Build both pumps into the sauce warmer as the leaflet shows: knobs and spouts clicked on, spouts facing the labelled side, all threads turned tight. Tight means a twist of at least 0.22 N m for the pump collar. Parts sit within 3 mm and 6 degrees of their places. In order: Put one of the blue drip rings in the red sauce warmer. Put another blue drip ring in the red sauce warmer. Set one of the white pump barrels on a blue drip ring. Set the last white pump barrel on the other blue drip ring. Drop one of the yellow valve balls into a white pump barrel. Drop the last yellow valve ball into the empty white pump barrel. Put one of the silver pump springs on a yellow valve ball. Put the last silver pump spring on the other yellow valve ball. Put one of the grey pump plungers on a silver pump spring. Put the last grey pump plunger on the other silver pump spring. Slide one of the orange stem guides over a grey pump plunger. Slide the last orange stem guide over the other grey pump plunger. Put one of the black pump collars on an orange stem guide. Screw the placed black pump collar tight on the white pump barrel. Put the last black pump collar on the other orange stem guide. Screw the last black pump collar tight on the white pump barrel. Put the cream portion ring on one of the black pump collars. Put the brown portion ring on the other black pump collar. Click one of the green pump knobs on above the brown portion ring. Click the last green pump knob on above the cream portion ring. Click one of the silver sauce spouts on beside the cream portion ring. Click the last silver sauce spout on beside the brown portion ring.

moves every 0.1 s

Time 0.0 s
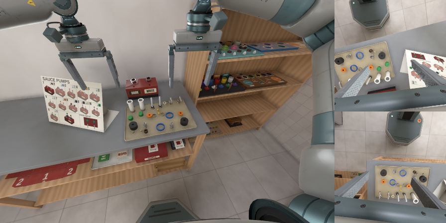C545 R520560344500600500401500487128e602512329 L429568351500600500401500487128e368513292 E493545

R500499499 L500499499
R500498499 L501497499
R500494499e499496501 L501493499e501496502
R501487499e499490501 L501487499e501489502
R501480498e499482501 L501480498e501482502
R501474498e499477501 L500474498e501476502
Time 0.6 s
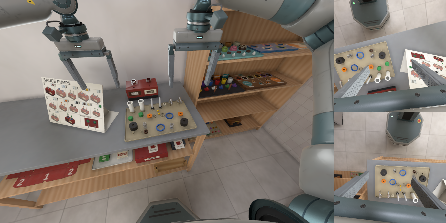C546 R520560344500600500401500487128e601511329 L429568351500600500401500487128e368513292 E493545

R501468498e498472501 L500468498e502472502
R500465499e498470501 L500465499e502470502
R500465499e498470501 L501465499e502470502
R500468499e498471501 L501468499e502471502
R500470499e499472501 L500470499e502472502
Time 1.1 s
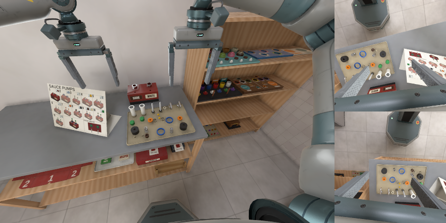C545 R520559344500600500401500487128e601511329 L429566351500600500401500487128e369512292 E493545

R500472499e499474501 L500472499e501473502
R500471499e499474501 L500471499e501473502
R501472498e499474502 L500472498e501474502
R501472498e499473501 L501471498e501473502
R501472498e499473501 L501471498e501473502
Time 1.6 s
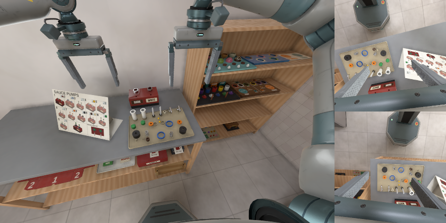C545 R520559344500600500401500487128e601510328 L429566351500600500401500487128e368511292 E493545

R500471499e499473501 L501471499e502473502
R500471499e499474501 L501471499e502474502
R500473499e499476502 L500473499e501475503
R501472499e499474502 L500472499e501474502
R501471498e499473502 L500471499e501473502
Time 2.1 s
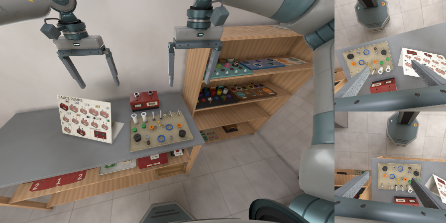C545 R520559344500600500401500487128e601510328 L429566351500600500401500487128e369511292 E493545

R501470498e499472501 L501470499e501472502
R500471498e499473501 L501471498e501472502
R500474499e499475502 L501474498e501474502
R500480499e500479502 L500480498e500478503
L500487499
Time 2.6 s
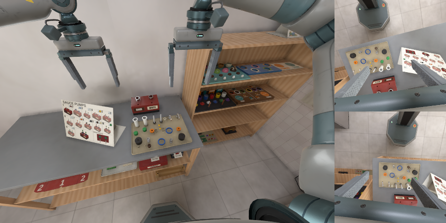C545 R520559344500600500401500487128e601511329 L429567351500600500401500487128e368512292 E493545

R501494499
hold
hold
hold
hold
hold
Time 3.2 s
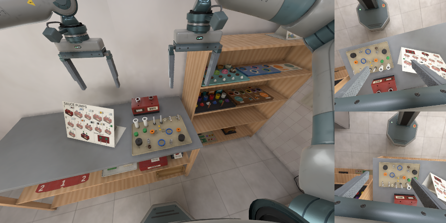C546 R520560344500600500401500487128e602512328 L429568351500600500401500487128e368513292 E493545

B501500499
B504498491
B510495478
B517491464
B523487451
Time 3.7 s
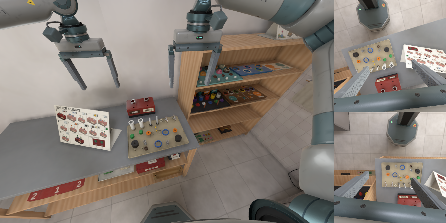C545 R521560344501600500401501487128e603512330 L429568352501600500401501487128e370513294 E493545

R505501503 B527484440
B531482432
B533481427
B534480425
B532480426
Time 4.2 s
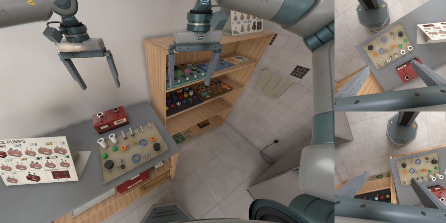C546 R520560344500600500401500487128e602511328 L429568351500600500401500487128e368513291 E493545

B530482431
B527484439
B523487449
B517490462
B511495476
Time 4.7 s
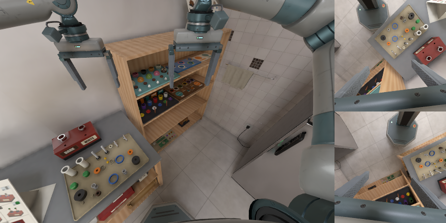C546 R520560343500600499401500487128e603511327 L429568350500600500401500487128e369513293 E493545

hold
hold
hold
hold
hold
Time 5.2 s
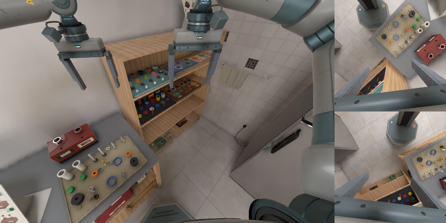C545 R520560344500600500401500487128e602512329 L429568351500600500401500487128e369513293 E493545

hold
hold
hold
hold
hold
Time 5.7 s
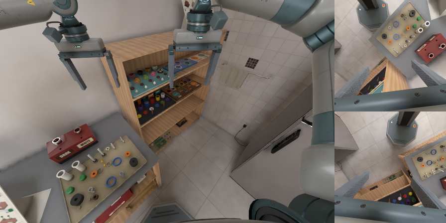C546 R520560344500600500401500487128e601512328 L429568351500600500401500487128e368513292 E493545

hold
hold
hold
hold
E509500
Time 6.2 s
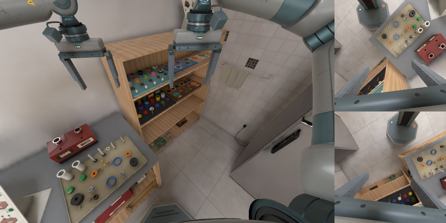C546 R520560344500600500401500487128e602512328 L429568351500600500401500487128e368513292 E493545

E532502
E566503
E599505
E625506
E638507
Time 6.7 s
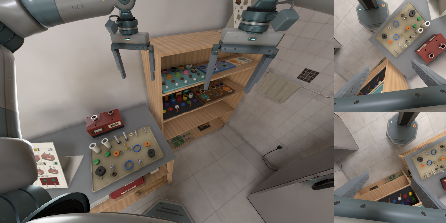C546 R559560330500600500402500522128e630511287 L475567368500600500402500522128e398513334 E513546

E637507
E621506
E591505
E554503
hold
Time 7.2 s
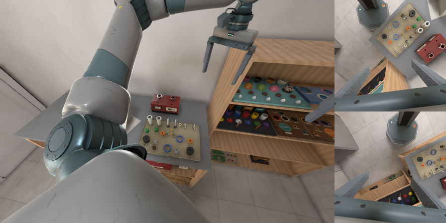C548 R605559280500600500431500572128e641511205 L557567359500600500431500572128e474512373 E547548

hold
hold
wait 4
L500499498
L501500495498499499500
L503502490496497498500
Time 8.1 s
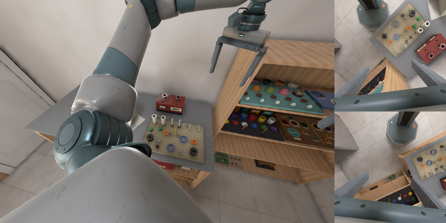C548 R607559277500600500433500575128e640510201 L562567356500600500433500574128e479512373 E549548

L505504485494495497500
L507505480491493496500
L509506475488491495500
L512506470485488494500e498512505
L514505465482486494500e497512505
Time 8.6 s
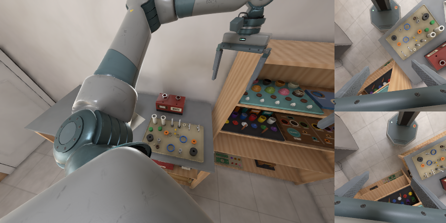C548 R607559277500600500433500575128e640510201 L565569349506599487426513566128e478515375 E549548

L516503460480483494500
L517500455476481494500
L518496451473479495500
L519491449470476496500
L520485449466474498500e492523508
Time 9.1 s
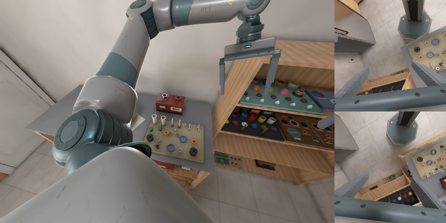C548 R607559277500600500433500575128e640510201 L572569332521589460414536537128e476522377 E549548

L520479450463472501500
L521472452459470504500
L522466457456469506500
L523459463452467509500
L524455472449467513500
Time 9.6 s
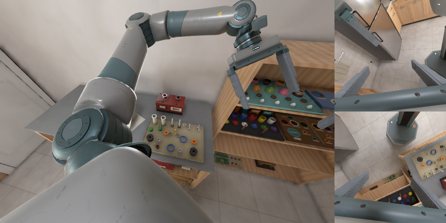C548 R607559277500600500433500575128e640510201 L580561315538564433409539485128e472530380 E549548

L524450482446467516500
L524449493443467519500
L524450506440468522500e483534506
L524453519437469524500
L524460532434470526500
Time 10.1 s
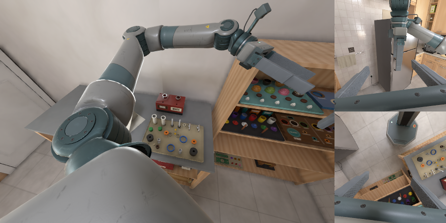C548 R607559277500600500433500575128e640511201 L591540312565516426430476433128e465541382 E549548

L522469543432471528500
L521481553431473529500
L518495560430474530500
L515511566429475530500
L511526568428475530500e484532499
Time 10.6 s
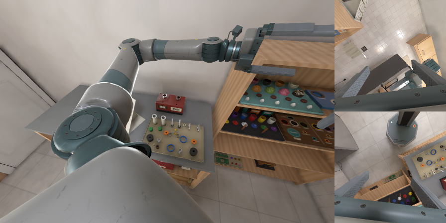C548 R607559277500600500433500575128e640511201 L599533332589488456475406476128e457552383 E549548

L505542568428475530500e484531498
L498556565429474529500e482525498
L490569561430473528500
L482579554432472528500
L473587546434470527500
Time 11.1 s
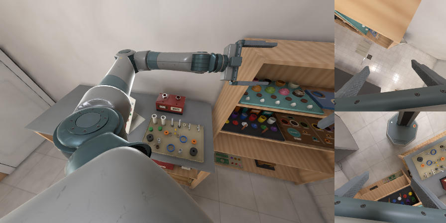C548 R607559277500600500433500575128e640510201 L599551356600500494504419558128e449562382 E549548

L464592536438469527500
L455596526441468527500
L447595517445467527500
L439592507449467527500
L433588499454467527500
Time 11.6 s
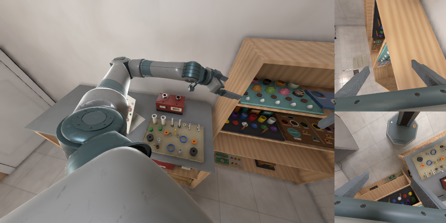C548 R607559277500600500433500575128e640510201 L584588369589542518485489598128e442569380 E549548

L429581492458467527500
L426573486463468527500
L424565481467469527500
L424556478472470527500e490508496
L425548476476472526500e491510495
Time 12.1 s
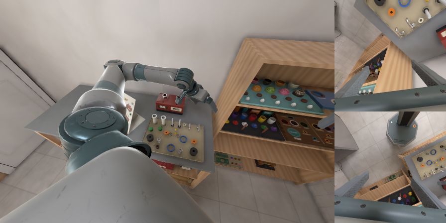C548 R607559277500600500433500575128e640510201 L555619366558580517440527576128e434571378 E549548

L428539475479474525500
L432531475483476523500
L437524476486478522500
L442518479489481520500e495505497
L449513481491484518500e495504498
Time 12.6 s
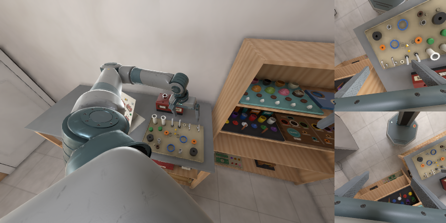C548 R607559277500600500433500575128e640511201 L528635356525597508411519542128e430573376 E549548

L455509483493487516500e496505498
L462507485494489514500e499505498
L469504488496491512500
L477502491497493509500
L484501493498495506500
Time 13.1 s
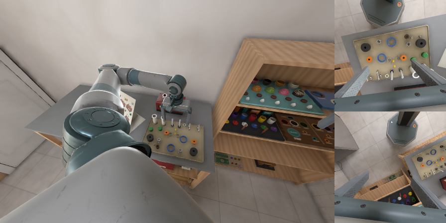C548 R607559277500600500433500575128e640511201 L511638350503600501403502524128e428575375 E549548

hold
hold
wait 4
L500498498
hold
L500498497
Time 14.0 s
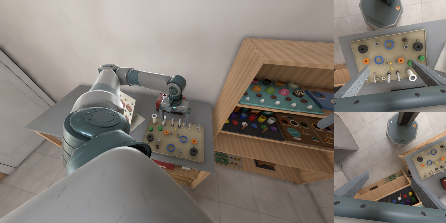C548 R607559277500600500433500575128e640511201 L508639349500600500402500522128e428574375 E549548

hold
hold
hold
L498513494500500500460
L497528489500500500460
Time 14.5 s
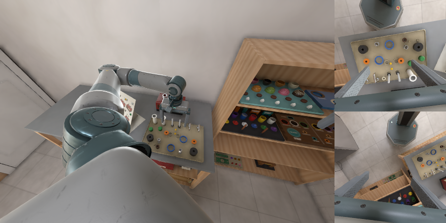C548 R607559277500600500433500575128e640511201 L508640348500600500402500522110e428575375 E549548

L495545483500500500460
L494554480500500500475
L494559478
L494561478
L495560480
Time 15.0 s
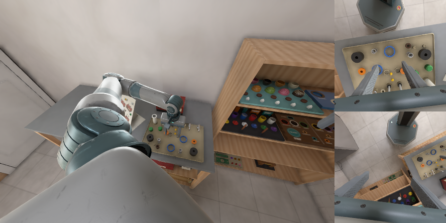C548 R607559277500600500433500575128e640511201 L506662341500600500402500522070e428585372 E549548

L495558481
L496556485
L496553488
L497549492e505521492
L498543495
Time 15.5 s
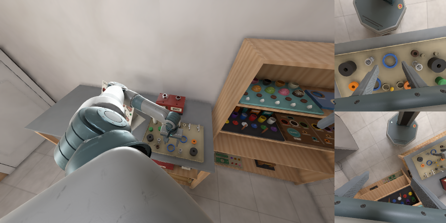C548 R607559277500600500433500575128e640511201 L505684336500600500402500522070e429596368 E549548

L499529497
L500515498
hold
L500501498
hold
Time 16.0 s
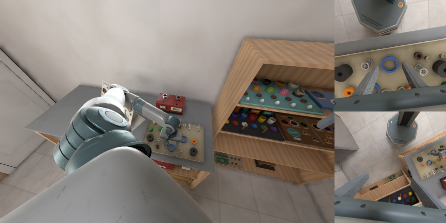C548 R607559277500600500433500575128e640511201 L505690336500600500402500522070e429599367 E549548

hold
hold
hold
L508488506
L515482511
L518492514501501500500
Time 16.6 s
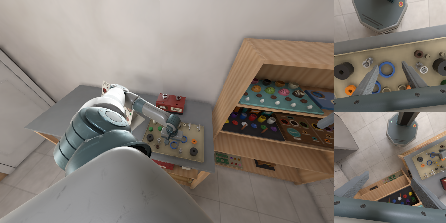C548 R607559277500600500433500575128e640511201 L506689337500600500402500522070e430599368 E549548

L516512512
L510528508
L505532504
L501524500
hold
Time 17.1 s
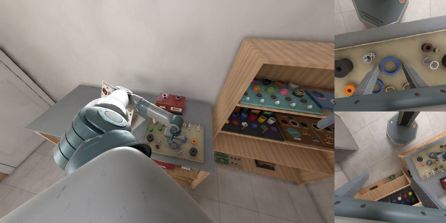C548 R607559277500600500433500575128e640511201 L511696341500600500403500523070e434603366 E549548

L499504499
hold
hold
L500499499500500500483
hold
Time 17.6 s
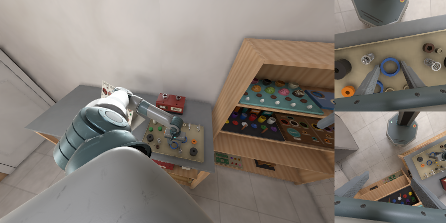C548 R607559277500600500433500575128e640511201 L511697341500600500403500523057e434603366 E549548

hold
hold
hold
L500499499500500499495
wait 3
L499484499
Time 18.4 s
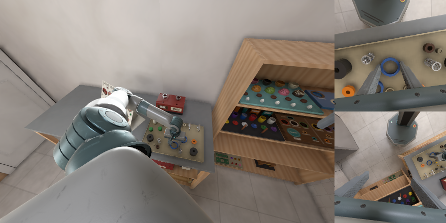C548 R607559277500600500433500575128e640511201 L511697341501600500403501523057e434603366 E549548

L499468500
L500450504e498475512
L501442511
L504445527
L505454543500500501500
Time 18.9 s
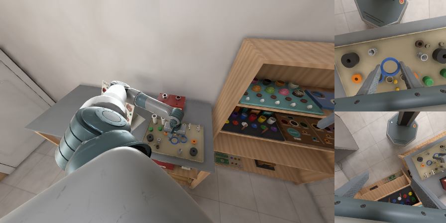C548 R607559277500600500433500575128e640511201 L511682343501600501403501523057e432594370 E549548

L506464555
L508470562
L508475565
L509478567
L509481567
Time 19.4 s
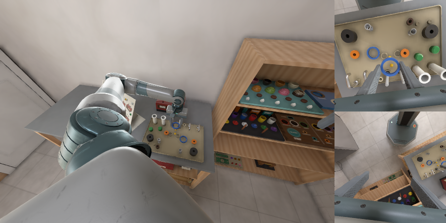C548 R607559277500600500433500575128e640511201 L514668368500600500403500523057e431585373 E549548

L509484568
L509486569501499500500
L509487569
L508488569
L508488569
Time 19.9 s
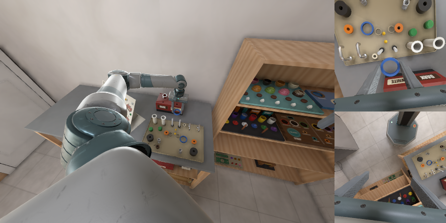C548 R607559277500600500433500575128e640511201 L518663396500600499402500522057e436582375 E549548

L508489569e532496508
L509489569
L508490569
L508491567
L508493561
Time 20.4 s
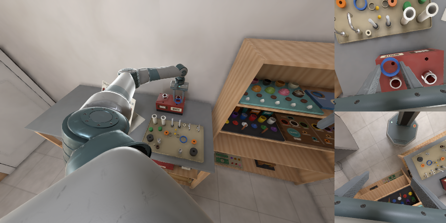C548 R607559277500600500433500575128e640511201 L520660421500600499402500522057e449581378 E549548

L507497552
L505506537
L502513523
L501513511
hold
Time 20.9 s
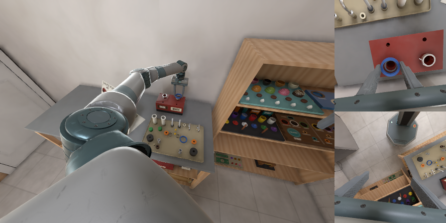C548 R607559277500600500433500575128e640511201 L522662439500600500402500522057e463582379 E549548

hold
hold
hold
L500500498
L499501498
L499503498
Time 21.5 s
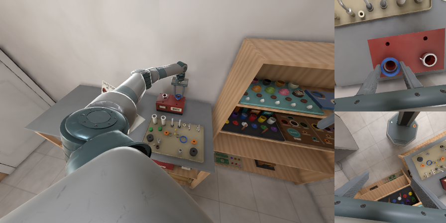C548 R607559277500600500433500575128e640511201 L522664440500600500402500522057e463583379 E549548

L499505498
L500508498
L500510498
L500511498
L500512498
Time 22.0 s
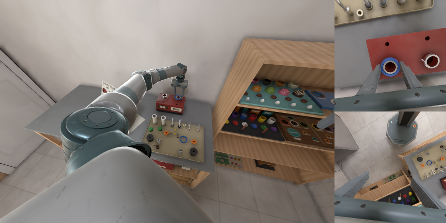C548 R607559277500600500433500575128e640511201 L522667440500600500402500522057e464584378 E549548

L500510498500500500500
L500507498
L500503499
hold
hold
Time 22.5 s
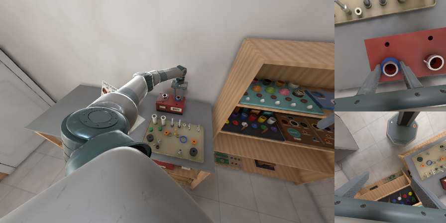C548 R607559277500600500433500575128e640511201 L522671440500600500402500522057e466586378 E549548

L499499498
hold
hold
L500498498500500500511
hold
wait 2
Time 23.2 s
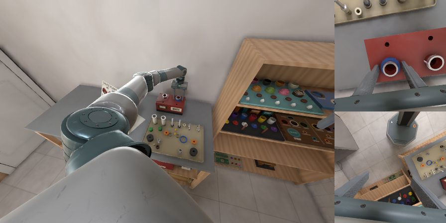C548 R607559277500600500433500575128e640511201 L522671440500600500402500522068e466586378 E549548

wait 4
L499498498
hold
hold
hold
L500481498
L500466495
L501459480500498500500e480482506
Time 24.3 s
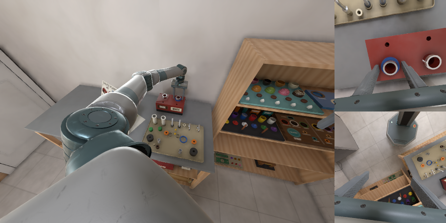C548 R607559277500600500433500575128e640511201 L522667440500600500402500522068e464584378 E549548

L502465462500497500503
L503480444500495500500
L503494434500494500500
L504504429499493500500
L505509427499492500500
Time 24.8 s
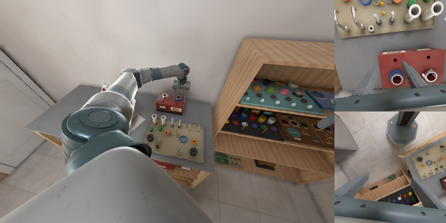C548 R607559277500600500433500575128e640511201 L524659421500600501401499516071e450581378 E549548

L506509426499492500500
L505510426499492500500
L505510426499492500500
L504510426499492499500e494509496
L505509426499492499500
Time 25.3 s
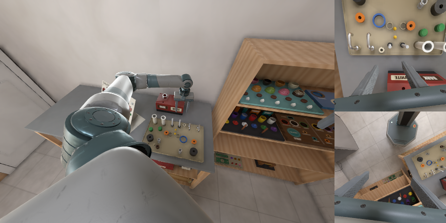C548 R607559277500600500433500575128e640511201 L526663393500600501400500505071e443585376 E549548

L505510426499492500500
L505511426499492500500
L505513427499493500500
L505518432499493500500
L504526439499493500500
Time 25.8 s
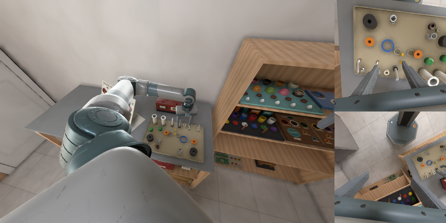C548 R607559277500600500433500575128e640511201 L528668367500600501400500495071e444592374 E549548

L503537456499494500500
L501546473499495500500
L500549487e506523490
L500546495e505520491
L499532498e503513494
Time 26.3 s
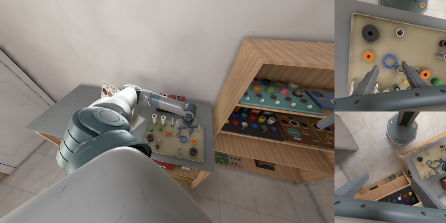C548 R607559277500600500433500575128e640511201 L529684353500600500401499488071e448602370 E549548

Le502507497
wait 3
L500499499
hold
hold
L500500500
hold
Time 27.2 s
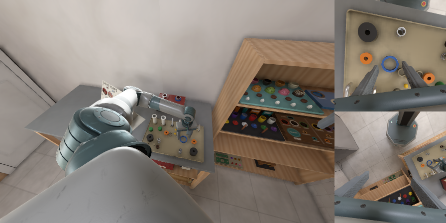C548 R607559277500600500433500575128e640511201 L529690353500600500401500488071e448603369 E549548

hold
hold
L500507499
L500515499501500499500
L500520499
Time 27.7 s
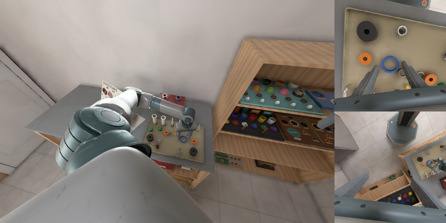C548 R607559277500600500433500575128e640511201 L530692353500600500401500488071e448604369 E549548

L500519499
L500512500
hold
hold
hold
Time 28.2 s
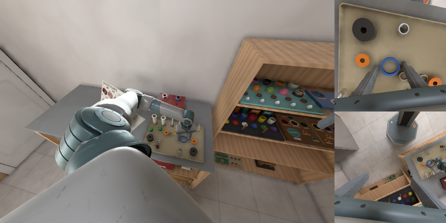C548 R607559277500600500433500575128e640511201 L530697354500600500401501488071e448607368 E549548

L500499499500500500482
hold
hold
hold
L499499499500500500495
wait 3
L500482499
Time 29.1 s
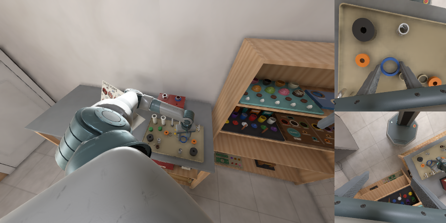C548 R607559277500600500433500575128e640511201 L529697354500600500401500488057e448607368 E549548

L500464499
L500444499
L498434501e497471514
L495432509500501500500e494466515
L490437522500503501500
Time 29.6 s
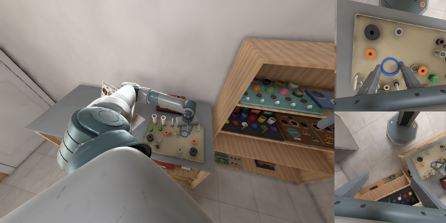C548 R607559277500600500433500575128e640511201 L529675355501600501401501488057e446598372 E549548

L483454540500505501500
L478471555500507501500
L474484565500507500500
L472490569500507500500
L471491571500507500500
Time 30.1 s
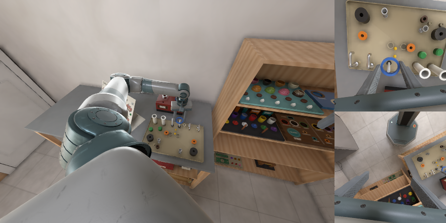C548 R607559277500600500433500575128e640511201 L520665378500600500400500497057e436586374 E549548

L472491571501507500500
L472491571501508500500
L472491570501508500500e492485502
L472491570501508500500
L472491570501507500500
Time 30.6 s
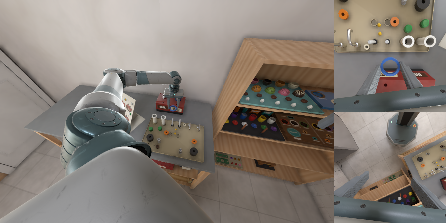C548 R607559277500600500433500575128e640511201 L509662406500600499400500508057e431579375 E549548

L472491570501507500500
L472491570501507500500
L472491570501508500500
L473492568501508500500
L476493561502507500500
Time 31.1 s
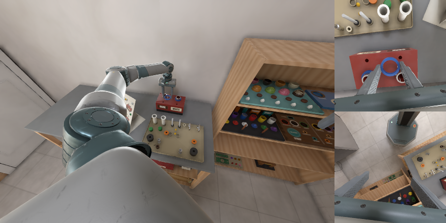C548 R607559277500600500433500575128e640510201 L497659434501600499402501518057e435578376 E549548

L479497550502505501500
L485505535502503501500
L490513522501502501500
L495513511
hold
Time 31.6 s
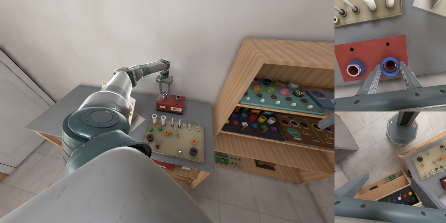C548 R607559277500600500433500575128e640510200 L492662447500600500402500522057e443580378 E549548

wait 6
L500498498
hold
hold
L500499498
L500501498500500499500
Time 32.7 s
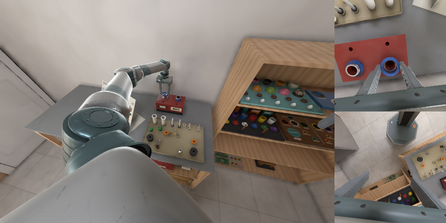C548 R607559277500600500433500575128e640510201 L492663447500600500402500522057e444580378 E549548

L500503498
L500505498
L500507498
L500510498
L500511498e508503500
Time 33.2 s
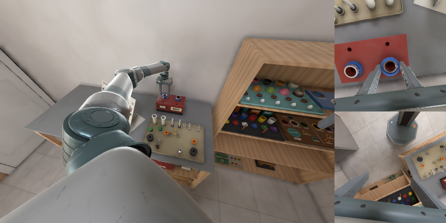C548 R607559277500600500433500575128e640510201 L492666447501600500402501522057e444581377 E549548

L500512498501500500500
L500509499
L500507498
hold
hold
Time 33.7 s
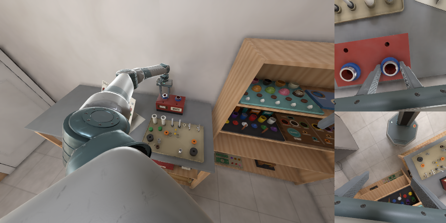C548 R607559277500600500433500575128e640511201 L492670447501600500402501522057e445582377 E549548

hold
hold
L500499499500500500511
hold
hold
L499498498
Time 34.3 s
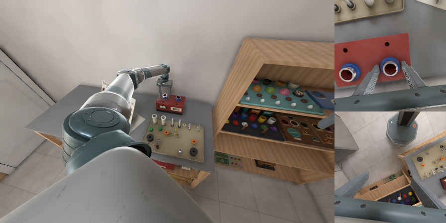C548 R607559277500600500433500575128e640511201 L492670447501600500402501522068e445583377 E549548

hold
L499498498
hold
hold
L500482498
L499468495
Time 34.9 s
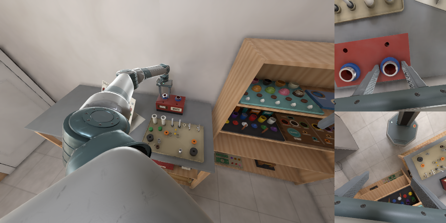C548 R607559277500600500433500575128e640510201 L492670447501600500402501522068e445582377 E549548

L494459483
L488464467500500500485
L481477451
L478491441
L476501436
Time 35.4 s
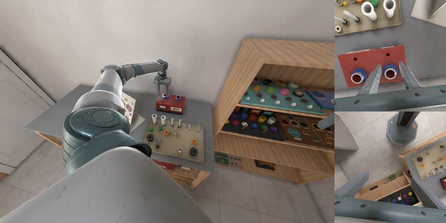C548 R607559277500600500433500575128e640510201 L488658435501600501402500522053e427575374 E549548

L476506434
L476508433
L476508432
L476508433498500501500
L476508436
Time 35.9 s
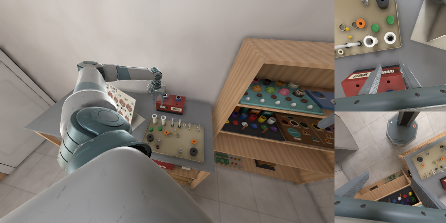C548 R607559277500600500433500575128e640511201 L480661412500600502402500522053e408567367 E549548

L480509445
L484510457
L489515470
L493519481
L496516489
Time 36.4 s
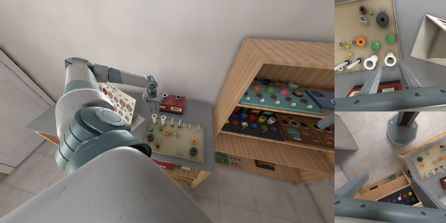C548 R607559277500600500433500575128e641511201 L473666394500600500402500522053e402563363 E549548

hold
hold
hold
L500499498
hold
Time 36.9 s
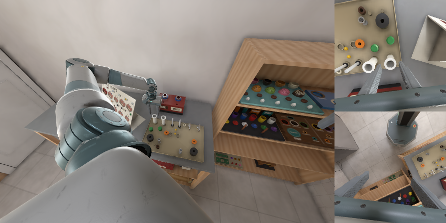C548 R607559277500600500433500575128e641511201 L472669393500600500402500522053e402563363 E549548

L500503498
L500510498
L499515498500500499500
L499516498
L499512498
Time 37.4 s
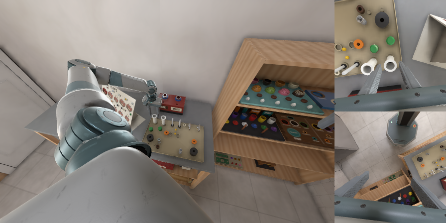C548 R607559277500600500433500575128e641511201 L472673392500600500402500522053e402565363 E549548

hold
L500502499501500500500
hold
hold
hold
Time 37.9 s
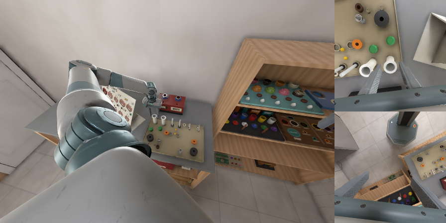C548 R607559277500600500433500575128e641511201 L472675392500600500402500522053e403566364 E549548

L500499499500500500482
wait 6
L500498498500500500494
hold
hold
L500483499
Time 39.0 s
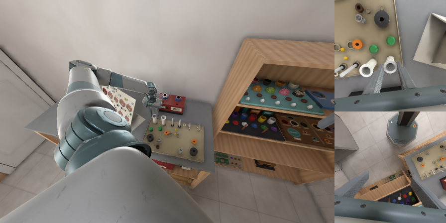C548 R607559277500600500433500575128e641511201 L472675392500600500402500522040e403566364 E549548

L500466501
L504449510
L508442520
L513441533
L517445542
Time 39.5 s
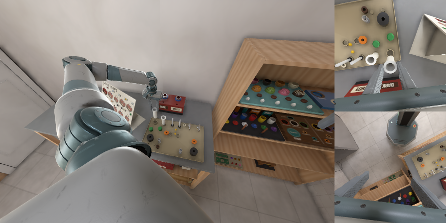C548 R607559277500600500433500575128e641511201 L474658398501600500402500522040e401561363 E549548

L520451550e524507515
L521456554
L523463559
L524469561501501501500
L525476564
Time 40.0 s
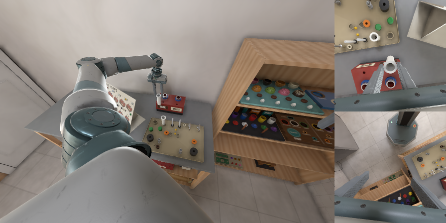C548 R607559277500600500433500575128e641511201 L482641420501600499402501522040e413565370 E549548

L526482564
L524488561
L521495553
L515505539
L509513525
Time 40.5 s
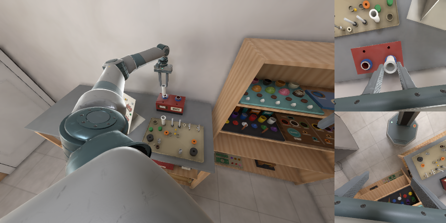C548 R607559277500600500433500575128e640511200 L491637443500600499403501523040e436570378 E549548

L504513512
hold
L500503500
hold
hold
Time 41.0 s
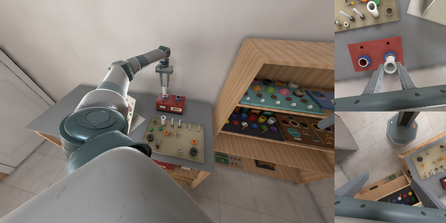C548 R607559277500600500433500575128e640510201 L492641447500600500403500523040e440572379 E549548

hold
L500500498
L499501498501500499500
L499503498
L499505498
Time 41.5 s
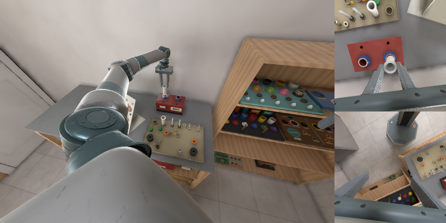C548 R607559277500600500433500575128e640511201 L492642447500600501403500523040e439572378 E549548

L500510498500500499500
L500515498
L500521498
L500526498
L500530498
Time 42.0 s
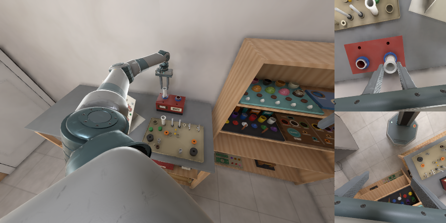C548 R607559277500600500433500575128e640511201 L492649447501600500403501523040e440575378 E549548

L500531498
L500530499
L500528498
L500523498
L499518498
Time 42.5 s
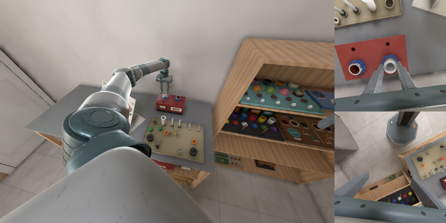C548 R607559277500600500433500575128e640511201 L492660447501600500403501523040e442580377 E549548

L499511499e507503500
L499508498
hold
L500501498
hold
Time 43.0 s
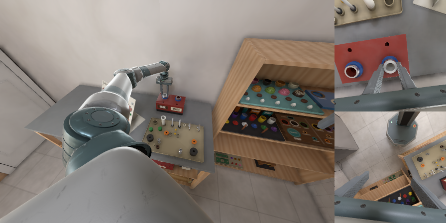C548 R607559277500600500433500575128e640511201 L492665447501600500403501523040e443581377 E549548

hold
hold
L500498498500500500511
hold
hold
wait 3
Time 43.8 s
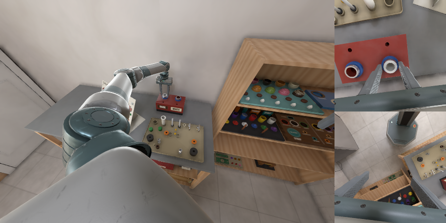C548 R607559277500600500433500575128e640511201 L492665447501600500403501523051e443581377 E549548

L500483492
L499470483
L498471465
L497483446500500500503
L496497431
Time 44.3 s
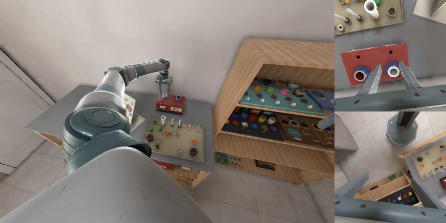C548 R607559277500600500433500575128e640511200 L492658438501600501403501523054e433578376 E549548

L497505425
L497508423
L497510422499499500500
L497510422
L497510424
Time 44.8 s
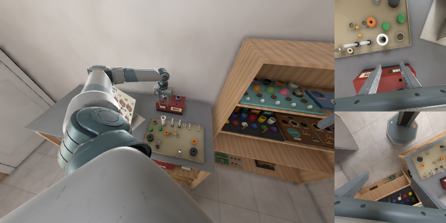C548 R607559277500600500433500575128e640511201 L491661410500600502402500522054e417574370 E549548

L497510434
L498511446
L498516462
L499520475e503506500
L499518486499500501500e504506501
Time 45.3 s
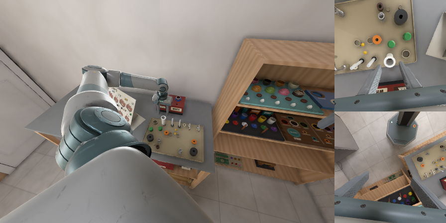C548 R607559277500600500433500575128e641511201 L491666390500600501402500522054e412573368 E549548

Le505504502
hold
hold
hold
hold
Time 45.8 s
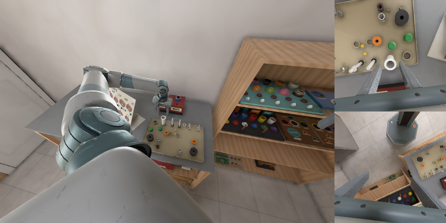C548 R607559277500600500433500575128e640511201 L491669388500600500402500522054e412574368 E549548

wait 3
L500499499
hold
hold
L500506499
L500513499500500499500
L499517499
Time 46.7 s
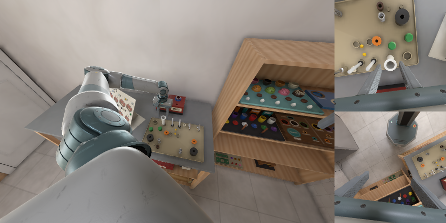C548 R607559277500600500433500575128e640511201 L491672389500600500402500522054e413574368 E549548

L499515499
L499509499500500500500
L500504499
hold
hold
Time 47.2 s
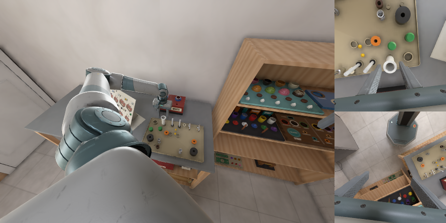C548 R607559277500600500433500575128e640511201 L490675389500600500402500522054e413576368 E549548

L500499499500500500481
hold
hold
hold
hold
L500499498500500500494
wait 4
L500499498
hold
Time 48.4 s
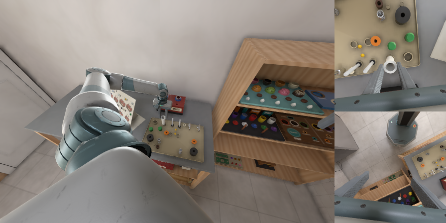C548 R607559277500600500433500575128e640511201 L490675389500600500402500522040e414576368 E549548

hold
L500482498
L501465500
L506447508
L512439517
L520440529
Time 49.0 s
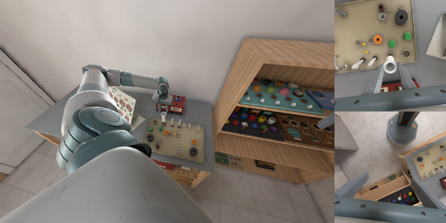C548 R607559277500600500433500575128e641511201 L492662391500600500402500522040e412572368 E549548

L526445540
L531452548
L534458553
L536465555e552507518
L538471557e559506518
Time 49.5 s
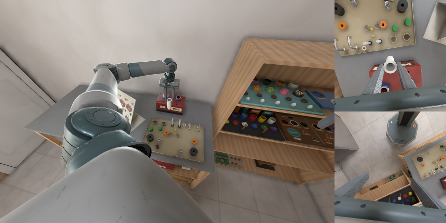C548 R607559277500600500433500575128e640511201 L504644410500600499402501522040e426573374 E549548

L539477559502501500500e566503518
L540482560
L537488557
L533494551
L524505537
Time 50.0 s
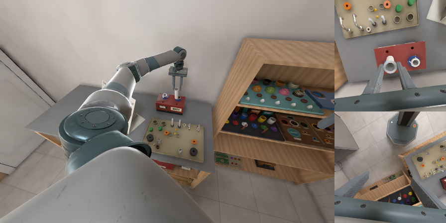C548 R607559277500600500433500575128e640511201 L518637433501600499403501523040e451574380 E549548

L515513524
L507513512
hold
hold
hold
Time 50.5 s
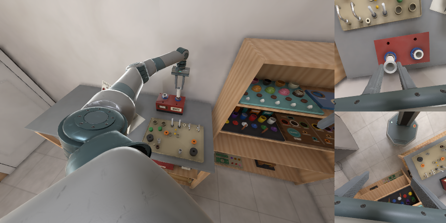C548 R607559277500600500433500575128e640510201 L522641440500600500403500523040e460575380 E549548

hold
L500499498
L500500498
L499501498500500501500
L499502499
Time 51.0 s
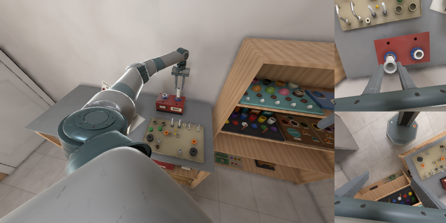C548 R607559277500600500433500575128e640511201 L522642440500600500403500523040e460575380 E549548

L500504499
L500507499
L500512498
L499518498
L499524498
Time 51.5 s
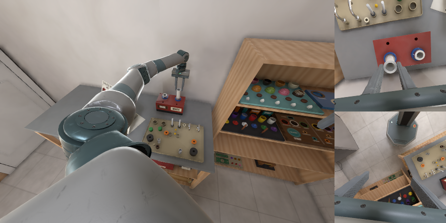C548 R607559277500600500433500575128e640511201 L522646440499600500403499523040e461577380 E549548

L500528498
L500531498
L500530498
L500529498
L500525498
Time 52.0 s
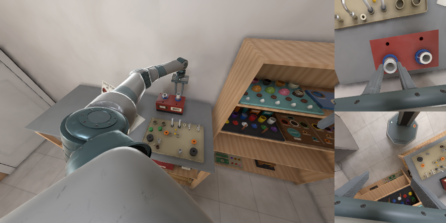C548 R607559277500600500433500575128e640511201 L522657440499600500403500523040e463583379 E549548

L499520499
L499515498
L500510498
L500506498
hold
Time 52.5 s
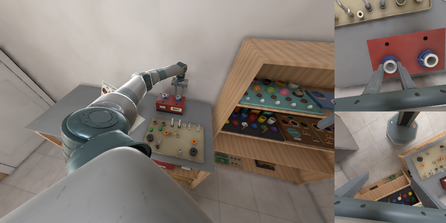C548 R607559277500600500433500575128e640510201 L522665440499600500403499523040e464586378 E549548

hold
hold
L500499498500500501511
hold
L500498498
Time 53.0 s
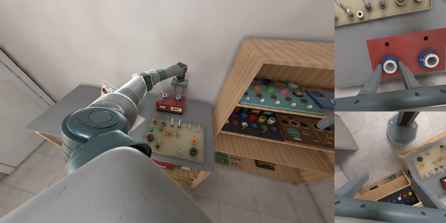C548 R607559277500600500433500575128e640511201 L522665440499600500403499523051e465586378 E549548

hold
hold
hold
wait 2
L499484493e495491503
L498471485
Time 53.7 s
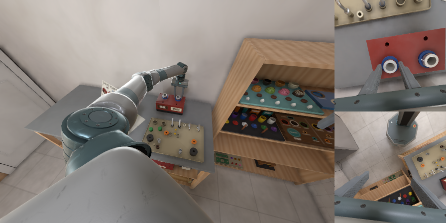C548 R607559277500600500433500575128e640510201 L522664439499600500403499523051e464585378 E549548

L496471467500500499500
L494482449500499499477
L492496435
L491503429
L491507426
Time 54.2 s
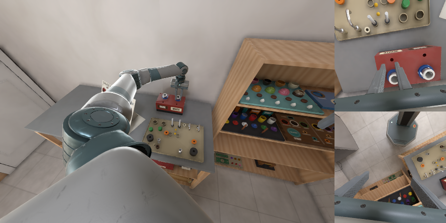C548 R607559277500600500433500575128e640510201 L521658424499600501402499522028e447583377 E549548

L492509426
L492509426498500499500
L492509426
L492509427e479502494
L492509429
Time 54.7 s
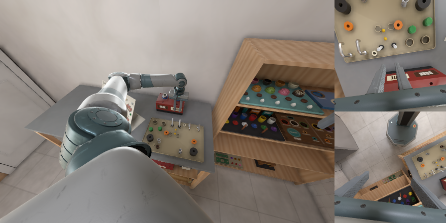C548 R607559277500600500433500575128e640511201 L517662393500600501402500522028e434585374 E549548

L493510439
L495511452
L496516467
L498520479
L499517488
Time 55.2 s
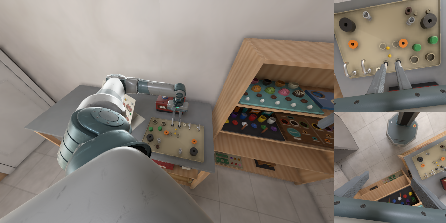C548 R607559277500600500433500575128e640511201 L516667376500600500402500522028e431587373 E549548

hold
hold
hold
L499499498
hold
L500506498
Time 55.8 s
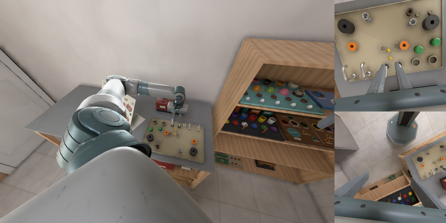C548 R607559277500600500433500575128e640511201 L516670374500600499402500522028e431588372 E549548

L500518499501500500500
L500531499
L500539498
L501543499
L500545498
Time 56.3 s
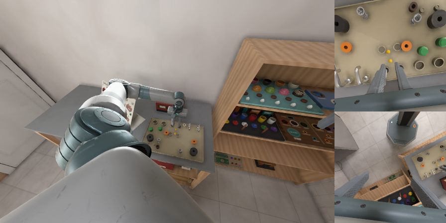C548 R607559277500600500433500575128e640511201 L516682374500600500402500522028e433593371 E549548

L499543499
L499539498
L499529499
L500517499
hold
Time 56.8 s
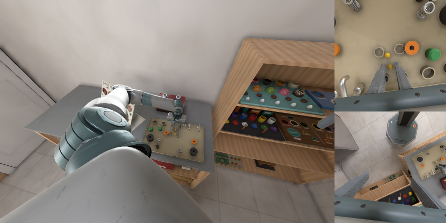C548 R607559277500600500433500575128e640511201 L516696374500600500402500522028e435600368 E549548

hold
hold
L500499498500500500484
Le503498502
hold
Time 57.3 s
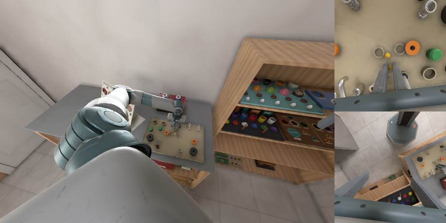C548 R607559277500600500433500575128e640511201 L516697374500600500402500522015e435600368 E549548

hold
L499499499500500500497
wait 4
L500499500
hold
hold
hold
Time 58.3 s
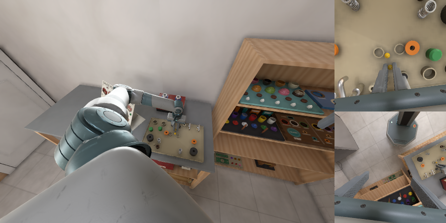C548 R607559277500600500433500575128e640510201 L516697374500600500402500522015e436600369 E549548

L500484500
L500467499
L500448499
L499437498
L499431500
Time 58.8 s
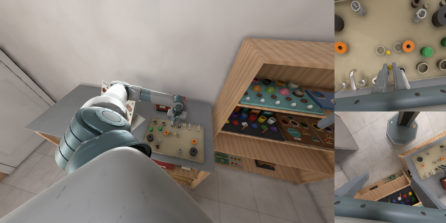C548 R607559277500600500433500575128e640510201 L516684374500600500402500522015e433594370 E549548

L500431505
L502443522
L505457539500500500500
L506473555
L507483564e518491508
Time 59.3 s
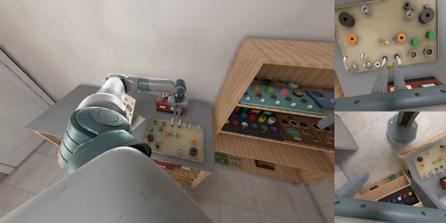C548 R607559277500600500433500575128e640511201 L516664382501600500402500522015e432585374 E549548

L508489568
L508490570
L508491569
L507492569
L507492569
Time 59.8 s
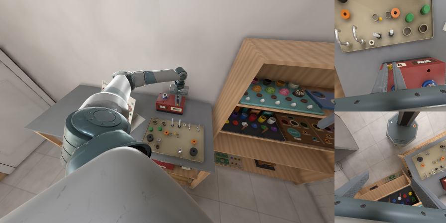C548 R607559277500600500433500575128e640510201 L520660412501600499402501522015e442584376 E549548

L507493568
L507496563
L506501554
L504509538
L502515523
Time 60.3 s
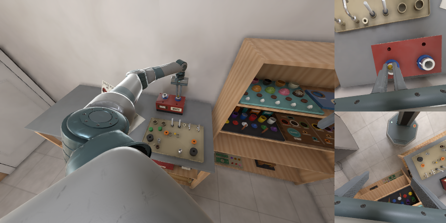C548 R607559277500600500433500575128e640510201 L522659436501600499402501522015e459583378 E549548

L501514511
hold
hold
hold
hold
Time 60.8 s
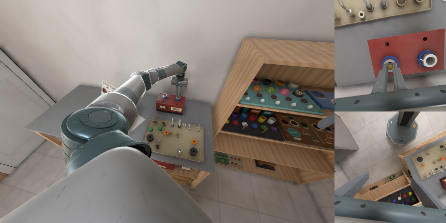C548 R607559277500600500433500575128e640510201 L522663440501600500402501522015e463585378 E549548

hold
hold
L500498498
hold
L500498497
hold
L500498498
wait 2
L500498498500500500511
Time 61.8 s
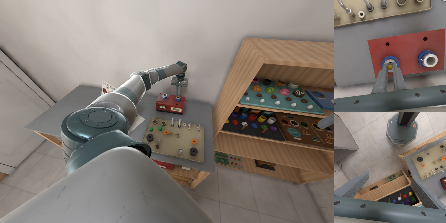C548 R607559277500600500433500575128e640510201 L522663440501600500402500522015e463585378 E549548

hold
hold
hold
hold
hold
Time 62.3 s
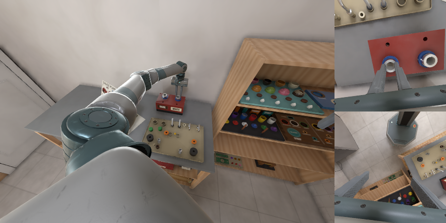C548 R607559277500600500433500575128e640510201 L522663439500600500402500522026e463585378 E549548

hold
hold
hold
L498486489501501500500
L497476478501505500500
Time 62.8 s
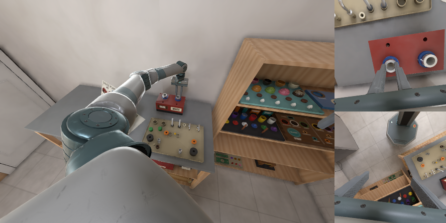C548 R607559277500600500433500575128e640510201 L522661438500600501403500523026e462585378 E549548

L495478463500517500500e468491501
L493489450500529500503
L492501442499539500500
L492506439499544500500
L492508438499546501500
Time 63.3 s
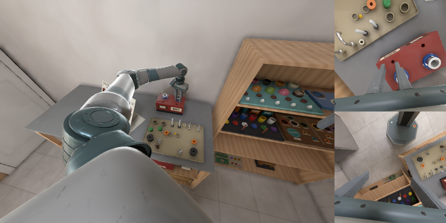C548 R607559277500600500433500575128e640511201 L520659422501600501417500556029e446583377 E549548

L492509437499547501500
L492510436499547500500
L492509437499547500500
L492509437499546500500
L492509437499546500500e485498497
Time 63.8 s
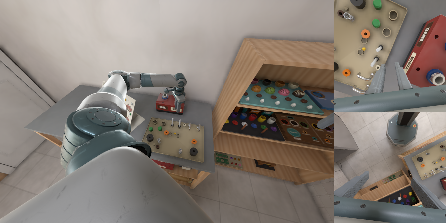C548 R607559277500600500433500575128e640511201 L517662398500600501467499594029e435583375 E549548

L493510438499546500500
L492513439499546500500
L492519442499546500500
L493527447500544500500
L494537455500533500500
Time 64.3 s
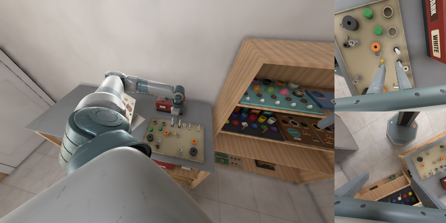C548 R607559277500600500433500575128e640511201 L515670373501600501535499594029e431583374 E549548

L496545465500521500500
L497549477499510500500
L498547486
L498533493
L500518496
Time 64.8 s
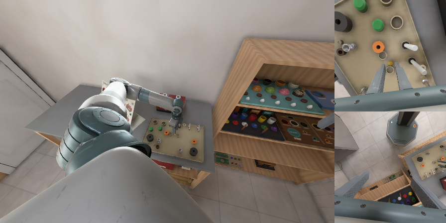C548 R607559277500600500433500575128e640511201 L514687365500600499547500588029e433592371 E549548

hold
hold
hold
hold
L499507500501500500500
L499516500501500501500
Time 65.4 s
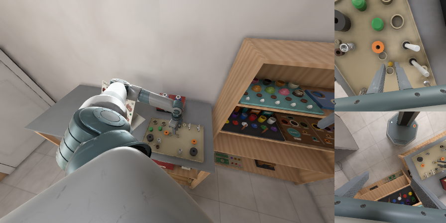C548 R607559277500600500433500575128e640511201 L514690365501600500547500588029e433593371 E549548

L498522500
L499522499
L500515499
L500508499
hold
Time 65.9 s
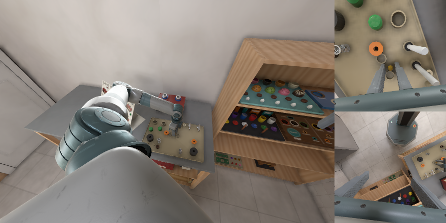C548 R607559277500600500433500575128e640510201 L513697365500600500547500588029e435597370 E549548

hold
hold
L500499499500500500483
hold
hold
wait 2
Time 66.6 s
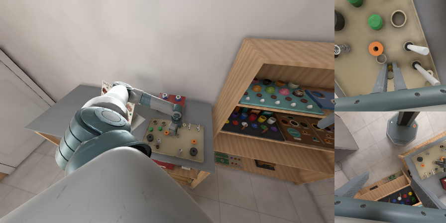C548 R607559277500600500433500575128e640511201 L514697365500600500547500588015e435597370 E549548

hold
L500482499
L499464501500499500500
L498445507501490500500e490473508
L495436515501479500500e487467509
L492436526500469500500
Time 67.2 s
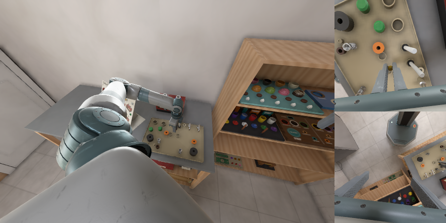C548 R607559277500600500433500575128e640511201 L513683367500600501539499592015e432590372 E549548

L489440538500462500500
L486453551499459500500
L484465561500457500500
L482477568500457500500
L482483571500457500500
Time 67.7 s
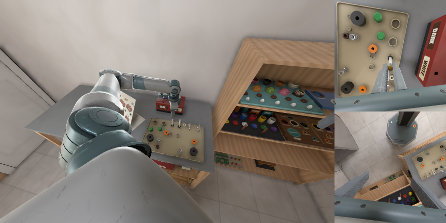C548 R607559277500600500433500575128e640511201 L508665388500600500485500599015e426580373 E549548

L481487572500457500500
L481487572501457500500
L481488572501457500500
L481488572501457500500
L481488572501457500500
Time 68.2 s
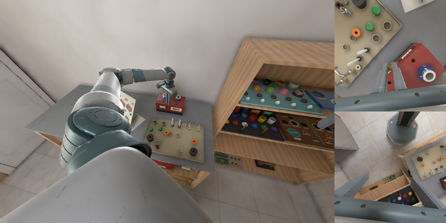C548 R607559277500600500433500575128e640511201 L500661417500600499432500573015e428578374 E549548

L481490571501457500500
L482493567501460501500e536502509
L484498559501464501500
L488506543502474501500
L492513527502484501500
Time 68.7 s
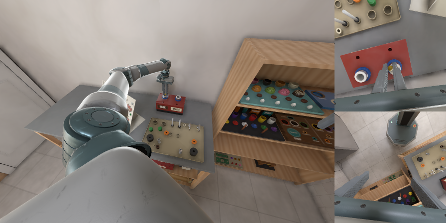C548 R607559277500600500433500575128e640511201 L493659442500600499404501528015e440579377 E549548

L496513513
hold
hold
hold
hold
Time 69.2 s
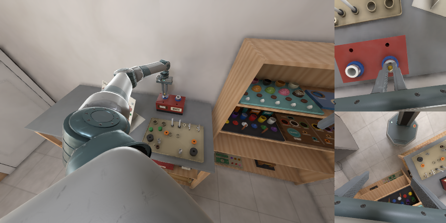C548 R607559277500600500433500575128e640511201 L492663446500600500403500522015e443581377 E549548

L500499498500500500511
hold
hold
hold
hold
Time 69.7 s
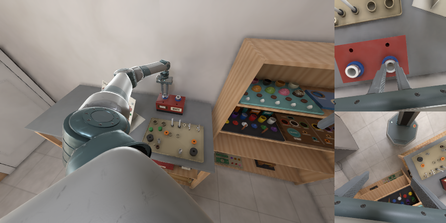C548 R607559277500600500433500575128e640511201 L492663446500600500403500522026e443581377 E549548

hold
hold
hold
L499487490
L498477480
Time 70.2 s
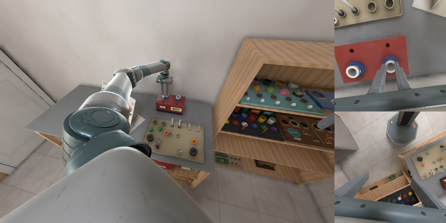C548 R607559277500600500433500575128e640511200 L492662445499600500403499522026e443581377 E549548

L496480462
L494492446500500500509
L492505434
L493511429
L493513428
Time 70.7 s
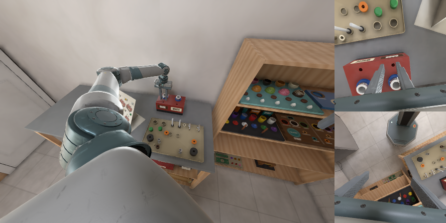C548 R607559277500600500433500575128e641511201 L490660427499600501403499522035e425577373 E549548

L493514427499500499500
L493514427
L493515427
L493515427
L493515428
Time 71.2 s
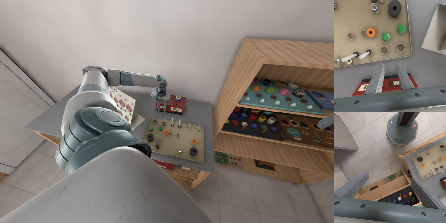C548 R607559277500600500433500575128e641511201 L488667396499600501403499522035e412573368 E549548

L493514428
L493514428
L492514428
L493514428e495501497
L493513430
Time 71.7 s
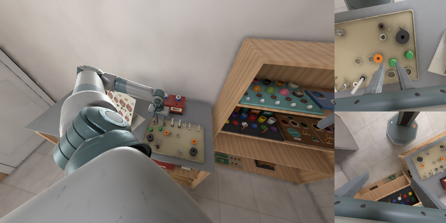C548 R607559277500600500433500575128e641511201 L485672371500600501403499522035e407572365 E549548

L494513434
L494513444
L495514456
L497518470
L498521480
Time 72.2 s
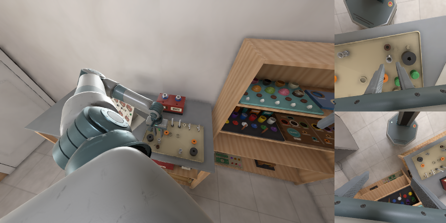C548 R607559277500600500433500575128e641511201 L483679350500600501403500522035e407576365 E549548

L499517489
hold
L500503497
hold
hold
hold
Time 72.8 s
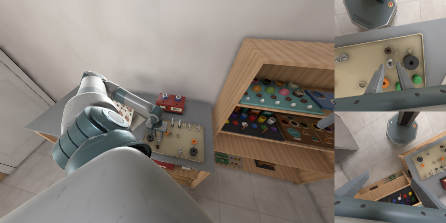C548 R607559277500600500433500575128e640511201 L483683348500600500403500522035e408579364 E549548

L500507499
L501515499500500499500
L501520499
L500519499
L500513498
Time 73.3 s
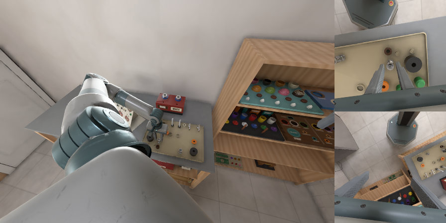C548 R607559277500600500433500575128e640511201 L483689348501600500403501522035e409582364 E549548

hold
hold
hold
L499499499500500500484
hold
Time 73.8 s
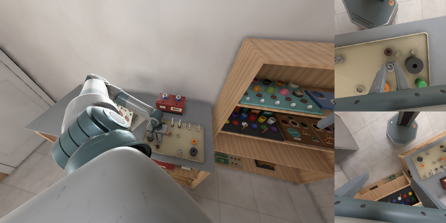C548 R607559277500600500433500575128e640511201 L483690348501600500403501522023e409583364 E549548

hold
hold
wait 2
L500482499
L501467503
L502455517
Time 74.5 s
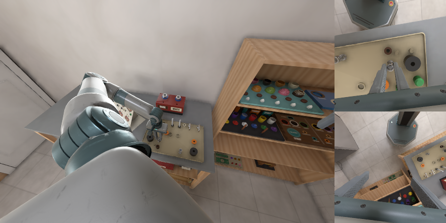C548 R607559277500600500433500575128e640511201 L483686348501600500403501522022e408581364 E549548

L504454533
L505460550
L506467561
L507473567
L507476569
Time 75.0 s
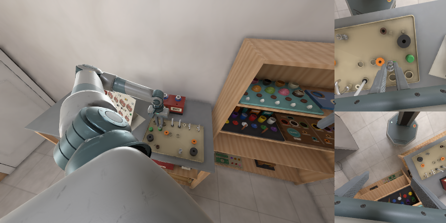C548 R607559277500600500433500575128e641511201 L485670370501600499403501522022e406571365 E549548

L507476570501500500500
L507477570
L507477570
L507477570
L507477570
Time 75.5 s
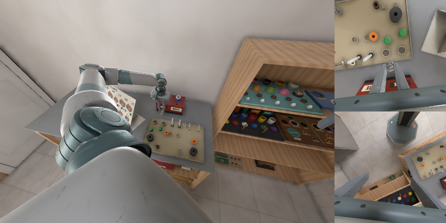C548 R607559277500600500433500575128e641511201 L488662398501600499403501523022e410571367 E549548

L507477570e530508514
L507477569
L507477570
L508478570
L507481569
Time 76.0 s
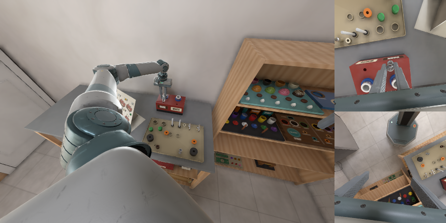C548 R607559277500600500433500575128e640511201 L491653427501600499403501523022e423574373 E549548

L507486565502500501500
L505493557
L504503542
L502512527
L500512513
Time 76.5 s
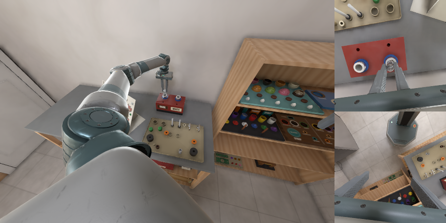C548 R607559277500600500433500575128e640511200 L492652445501600499403501523022e440577377 E549548

L499508505
hold
L500500498
hold
hold
L500500498
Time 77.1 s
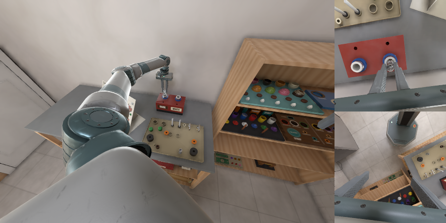C548 R607559277500600500433500575128e640511201 L492655447500600501403500523022e442578378 E549548

L500502498499500499500
L500503498
L500506498
L500510498
L500515498
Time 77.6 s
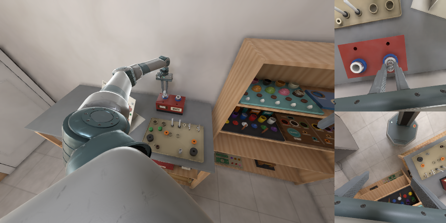C548 R607559277500600500433500575128e640511201 L492657447501600499403501523022e442579377 E549548

L500516498
L499515498
L499511498
L500508498
hold
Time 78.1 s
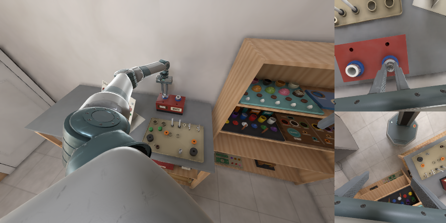C548 R607559277500600500433500575128e640511201 L492663447501600499403501523022e444582377 E549548

hold
hold
hold
L499498499500500500511
hold
hold
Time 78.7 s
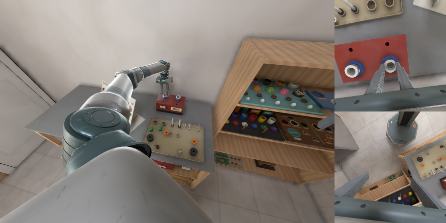C548 R607559277500600500433500575128e640511201 L492664447501600499403501523033e444582377 E549548

L500498498
hold
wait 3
L502485489
L505474478e482487500
L509476459
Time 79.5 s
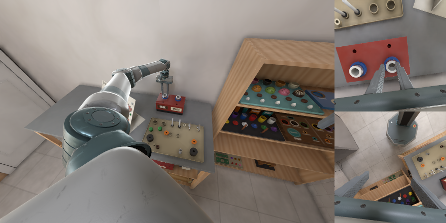C548 R607559277500600500433500575128e640511200 L493661444501600499403501522033e441581377 E549548

L512488442501500500503
L515502429
L517508425
L518510423
L518511423
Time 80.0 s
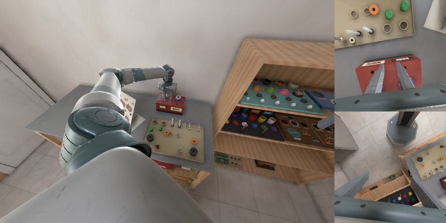C548 R607559277500600500433500575128e640511201 L500660417500600501403500522036e428579374 E549548

L518511422
L518512422
L517511422
L517511423e504509499
L517512423
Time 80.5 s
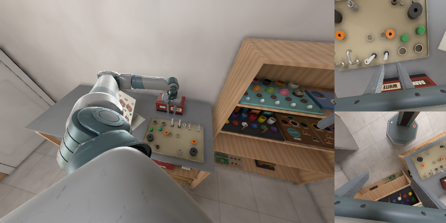C548 R607559277500600500433500575128e640511201 L507665387501600501403500522036e424581372 E549548

L518512424
L518513423
L518513423499499500500
L517514424
L517514424
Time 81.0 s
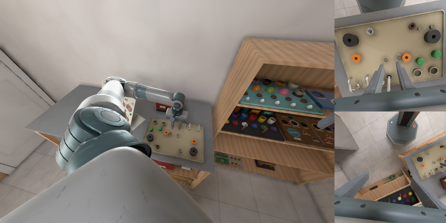C548 R607559277500600500433500575128e640511201 L514670361501600501402500522036e430590371 E549548

L517514424
L517514426
L515514436
L512515448e530530490
L508518464
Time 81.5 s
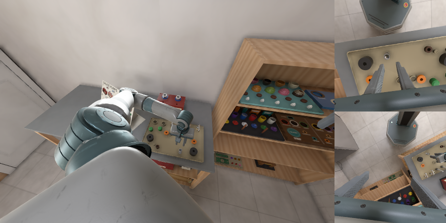C548 R607559277500600500433500575128e640511201 L521677332501600501402500521036e442605368 E549548

L505521477
L502518488
hold
L499504497
hold
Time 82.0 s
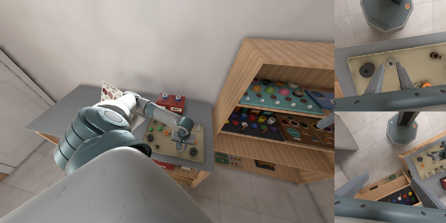C548 R607559277500600500433500575128e640511201 L522683328501600500402500522036e445610365 E549548

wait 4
L499499500
hold
hold
L500499500
hold
hold
L500508499
L500516499500500501500
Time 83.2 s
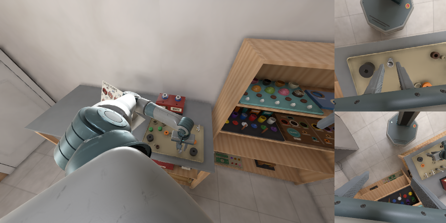C548 R607559277500600500433500575128e640511201 L522684329501600500402501522036e445610365 E549548

L499521499
L499519499
L499513499
hold
hold
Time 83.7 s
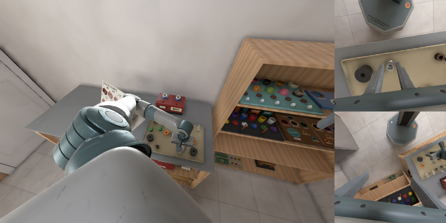C548 R607559277500600500433500575128e640511201 L521690329500600500402500522036e445612364 E549548

hold
L500499499500500500483
hold
hold
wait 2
L499499499501500500496
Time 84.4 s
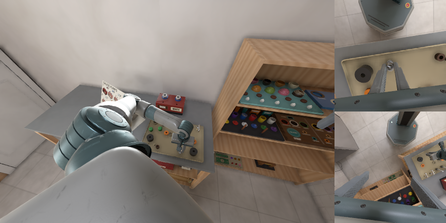C548 R607559277500600500433500575128e640511201 L522690328500600500402500522022e445612364 E549548

hold
hold
hold
L500483499
L500467503
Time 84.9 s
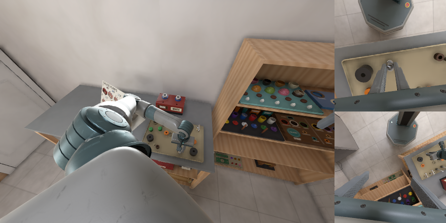C548 R607559277500600500433500575128e640511201 L521688328500600501402499522022e445612364 E549548

L501454516
L500451532
L501456548
L500462560e485459519
L500468566499500500500
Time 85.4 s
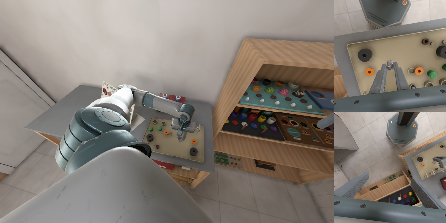C548 R607559277500600500433500575128e640511201 L522671344499600501402499522022e442601370 E549548

L500470569
L501472569
L501474570
L501476570501500499500
L501479572
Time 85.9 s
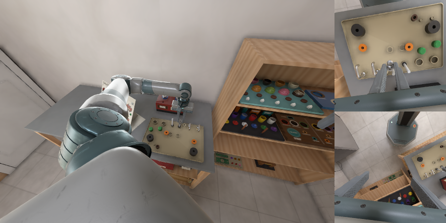C548 R607559277500600500433500575128e640511201 L522661372500600499402500522022e437588374 E549548

L501482572
L501484573
L501486573501501500500
L501486573
L501487573
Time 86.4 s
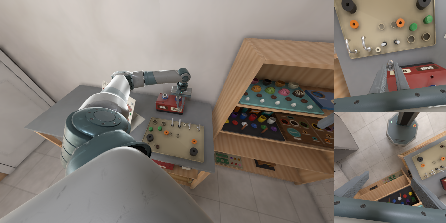C548 R607559277500600500433500575128e640511201 L522655402500600499403501523022e440584376 E549548

L501487572
L501487573
L501488572e541491508
L500491567
L501495559
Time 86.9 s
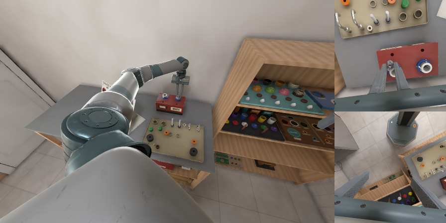C548 R607559277500600500433500575128e640510201 L522651430501600498403501523022e452581379 E549548

L500504542
L500512527
L500512513
hold
L500503500
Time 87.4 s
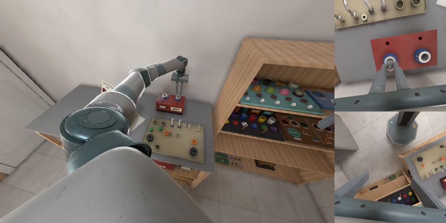C548 R607559277500600500433500575128e640510201 L522655440500600500403500523022e462581379 E549548

L500500498
hold
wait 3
L500498497
hold
hold
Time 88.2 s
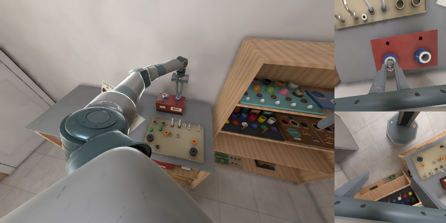C548 R607559277500600500433500575128e640510201 L522655440500600500403500523022e462581379 E549548

hold
L500499498
L500501498
L500503498500500501500
L500506498
L500510498
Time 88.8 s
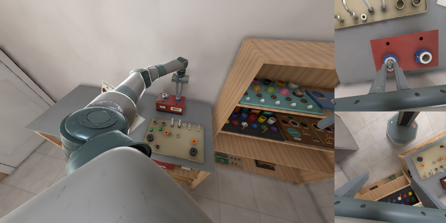C548 R607559277500600500433500575128e640510201 L523656440499600500403500523022e463581379 E549548

L499515498500500500500
L499516498
L499515498
L500511498
L500508498
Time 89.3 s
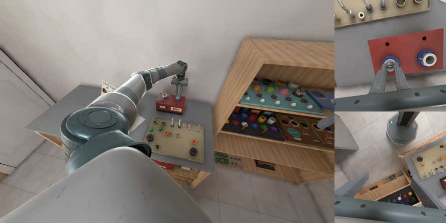C548 R607559277500600500433500575128e640510201 L522662440500600500403500523022e464584378 E549548

hold
L500501499
hold
hold
hold
L500498498500500500511
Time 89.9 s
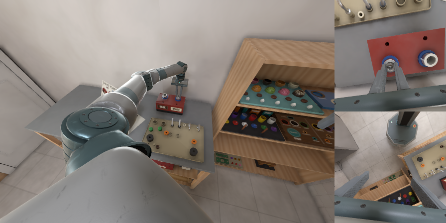C548 R607559277500600500433500575128e640510201 L522664440500600500403500523022e464585378 E549548

hold
hold
hold
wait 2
L499485490
L500473480
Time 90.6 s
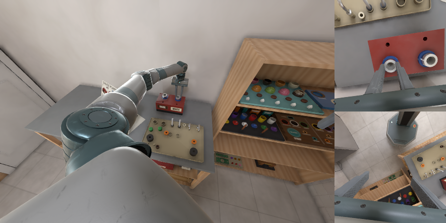C548 R607559277500600500433500575128e640510201 L522662439500600500403500523033e464585378 E549548

L500474461
L499485444500500500491e462497499
L499498431
L499504426
L500507424
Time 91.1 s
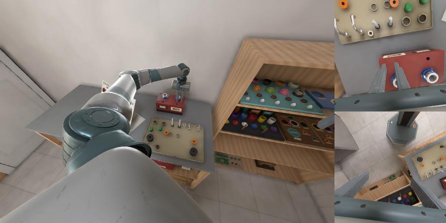C548 R607559277500600500433500575128e640510201 L523658417500600501403499523024e449584378 E549548

L501507424
L501508424499499499500
L500508426
L500508435
L500510448499500500500
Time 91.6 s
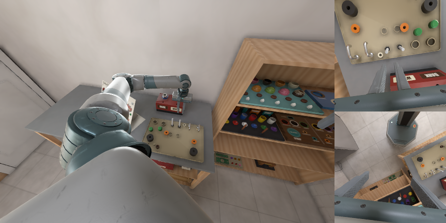C548 R607559277500600500433500575128e640511201 L523661391500600501402500522024e439586375 E549548

L500515464
L500520476
L500517487
hold
hold
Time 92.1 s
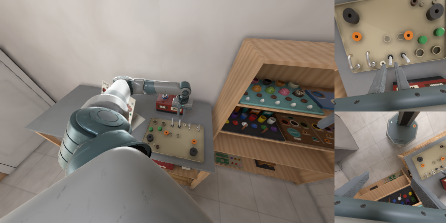C548 R607559277500600500433500575128e640511201 L524667382500600500402500522024e439590374 E549548

hold
L499499498
hold
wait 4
L499509499
L499520499
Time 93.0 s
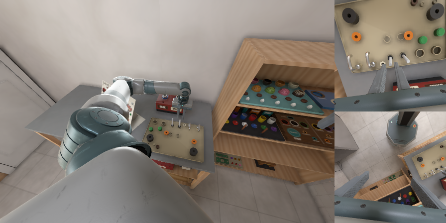C548 R607559277500600500433500575128e640511201 L523669382500600500402500522024e439590374 E549548

L499530498
L500533498e506513496
L500531498e506511497
L500526499
L499517499
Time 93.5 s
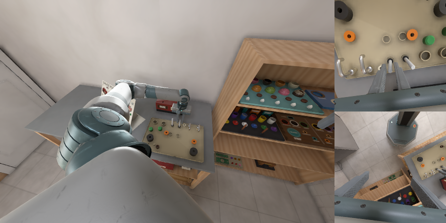C548 R607559277500600500433500575128e640510201 L523681382500600500402500522024e440594372 E549548

hold
hold
hold
hold
L500499499501500500484
hold
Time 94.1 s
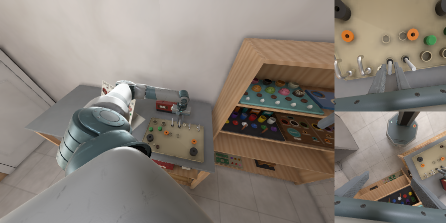C548 R607559277500600500433500575128e640510201 L523682382500600500402500522012e440595372 E549548

hold
L500499499500500500500
hold
hold
L500483499
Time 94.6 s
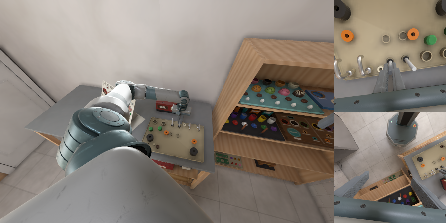C548 R607559277500600500433500575128e640510201 L523682382500600500402500522011e441595372 E549548

L500467501
L500450511
L499443523
L499443537
L500447547
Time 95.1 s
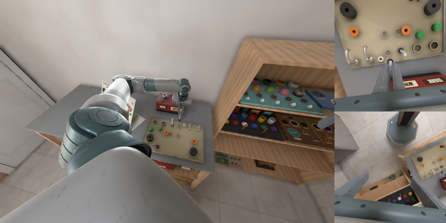C548 R607559277500600500433500575128e640510201 L523664390500600500402500522011e439588374 E549548

L500452555
L500457559
L499462562
L499467564500500500500
L499472567
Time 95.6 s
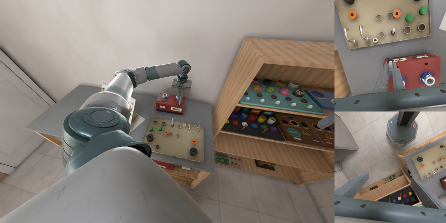C548 R607559277500600500433500575128e640510201 L523648414500600499402500522011e444581377 E549548

L499477568e537487508
L499484564e540488507
L499491557e542489506
L499502542
L499511527
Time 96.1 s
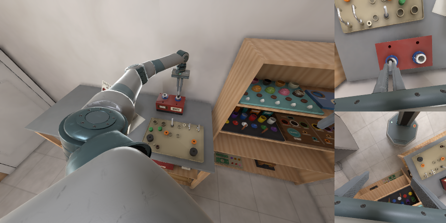C548 R607559277500600500433500575128e640511201 L522645437501600498402501522011e458577380 E549548

L499512513
hold
L499503501
hold
hold
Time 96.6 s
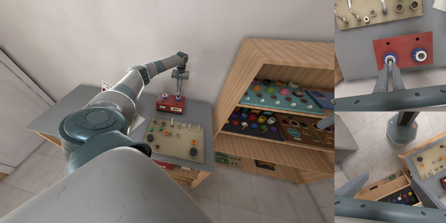C548 R607559277500600500433500575128e640511201 L522648440500600500402500522011e461578380 E549548

hold
L500500498501500500500
L500501498
L500503498
L500505498501500500500
L500509498
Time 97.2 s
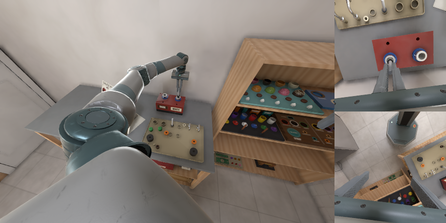C548 R607559277500600500433500575128e640511201 L522649440500600500402500522011e460579380 E549548

L500513498
L500515498
L499514498
L499511498
L500507498
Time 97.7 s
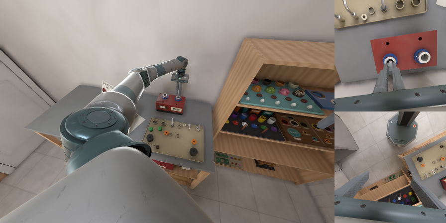C548 R607559277500600500433500575128e640511201 L522655440500600501402500522011e461581379 E549548

L500503498
L500501498
hold
hold
hold
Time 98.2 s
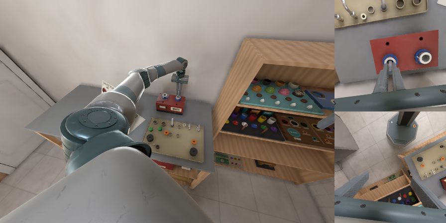C548 R607559277500600500433500575128e640511201 L522656440500600501402500522011e461582379 E549548

L500498498500500500511
hold
hold
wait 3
L499480499
L499463497
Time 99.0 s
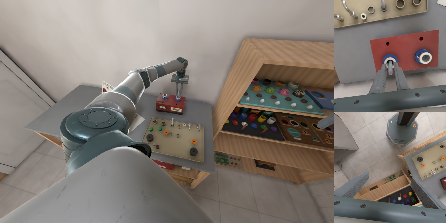C548 R607559277500600500433500575128e640511201 L522655440500600501402500522022e461582379 E549548

L497450488
L494453474500500500503
L489474457e463492499
L485498443
L482518434
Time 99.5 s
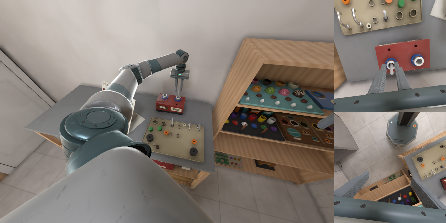C548 R607559277500600500433500575128e640511201 L520641432500600502402500522025e449577379 E549548

L481527430
L482530430
L482531430
L483532430
L483531432498500500500
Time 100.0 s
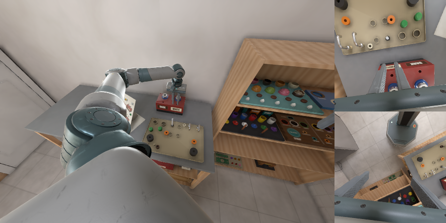C548 R607559277500600500433500575128e640511201 L514652406500600502402499522025e432580375 E549548

L485529441
L488526454
L492526468
L495526479
L497520488
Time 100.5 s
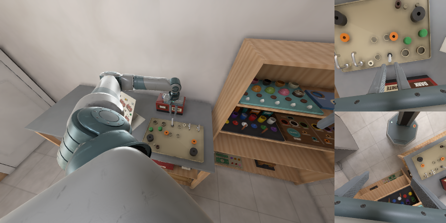C548 R607559277500600500433500575128e640511201 L509665386500600501402500522025e426583372 E549548

hold
hold
hold
hold
L500509499e504502501
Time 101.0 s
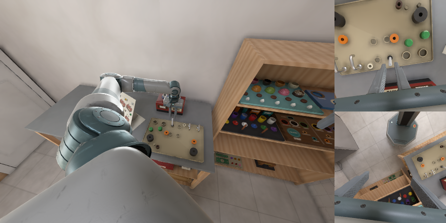C548 R607559277500600500433500575128e640511201 L509668385500600500402500522025e426584371 E549548

L500519499
L500529499
L500533498
L500531498
L500526498
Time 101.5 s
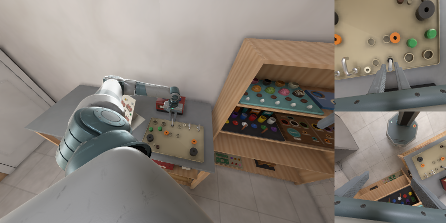C548 R607559277500600500433500575128e640511201 L509679385500600500402500522025e428588371 E549548

L499517499
hold
hold
hold
hold
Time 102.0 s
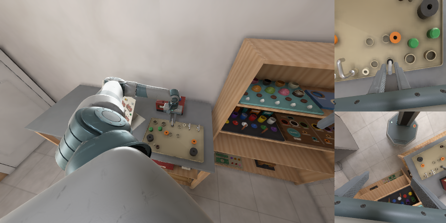C548 R607559277500600500433500575128e640511201 L509683385500600500402500522025e428590370 E549548

L500499498500500500484
hold
hold
hold
L500498499500500500497
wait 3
L500484499
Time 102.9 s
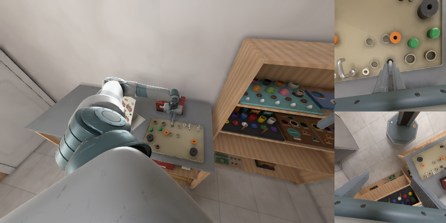C548 R607559277500600500433500575128e640511201 L509683385500600500402500522011e428590370 E549548

L500469501
L498454509
L494447519
L490448533
L488452543
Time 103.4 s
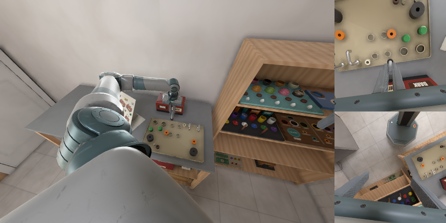C548 R607559277500600500433500575128e640511201 L507667390500600500402500522011e425583372 E549548

L486457550500500500500
L486460553
L485464556
L485467558
L484472560e514491507
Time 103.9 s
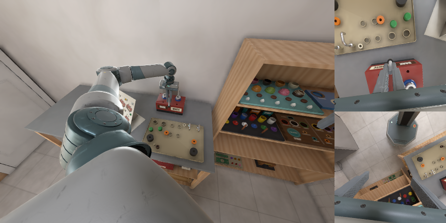C548 R607559277500600500433500575128e640511201 L501651414500600499403500522011e425577373 E549548

L484475561e518492508
L483479563
L483482562
L485488557
L486494550
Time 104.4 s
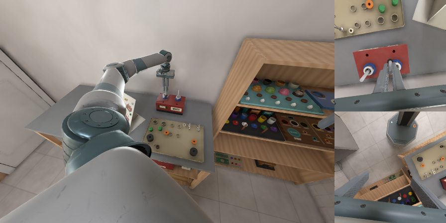C548 R607559277500600500433500575128e640511201 L495644436501600499402501522011e434574377 E549548

L490504536
L494511523
L497511511
hold
L499502500
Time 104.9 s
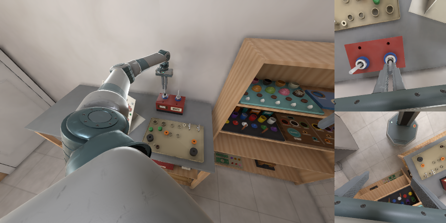C548 R607559277500600500433500575128e640510200 L492647447500600500402500522011e441575378 E549548

hold
L500499498501500500500
hold
hold
hold
L499500498
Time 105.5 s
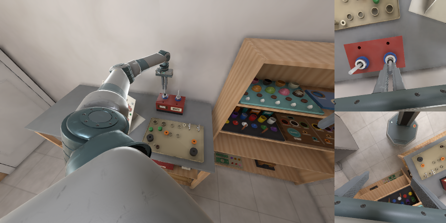C548 R607559277500600500433500575128e640510201 L492647447500600500403500522011e440575378 E549548

L499502498
L500504498
L500505498
L500509498
L500513498
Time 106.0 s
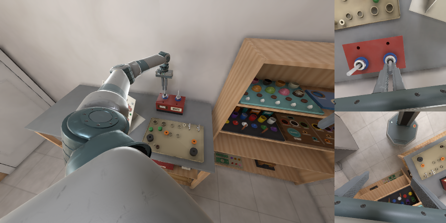C548 R607559277500600500433500575128e640510201 L492650447500600500402500522011e440576378 E549548

L500515498
L500514498
L500511499
L500507499
L500504498
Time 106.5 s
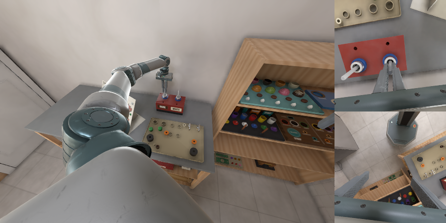C548 R607559277500600500433500575128e640510201 L492655447500600500403500522011e441579377 E549548

hold
hold
hold
hold
L500498498500500500511
hold
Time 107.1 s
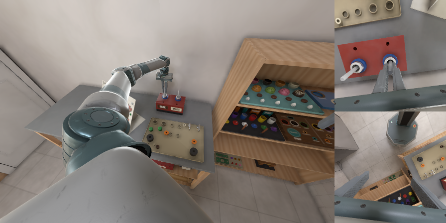C548 R607559277500600500433500575128e640510201 L492656447500600500403500522022e442579377 E549548

hold
hold
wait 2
L499480499
L500463497
L506450488
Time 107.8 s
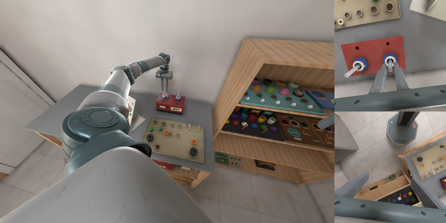C548 R607559277500600500433500575128e640510200 L492650446500600500402500522022e441577377 E549548

L513452474500500500528e488482501
L521470458
L528492446
L532509438
L535518435
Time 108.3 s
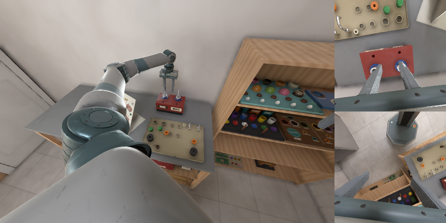C548 R607559277500600500433500575128e640511201 L502642430500600501403500522050e434574377 E549548

L535521433
L535521433
L535522433
L535522433e513517499
L536522433e518517500
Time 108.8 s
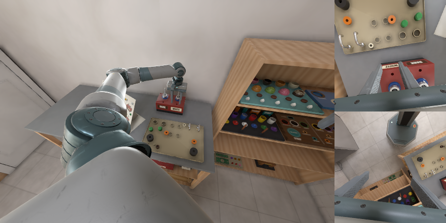C548 R607559277500600500433500575128e640511201 L515650407500600501402500522050e435580376 E549548

L535521434
L535521434
L535521434
L535521434
L535521434
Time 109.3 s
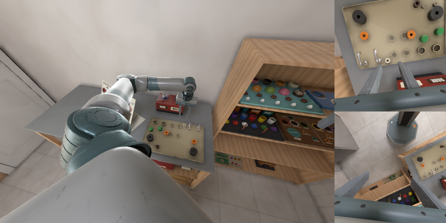C548 R607559277500600500433500575128e640510201 L530660379500600501402500522050e444588375 E549548

L535521434
L535522435
L533524439e541529490
L530527443e539528488
L524535453
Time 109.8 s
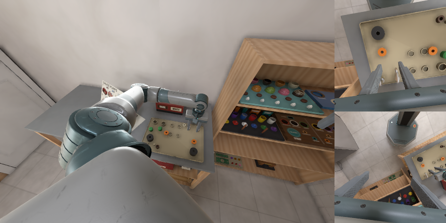C548 R607559277500600500433500575128e640511201 L544670355500600500402500522050e459600372 E549548

L519542463
L512547476
L506546485
L503533493
hold
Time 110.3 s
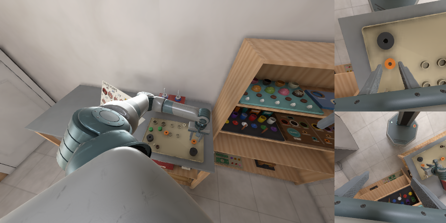C548 R607559277500600500433500575128e640511201 L548686347500600500402500522050e466611366 E549548

L500506499
hold
hold
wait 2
L500507499
L500515500
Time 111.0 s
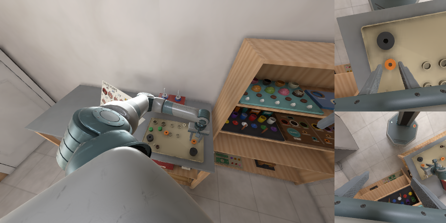C548 R607559277500600500433500575128e640511201 L548688347500600500402500522050e466612366 E549548

L500519500
L500518500
hold
L499506499
hold
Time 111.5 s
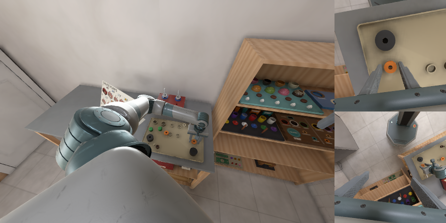C548 R607559277500600500433500575128e640511201 L548695347500600500402500522050e466614364 E549548

hold
hold
L500499500500500500483
hold
hold
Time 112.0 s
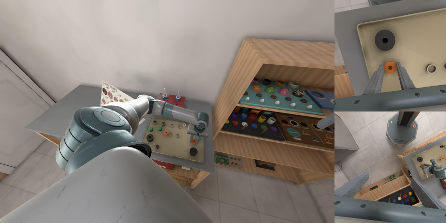C548 R607559277500600500433500575128e640511201 L548695347500600500402500522037e466614364 E549548

L499499499
hold
L499499499500500500495
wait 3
L500483499
L500467500e501485510
L499448503
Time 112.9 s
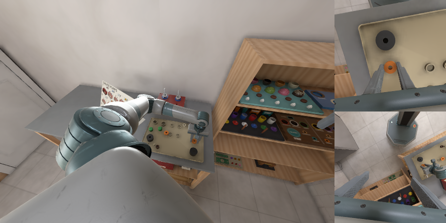C548 R607559277500600500433500575128e640511201 L548693347500600500402500522037e466613365 E549548

L496438509
L493436520
L490439532
L487448544
L484458554
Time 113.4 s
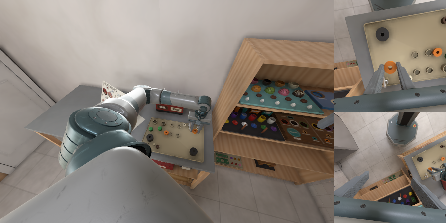C548 R607559277500600500433500575128e640511201 L546668356500600500403500522037e462601372 E549548

L482466561
L482470564
L482473565e482473510
L482473565
L481474565
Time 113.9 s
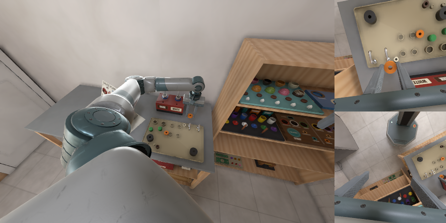C548 R607559277500600500433500575128e640511201 L539656381500600499402500522037e454589376 E549548

L481473565
L481473566
L481473565
L482473565
L482474565
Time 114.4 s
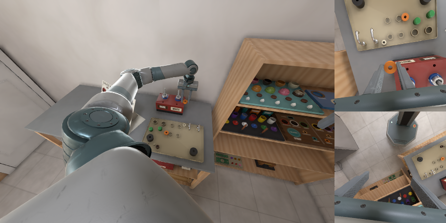C548 R607559277500600500433500575128e640510201 L531646408500600499402500522037e451581378 E549548

L482475566
L481477565
L482483561e522484505
L484490554e524486504
L489502540
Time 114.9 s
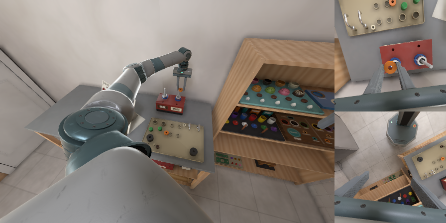C548 R607559277500600500433500575128e640510201 L524638433500600499402501522037e457575380 E549548

L493511526
L496512512
L498508504
hold
hold
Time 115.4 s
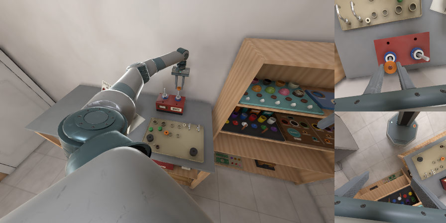C548 R607559277500600500433500575128e640511201 L522642440500600500403500522037e460575380 E549548

hold
hold
L500501498
L500503498
L500505498
L500507498
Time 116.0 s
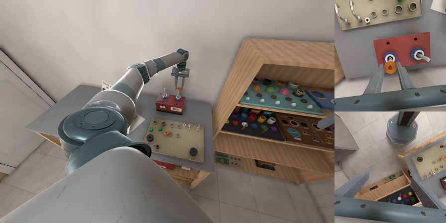C548 R607559277500600500433500575128e640511201 L522643440500600500402500522037e460576380 E549548

L500512498
L500518498
L500526498
L500532497
L500535497
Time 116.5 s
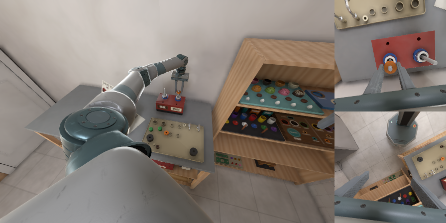C548 R607559277500600500433500575128e640511201 L522653440500600500402500522037e461580379 E549548

L500534498
L500528498
L499520498
L500513498
L500507498
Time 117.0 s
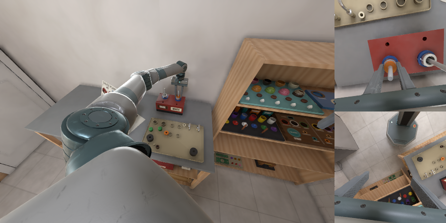C548 R607559277500600500433500575128e640510201 L522663440500600500402500522037e463585378 E549548

L500503498
hold
hold
hold
L500499498500500500511
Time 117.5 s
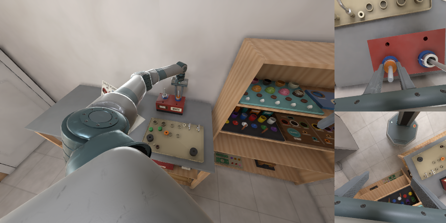C548 R607559277500600500433500575128e640510201 L522664440500600500402500522042e463585378 E549548

hold
hold
hold
L500480499
L499460499
L499440498501499500500e492474507
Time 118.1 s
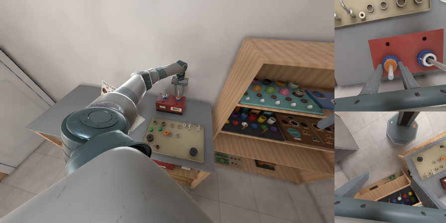C548 R607559277500600500433500575128e640510201 L522660440500600500402500522048e463584378 E549548

L498433493500497500500e489471507
L492444477500489500500
L485464459500481500503
L479492444500475500500
L476513436499472500500
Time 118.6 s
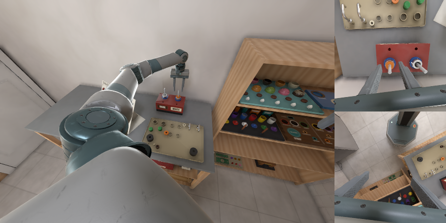C548 R607559277500600500433500575128e640510201 L520641433500600501400500510051e449577379 E549548

L477529434499471500500
L477537435499470500500
L478540436499470500500
L478542436499470499500
L478542436499470499500e469507488
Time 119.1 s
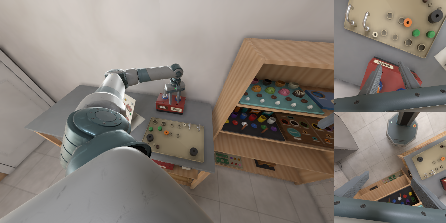C548 R607559277500600500433500575128e640511201 L511655406500600502406500466051e431581374 E549548

L478542436499470499500
L477542436499471500500
L477542437499471500500
L478541438499471500500
L479538441499472500500
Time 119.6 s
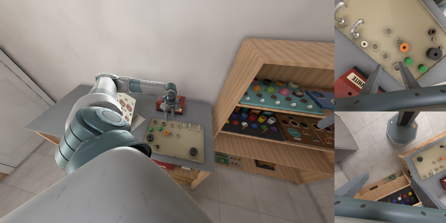C548 R607559277500600500433500575128e640511201 L502672382500600501427500432051e420584369 E549548

L483534450499476500500
L487530461499482500500
L491528474500489500500
L495527484
L497520491
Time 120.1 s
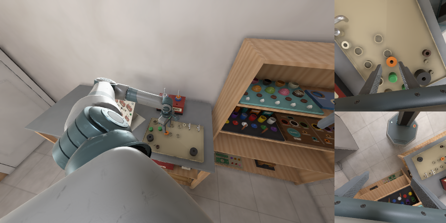C548 R607559277500600500433500575128e640511201 L497685367499600501445500416051e417589366 E549548

hold
hold
hold
hold
L500507498500500499500
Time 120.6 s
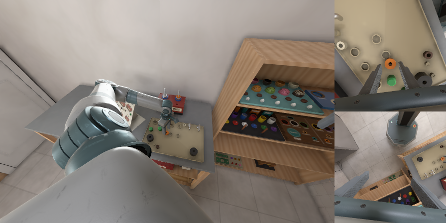C548 R607559277500600500433500575128e640511201 L497688366499600501445500416051e417591365 E549548

L500514498
L500519498499500499500
L500518498
hold
L500505499
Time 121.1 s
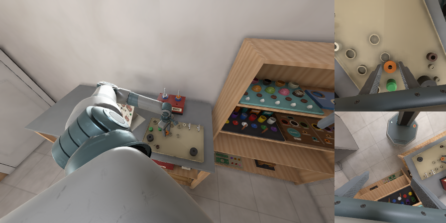C548 R607559277500600500433500575128e640511201 L497694366500600499445500416051e418593364 E549548

L500501499
hold
L500499499501500500482
hold
hold
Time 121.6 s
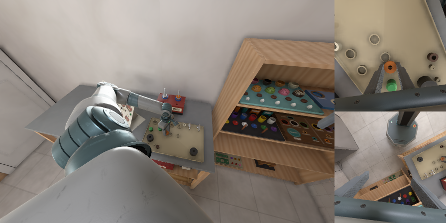C548 R607559277500600500433500575128e640511201 L497695366500600500445500416036e418594364 E549548

hold
L500499499500500500496
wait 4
L499482499e499489504
L499465501
L499448511500505500500
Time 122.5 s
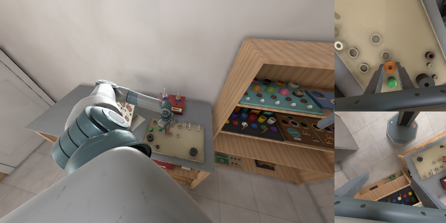C548 R607559277500600500433500575128e640511201 L497689366500600500445501416036e417591365 E549548

L499442523500510500500
L498444540500518500500
L497450552500523500500
L497455560500527500500
L497457563500529500500
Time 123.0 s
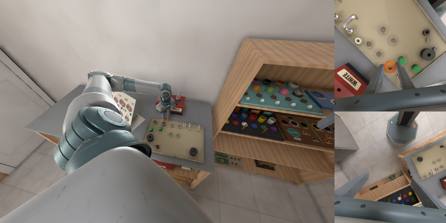C548 R607559277500600500433500575128e640511201 L496669384501600500425500434036e415580368 E549548

L498458564500529500500
L497458564501530500500
L497458564501530500500
L497458564501530500500
L497458564501530500500
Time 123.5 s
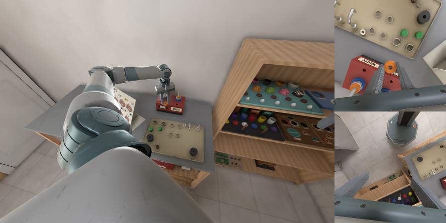C548 R607559277500600500433500575128e640511201 L495653410501600499405501469036e418575371 E549548

L497458564501530500500
L496460564501530501500
L497463565501529501500
L497472563501528501500
L497483558501525500500e546497514
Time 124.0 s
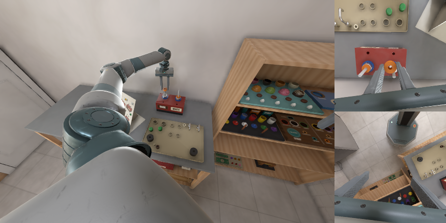C548 R607559277500600500433500575128e640511201 L493639437501600498400501509036e431574376 E549548

L497499544502518500500e537500510
L498510529502511501500e528502506
L498512515
hold
L499502501501501500500
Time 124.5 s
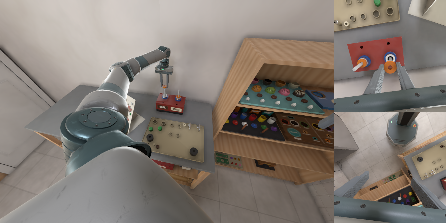C548 R607559277500600500433500575128e640510200 L492641446500600499402500521036e440574378 E549548

L500500499
hold
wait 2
L500501498
L500502498
L500505498
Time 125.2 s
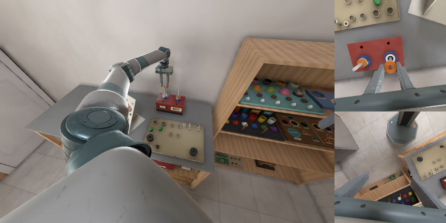C548 R607559277500600500433500575128e640510201 L492642447500600500402500522036e440574378 E549548

L499507499
L499513498
L499519498
L500526498
L500532498
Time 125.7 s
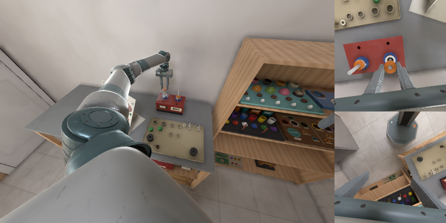C548 R607559277500600500433500575128e640510201 L492650447500600500402500522036e441576378 E549548

L500535498
L500533498
L499527498
L499520498
L500513498
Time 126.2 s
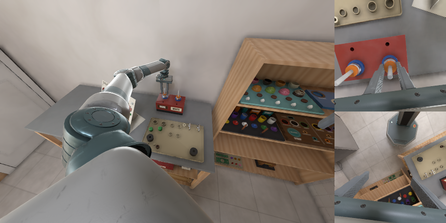C548 R607559277500600500433500575128e640510201 L492661447500600500402500522036e443582377 E549548

L500508498
hold
hold
hold
hold
L500499499500500500512
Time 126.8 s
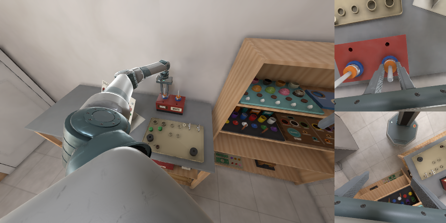C548 R607559277500600500433500575128e640510201 L492663447500600500402500522036e444583377 E549548

hold
hold
L500498498
hold
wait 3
L500482498
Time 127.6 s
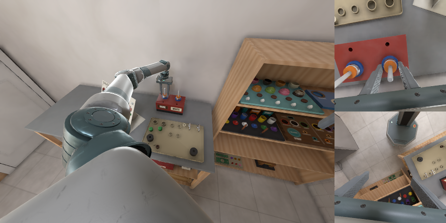C548 R607559277500600500433500575128e640510201 L492663447500600500402500522048e444583377 E549548

L500464498
L500444499
L499437495e492474505
L494443482
L490458465500500500517
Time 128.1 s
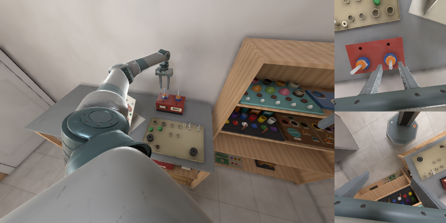C548 R607559277500600500433500575128e640510201 L492644444500600500402500522048e439576378 E549548

L484480449
L481500439
L480516435
L481525434
L482529434
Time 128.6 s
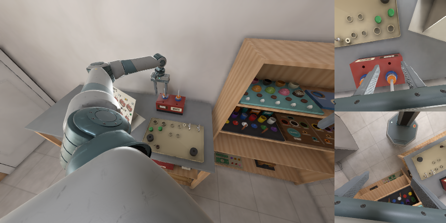C548 R607559277500600500433500575128e641511201 L485646422500600501402500522065e418571371 E549548

L482531434
L481531434
L481531434
L481531434
L481531435
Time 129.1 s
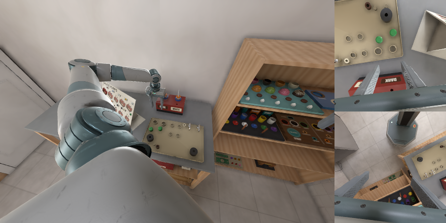C548 R607559277500600500433500575128e641511201 L478658397500600501402500522065e404565365 E549548

L481531435
L481531436
L481531436
L482530436500501500500
L482529438
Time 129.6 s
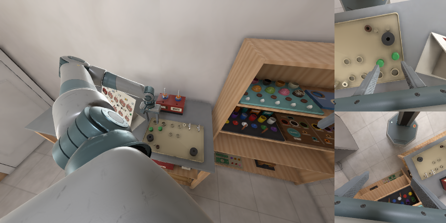C548 R607559277500600500433500575128e641511201 L471671372500600501402500522065e398561361 E549548

L483527441
L486525451
L490523462
L493524475
L496524484
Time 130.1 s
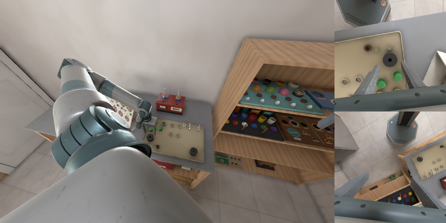C548 R607559277500600500433500575128e641511201 L466682356500600501403500523065e398563360 E549548

L497518491
hold
hold
hold
hold
hold
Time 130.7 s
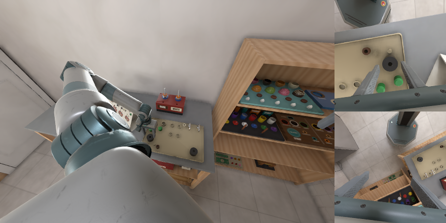C548 R607559277500600500433500575128e641511201 L466685355500600501403500523065e398566360 E549548

L500511498499500500500
L500522498
L500529498
L500527498e510519503
L500519499
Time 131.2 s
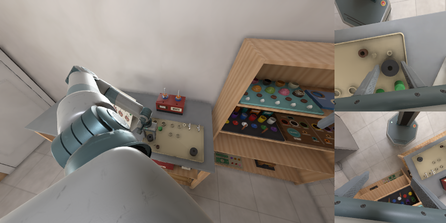C548 R607559277500600500433500575128e641511201 L466694354500600499403500522065e400572361 E549548

hold
hold
hold
hold
L499499499500500500481
hold
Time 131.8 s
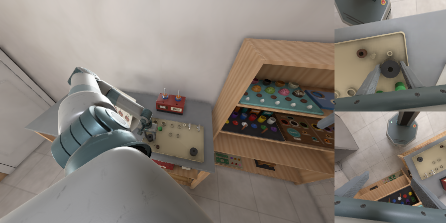C548 R607559277500600500433500575128e641511201 L466696355500600500403500523060e401573361 E549548

hold
hold
L500499498500500500492
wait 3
L500482500
L501465503500498500500
L505450516501491500500
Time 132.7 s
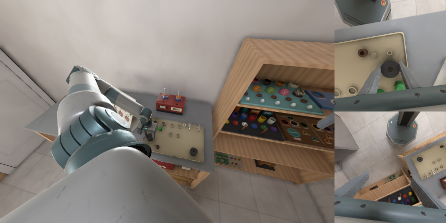C548 R607559277500600500433500575128e641511201 L466694354500600499403500522052e400570361 E549548

L510446530500481500500
L514450545500470500500
L517455555500462500500
L519460561500457500500
L519461563501455500500
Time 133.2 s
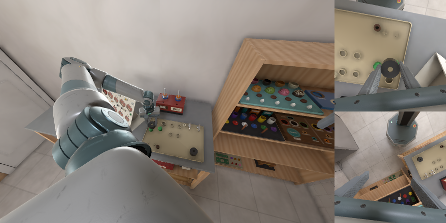C548 R607559277500600500433500575128e641511201 L471673372500600499401500483052e399562361 E549548

L520461564501454500500
L520461563501454500500
L520462563501454500500
L519462563501454500500
L519462564501454500500
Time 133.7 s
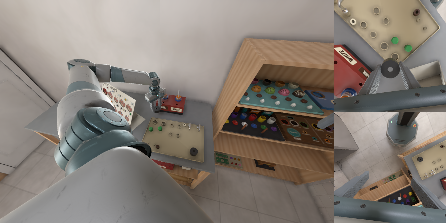C548 R607559277500600500433500575128e641511201 L478660395500600499426499432052e404565365 E549548

L519462564501454500500
L520462564501454500500
L520462563501454500500e544514520
L520465564501454501500
L520469565501455501500
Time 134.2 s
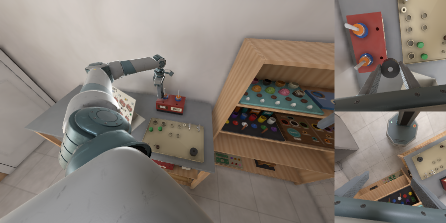C548 R607559277500600500433500575128e641511201 L486644424500600499488499401052e419571372 E549548

L519478563501458501500
L517488557502462501500
L513502542502473501500
L508511527502483501500
L503512514
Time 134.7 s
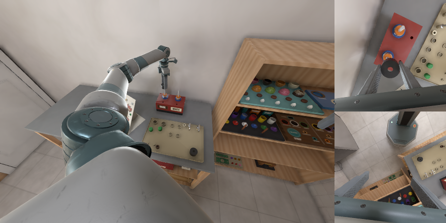C548 R607559277500600500433500575128e640511200 L492640445500600499535499406052e439575378 E549548

hold
hold
L500500499
hold
hold
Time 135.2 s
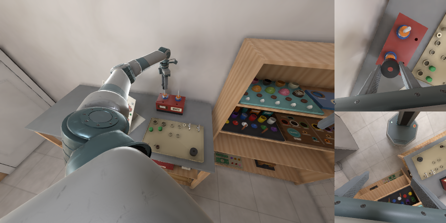C548 R607559277500600500433500575128e640511201 L492643447500600500537500407052e441576378 E549548

hold
L500505499
L500511499501500499500
L500517499
L500521499
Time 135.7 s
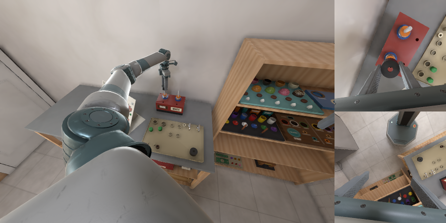C548 R607559277500600500433500575128e640511201 L492646447500600500537500407052e441577378 E549548

L500525499
L500531498
L500532498
L500531498
L499525498
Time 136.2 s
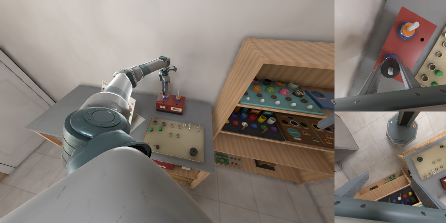C548 R607559277500600500433500575128e640511201 L492658447500600500537500407052e443582377 E549548

L500519498
L499513498
L500508499
hold
hold
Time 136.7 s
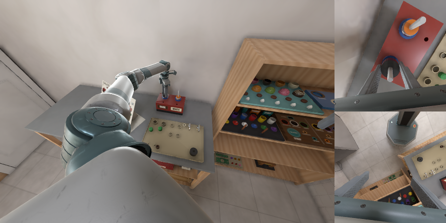C548 R607559277500600500433500575128e640511201 L492664447500600500537500407052e445585376 E549548

hold
hold
L500499499500523499500e503497502
L500499499500546499500
L500499499500565500500
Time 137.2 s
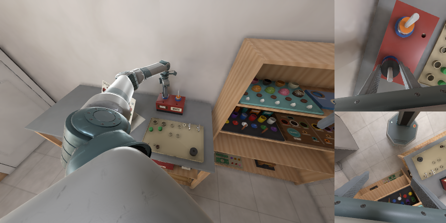C548 R607559277500600500433500575128e640511201 L492664447500600500519500402052e445584377 E549548

L500499499500572500500
L500499499500575500500
L500499499500576500500
L500499500500576500500e507496502
L500499500500576500500
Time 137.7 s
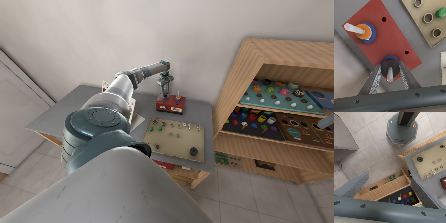C548 R607559277500600500433500575128e640510201 L493664447500600500435500424052e445583377 E549548

L500499500500576500500
L500499500500576500500
L500500500500576500500
L500500500500576500500e506495502
L500500500500576500500
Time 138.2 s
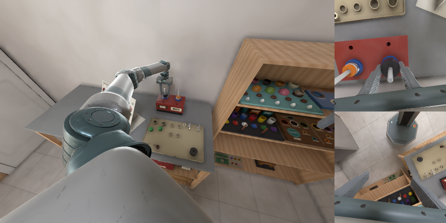C548 R607559277500600500433500575128e640511201 L492664447500600499404500527052e445582378 E549548

L500500500500576500500
L500500500500576500500
L500500500500576500500
L500500500501576500500
L501500500501576500500
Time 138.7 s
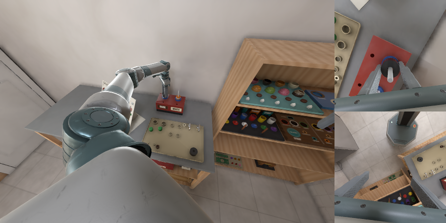C548 R607559277500600500433500575128e640511201 L492664447500600499464501593052e445581378 E549548

L501500500501576500500
L501500500501576500500e504497502
L501500500501576500500
L501500500501576500500
L501500499501576500500
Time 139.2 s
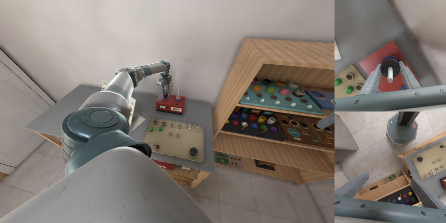C548 R607559277500600500433500575128e640511201 L492665447499600500562501579052e445580378 E549548

L501500499501572500500
L501499499501553500500
hold
hold
L500499499
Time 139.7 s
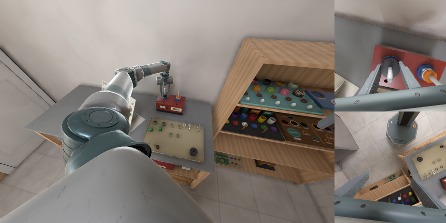C548 R607559277500600500433500575128e640511201 L492665447499600500599501515052e445580378 E549548

hold
hold
hold
L500499499500478500510
L500499499500455500500e507500501
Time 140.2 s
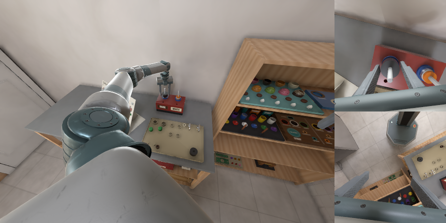C548 R607559277500600500433500575128e640511201 L492665447499600500597501523062e445580378 E549548

L500499499500436500500
L500498498501428500500
L500498498501426500500
L500498498500425500500
L499498498500425500500
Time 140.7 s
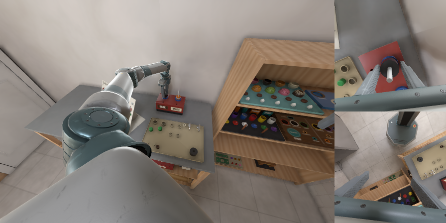C548 R607559277500600500433500575128e640511201 L492665447499600500535500594062e445581378 E549548

L499499498500425500500e507502501
L500499498500425500500
L500499498500425500500
L500498498500425500500
L500498498500425500500
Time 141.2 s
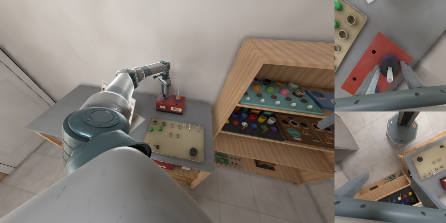C548 R607559277500600500433500575128e640511201 L492665447500600499438501578062e445582377 E549548

L500498498500425500500
L500498498500425500500e505502501
L500499498500425500500
L500498498500425500500
L500498498500425500500
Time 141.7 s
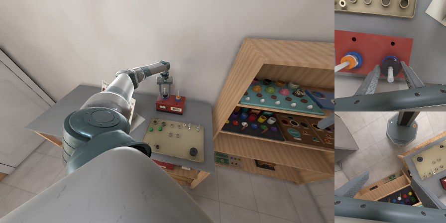C548 R607559277500600500433500575128e640511201 L492665447501600499401500487062e445582377 E549548

L499498498500425500500
L500499498500425500500e504502500
L500498499500425500500
L500498499500425500500
L500498499500425500500
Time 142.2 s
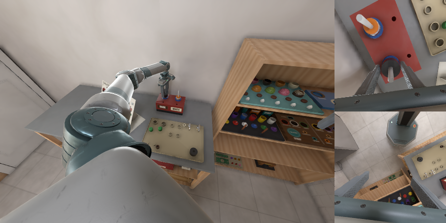C548 R607559277500600500433500575128e640511201 L492665447501600500461500408062e445584377 E549548

L500499498500425500500
L500499498500429500500
L500499498500448500500
L499498498501470500500
hold
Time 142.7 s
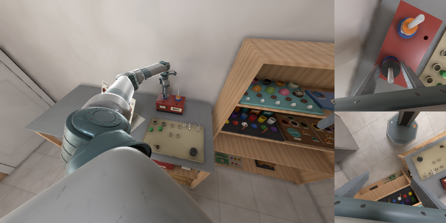C548 R607559277500600500433500575128e640511201 L492665447501600500534500406062e445585376 E549548

hold
L500498498500499500500
Le506497502
hold
hold
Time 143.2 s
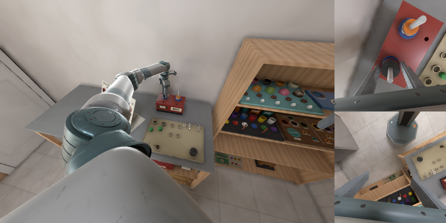C548 R607559277500600500433500575128e640511201 L492665447501600500536500407062e444585376 E549548

hold
hold
L500498499500500500484
hold
hold
hold
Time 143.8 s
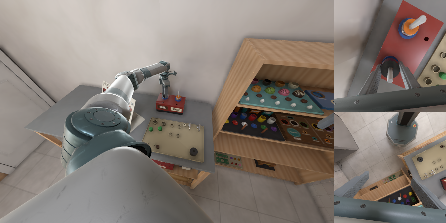C548 R607559277500600500433500575128e640511201 L492665447501600500536500407052e445585377 E549548

L499499499501512500500
L499499499501534500493
L499499499500555500504
L499499499500568500500
L500499499500573500500
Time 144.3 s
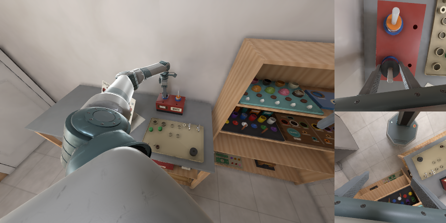C548 R607559277500600500433500575128e640511201 L492665447501600500500500400051e445584377 E549548

L500499499500575500500
L500499499500575500500e506496502
L500499500500576500500
L499499500500576500500
L499499500500576500500
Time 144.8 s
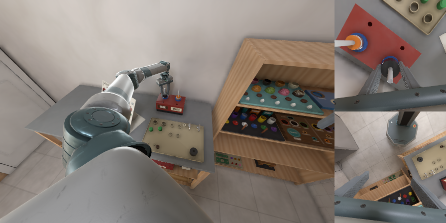C548 R607559277500600500433500575128e640511201 L493665447500600499410500457052e445583377 E549548

L499499500500575500500
L500499500500575500500
L500499500500575500500e506495502
L500499500500576500500
L500499500500576499500
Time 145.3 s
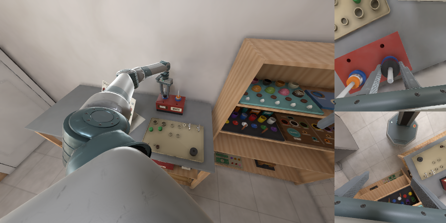C548 R607559277500600500433500575128e640511201 L492665447499600499417500555052e446582378 E549548

L500499500500576499500
L500499500500576499500
L500499500500576499500
L501499500500575499500
L501499500500575499500e503497501
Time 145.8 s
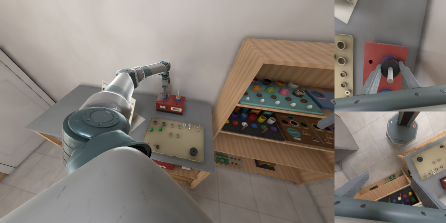C548 R607559277500600500433500575128e640511201 L492665447499600500495500600052e445581378 E549548

L501499499500575499500
L501499499500576500500
L500499499500576500500
L500499499500576500500
L500499499500563500500
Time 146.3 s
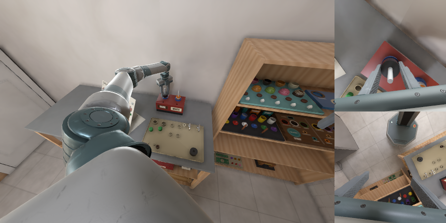C548 R607559277500600500433500575128e640511201 L492665447499600501588500547051e444580378 E549548

L500499499500541500500
hold
L500499499500508500500
hold
hold
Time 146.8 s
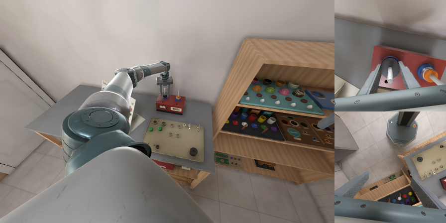C548 R607559277500600500433500575128e640511201 L492665447500600501599500512051e444580378 E549548

hold
L500499499500477500510
L500499499500454500500e506498501
L500499499500435500500
L500498498500428500500
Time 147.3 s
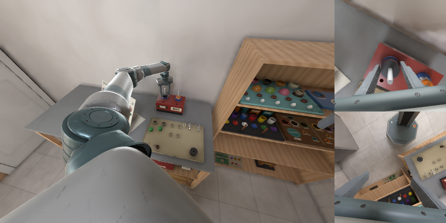C548 R607559277500600500433500575128e640511201 L492666447500600501588500547061e445580378 E549548

L500497497500426500500
L500498497500425500500
L500498497500425500500
L500499498500424500500
L499499498500424500500
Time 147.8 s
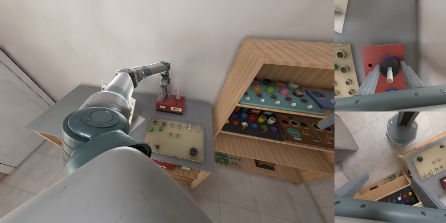C548 R607559277500600500433500575128e640511201 L492665447500600500516500599061e445581378 E549548

L500499498500425500500e507502501
L500498498500425500500
L500498498500425500500
L500498498500425500500
L500498498500425500500
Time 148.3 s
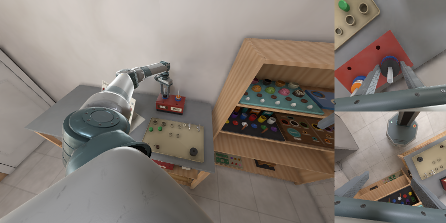C548 R607559277500600500433500575128e640511201 L492665447500600499423500564061e445582377 E549548

L500498499500425500500e505502500
L500499498500424500500
L500499498500424500500
L500498498500425500500
L500498498500425500500
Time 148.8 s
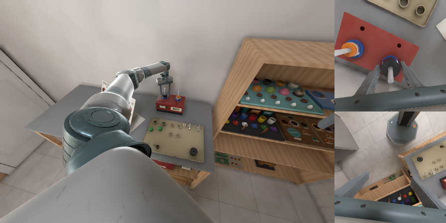C548 R607559277500600500433500575128e640510201 L492665447500600499410500457061e445583377 E549548

L500498498500425500500e503502499
L500498499500425500500
L499498499501425500500
L499498499501425500500
L500499498501428500500
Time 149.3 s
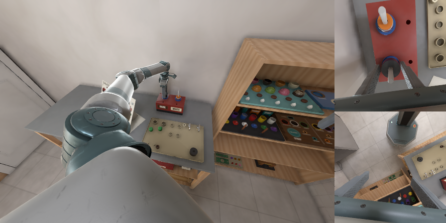C548 R607559277500600500433500575128e640510201 L492665447500600500491500400061e445584377 E549548

L500499498500447500500
hold
hold
L500498498500496500500
hold
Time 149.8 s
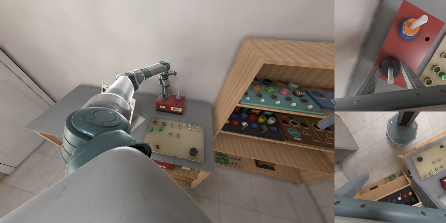C548 R607559277500600500433500575128e640510201 L492665447500600500536500407061e445585376 E549548

hold
hold
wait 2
L500499498500500500484
hold
hold
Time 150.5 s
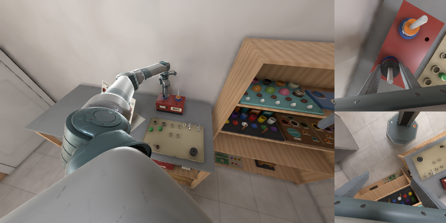C548 R607559277500600500433500575128e640511201 L492665447500600500537500407052e445585376 E549548

hold
L499499499501513500500
L499499499501534500493e503496502
L499499499501555500500
L499499499500568500500
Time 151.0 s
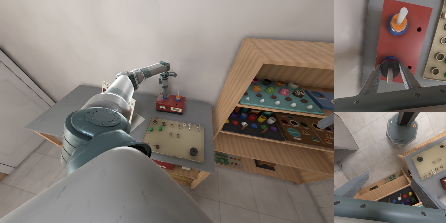C548 R607559277500600500433500575128e640511201 L492666447500600500500500400052e445585377 E549548

L499499499500573500500
L500499499500575500500
L500499500500575499500
L500499500500575499500
L499499500500575499500e505496502
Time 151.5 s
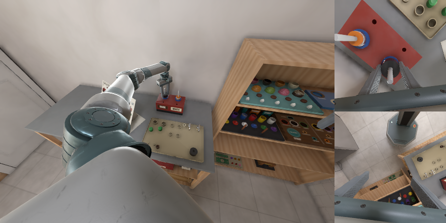C548 R607559277500600500433500575128e640511201 L492666447500600499415500448052e446584377 E549548

L499499500501575500500
L500499500501575500500
L500499500500575500500
L500499500500575499500
L500499500500576499500
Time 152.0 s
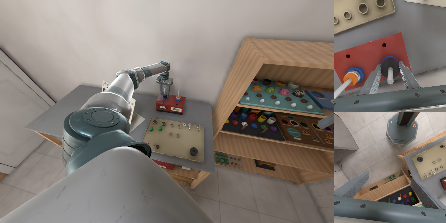C548 R607559277500600500433500575128e640511201 L492666447499600499411500546052e446583378 E549548

L500499500500576499500e505496502
L500499500500576499500
L500499500500575499500
L500499500500575499500
L501499500500575500500
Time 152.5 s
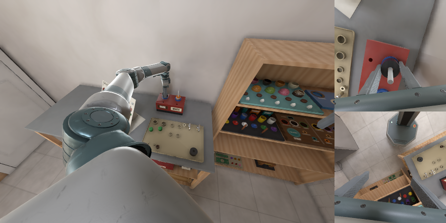C548 R607559277500600500433500575128e640511201 L492666447499600500494500600052e445581378 E549548

L501499500500575500500
L501499499500575500500
L501499499500575500500e504497502
L500499499499576500500
L500499499499576500500
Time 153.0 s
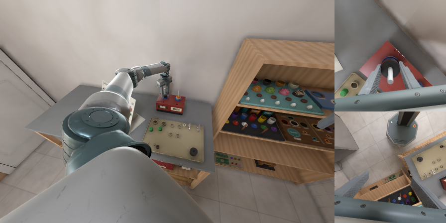C548 R607559277500600500433500575128e640511201 L492666447500600501583500556052e445581378 E549548

L500499499500563500500
L500499499500541500500
hold
hold
hold
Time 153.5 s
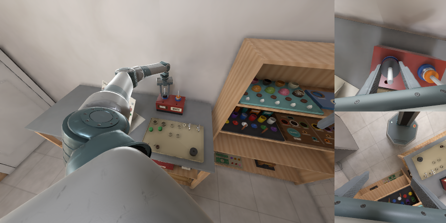C548 R607559277500600500433500575128e640511201 L492666447500600501599500513052e444580378 E549548

hold
L500499499500477500510
L500499499500454500500
L500499499500435500500e507501501
L500498497500428500500
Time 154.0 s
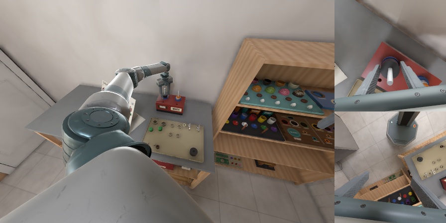C548 R607559277500600500433500575128e640511201 L492666447500600500583500556062e445581377 E549548

L500497497500426500500
L500497497500425500500
L500498498500425500500
L500499498500425500500
L500499498500425500500e508502502
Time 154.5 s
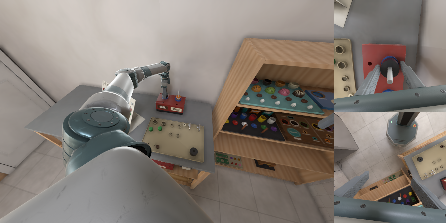C548 R607559277500600500433500575128e640511201 L492666447499600500494500600062e445581377 E549548

L500499498500425500500
L500498498500425500500
L499498498500425500500
L499498498500425500500
L500498498500425500500
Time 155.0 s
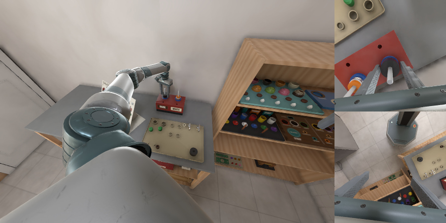C548 R607559277500600500433500575128e640511201 L492666447500600499411500547062e445582377 E549548

L500498499500425500500e506502500
L500499499500425500500
L500498499500425500500
L500498498500425500500
L500498498500425500500
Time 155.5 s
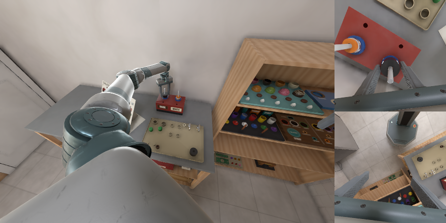C548 R607559277500600500433500575128e640511201 L492666447500600499415500448062e446583377 E549548

L500499498500425500500e503503499
L500499498500425500500
L500499498501425500500
L500498498501425500500
L500498498501428500500
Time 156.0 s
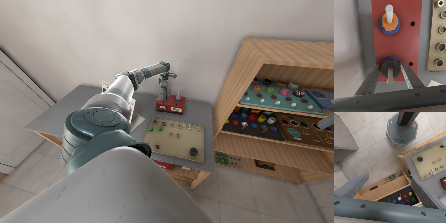C548 R607559277500600500433500575128e640511201 L492666447500600500501500400062e445585376 E549548

L500498498500447500500
L500498499500470500484
hold
hold
hold
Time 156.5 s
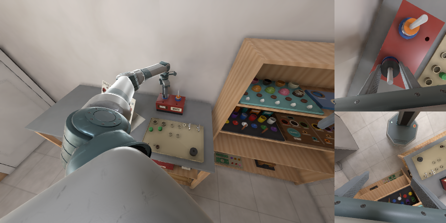C548 R607559277500600500433500575128e640511201 L492666447500600500536500407052e445586376 E549548

L499498499501504500500
L499499499501523500493e503496502
L499499499501544500500
L499499499500562500500
L499499499500570500500
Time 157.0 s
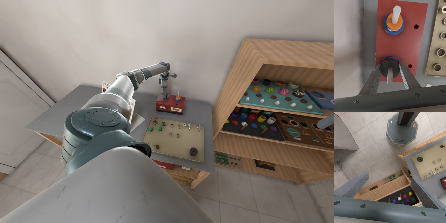C548 R607559277500600500433500575128e640511201 L492666447500600500491500400052e445585377 E549548

L499499499500573499500
L499499499500574499500
L499499500500575499500
L499499500500575500500e506496502
L499499500501575500500
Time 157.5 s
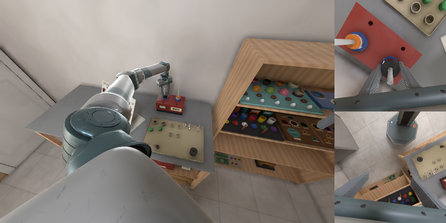C548 R607559277500600500433500575128e640511201 L492666447501600499416500446052e445584377 E549548

L500499500501575500500
L500499500501575500500
L500499500501575500500
L500499500500574500500
L500499500500574499500e506496502
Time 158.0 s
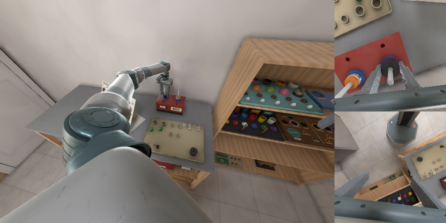C548 R607559277500600500433500575128e640510201 L492666447499600499414500552052e446583377 E549548

L500499500500575499500
L500499500500575499500
L500499500500575499500
L500499500500571499500
L501499500500552499500
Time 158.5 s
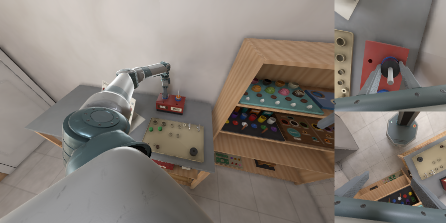C548 R607559277500600500433500575128e640511201 L492666447499600500488500599052e446582378 E549548

L501499499500530499500
hold
hold
hold
hold
L501499499500509500500
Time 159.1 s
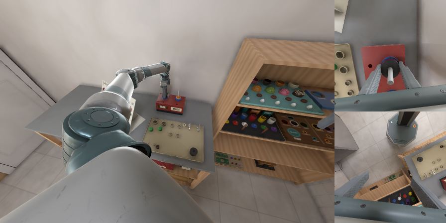C548 R607559277500600500433500575128e640511201 L492666447499600500514500599052e445582378 E549548

L501499499500518500500
L501499499500526500500
L501499499500528500500
L501499499499529500500
L501498499499529500500
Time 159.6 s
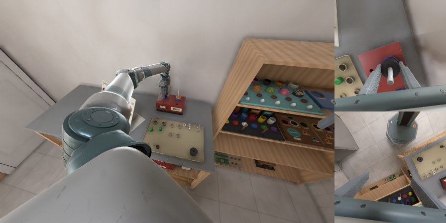C548 R607559277500600500433500575128e640511201 L492666447499600500543500590052e445582378 E549548

L501498499499529500500e506496501
L501498499499528500500
L501498499499521500500
hold
hold
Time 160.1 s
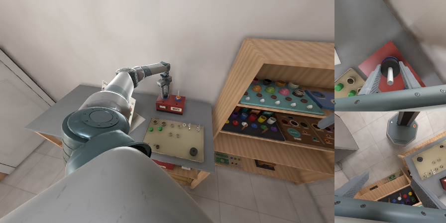C548 R607559277500600500433500575128e640511201 L492666447499600500569501573052e445580378 E549548

hold
L500498499500502500504
hold
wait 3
L500498499501509500500
L500498499501516500500
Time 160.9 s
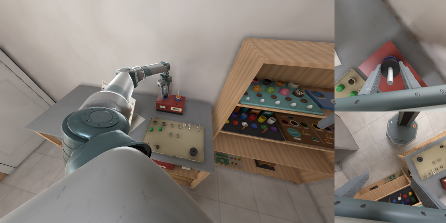C548 R607559277500600500433500575128e640511201 L492666447499600500570501571052e445580378 E549548

L500498499501516500500
hold
L501498498500507500500
hold
hold
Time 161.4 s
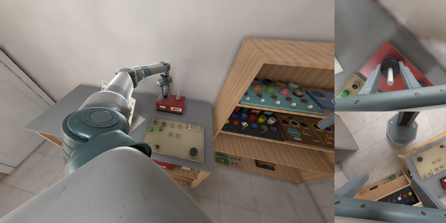C548 R607559277500600500433500575128e640510201 L492666447499600501578500562052e445580378 E549548

hold
L501498498500503500511
hold
L500498498500502500500
hold
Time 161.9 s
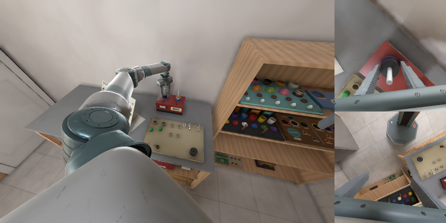C548 R607559277500600500433500575128e640510201 L492666447499600500580500560063e445580378 E549548

hold
hold
hold
hold
L500480498
L500461498
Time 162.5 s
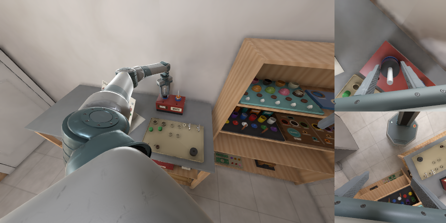C548 R607559277500600500433500575128e640510201 L492666447499600500580500560063e445580378 E549548

L500440499
L500432495500498500500
L506437483500490500500
L513451468500480500503
L520475452500471500500e481491497
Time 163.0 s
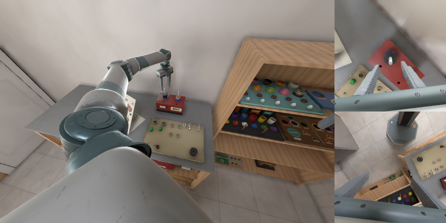C548 R607559277500600500433500575128e640511201 L494643444499600501574500567066e438571378 E549548

L524495440499467500500
L527512433499465500500
L528520430499464499500
L529523430499463499500
L528524430499463499500
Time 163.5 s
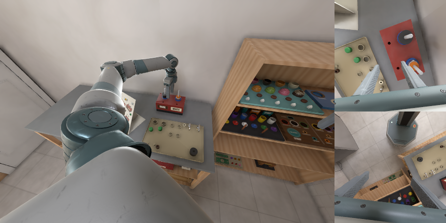C548 R607559277500600500433500575128e640511201 L505645420499600501536499593066e431572376 E549548

L529525430499463500500
L529525429499464500500
L529525429499464499500e514518500
L529524430499464499500
L528524431499463499500
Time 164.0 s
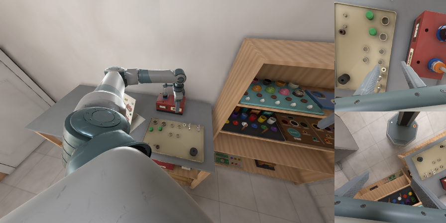C548 R607559277500600500433500575128e640511201 L516655393499600501487499599066e433579376 E549548

L528524431499463500500
L528524431499463500500
L529523431500464500500
L528524431500464499500
L528524431500464499500
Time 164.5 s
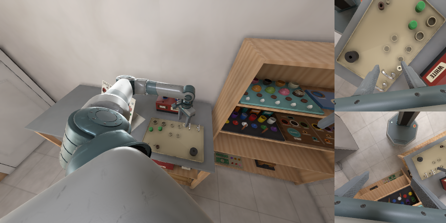C548 R607559277500600500433500575128e640510201 L528665366499600501441499581066e444591374 E549548

L528524431500464499500
L528523431500464500500
L528523432500464500500e543543480
L527522435500465500500e542542477
L523521444500470499500e535537477
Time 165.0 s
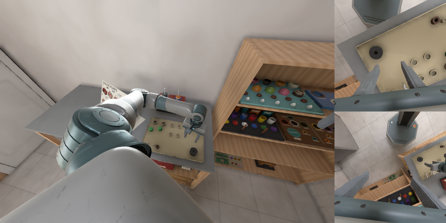C548 R607559277500600500433500575128e640511201 L539675340499600501410499543066e460608368 E549548

L517520456499476499500
L511522470500485499500
L507524481
L503519490500497500500
L501511495
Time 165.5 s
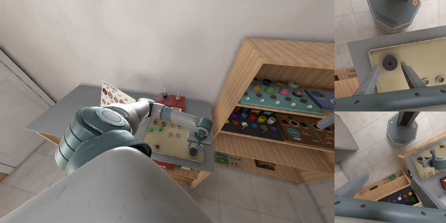C548 R607559277500600500433500575128e640511201 L544685328500600500403500522066e467618361 E549548

hold
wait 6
L499499500
hold
hold
L500511500
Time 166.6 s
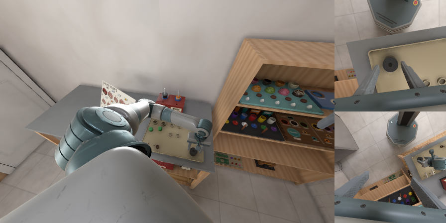C548 R607559277500600500433500575128e640511201 L544686328500600500402500522066e466619361 E549548

L500521501500500499500
L500529500
L500528500
L500519500
L499510499
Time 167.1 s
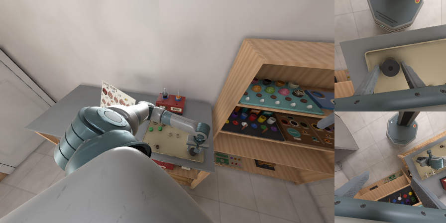C548 R607559277500600500433500575128e640511201 L545695328500600500402500522066e465622358 E549548

hold
hold
hold
L500499500500500500480
hold
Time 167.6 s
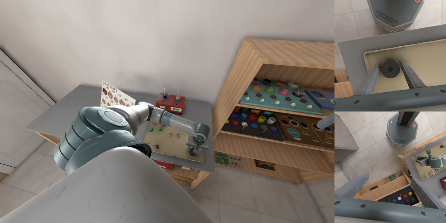C548 R607559277500600500433500575128e640511201 L545696328500600500402500522051e465622358 E549548

hold
hold
L499499499500500500493
L499499499500500500504
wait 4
L499483500
L499467502500499500500e504487511
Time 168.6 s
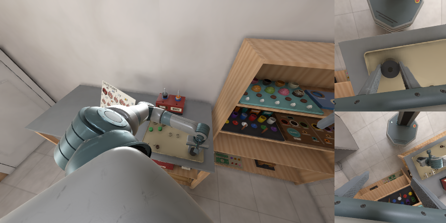C548 R607559277500600500433500575128e640511201 L545694328500600500402500522051e465622358 E549548

L497453514500493500500e499480516
L494449528500485500500e493476519
L491452544500476500500e485474519
L489458554500470500500e480474518
L487463561500467500500
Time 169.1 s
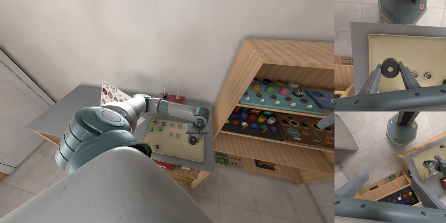C548 R607559277500600500433500575128e640511201 L542675342501600500400501496051e461613365 E549548

L487466564500466500500
L487468565500466500500
L487469565500466500500
L487470565501466501500
L486470566501465501500
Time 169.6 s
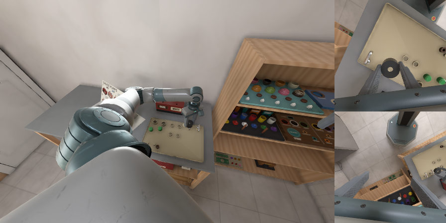C548 R607559277500600500433500575128e640510201 L537664365500600499411500455051e452604370 E549548

L487470566501465500500
L487470566501465500500
L487470565501466500500e498480509
L486471565501466500500e501480509
L487470566501466500500
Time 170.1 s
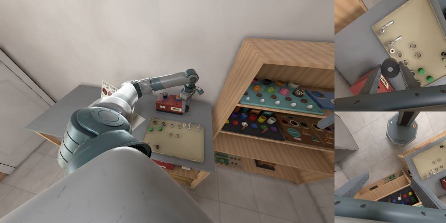C548 R607559277500600500433500575128e640510201 L532652394500600500445500416051e449596373 E549548

L487470565501465500500
L486470566501465500500
L486471566501466500500
L486474566501466500500
L487477566501466500500
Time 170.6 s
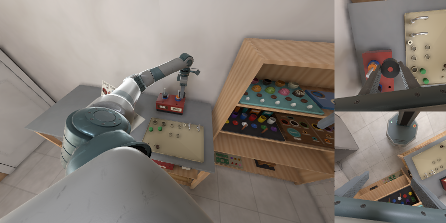C548 R607559277500600500433500575128e640510201 L526641421500600499490499400051e454589376 E549548

L488484561501469501500
L489492554501473501500
L492503539502481501500
L495512525502488500500
L498512512
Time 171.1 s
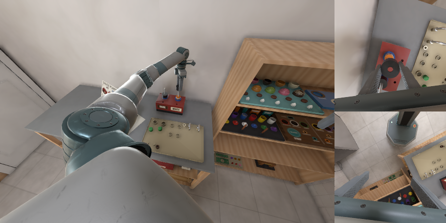C548 R607559277500600500433500575128e640510201 L522641439500600499521499402051e463584378 E549548

L499508504
hold
hold
hold
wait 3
L500498497
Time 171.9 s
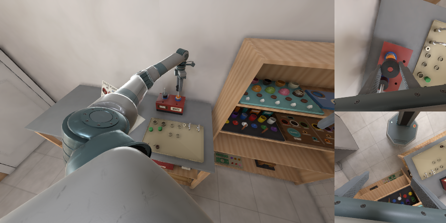C548 R607559277500600500433500575128e640510201 L522643440500600500522500402051e464585378 E549548

L500497497
hold
hold
hold
L501505499
L501511499
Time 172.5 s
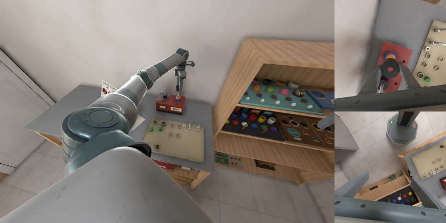C548 R607559277500600500433500575128e640510201 L522643440500600500522500402051e464585378 E549548

L501518498
L501521498e506506498
L501526498e507507498
L500531498
L500533498
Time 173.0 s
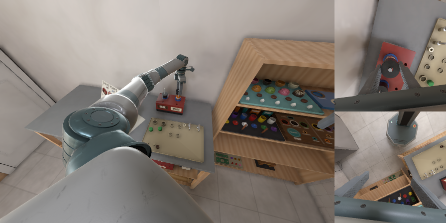C548 R607559277500600500433500575128e640510201 L523654440500600500522500402051e465588377 E549548

L500532498
L499526498
L499519498
L499512498
L500508498
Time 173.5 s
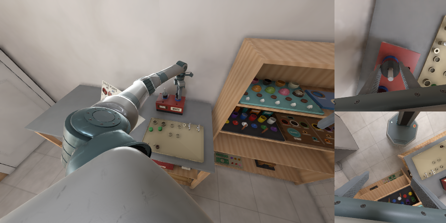C548 R607559277500600500433500575128e640510201 L523663440500600500522500402051e466592375 E549548

hold
hold
hold
L500499499500523500500
L500499499500546500500
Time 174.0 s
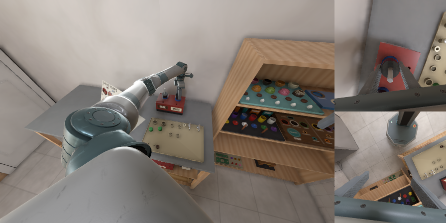C548 R607559277500600500433500575128e640510201 L523664440500600500512500401051e467593375 E549548

L500499499500565500500
L500499499500572500500
L500499499500575500500e502491503
L500499499500575500500
L500499499500576500500
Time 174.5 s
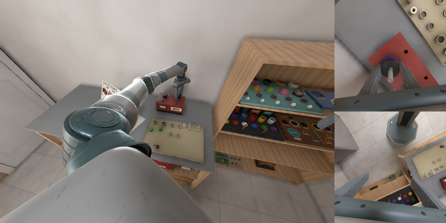C548 R607559277500600500433500575128e640511201 L523664440500600500424500435051e466590376 E549548

L501499499500576500500
L501499500500576500500
L501499500500576500500
L501499500500576500500
L501499500500576500500e504492502
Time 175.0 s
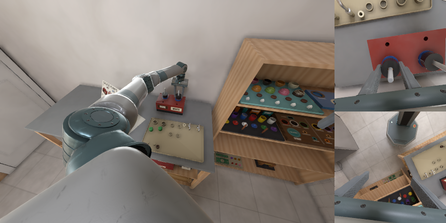C548 R607559277500600500433500575128e640511201 L523664440500600500405500532051e465589377 E549548

L501499500500576500500
L502499500500576500500
L502499499500575500500
L502499499500576500500
L502499499500576500500
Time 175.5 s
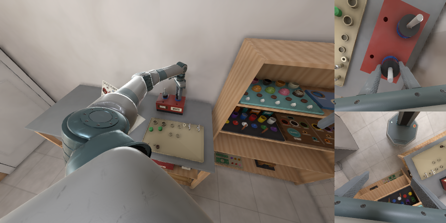C548 R607559277500600500433500575128e640511201 L523664440500600500469500595051e465586378 E549548

L502499499500576500500
L502499499500576500500e506494501
L502499499500576500500
L502499498500576500500
L502499498500576500500
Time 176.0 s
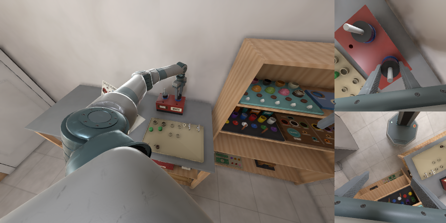C548 R607559277500600500433500575128e640511201 L522665440500600500573500568051e465585378 E549548

L502499498500576500500
L502499498500572500500
L502499498500553500500
hold
L502499498500513500500
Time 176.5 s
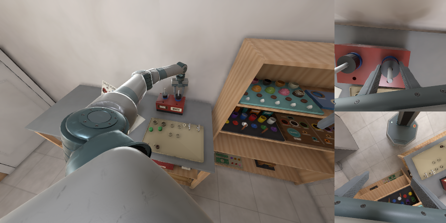C548 R607559277500600500433500575128e640511201 L523665440500600500600500500051e465584378 E549548

hold
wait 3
L500498498
hold
hold
hold
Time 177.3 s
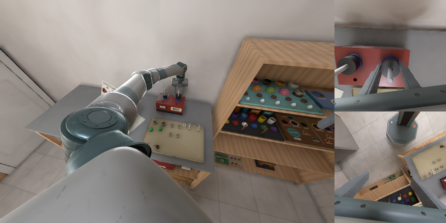C548 R607559277500600500433500575128e640511201 L522665440500600500600500497051e464584378 E549548

L501499498500477500511
L501499498500454500500
L500499498500435500500
L500499498500428500500
L499498498500426500500
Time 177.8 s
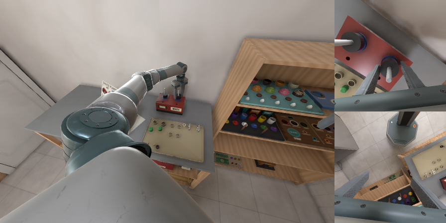C548 R607559277500600500433500575128e640511201 L523665440500600500580500561062e465585378 E549548

L500498498500425500500e506503499
L499498498500425500500
L500499498500425500500
L499498498500425500500
L500499498500425500500
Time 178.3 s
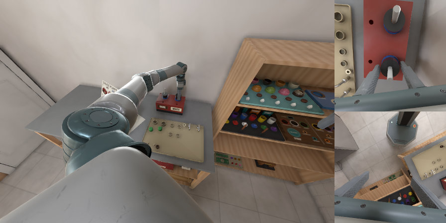C548 R607559277500600500433500575128e640510201 L523665440500600500489500599062e465587377 E549548

L500498499500425500500
L500498498500425500500e508503499
L499499498500425500500
L500499498500425500500
L500499498500425500500
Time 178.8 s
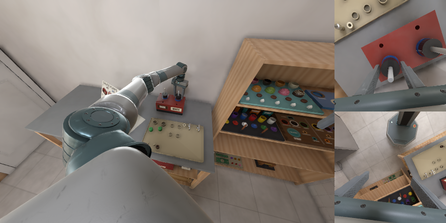C548 R607559277500600500433500575128e640511201 L523665440500600500409500542062e465589377 E549548

L500498498500425500500
L500498498500425500500
L499498498500425500500e507505498
L499498498500425500500
L499498499500425500500
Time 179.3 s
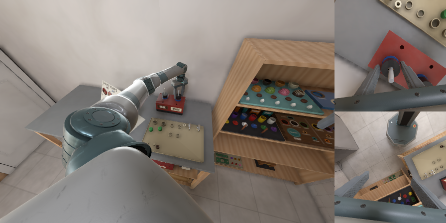C548 R607559277500600500433500575128e640511201 L523665440500600500418500443062e466592376 E549548

L500498498500425500500
L500499498500425500500e508505498
L500499498500425500500
L499499498500428500500
L499498498501448500500
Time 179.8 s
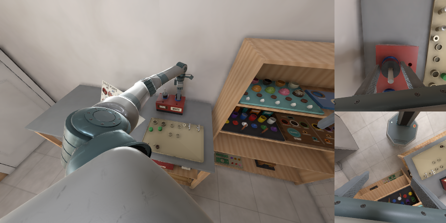C548 R607559277500600500433500575128e640510201 L523665440500600499504499400062e467594375 E549548

L499498498501470500500
hold
L500498498500496500500
L500499498
hold
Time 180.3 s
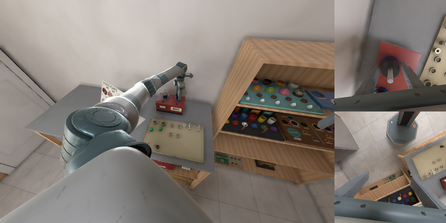C548 R607559277500600500433500575128e640510201 L523665440500600500522500402062e467595374 E549548

hold
hold
L500498498500500500484
hold
hold
hold
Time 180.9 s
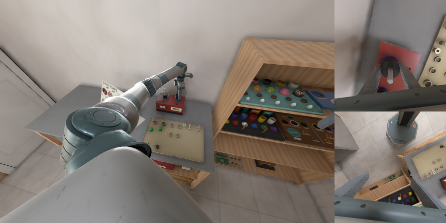C548 R607559277500600500433500575128e640510201 L523665440500600500522500402052e468595374 E549548

L499498498500512500500
L499498498500534500492
L499498499500555500500
L499498499500568500500e502491503
L500498499500573500500
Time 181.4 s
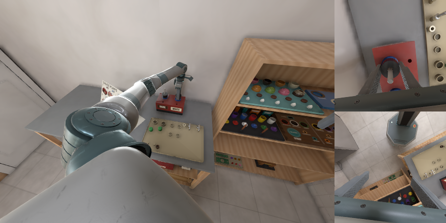C548 R607559277500600500433500575128e640510201 L523665440500600500465500406052e467594375 E549548

L500498499500575500500
L500498499500575500500
L500498499500575500500
L500498500500575500500
L500498500500575500500e503491502
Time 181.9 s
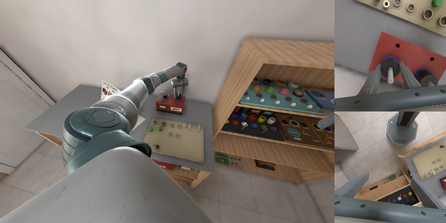C548 R607559277500600500433500575128e640510201 L523665440500600500402500481052e466591376 E549548

L500498500500575500500
L500498500500575500500
L501498500500575500500
L501498500500576500500
L501498500500576500500
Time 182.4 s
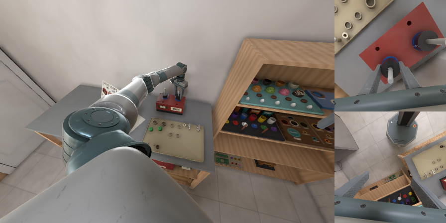C548 R607559277500600500433500575128e640511201 L522665440500600500434500575052e465589377 E549548

L501498499500575500500e505493502
L502498499500575500500
L502498499500575500500
L502498499500575500500
L502498499500575500500
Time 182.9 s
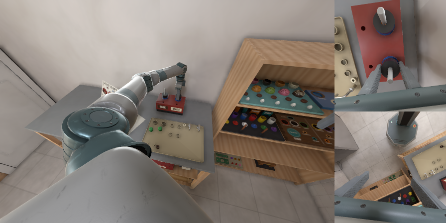C548 R607559277500600500433500575128e640511201 L522666440500600500530500595052e465587377 E549548

L502498498500575500500
L502498498500576500500
L501498498500576500500e505494502
L501498498500576500500
L501498498500563500500
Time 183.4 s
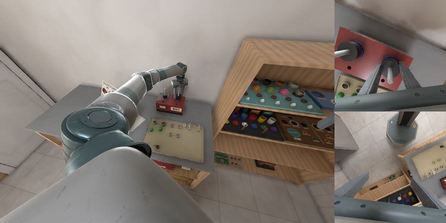C548 R607559277500600500433500575128e640511201 L522666440500600500595500532052e464585378 E549548

L501498497500541500500
hold
hold
hold
hold
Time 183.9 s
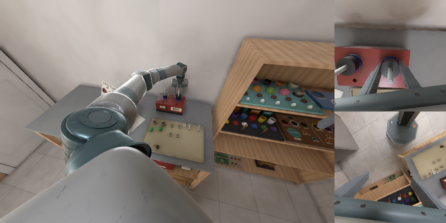C548 R607559277500600500433500575128e640511200 L522666440500600500600500497052e464585378 E549548

L501498497500477500510
L501498497500454500500
L500498498500435500500
L499499498500428500500e507502500
L499499499500425500500
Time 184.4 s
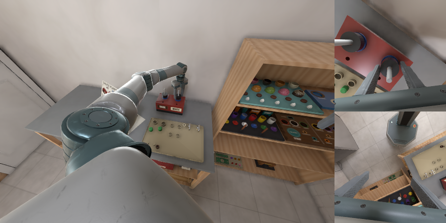C548 R607559277500600500433500575128e640511201 L523665440500600500580500560062e464586378 E549548

L499499499500425500500
L500498499500425500500
L500498498500425500500
L500498498500425500500
L499498498500425500500
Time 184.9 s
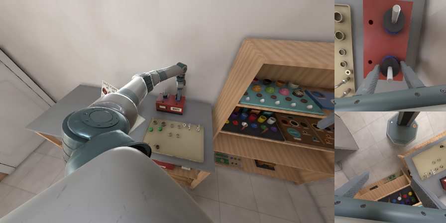C548 R607559277500600500433500575128e640511201 L523665440500600500489500599062e465587377 E549548

L499498498500425500500e506504499
L499499498500424500500
L500499498500424500500
L500499498500425500500
L500498498500425500500
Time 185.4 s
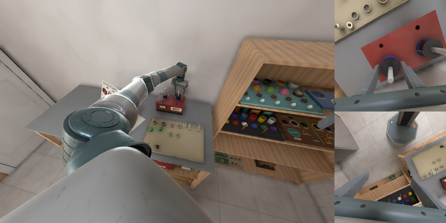C548 R607559277500600500433500575128e640510201 L523665440500600500409500542062e465589377 E549548

L500498498500425500500e507504498
L500498498500425500500
L499499498500425500500
L499499498500425500500
L500499498500425500500
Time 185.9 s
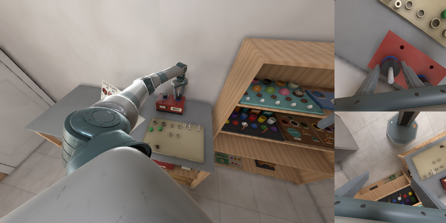C548 R607559277500600500433500575128e640510201 L522665440500600500418500443062e466591376 E549548

L500498498500425500500e508504498
L500498498500425500500
L500498498501424500500
L500499498501428500500
L500498498501447500500
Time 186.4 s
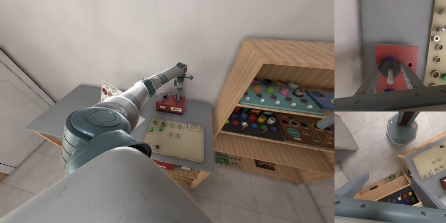C548 R607559277500600500433500575128e640510201 L523665440500600500505500400062e467594375 E549548

L499498499500470500500
hold
hold
hold
hold
L500498498500500500484
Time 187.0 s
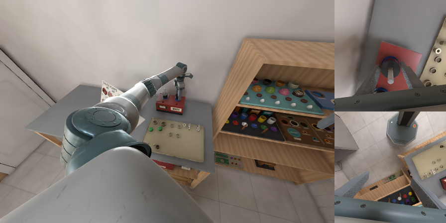C548 R607559277500600500433500575128e640511201 L522665440500600500522500402062e468595374 E549548

hold
hold
hold
L500498499501504500500
L500498499501523500493
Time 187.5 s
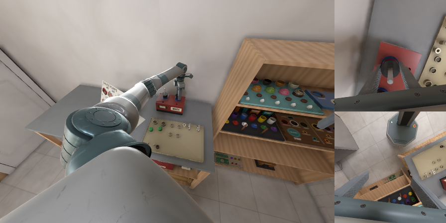C548 R607559277500600500433500575128e640511201 L523665440500600500520500402052e468595374 E549548

L500499499500545500504
L500499499500563500500e502492502
L500499499500571500500
L500499499500574500500
L500499499500575500500
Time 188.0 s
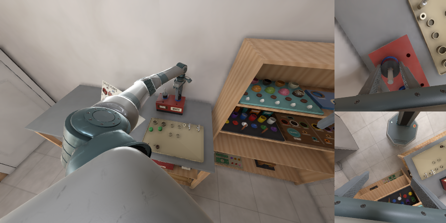C548 R607559277500600500433500575128e640511201 L523666440500600500439500421052e467593375 E549548

L500499499500575500500
L500499499500575500500e501492502
L500499499500575500500
L500499499500575500500
L500499499500576500500
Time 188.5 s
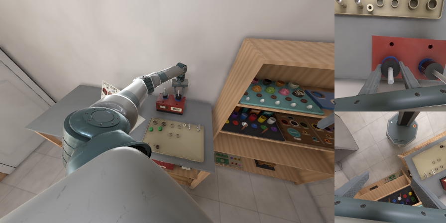C548 R607559277500600500433500575128e640511201 L523666440500600500401500512052e466590376 E549548

L501499499500576500500
L501499499500576500500
L501499499500575500500
L501499499500575500500e504492502
L501499499500575500500
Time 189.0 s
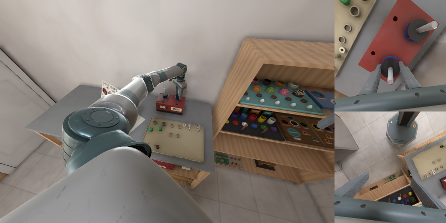C548 R607559277500600500433500575128e640511201 L522666440500600500459500591052e465589377 E549548

L501499499500575500500
L501499499500575500500
L501499499500576500500
L501499498500576500500
L501499498500576500500
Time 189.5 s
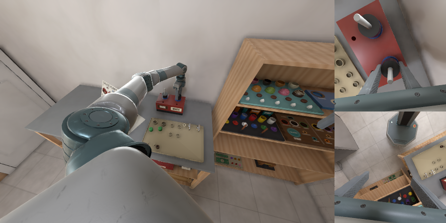C548 R607559277500600500433500575128e640511201 L522666440500600500549500587052e465587378 E549548

L501499498500575500500
L501499498500575500500e507494503
L501499498500571500500
L501499498500552500500
L501499498500530500500
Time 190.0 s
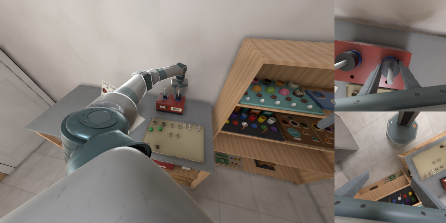C548 R607559277500600500433500575128e640511201 L522666440500600500600500504052e464584378 E549548

hold
hold
hold
hold
L501498498500477500510
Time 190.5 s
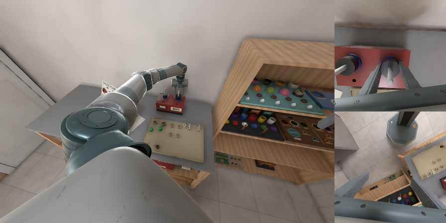C548 R607559277500600500433500575128e640511201 L523666440500600500600500498052e464584378 E549548

L501498498500454500500
L500499498500435500500
L499499498500428501500
L499498498500426500500
L499498498500426500500e507503499
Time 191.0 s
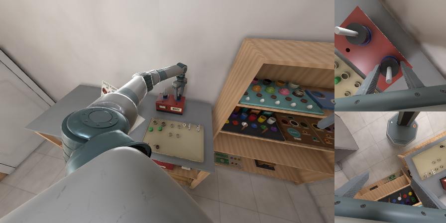C548 R607559277500600500433500575128e640510201 L523666440500600500565500576062e465586378 E549548

L499498498500425500500
L499498498500425500500
L500499498500425500500
L500499498500425500500
L500498499500425500500e507503499
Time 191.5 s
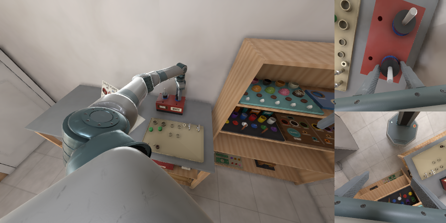C548 R607559277500600500433500575128e640511201 L523666440500600500469500595062e465588377 E549548

L499498498500425500500
L499498498500425500500
L499498498500425500500
L500499498500425500500
L501499498500425500500
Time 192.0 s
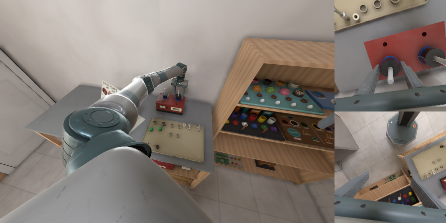C548 R607559277500600500433500575128e640510201 L522666440500600500405500532062e465590376 E549548

L500499498500425500500e508504498
L500499498500425500500
L499498498500425500500
L499498498500425500500
L500498498500425500500
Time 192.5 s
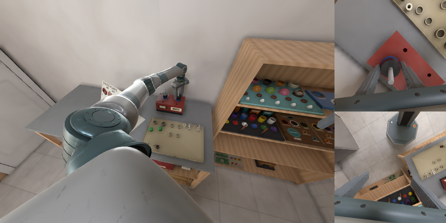C548 R607559277500600500433500575128e640510201 L522666440500600500424500435062e466592375 E549548

L500498498501425500500
L500499498501425500500e507505498
L500499498501429500500
L499498499500448500500
L500498498500470500484
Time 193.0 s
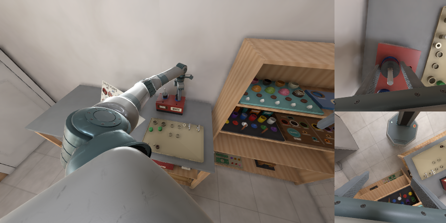C548 R607559277500600500433500575128e640511201 L523666440500600500515500401062e467595374 E549548

hold
hold
hold
L500498499500503500500
L499498499500522500493
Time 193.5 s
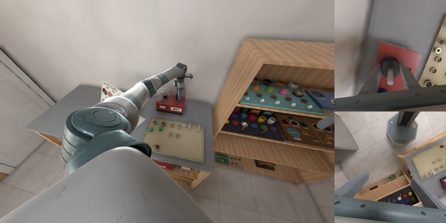C548 R607559277500600500433500575128e640511201 L523666440500600500519500402052e468595374 E549548

L499499499500545500500
L499499499500562500500
L500499499500570500500
L500499499500573500500
L500499499500574500500e502490504
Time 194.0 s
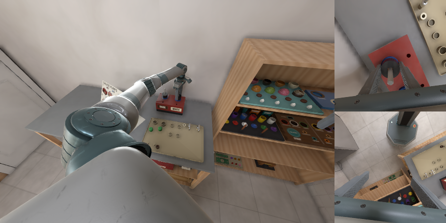C548 R607559277500600500433500575128e640511201 L523666440500600500439500421052e467593375 E549548

L500499499500574500500
L500499499500574500500
L500499500500574500500
L500499500500574500500
L500499500500574500500
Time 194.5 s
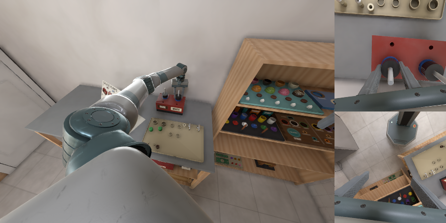C548 R607559277500600500433500575128e640511201 L523666440500600500400500510052e466590376 E549548

L501499500500574500500
L501499500500574500500
L501499500500574500500
L501499499500575499500e504493503
L501499499500575499500
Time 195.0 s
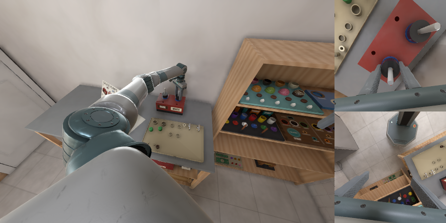C548 R607559277500600500433500575128e640511201 L522666440500600500456500590052e465589377 E549548

L501499499500575500500
L502499499500570500500
L502499499500551500500
L502499499500530500500
hold
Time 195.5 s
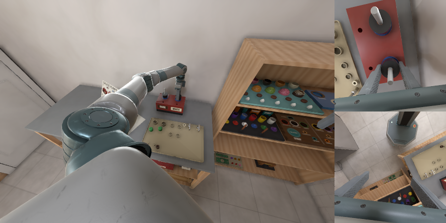C548 R607559277500600500433500575128e640511201 L522666440500600500529500596052e465587378 E549548

hold
hold
hold
hold
L502498498500508500500
L502498498500516500500
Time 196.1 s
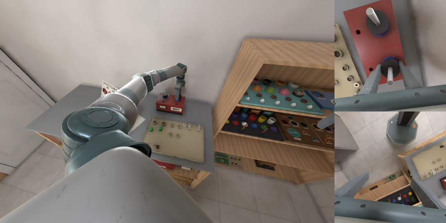C548 R607559277500600500433500575128e640511201 L522666440500600500535500594052e465587377 E549548

L502498498500524500500
L502498498500526500500
L502498498499528500500
L502498498499528500500
L502498498499528500500
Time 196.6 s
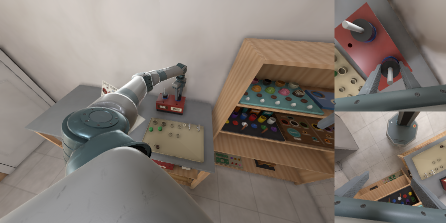C548 R607559277500600500433500575128e640511201 L522666440500600500563500578052e465587378 E549548

L501498498499526500500
L501498498500520500500
hold
L501498498
hold
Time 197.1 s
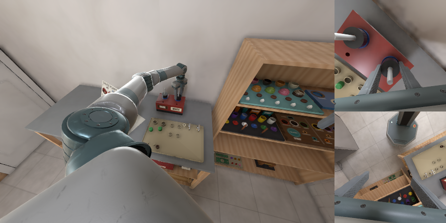C548 R607559277500600500433500575128e640511201 L522666440500600500579500561052e465586378 E549548

hold
L501498499500502500511
hold
hold
hold
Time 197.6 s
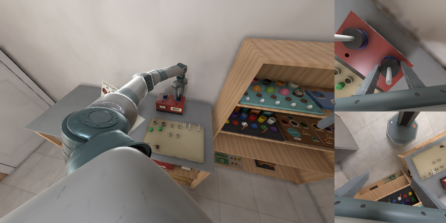C548 R607559277500600500433500575128e640510201 L523666440500600500580500560063e465586377 E549548

hold
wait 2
L499481498e500490503
L500463498e496482505
L500443498
L501434496500498500500
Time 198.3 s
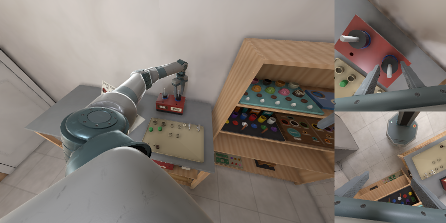C548 R607559277500600500433500575128e640511200 L522660440500600500580500560063e463582379 E549548

L501437489500486500500
L503447479500472500468
L506468466500460500500
L509488456500452500500
L510506450499448500500e485512496
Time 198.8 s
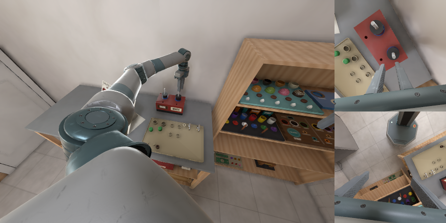C548 R607559277500600500433500575128e640511201 L524640434500600501559499580031e456577380 E549548

L510517448499447500500e487515495
L510524449499446499500
L509528450499446500500
L509530451499446500500
L510531452499446500500
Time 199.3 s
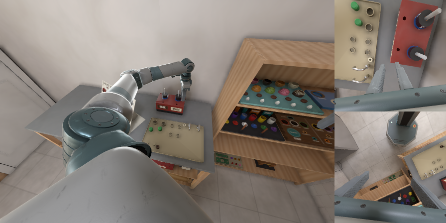C548 R607559277500600500433500575128e640511201 L528649413500600500483500599031e450584378 E549548

L510531452500446500500
L509531453500446500500
L509531452500446500500
L509530454500447500500
L508528460500453499500
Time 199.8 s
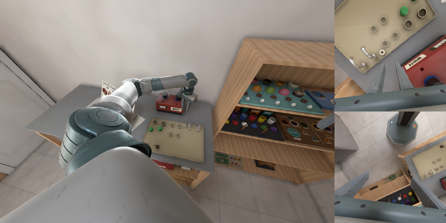C548 R607559277500600500433500575128e640511201 L533662394499600501421499562031e450595374 E549548

L506526468500462499500
L504527477500475500500e504517493
L502526485
L501519491
L500511495
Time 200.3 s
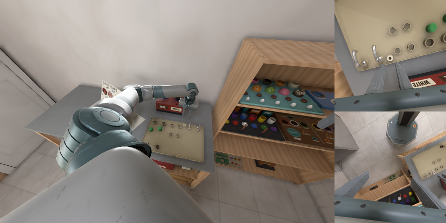C548 R607559277500600500433500575128e640510201 L534673386499600500405499531031e451601371 E549548

hold
hold
hold
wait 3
L500499500
hold
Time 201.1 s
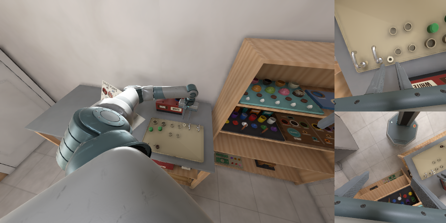C548 R607559277500600500433500575128e640510201 L534674385499600500405499531031e451602371 E549548

hold
hold
L499509499500500499500
L499521498
L499532498
L499537498500500499500
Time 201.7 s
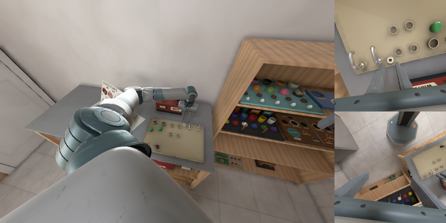C548 R607559277500600500433500575128e640510201 L534679386500600500405500531031e451604369 E549548

L499539498
L499539499
L499535499
L500529499
L499519499
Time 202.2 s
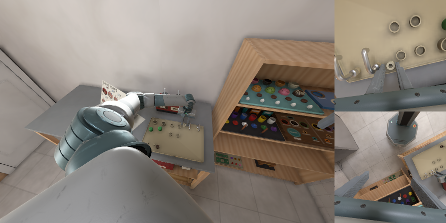C548 R607559277500600500433500575128e640510201 L534694385501600500405501531031e452610366 E549548

L499510499
hold
hold
hold
L500498499500500500490
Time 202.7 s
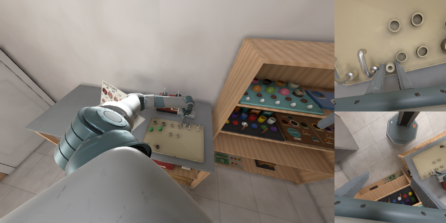C548 R607559277500600500433500575128e640510201 L534697385501600500405501531031e452611365 E549548

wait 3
L500499499500500500495
hold
hold
L499482498
L499465499
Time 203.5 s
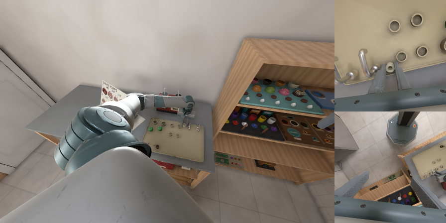C548 R607559277500600500433500575128e640510201 L534695385501600500405501531025e452611365 E549548

L499445499
L499434500e496473515
L498429506
L496429516500499501500
L492438531500498501500
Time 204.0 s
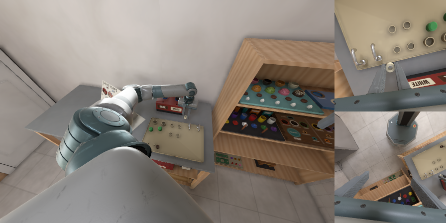C548 R607559277500600500433500575128e640510201 L534669388501600500405501530025e449601371 E549548

L489447545500497501500
L487455555500497500500
L487458560500497500500
L486459562500497500500
L486459562501497500500
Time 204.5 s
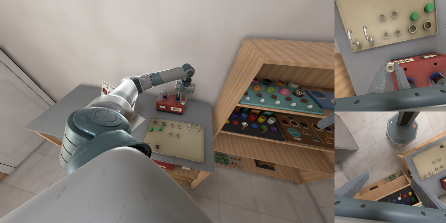C548 R607559277500600500433500575128e640510201 L529652411500600499403501526025e450591375 E549548

L486460562501497500500
L486463562
L487471560501498501500
L488482556501498501500
L491498542
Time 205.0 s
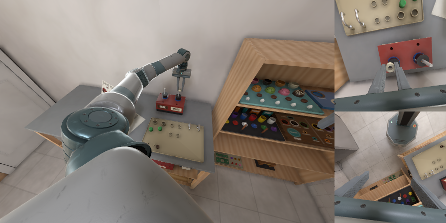C548 R607559277500600500433500575128e640510201 L524641433500600499403501523025e458582379 E549548

L494509528
L496512513502499500500
hold
hold
hold
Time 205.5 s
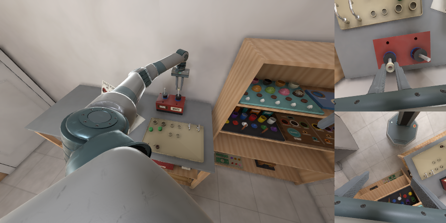C548 R607559277500600500433500575128e640510201 L522644440500600500402500522025e462582379 E549548

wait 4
L500498498
hold
hold
L501500497
L501503496
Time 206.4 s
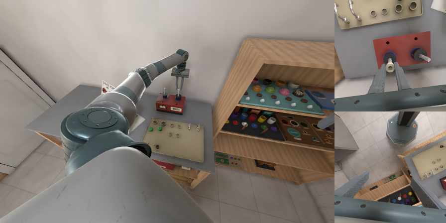C548 R607559277500600500433500575128e640510201 L522644440500600500402500522025e462582379 E549548

L501505496
L500507497
L500510498
L500513498e505502499
L500518498
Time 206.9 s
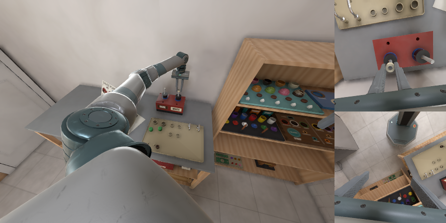C548 R607559277500600500433500575128e640511201 L522648440500600500402500522025e462583378 E549548

L500521498
L500523499500500499500
L500522498
L500519498
L500515498
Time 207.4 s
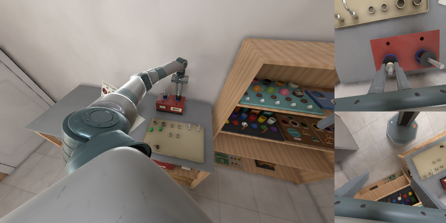C548 R607559277500600500433500575128e640511201 L522658440501600500402501522025e463586377 E549548

L500511498
L499508498
L499504498
hold
hold
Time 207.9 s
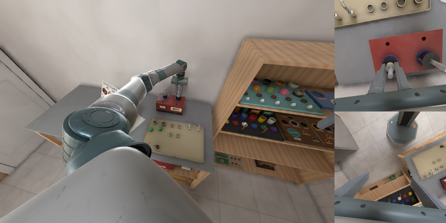C548 R607559277500600500433500575128e640511201 L522661440501600500402501522025e463588377 E549548

hold
L500498499500500500511
hold
hold
hold
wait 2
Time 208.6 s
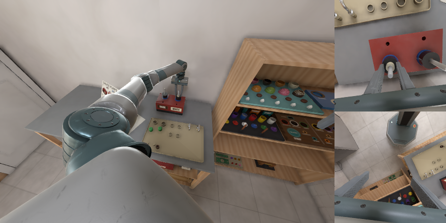C548 R607559277500600500433500575128e640511201 L522661440501600500402501522036e464588377 E549548

L500480498
L500461497
L498442494500499500500
L495437487500498500503
L488454470500495500500
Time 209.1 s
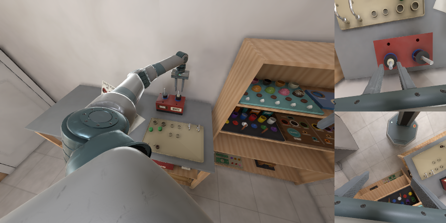C548 R607559277500600500433500575128e640511201 L522644438501600500402501521039e460583378 E549548

L480480451500493501500e453499497
L474505438499491501500
L471520433499491500500
L471527431499491500500
L472530430499491500500
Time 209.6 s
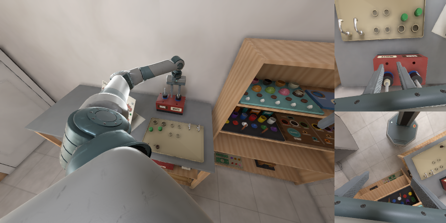C548 R607559277500600500433500575128e640510201 L512647415500600502400500509039e439584375 E549548

L473530430499490500500
L473531430498490500500
L472531430498490500500
L472531431498490500500
L472531431499490500500
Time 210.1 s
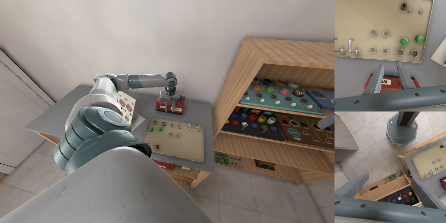C548 R607559277500600500433500575128e640511201 L502659389500600501400500496039e420584369 E549548

L472531431499490500500
L472531431499490500500
L472530432499491500500
L472530432499491500500
L473529432499491500500
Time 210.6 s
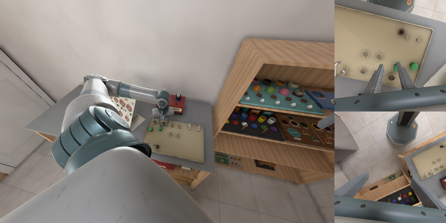C548 R607559277500600500433500575128e640511201 L491672363500600501402500483039e410583364 E549548

L473529432499490500500
L474528435499491500500e490509490
L478526445499492500500
L483523457499494500500
L488524471
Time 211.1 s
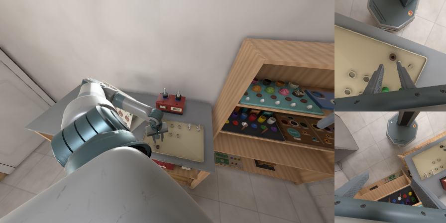C548 R607559277500600500433500575128e641511201 L483683341500600500404500472039e405586360 E549548

L492525481500498500500
L496519489
L498511494
hold
hold
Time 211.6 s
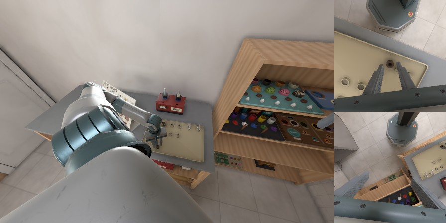C548 R607559277500600500433500575128e641511201 L481689337500600500404500471039e405591358 E549548

hold
hold
L501508499
L501517500
L501523500
L500521500
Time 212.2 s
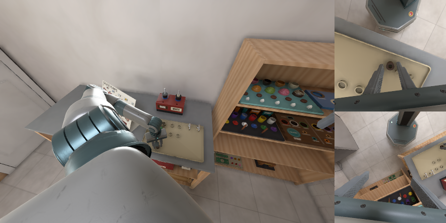C548 R607559277500600500433500575128e641511201 L481694337500600500404500471039e406593357 E549548

L500514499500500499500
hold
hold
L500500499500500500500
hold
L500499499500500500482
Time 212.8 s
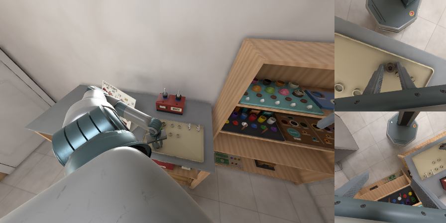C548 R607559277500600500433500575128e641511201 L481697337500600500404500471039e406595356 E549548

L500499499
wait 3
L500499499500500500495
hold
hold
L500482500
L500466503
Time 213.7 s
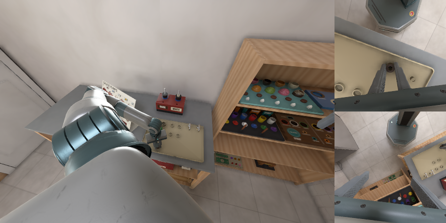C548 R607559277500600500433500575128e641511201 L481696337500600500404500471025e406595357 E549548

L502452516500502500500
L503449532500504500500
L505453548500506500500
L507460559500508500500
L508465566500509500500
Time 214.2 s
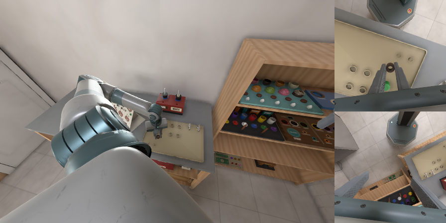C548 R607559277500600500433500575128e641511201 L482680348500600500403500475025e404580361 E549548

L508467568500510500500
L508467569501510500500
L508467568501510500500
L507467568501510500500
L508467569501510500500
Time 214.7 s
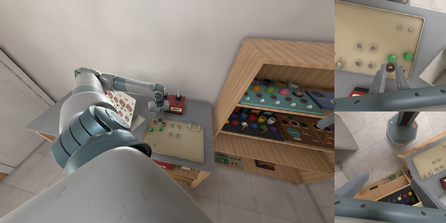C548 R607559277500600500433500575128e641511201 L486666378500600499401500490025e405574364 E549548

L507467568501510500500
L508467568501510500500
L507467568501510500500
L508467568501510500500e530510514
L507468568501510500500e536510516
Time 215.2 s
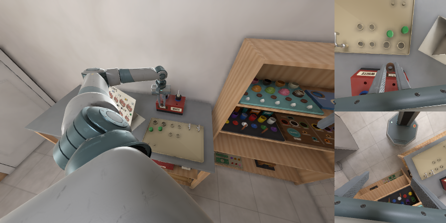C548 R607559277500600500433500575128e641511201 L488653406500600499400500503025e413576368 E549548

L508468568501510500500e541509517
L508468569501509500500
L508470568501509501500
L507477565502509501500
L506486559502508501500
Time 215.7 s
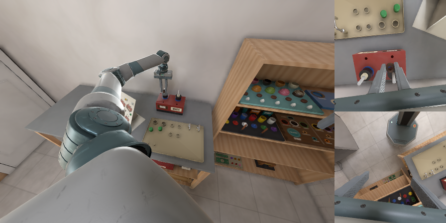C548 R607559277500600500433500575128e640511201 L491642434501600499401501516025e430579374 E549548

L504499545502506501500
L502510529502504501500
L501512515
hold
hold
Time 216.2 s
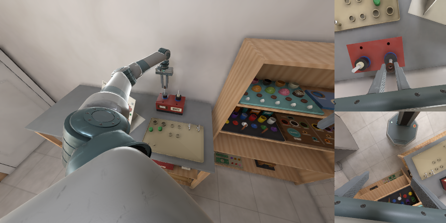C548 R607559277500600500433500575128e640511200 L492644446500600500402500522025e442580377 E549548

hold
hold
hold
L500501498
L500503498499500499500
L500505498
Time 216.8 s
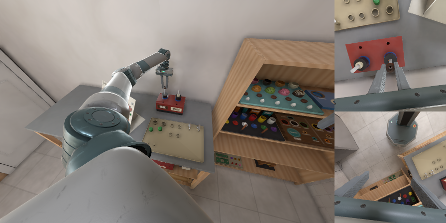C548 R607559277500600500433500575128e640511201 L492645447500600500402500522025e442580377 E549548

L500506498
L500509498
L500513498
L500518498
L499522498
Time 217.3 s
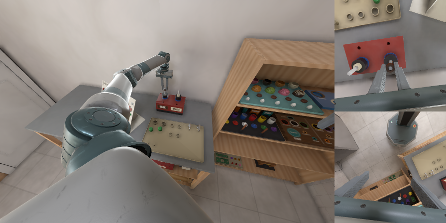C548 R607559277500600500433500575128e640511201 L492650447501600499402501522025e443582377 E549548

L499523498
L500521499
L500518499
L500515498
L500511498
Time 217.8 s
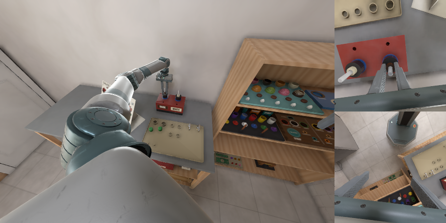C548 R607559277500600500433500575128e640511201 L492659447501600499402501522025e444586376 E549548

L500508498
hold
hold
hold
hold
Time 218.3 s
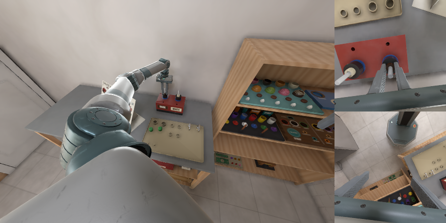C548 R607559277500600500433500575128e640511201 L492661447501600499402501522025e445587376 E549548

L499498498500500500511
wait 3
L500499498
hold
hold
L500481498
L500462498
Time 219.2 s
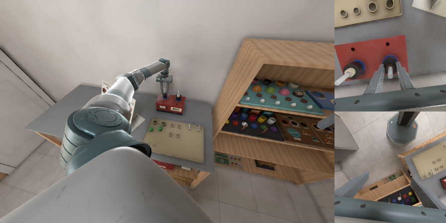C548 R607559277500600500433500575128e640511201 L492661447501600499402501522036e444586376 E549548

L499443496501502500500e491476506
L497438490501506500510
L489453473500513500500
L483477455500521500500
L477503442499526500500
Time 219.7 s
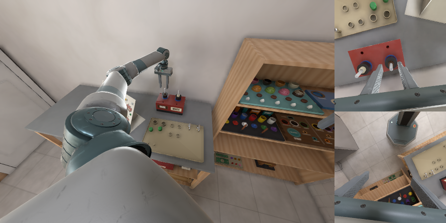C548 R607559277500600500433500575128e640511201 L490641441500600500406500533046e433578376 E549548

L476520437499528500500
L476530436499529500500
L477536436499529500500
L478538437499529500500
L478539438499529500500
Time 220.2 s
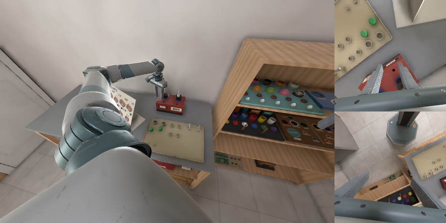C548 R607559277500600500433500575128e641511201 L481652417500600501425499567046e412573368 E549548

L477539438499530500500
L477539438499530499500
L477539438499529499500
L477538439499529499500
L478537440500528500500
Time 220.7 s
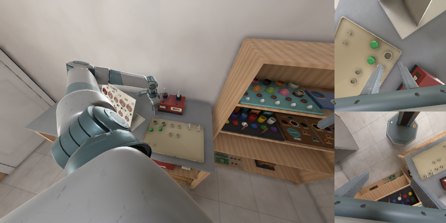C548 R607559277500600500433500575128e641511201 L473668393500600500458500591046e401566362 E549548

L479535444500527500500
L483531453500522500500
L487527464499517500500
L491526476
L495526484500505500500
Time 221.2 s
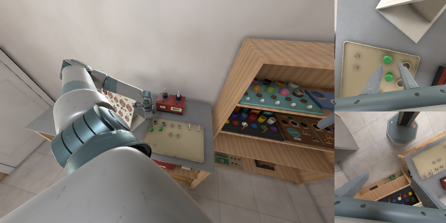C548 R607559277500600500433500575128e641511201 L466681376500600500486500599046e398564361 E549548

L497519491500502500500
L499511495
hold
hold
hold
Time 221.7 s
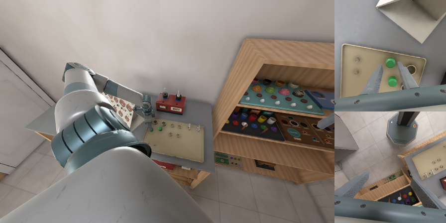C548 R607559277500600500433500575128e641511201 L466686374500600500488500599046e399567360 E549548

hold
L499510499
L498521499
L498528498
L499527499
L499519499
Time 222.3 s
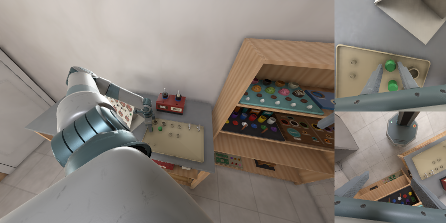C548 R607559277500600500433500575128e641511201 L465694374500600500487500599046e400573360 E549548

hold
hold
hold
hold
L500499499500500500476
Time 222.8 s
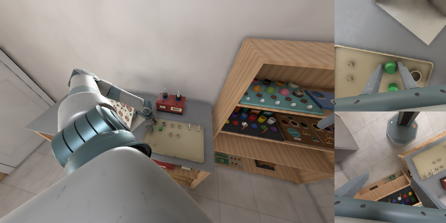C548 R607559277500600500433500575128e641511201 L465697374500600500487500599046e401575360 E549548

hold
hold
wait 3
L501482499
L501466501500499500500
L505450512500495500500
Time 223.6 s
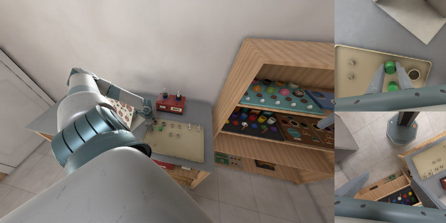C548 R607559277500600500433500575128e641511201 L465695374500600500487500599032e400572360 E549548

L509445524500489500500
L516446538500482500500
L519451547500476500500
L521455554500473500500
L522457556500471500500
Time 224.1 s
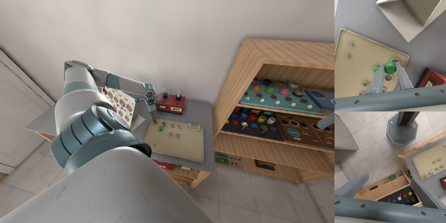C548 R607559277500600500433500575128e641511201 L470675387500600500468500595032e400566362 E549548

L523457556500471500500e520515511
L523457556500470500500e525518513
L523456556501470500500e530519515
L522456556501470500500e534520516
L522457556501471500500e540520518
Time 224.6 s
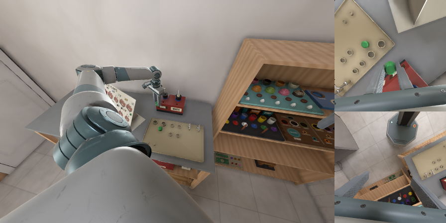C548 R607559277500600500433500575128e641511201 L479657412500600500430501571032e409572366 E549548

L522457556501471500500e545518519
L523459557501471501500e554516521
L523463558501471501500e561512522
L523472556501473501500
L521484552501476501500
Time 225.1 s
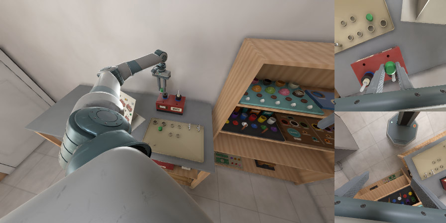C548 R607559277500600500433500575128e641511201 L487642434500600499409501541032e429578374 E549548

L516499539501482501500
L510510525501489501500
L504512512
L500508504502498500500
hold
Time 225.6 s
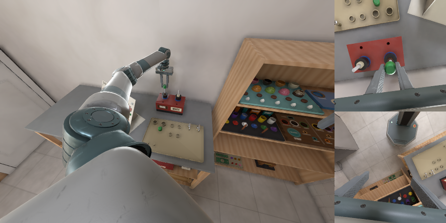C548 R607559277500600500433500575128e640510200 L492643447499600499403500522032e442579377 E549548

hold
hold
hold
L501501498
L500503498501500501500
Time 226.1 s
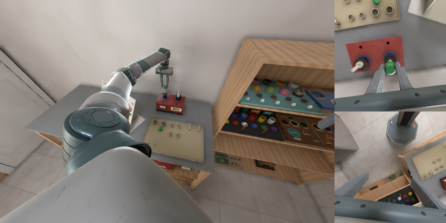C548 R607559277500600500433500575128e640511201 L492644447500600500402500522032e442580377 E549548

L500505497
L500506497
L500507498
L500508498
L500510499
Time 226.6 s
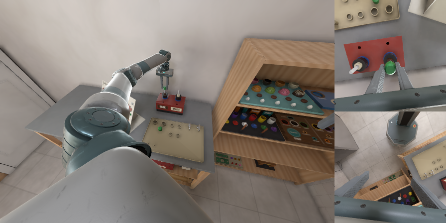C548 R607559277500600500433500575128e640511201 L492646447499600501402499522032e442581377 E549548

L500511498
L500511498
L500512498
L500513499
hold
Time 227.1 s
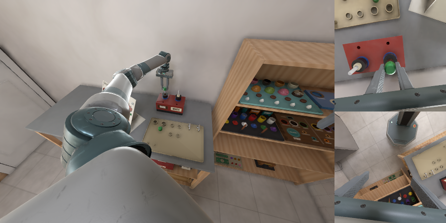C548 R607559277500600500433500575128e640511202 L493648448499600502402499522032e443582378 E549548

L500512499
hold
hold
L499507499
L499502499
L499498499
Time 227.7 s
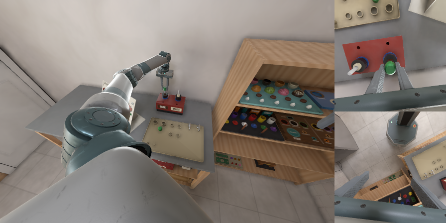C548 R607559277500600500433500575128e640511202 L493648448499600501402499522032e443582378 E549548

L500495499
L500494498
L500493498
hold
hold
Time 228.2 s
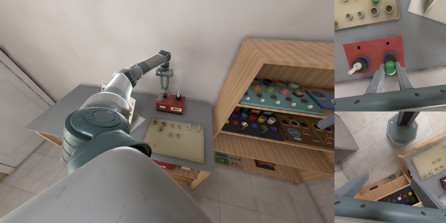C548 R607559277500600500433500575128e640510200 L492647447499600501402499522032e442581377 E549548

hold
hold
L500499498500500500500
L500502498
hold
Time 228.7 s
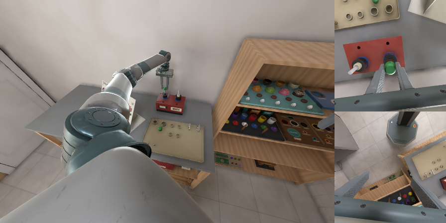C548 R607559277500600500433500575128e640511200 L492647447499600501402499522032e442581377 E549548

L500502498500500500512
hold
hold
hold
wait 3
L500481498
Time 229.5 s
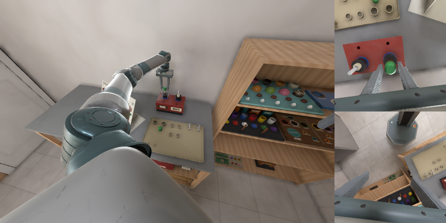C548 R607559277500600500433500575128e640511201 L492648447499600501402499522044e443582377 E549548

L499466494
L497460479
L494469460e464488494
L492489444
L490509436
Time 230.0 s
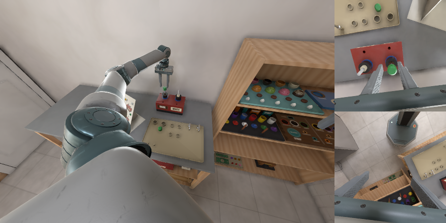C548 R607559277500600500433500575128e640511200 L491637438499600502402498522044e432577375 E549548

L491527434
L491537435
L492543436498500499500
L492545437
L492545437
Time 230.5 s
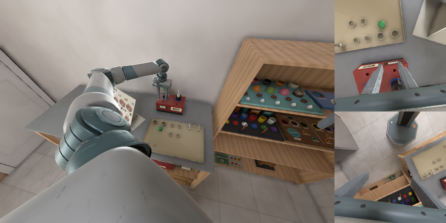C548 R607559277500600500433500575128e640511201 L488651414499600501402498522044e416577369 E549548

L492545438
L492545438499500499500
L492545439
L492544441
L492541445
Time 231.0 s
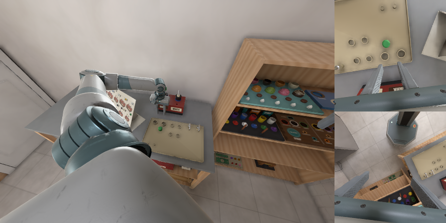C548 R607559277500600500433500575128e641511201 L485670390499600501402499522044e408577365 E549548

L494536454
L495531464
L497528476
L498527485
L499519492
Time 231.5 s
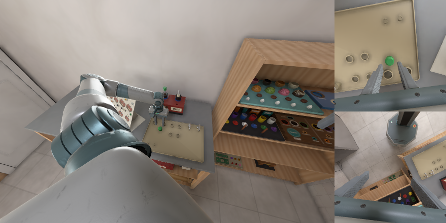C548 R607559277500600500433500575128e641511201 L484683377500600501402500522044e407582363 E549548

hold
L500503497
hold
hold
hold
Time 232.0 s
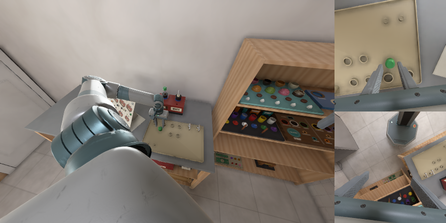C548 R607559277500600500433500575128e641511201 L484686376500600500402500522044e407583362 E549548

L500510499500500499500
L501521499
L501529499
L501528499
L500519499
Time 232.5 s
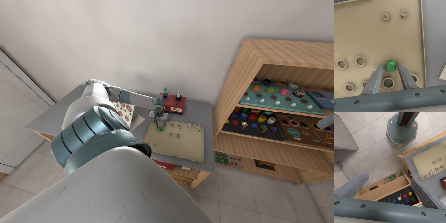C548 R607559277500600500433500575128e641511201 L484694376501600500402501522044e409588361 E549548

L499510499
hold
hold
hold
L500499499500500500478
hold
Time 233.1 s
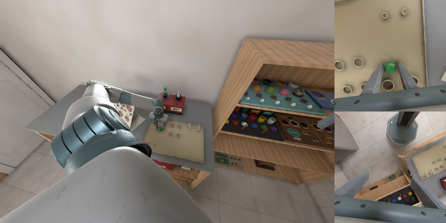C548 R607559277500600500433500575128e641511201 L484697376501600500402500522042e409590361 E549548

hold
hold
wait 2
L501483499
L502467501
L507451510
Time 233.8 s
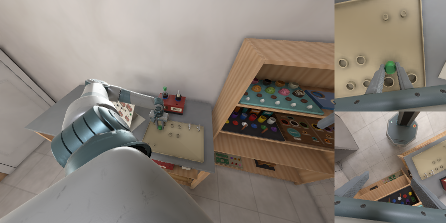C548 R607559277500600500433500575128e641511201 L484693376501600500402501522032e409588361 E549548

L512445520
L520446533
L526450541e520496513
L530454547
L531456549
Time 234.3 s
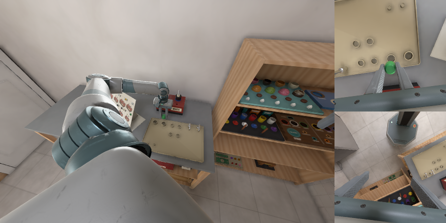C548 R607559277500600500433500575128e640511201 L493671391501600500402501522032e412583366 E549548

L532457550
L531456549
L531456549
L531456549
L532457549
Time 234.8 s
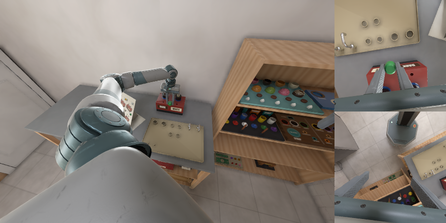C548 R607559277500600500433500575128e640511201 L504656409501600499402501522032e427585372 E549548

L532457550
L532459551
L533462551
L531472549
L529483545502501501500
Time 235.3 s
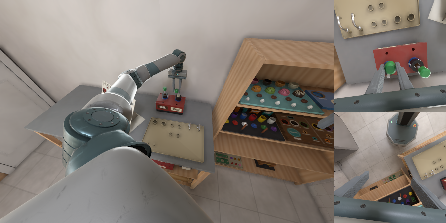C548 R607559277500600500433500575128e640511201 L518640432501600499402501522032e449583378 E549548

L521499534
L514510522
L507512511
L502508504
hold
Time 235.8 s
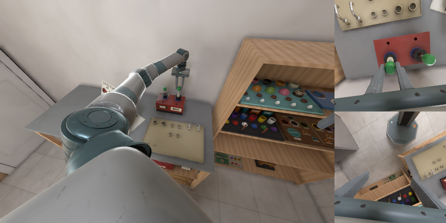C548 R607559277500600500433500575128e640510201 L522643440500600500403500523032e462582379 E549548

hold
hold
hold
L500501498
L500503498500500499500
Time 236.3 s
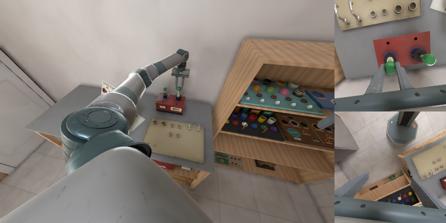C548 R607559277500600500433500575128e640511201 L522644440500600500403500523032e462582379 E549548

L500505498
L500506498
L500507498
L500509498
L500510498
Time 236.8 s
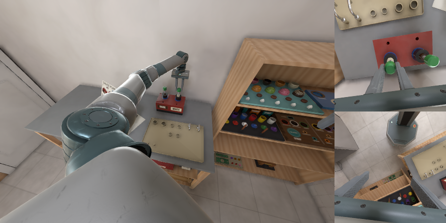C548 R607559277500600500433500575128e640510201 L522647440501600500403501523032e462584378 E549548

L500511498
L500510498
L499512498
L499513499
hold
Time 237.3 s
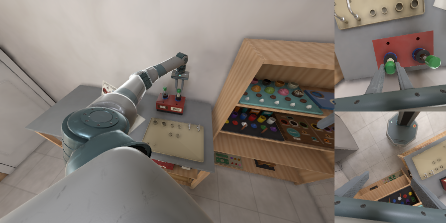C548 R607559277500600500433500575128e640511202 L523648441501600501403501523032e463585379 E549548

hold
hold
L499506499
L499501499e501497501
L499498499
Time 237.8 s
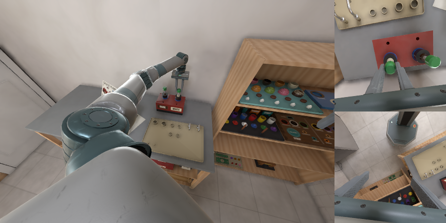C548 R607559277500600500433500575128e640511202 L522648441500600500403500523032e463584379 E549548

L500495499
L500493498
hold
L499493498
hold
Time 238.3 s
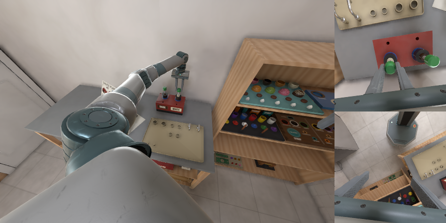C548 R607559277500600500433500575128e640510201 L522647440501600500403500523032e462583378 E549548

hold
hold
L500499498
L500501498
L500502498
L500502498500500500512
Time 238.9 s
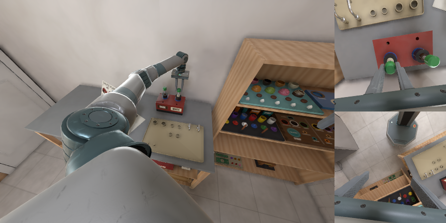C548 R607559277500600500433500575128e640511201 L522647440501600500403501523032e462583378 E549548

hold
hold
hold
hold
hold
hold
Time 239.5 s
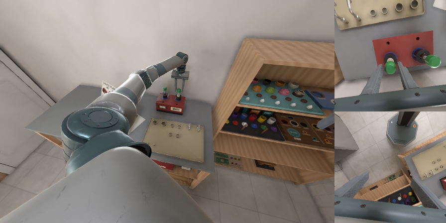C548 R607559277500600500433500575128e640511201 L522648440501600500403501523044e462584378 E549548

L500482498
L501467495
L509462481501499500500
L518470465502499500482
L526489451503499500500
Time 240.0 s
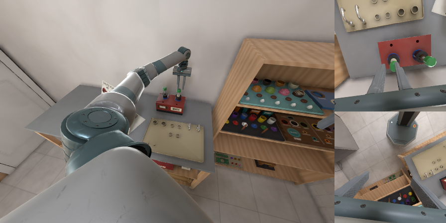C548 R607559277500600500433500575128e640511201 L525639436501600501403501522027e460581379 E549548

L530505444503500499500
L532518442503499499500e499520494
L532525441503499499500
L532529441503499499500
L532531441
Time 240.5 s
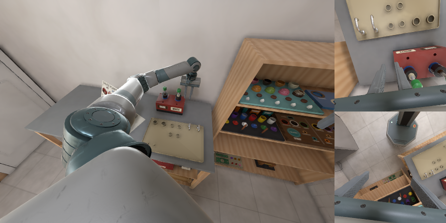C548 R607559277500600500433500575128e640511201 L538646412501600507402500521026e458589377 E549548

L531531442503500499500
L531531442503499499500
L531531442503499499500
L531530443503499499500
L530529444503499499500
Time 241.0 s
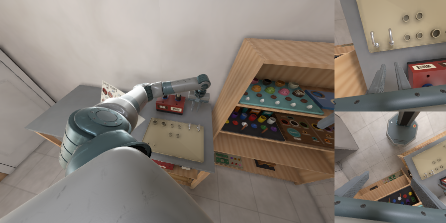C548 R607559277500600500433500575128e640511201 L551658390502599511402500520026e464600372 E549548

L528528447503500499500e526523486
L523526456
L518523467502500499500
L512523478
L507524485
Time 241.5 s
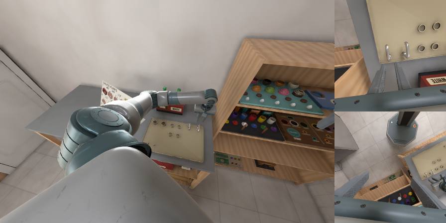C548 R607560277500600500433500575128e640511201 L559669376503599514402500520026e472608368 E549548

L503518492
hold
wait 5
L499499500
hold
hold
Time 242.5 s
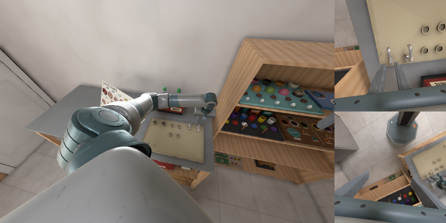C548 R607559277500600500433500575128e640511201 L560673375503599514402500520026e473611366 E549548

L499509501
L499518503500501501500
L499528504
L500531504
L500529503
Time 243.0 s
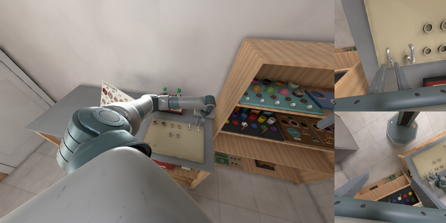C548 R607559277500600500433500575128e640511201 L560680376502599514402499520026e473613364 E549548

L500525503
hold
L500508500
hold
hold
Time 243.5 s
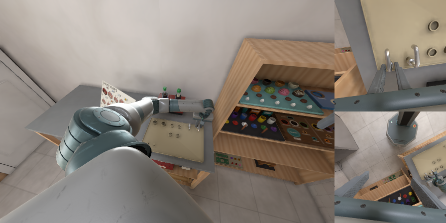C548 R607559277500600500433500575128e640511201 L560687377502599514402499521026e473615363 E549548

hold
L499498499500500500474
hold
hold
hold
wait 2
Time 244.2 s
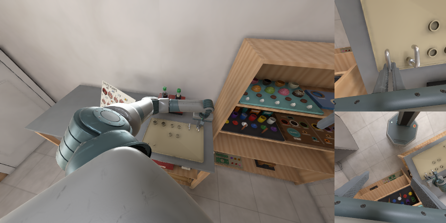C548 R607559277500600500433500575128e640511201 L560687377503599514402500521011e473615363 E549548

hold
L499484499
L498469499
L494452504499500500500e497479515
L488444511
L480443522497500501500
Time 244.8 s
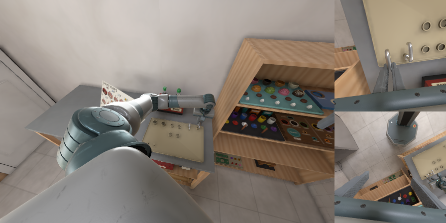C548 R607559277500600500433500575128e640511201 L559675378503599514402500521011e471610366 E549548

L473448530496500501500
L466459539496500501500
L461469544496501501500
L457477548496501501500
L456482549496501501500
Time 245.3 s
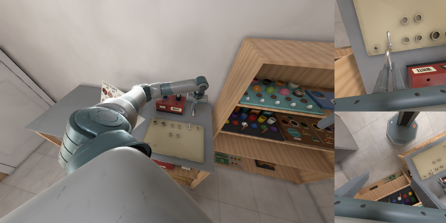C548 R607559277500600500433500575128e640510201 L546659393502600508402500521011e461600372 E549548

L454485550496500501500
L454488550497500501500
L454490550497500501500
L456492549497500501500e484483505
L461495544497500501500e489483505
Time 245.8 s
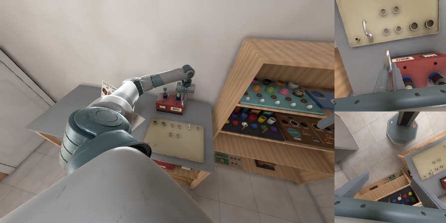C548 R607559277500600500433500575128e640510201 L528655413501600502402500522011e450592375 E549548

L467500536e494488504
L477507524e497496501
L485513515500501500500
L492512507
L496507502500500500500
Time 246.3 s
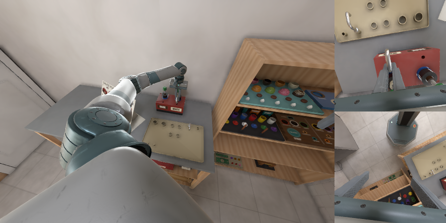C548 R607559277500600500433500575128e640511201 L519658423500600500403500522011e448590375 E549548

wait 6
L500498498
hold
hold
L501500498500501500500
L501502498500502500500
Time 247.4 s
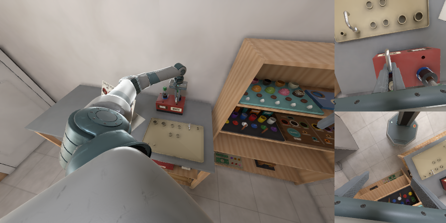C548 R607559277500600500433500575128e640511201 L518659423500600500402500522011e448590375 E549548

L501505498
L500506498
L499508498
L499508498
L499509498
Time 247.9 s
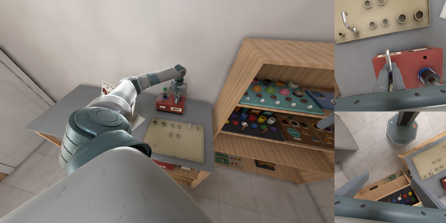C548 R607559277500600500433500575128e640511201 L518662423500600500403500524011e448592375 E549548

L500509498
L500510499
L500511499
L500511498
L500514498
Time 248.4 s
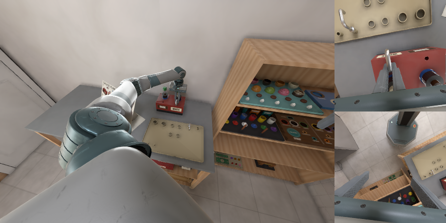C548 R607559277500600500433500575128e640511201 L519665424500600500403500524011e449593375 E549548

L500514498
hold
L499514498499501501500
hold
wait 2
L499509498
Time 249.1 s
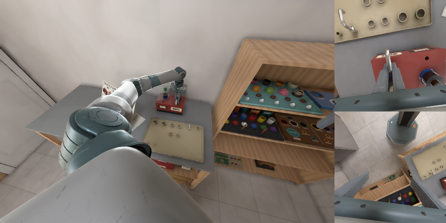C548 R607560277500600500433500575128e641511203 L519665425500600500403500524011e450593376 E549548

L499504498
L499501498
L499498498
L499497498
L500496498
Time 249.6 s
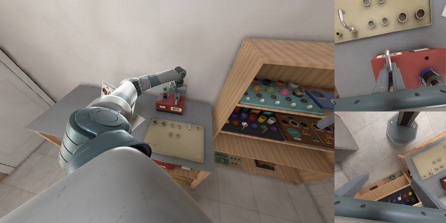C548 R607559277500600500433500575128e640511201 L519665424500600500403499524011e449593374 E549548

hold
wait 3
L500497498
L500498498499500500511
hold
hold
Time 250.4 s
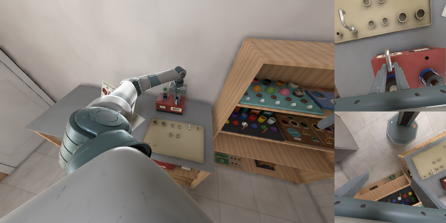C548 R607559277500600500433500575128e640511201 L519665423500600500403500524022e449593374 E549548

hold
hold
hold
hold
hold
L499482498
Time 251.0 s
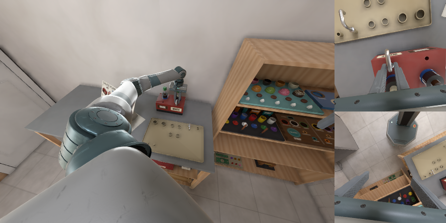C548 R607559277500600500433500575128e640511201 L519665423500600499403500524022e449593374 E549548

L500465497
L504449491501500500500
L509448480502500500504
L517464465503499499500
L524486451504499499500
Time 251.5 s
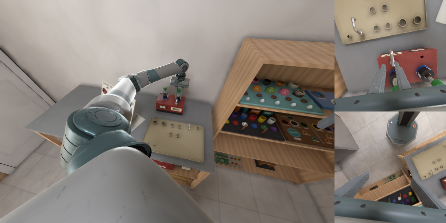C548 R607559277500600500433500575128e640511201 L521650419500600501403500524026e447588376 E549548

L528507442505499499500e503513496
L530519440505499499500
L530525440505498498500
L529530441505498498500
L529531443505498498500
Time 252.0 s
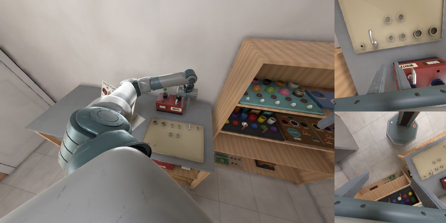C548 R607559277500600500433500575128e640510201 L533656397501600509402499521026e448595373 E549548

L528532445504499498500
L523529454504499499500
L518526464503499499500
L511526476
L507524485
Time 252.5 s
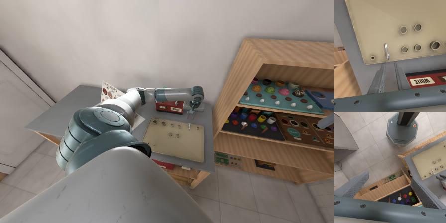C548 R607559277500600500433500575128e640510201 L542668380503599514402500520026e455605369 E549548

L502519492
hold
hold
hold
hold
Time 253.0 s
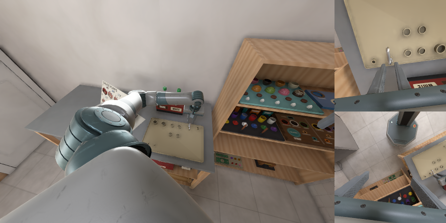C548 R607559277500600500433500575128e640510201 L543673378503599514402500520026e455608368 E549548

L501508500500501500500
L501518501
L501528502
L501531503e504509494
L501529503
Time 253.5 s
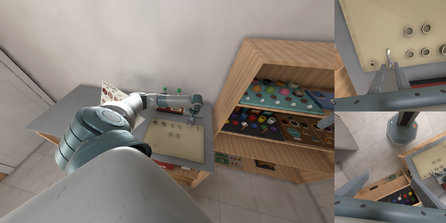C548 R607559277500600500433500575128e640511201 L543681379503599514402500521026e456610366 E549548

L501524503
L500516501
hold
hold
hold
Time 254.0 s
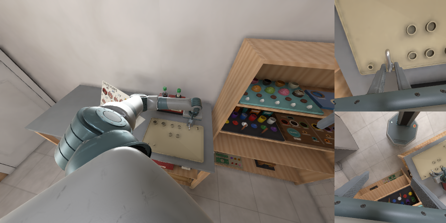C548 R607559277500600500433500575128e640511201 L543687380503599514402500521026e457612365 E549548

L499499499500500500474
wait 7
L499499500
hold
hold
L498484499
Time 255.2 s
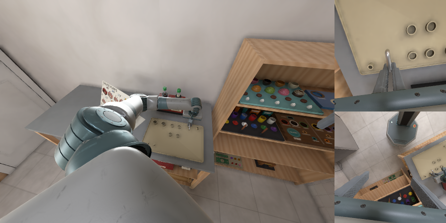C548 R607559277500600500433500575128e640511201 L543687380503599514402500521011e456612365 E549548

L497468499
L492450504
L484442511499500500500
L476440520498501500500
L470443526497501501500
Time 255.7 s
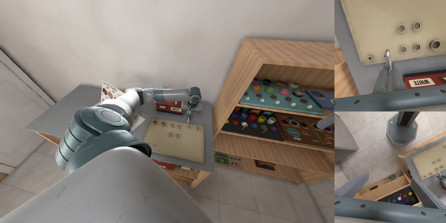C548 R607559277500600500433500575128e640511201 L539670383503599513402500521011e452605369 E549548

L467445530497501501500
L465446532497500501500e475463513
L464447533497500501500
L463448533497500501500
L461454536497500501500
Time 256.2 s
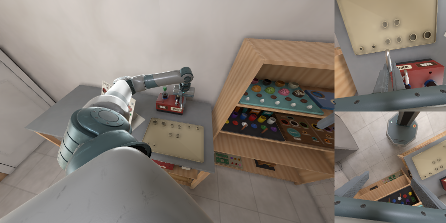C548 R607559277500600500433500575128e640511201 L526649396502600509402500521011e441591374 E549548

L457463539497501501500
L453476543497501501500
L450490545497501501500
L450505545497500501500
L450517544497500501500
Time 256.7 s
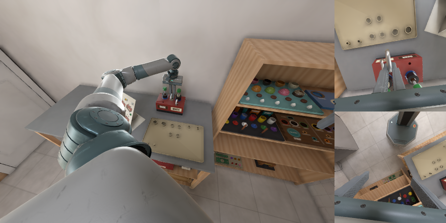C548 R607559277500600500433500575128e640511201 L508641413501600504403500523011e430581374 E549548

L453526542
L456531539498500501500
L463531532
L471528524499500501500
L481526515
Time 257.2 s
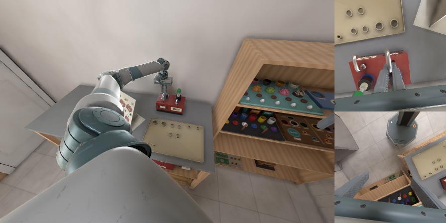C548 R607559277500600500433500575128e641511201 L491653428501600500403501522011e426582372 E549548

L489524508
L495517503
hold
L499502499
hold
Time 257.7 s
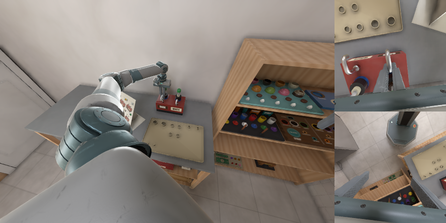C548 R607559277500600500433500575128e640511201 L488659430500600500403500523011e426584371 E549548

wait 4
L501498498
hold
hold
hold
L500498499
hold
hold
L500500499499499499500
L500502499
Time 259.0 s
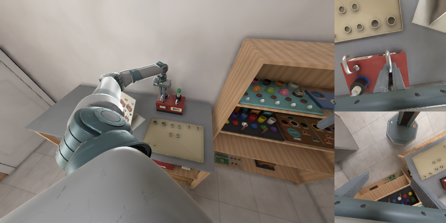C548 R607559277500600500433500575128e640511201 L488659430500600500403500523011e426584372 E549548

L500505499
L500507498
L500507498
L500508498
L499508498
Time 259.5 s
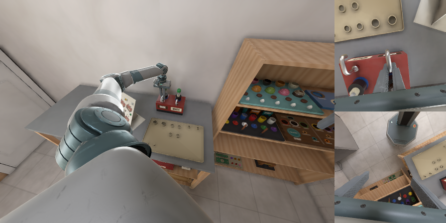C548 R607559277500600500433500575128e640511201 L489662430501600499402501522011e427585371 E549548

L499508498
L499510499
L500511499
L500512499
L499513499
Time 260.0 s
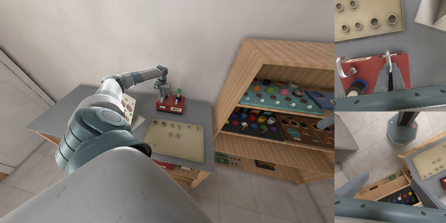C548 R607559277500600500433500575128e640511201 L489665431501600499402501522011e428587372 E549548

L499514499
hold
hold
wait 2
L499509499
L499505499e500498501
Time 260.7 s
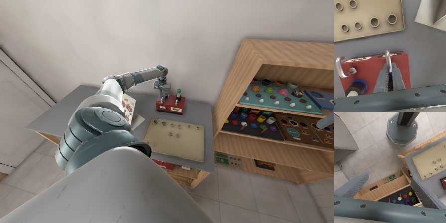C548 R607560277500600500433500575128e640511203 L489665432501600499402501522011e428587373 E549548

L499501499
L499499499
L499497499
hold
hold
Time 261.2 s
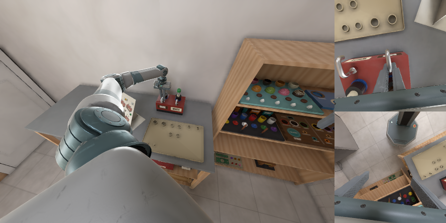C548 R607559277500600500433500575128e640511201 L489665430500600499402501522011e427586372 E549548

hold
hold
L500496499
L500495499
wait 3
L499497499
L499498499
hold
L499498499500500500511
hold
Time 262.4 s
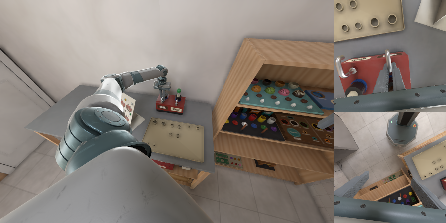C548 R607559277500600500433500575128e640511201 L488665430500600499402501522011e427586371 E549548

hold
hold
hold
L501499498
hold
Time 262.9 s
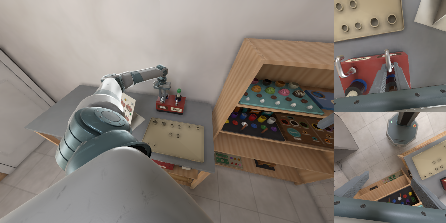C548 R607559277500600500433500575128e640511201 L488665430500600499402501522022e427586371 E549548

hold
hold
L500482499
L500465498
L500446499
L500436498
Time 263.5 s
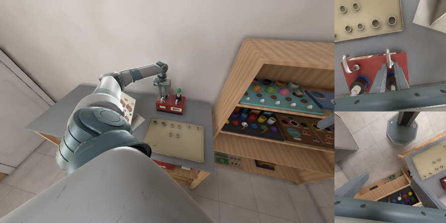C548 R607559277500600500433500575128e640511201 L489657430500600499402501522022e426583372 E549548

L500430498
L499428498500500500540
L499428498500500500540
L499429498500500500540
L499435498499500500535
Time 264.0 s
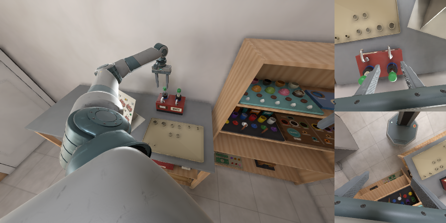C548 R607559277500600500433500575128e640511201 L489632430501600500402501522062e425574374 E549548

L500444498
L500462498
L500479498500500500500
hold
hold
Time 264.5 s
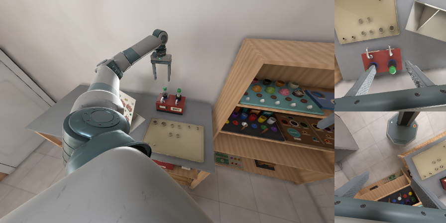C548 R607559277500600500433500575128e640511201 L488615430501600499402501522090e427570375 E549548

hold
hold
hold
hold
hold
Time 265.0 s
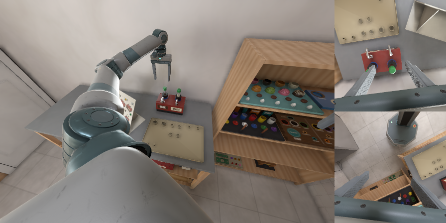C548 R607559277500600500433500575128e640511201 L488615430501600499402501522090e427570375 E549548

hold
hold
hold
hold
hold
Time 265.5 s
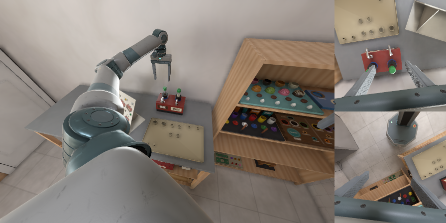C548 R607559277500600500433500575128e640511201 L488615430501600499402501522090e427570375 E549548

done
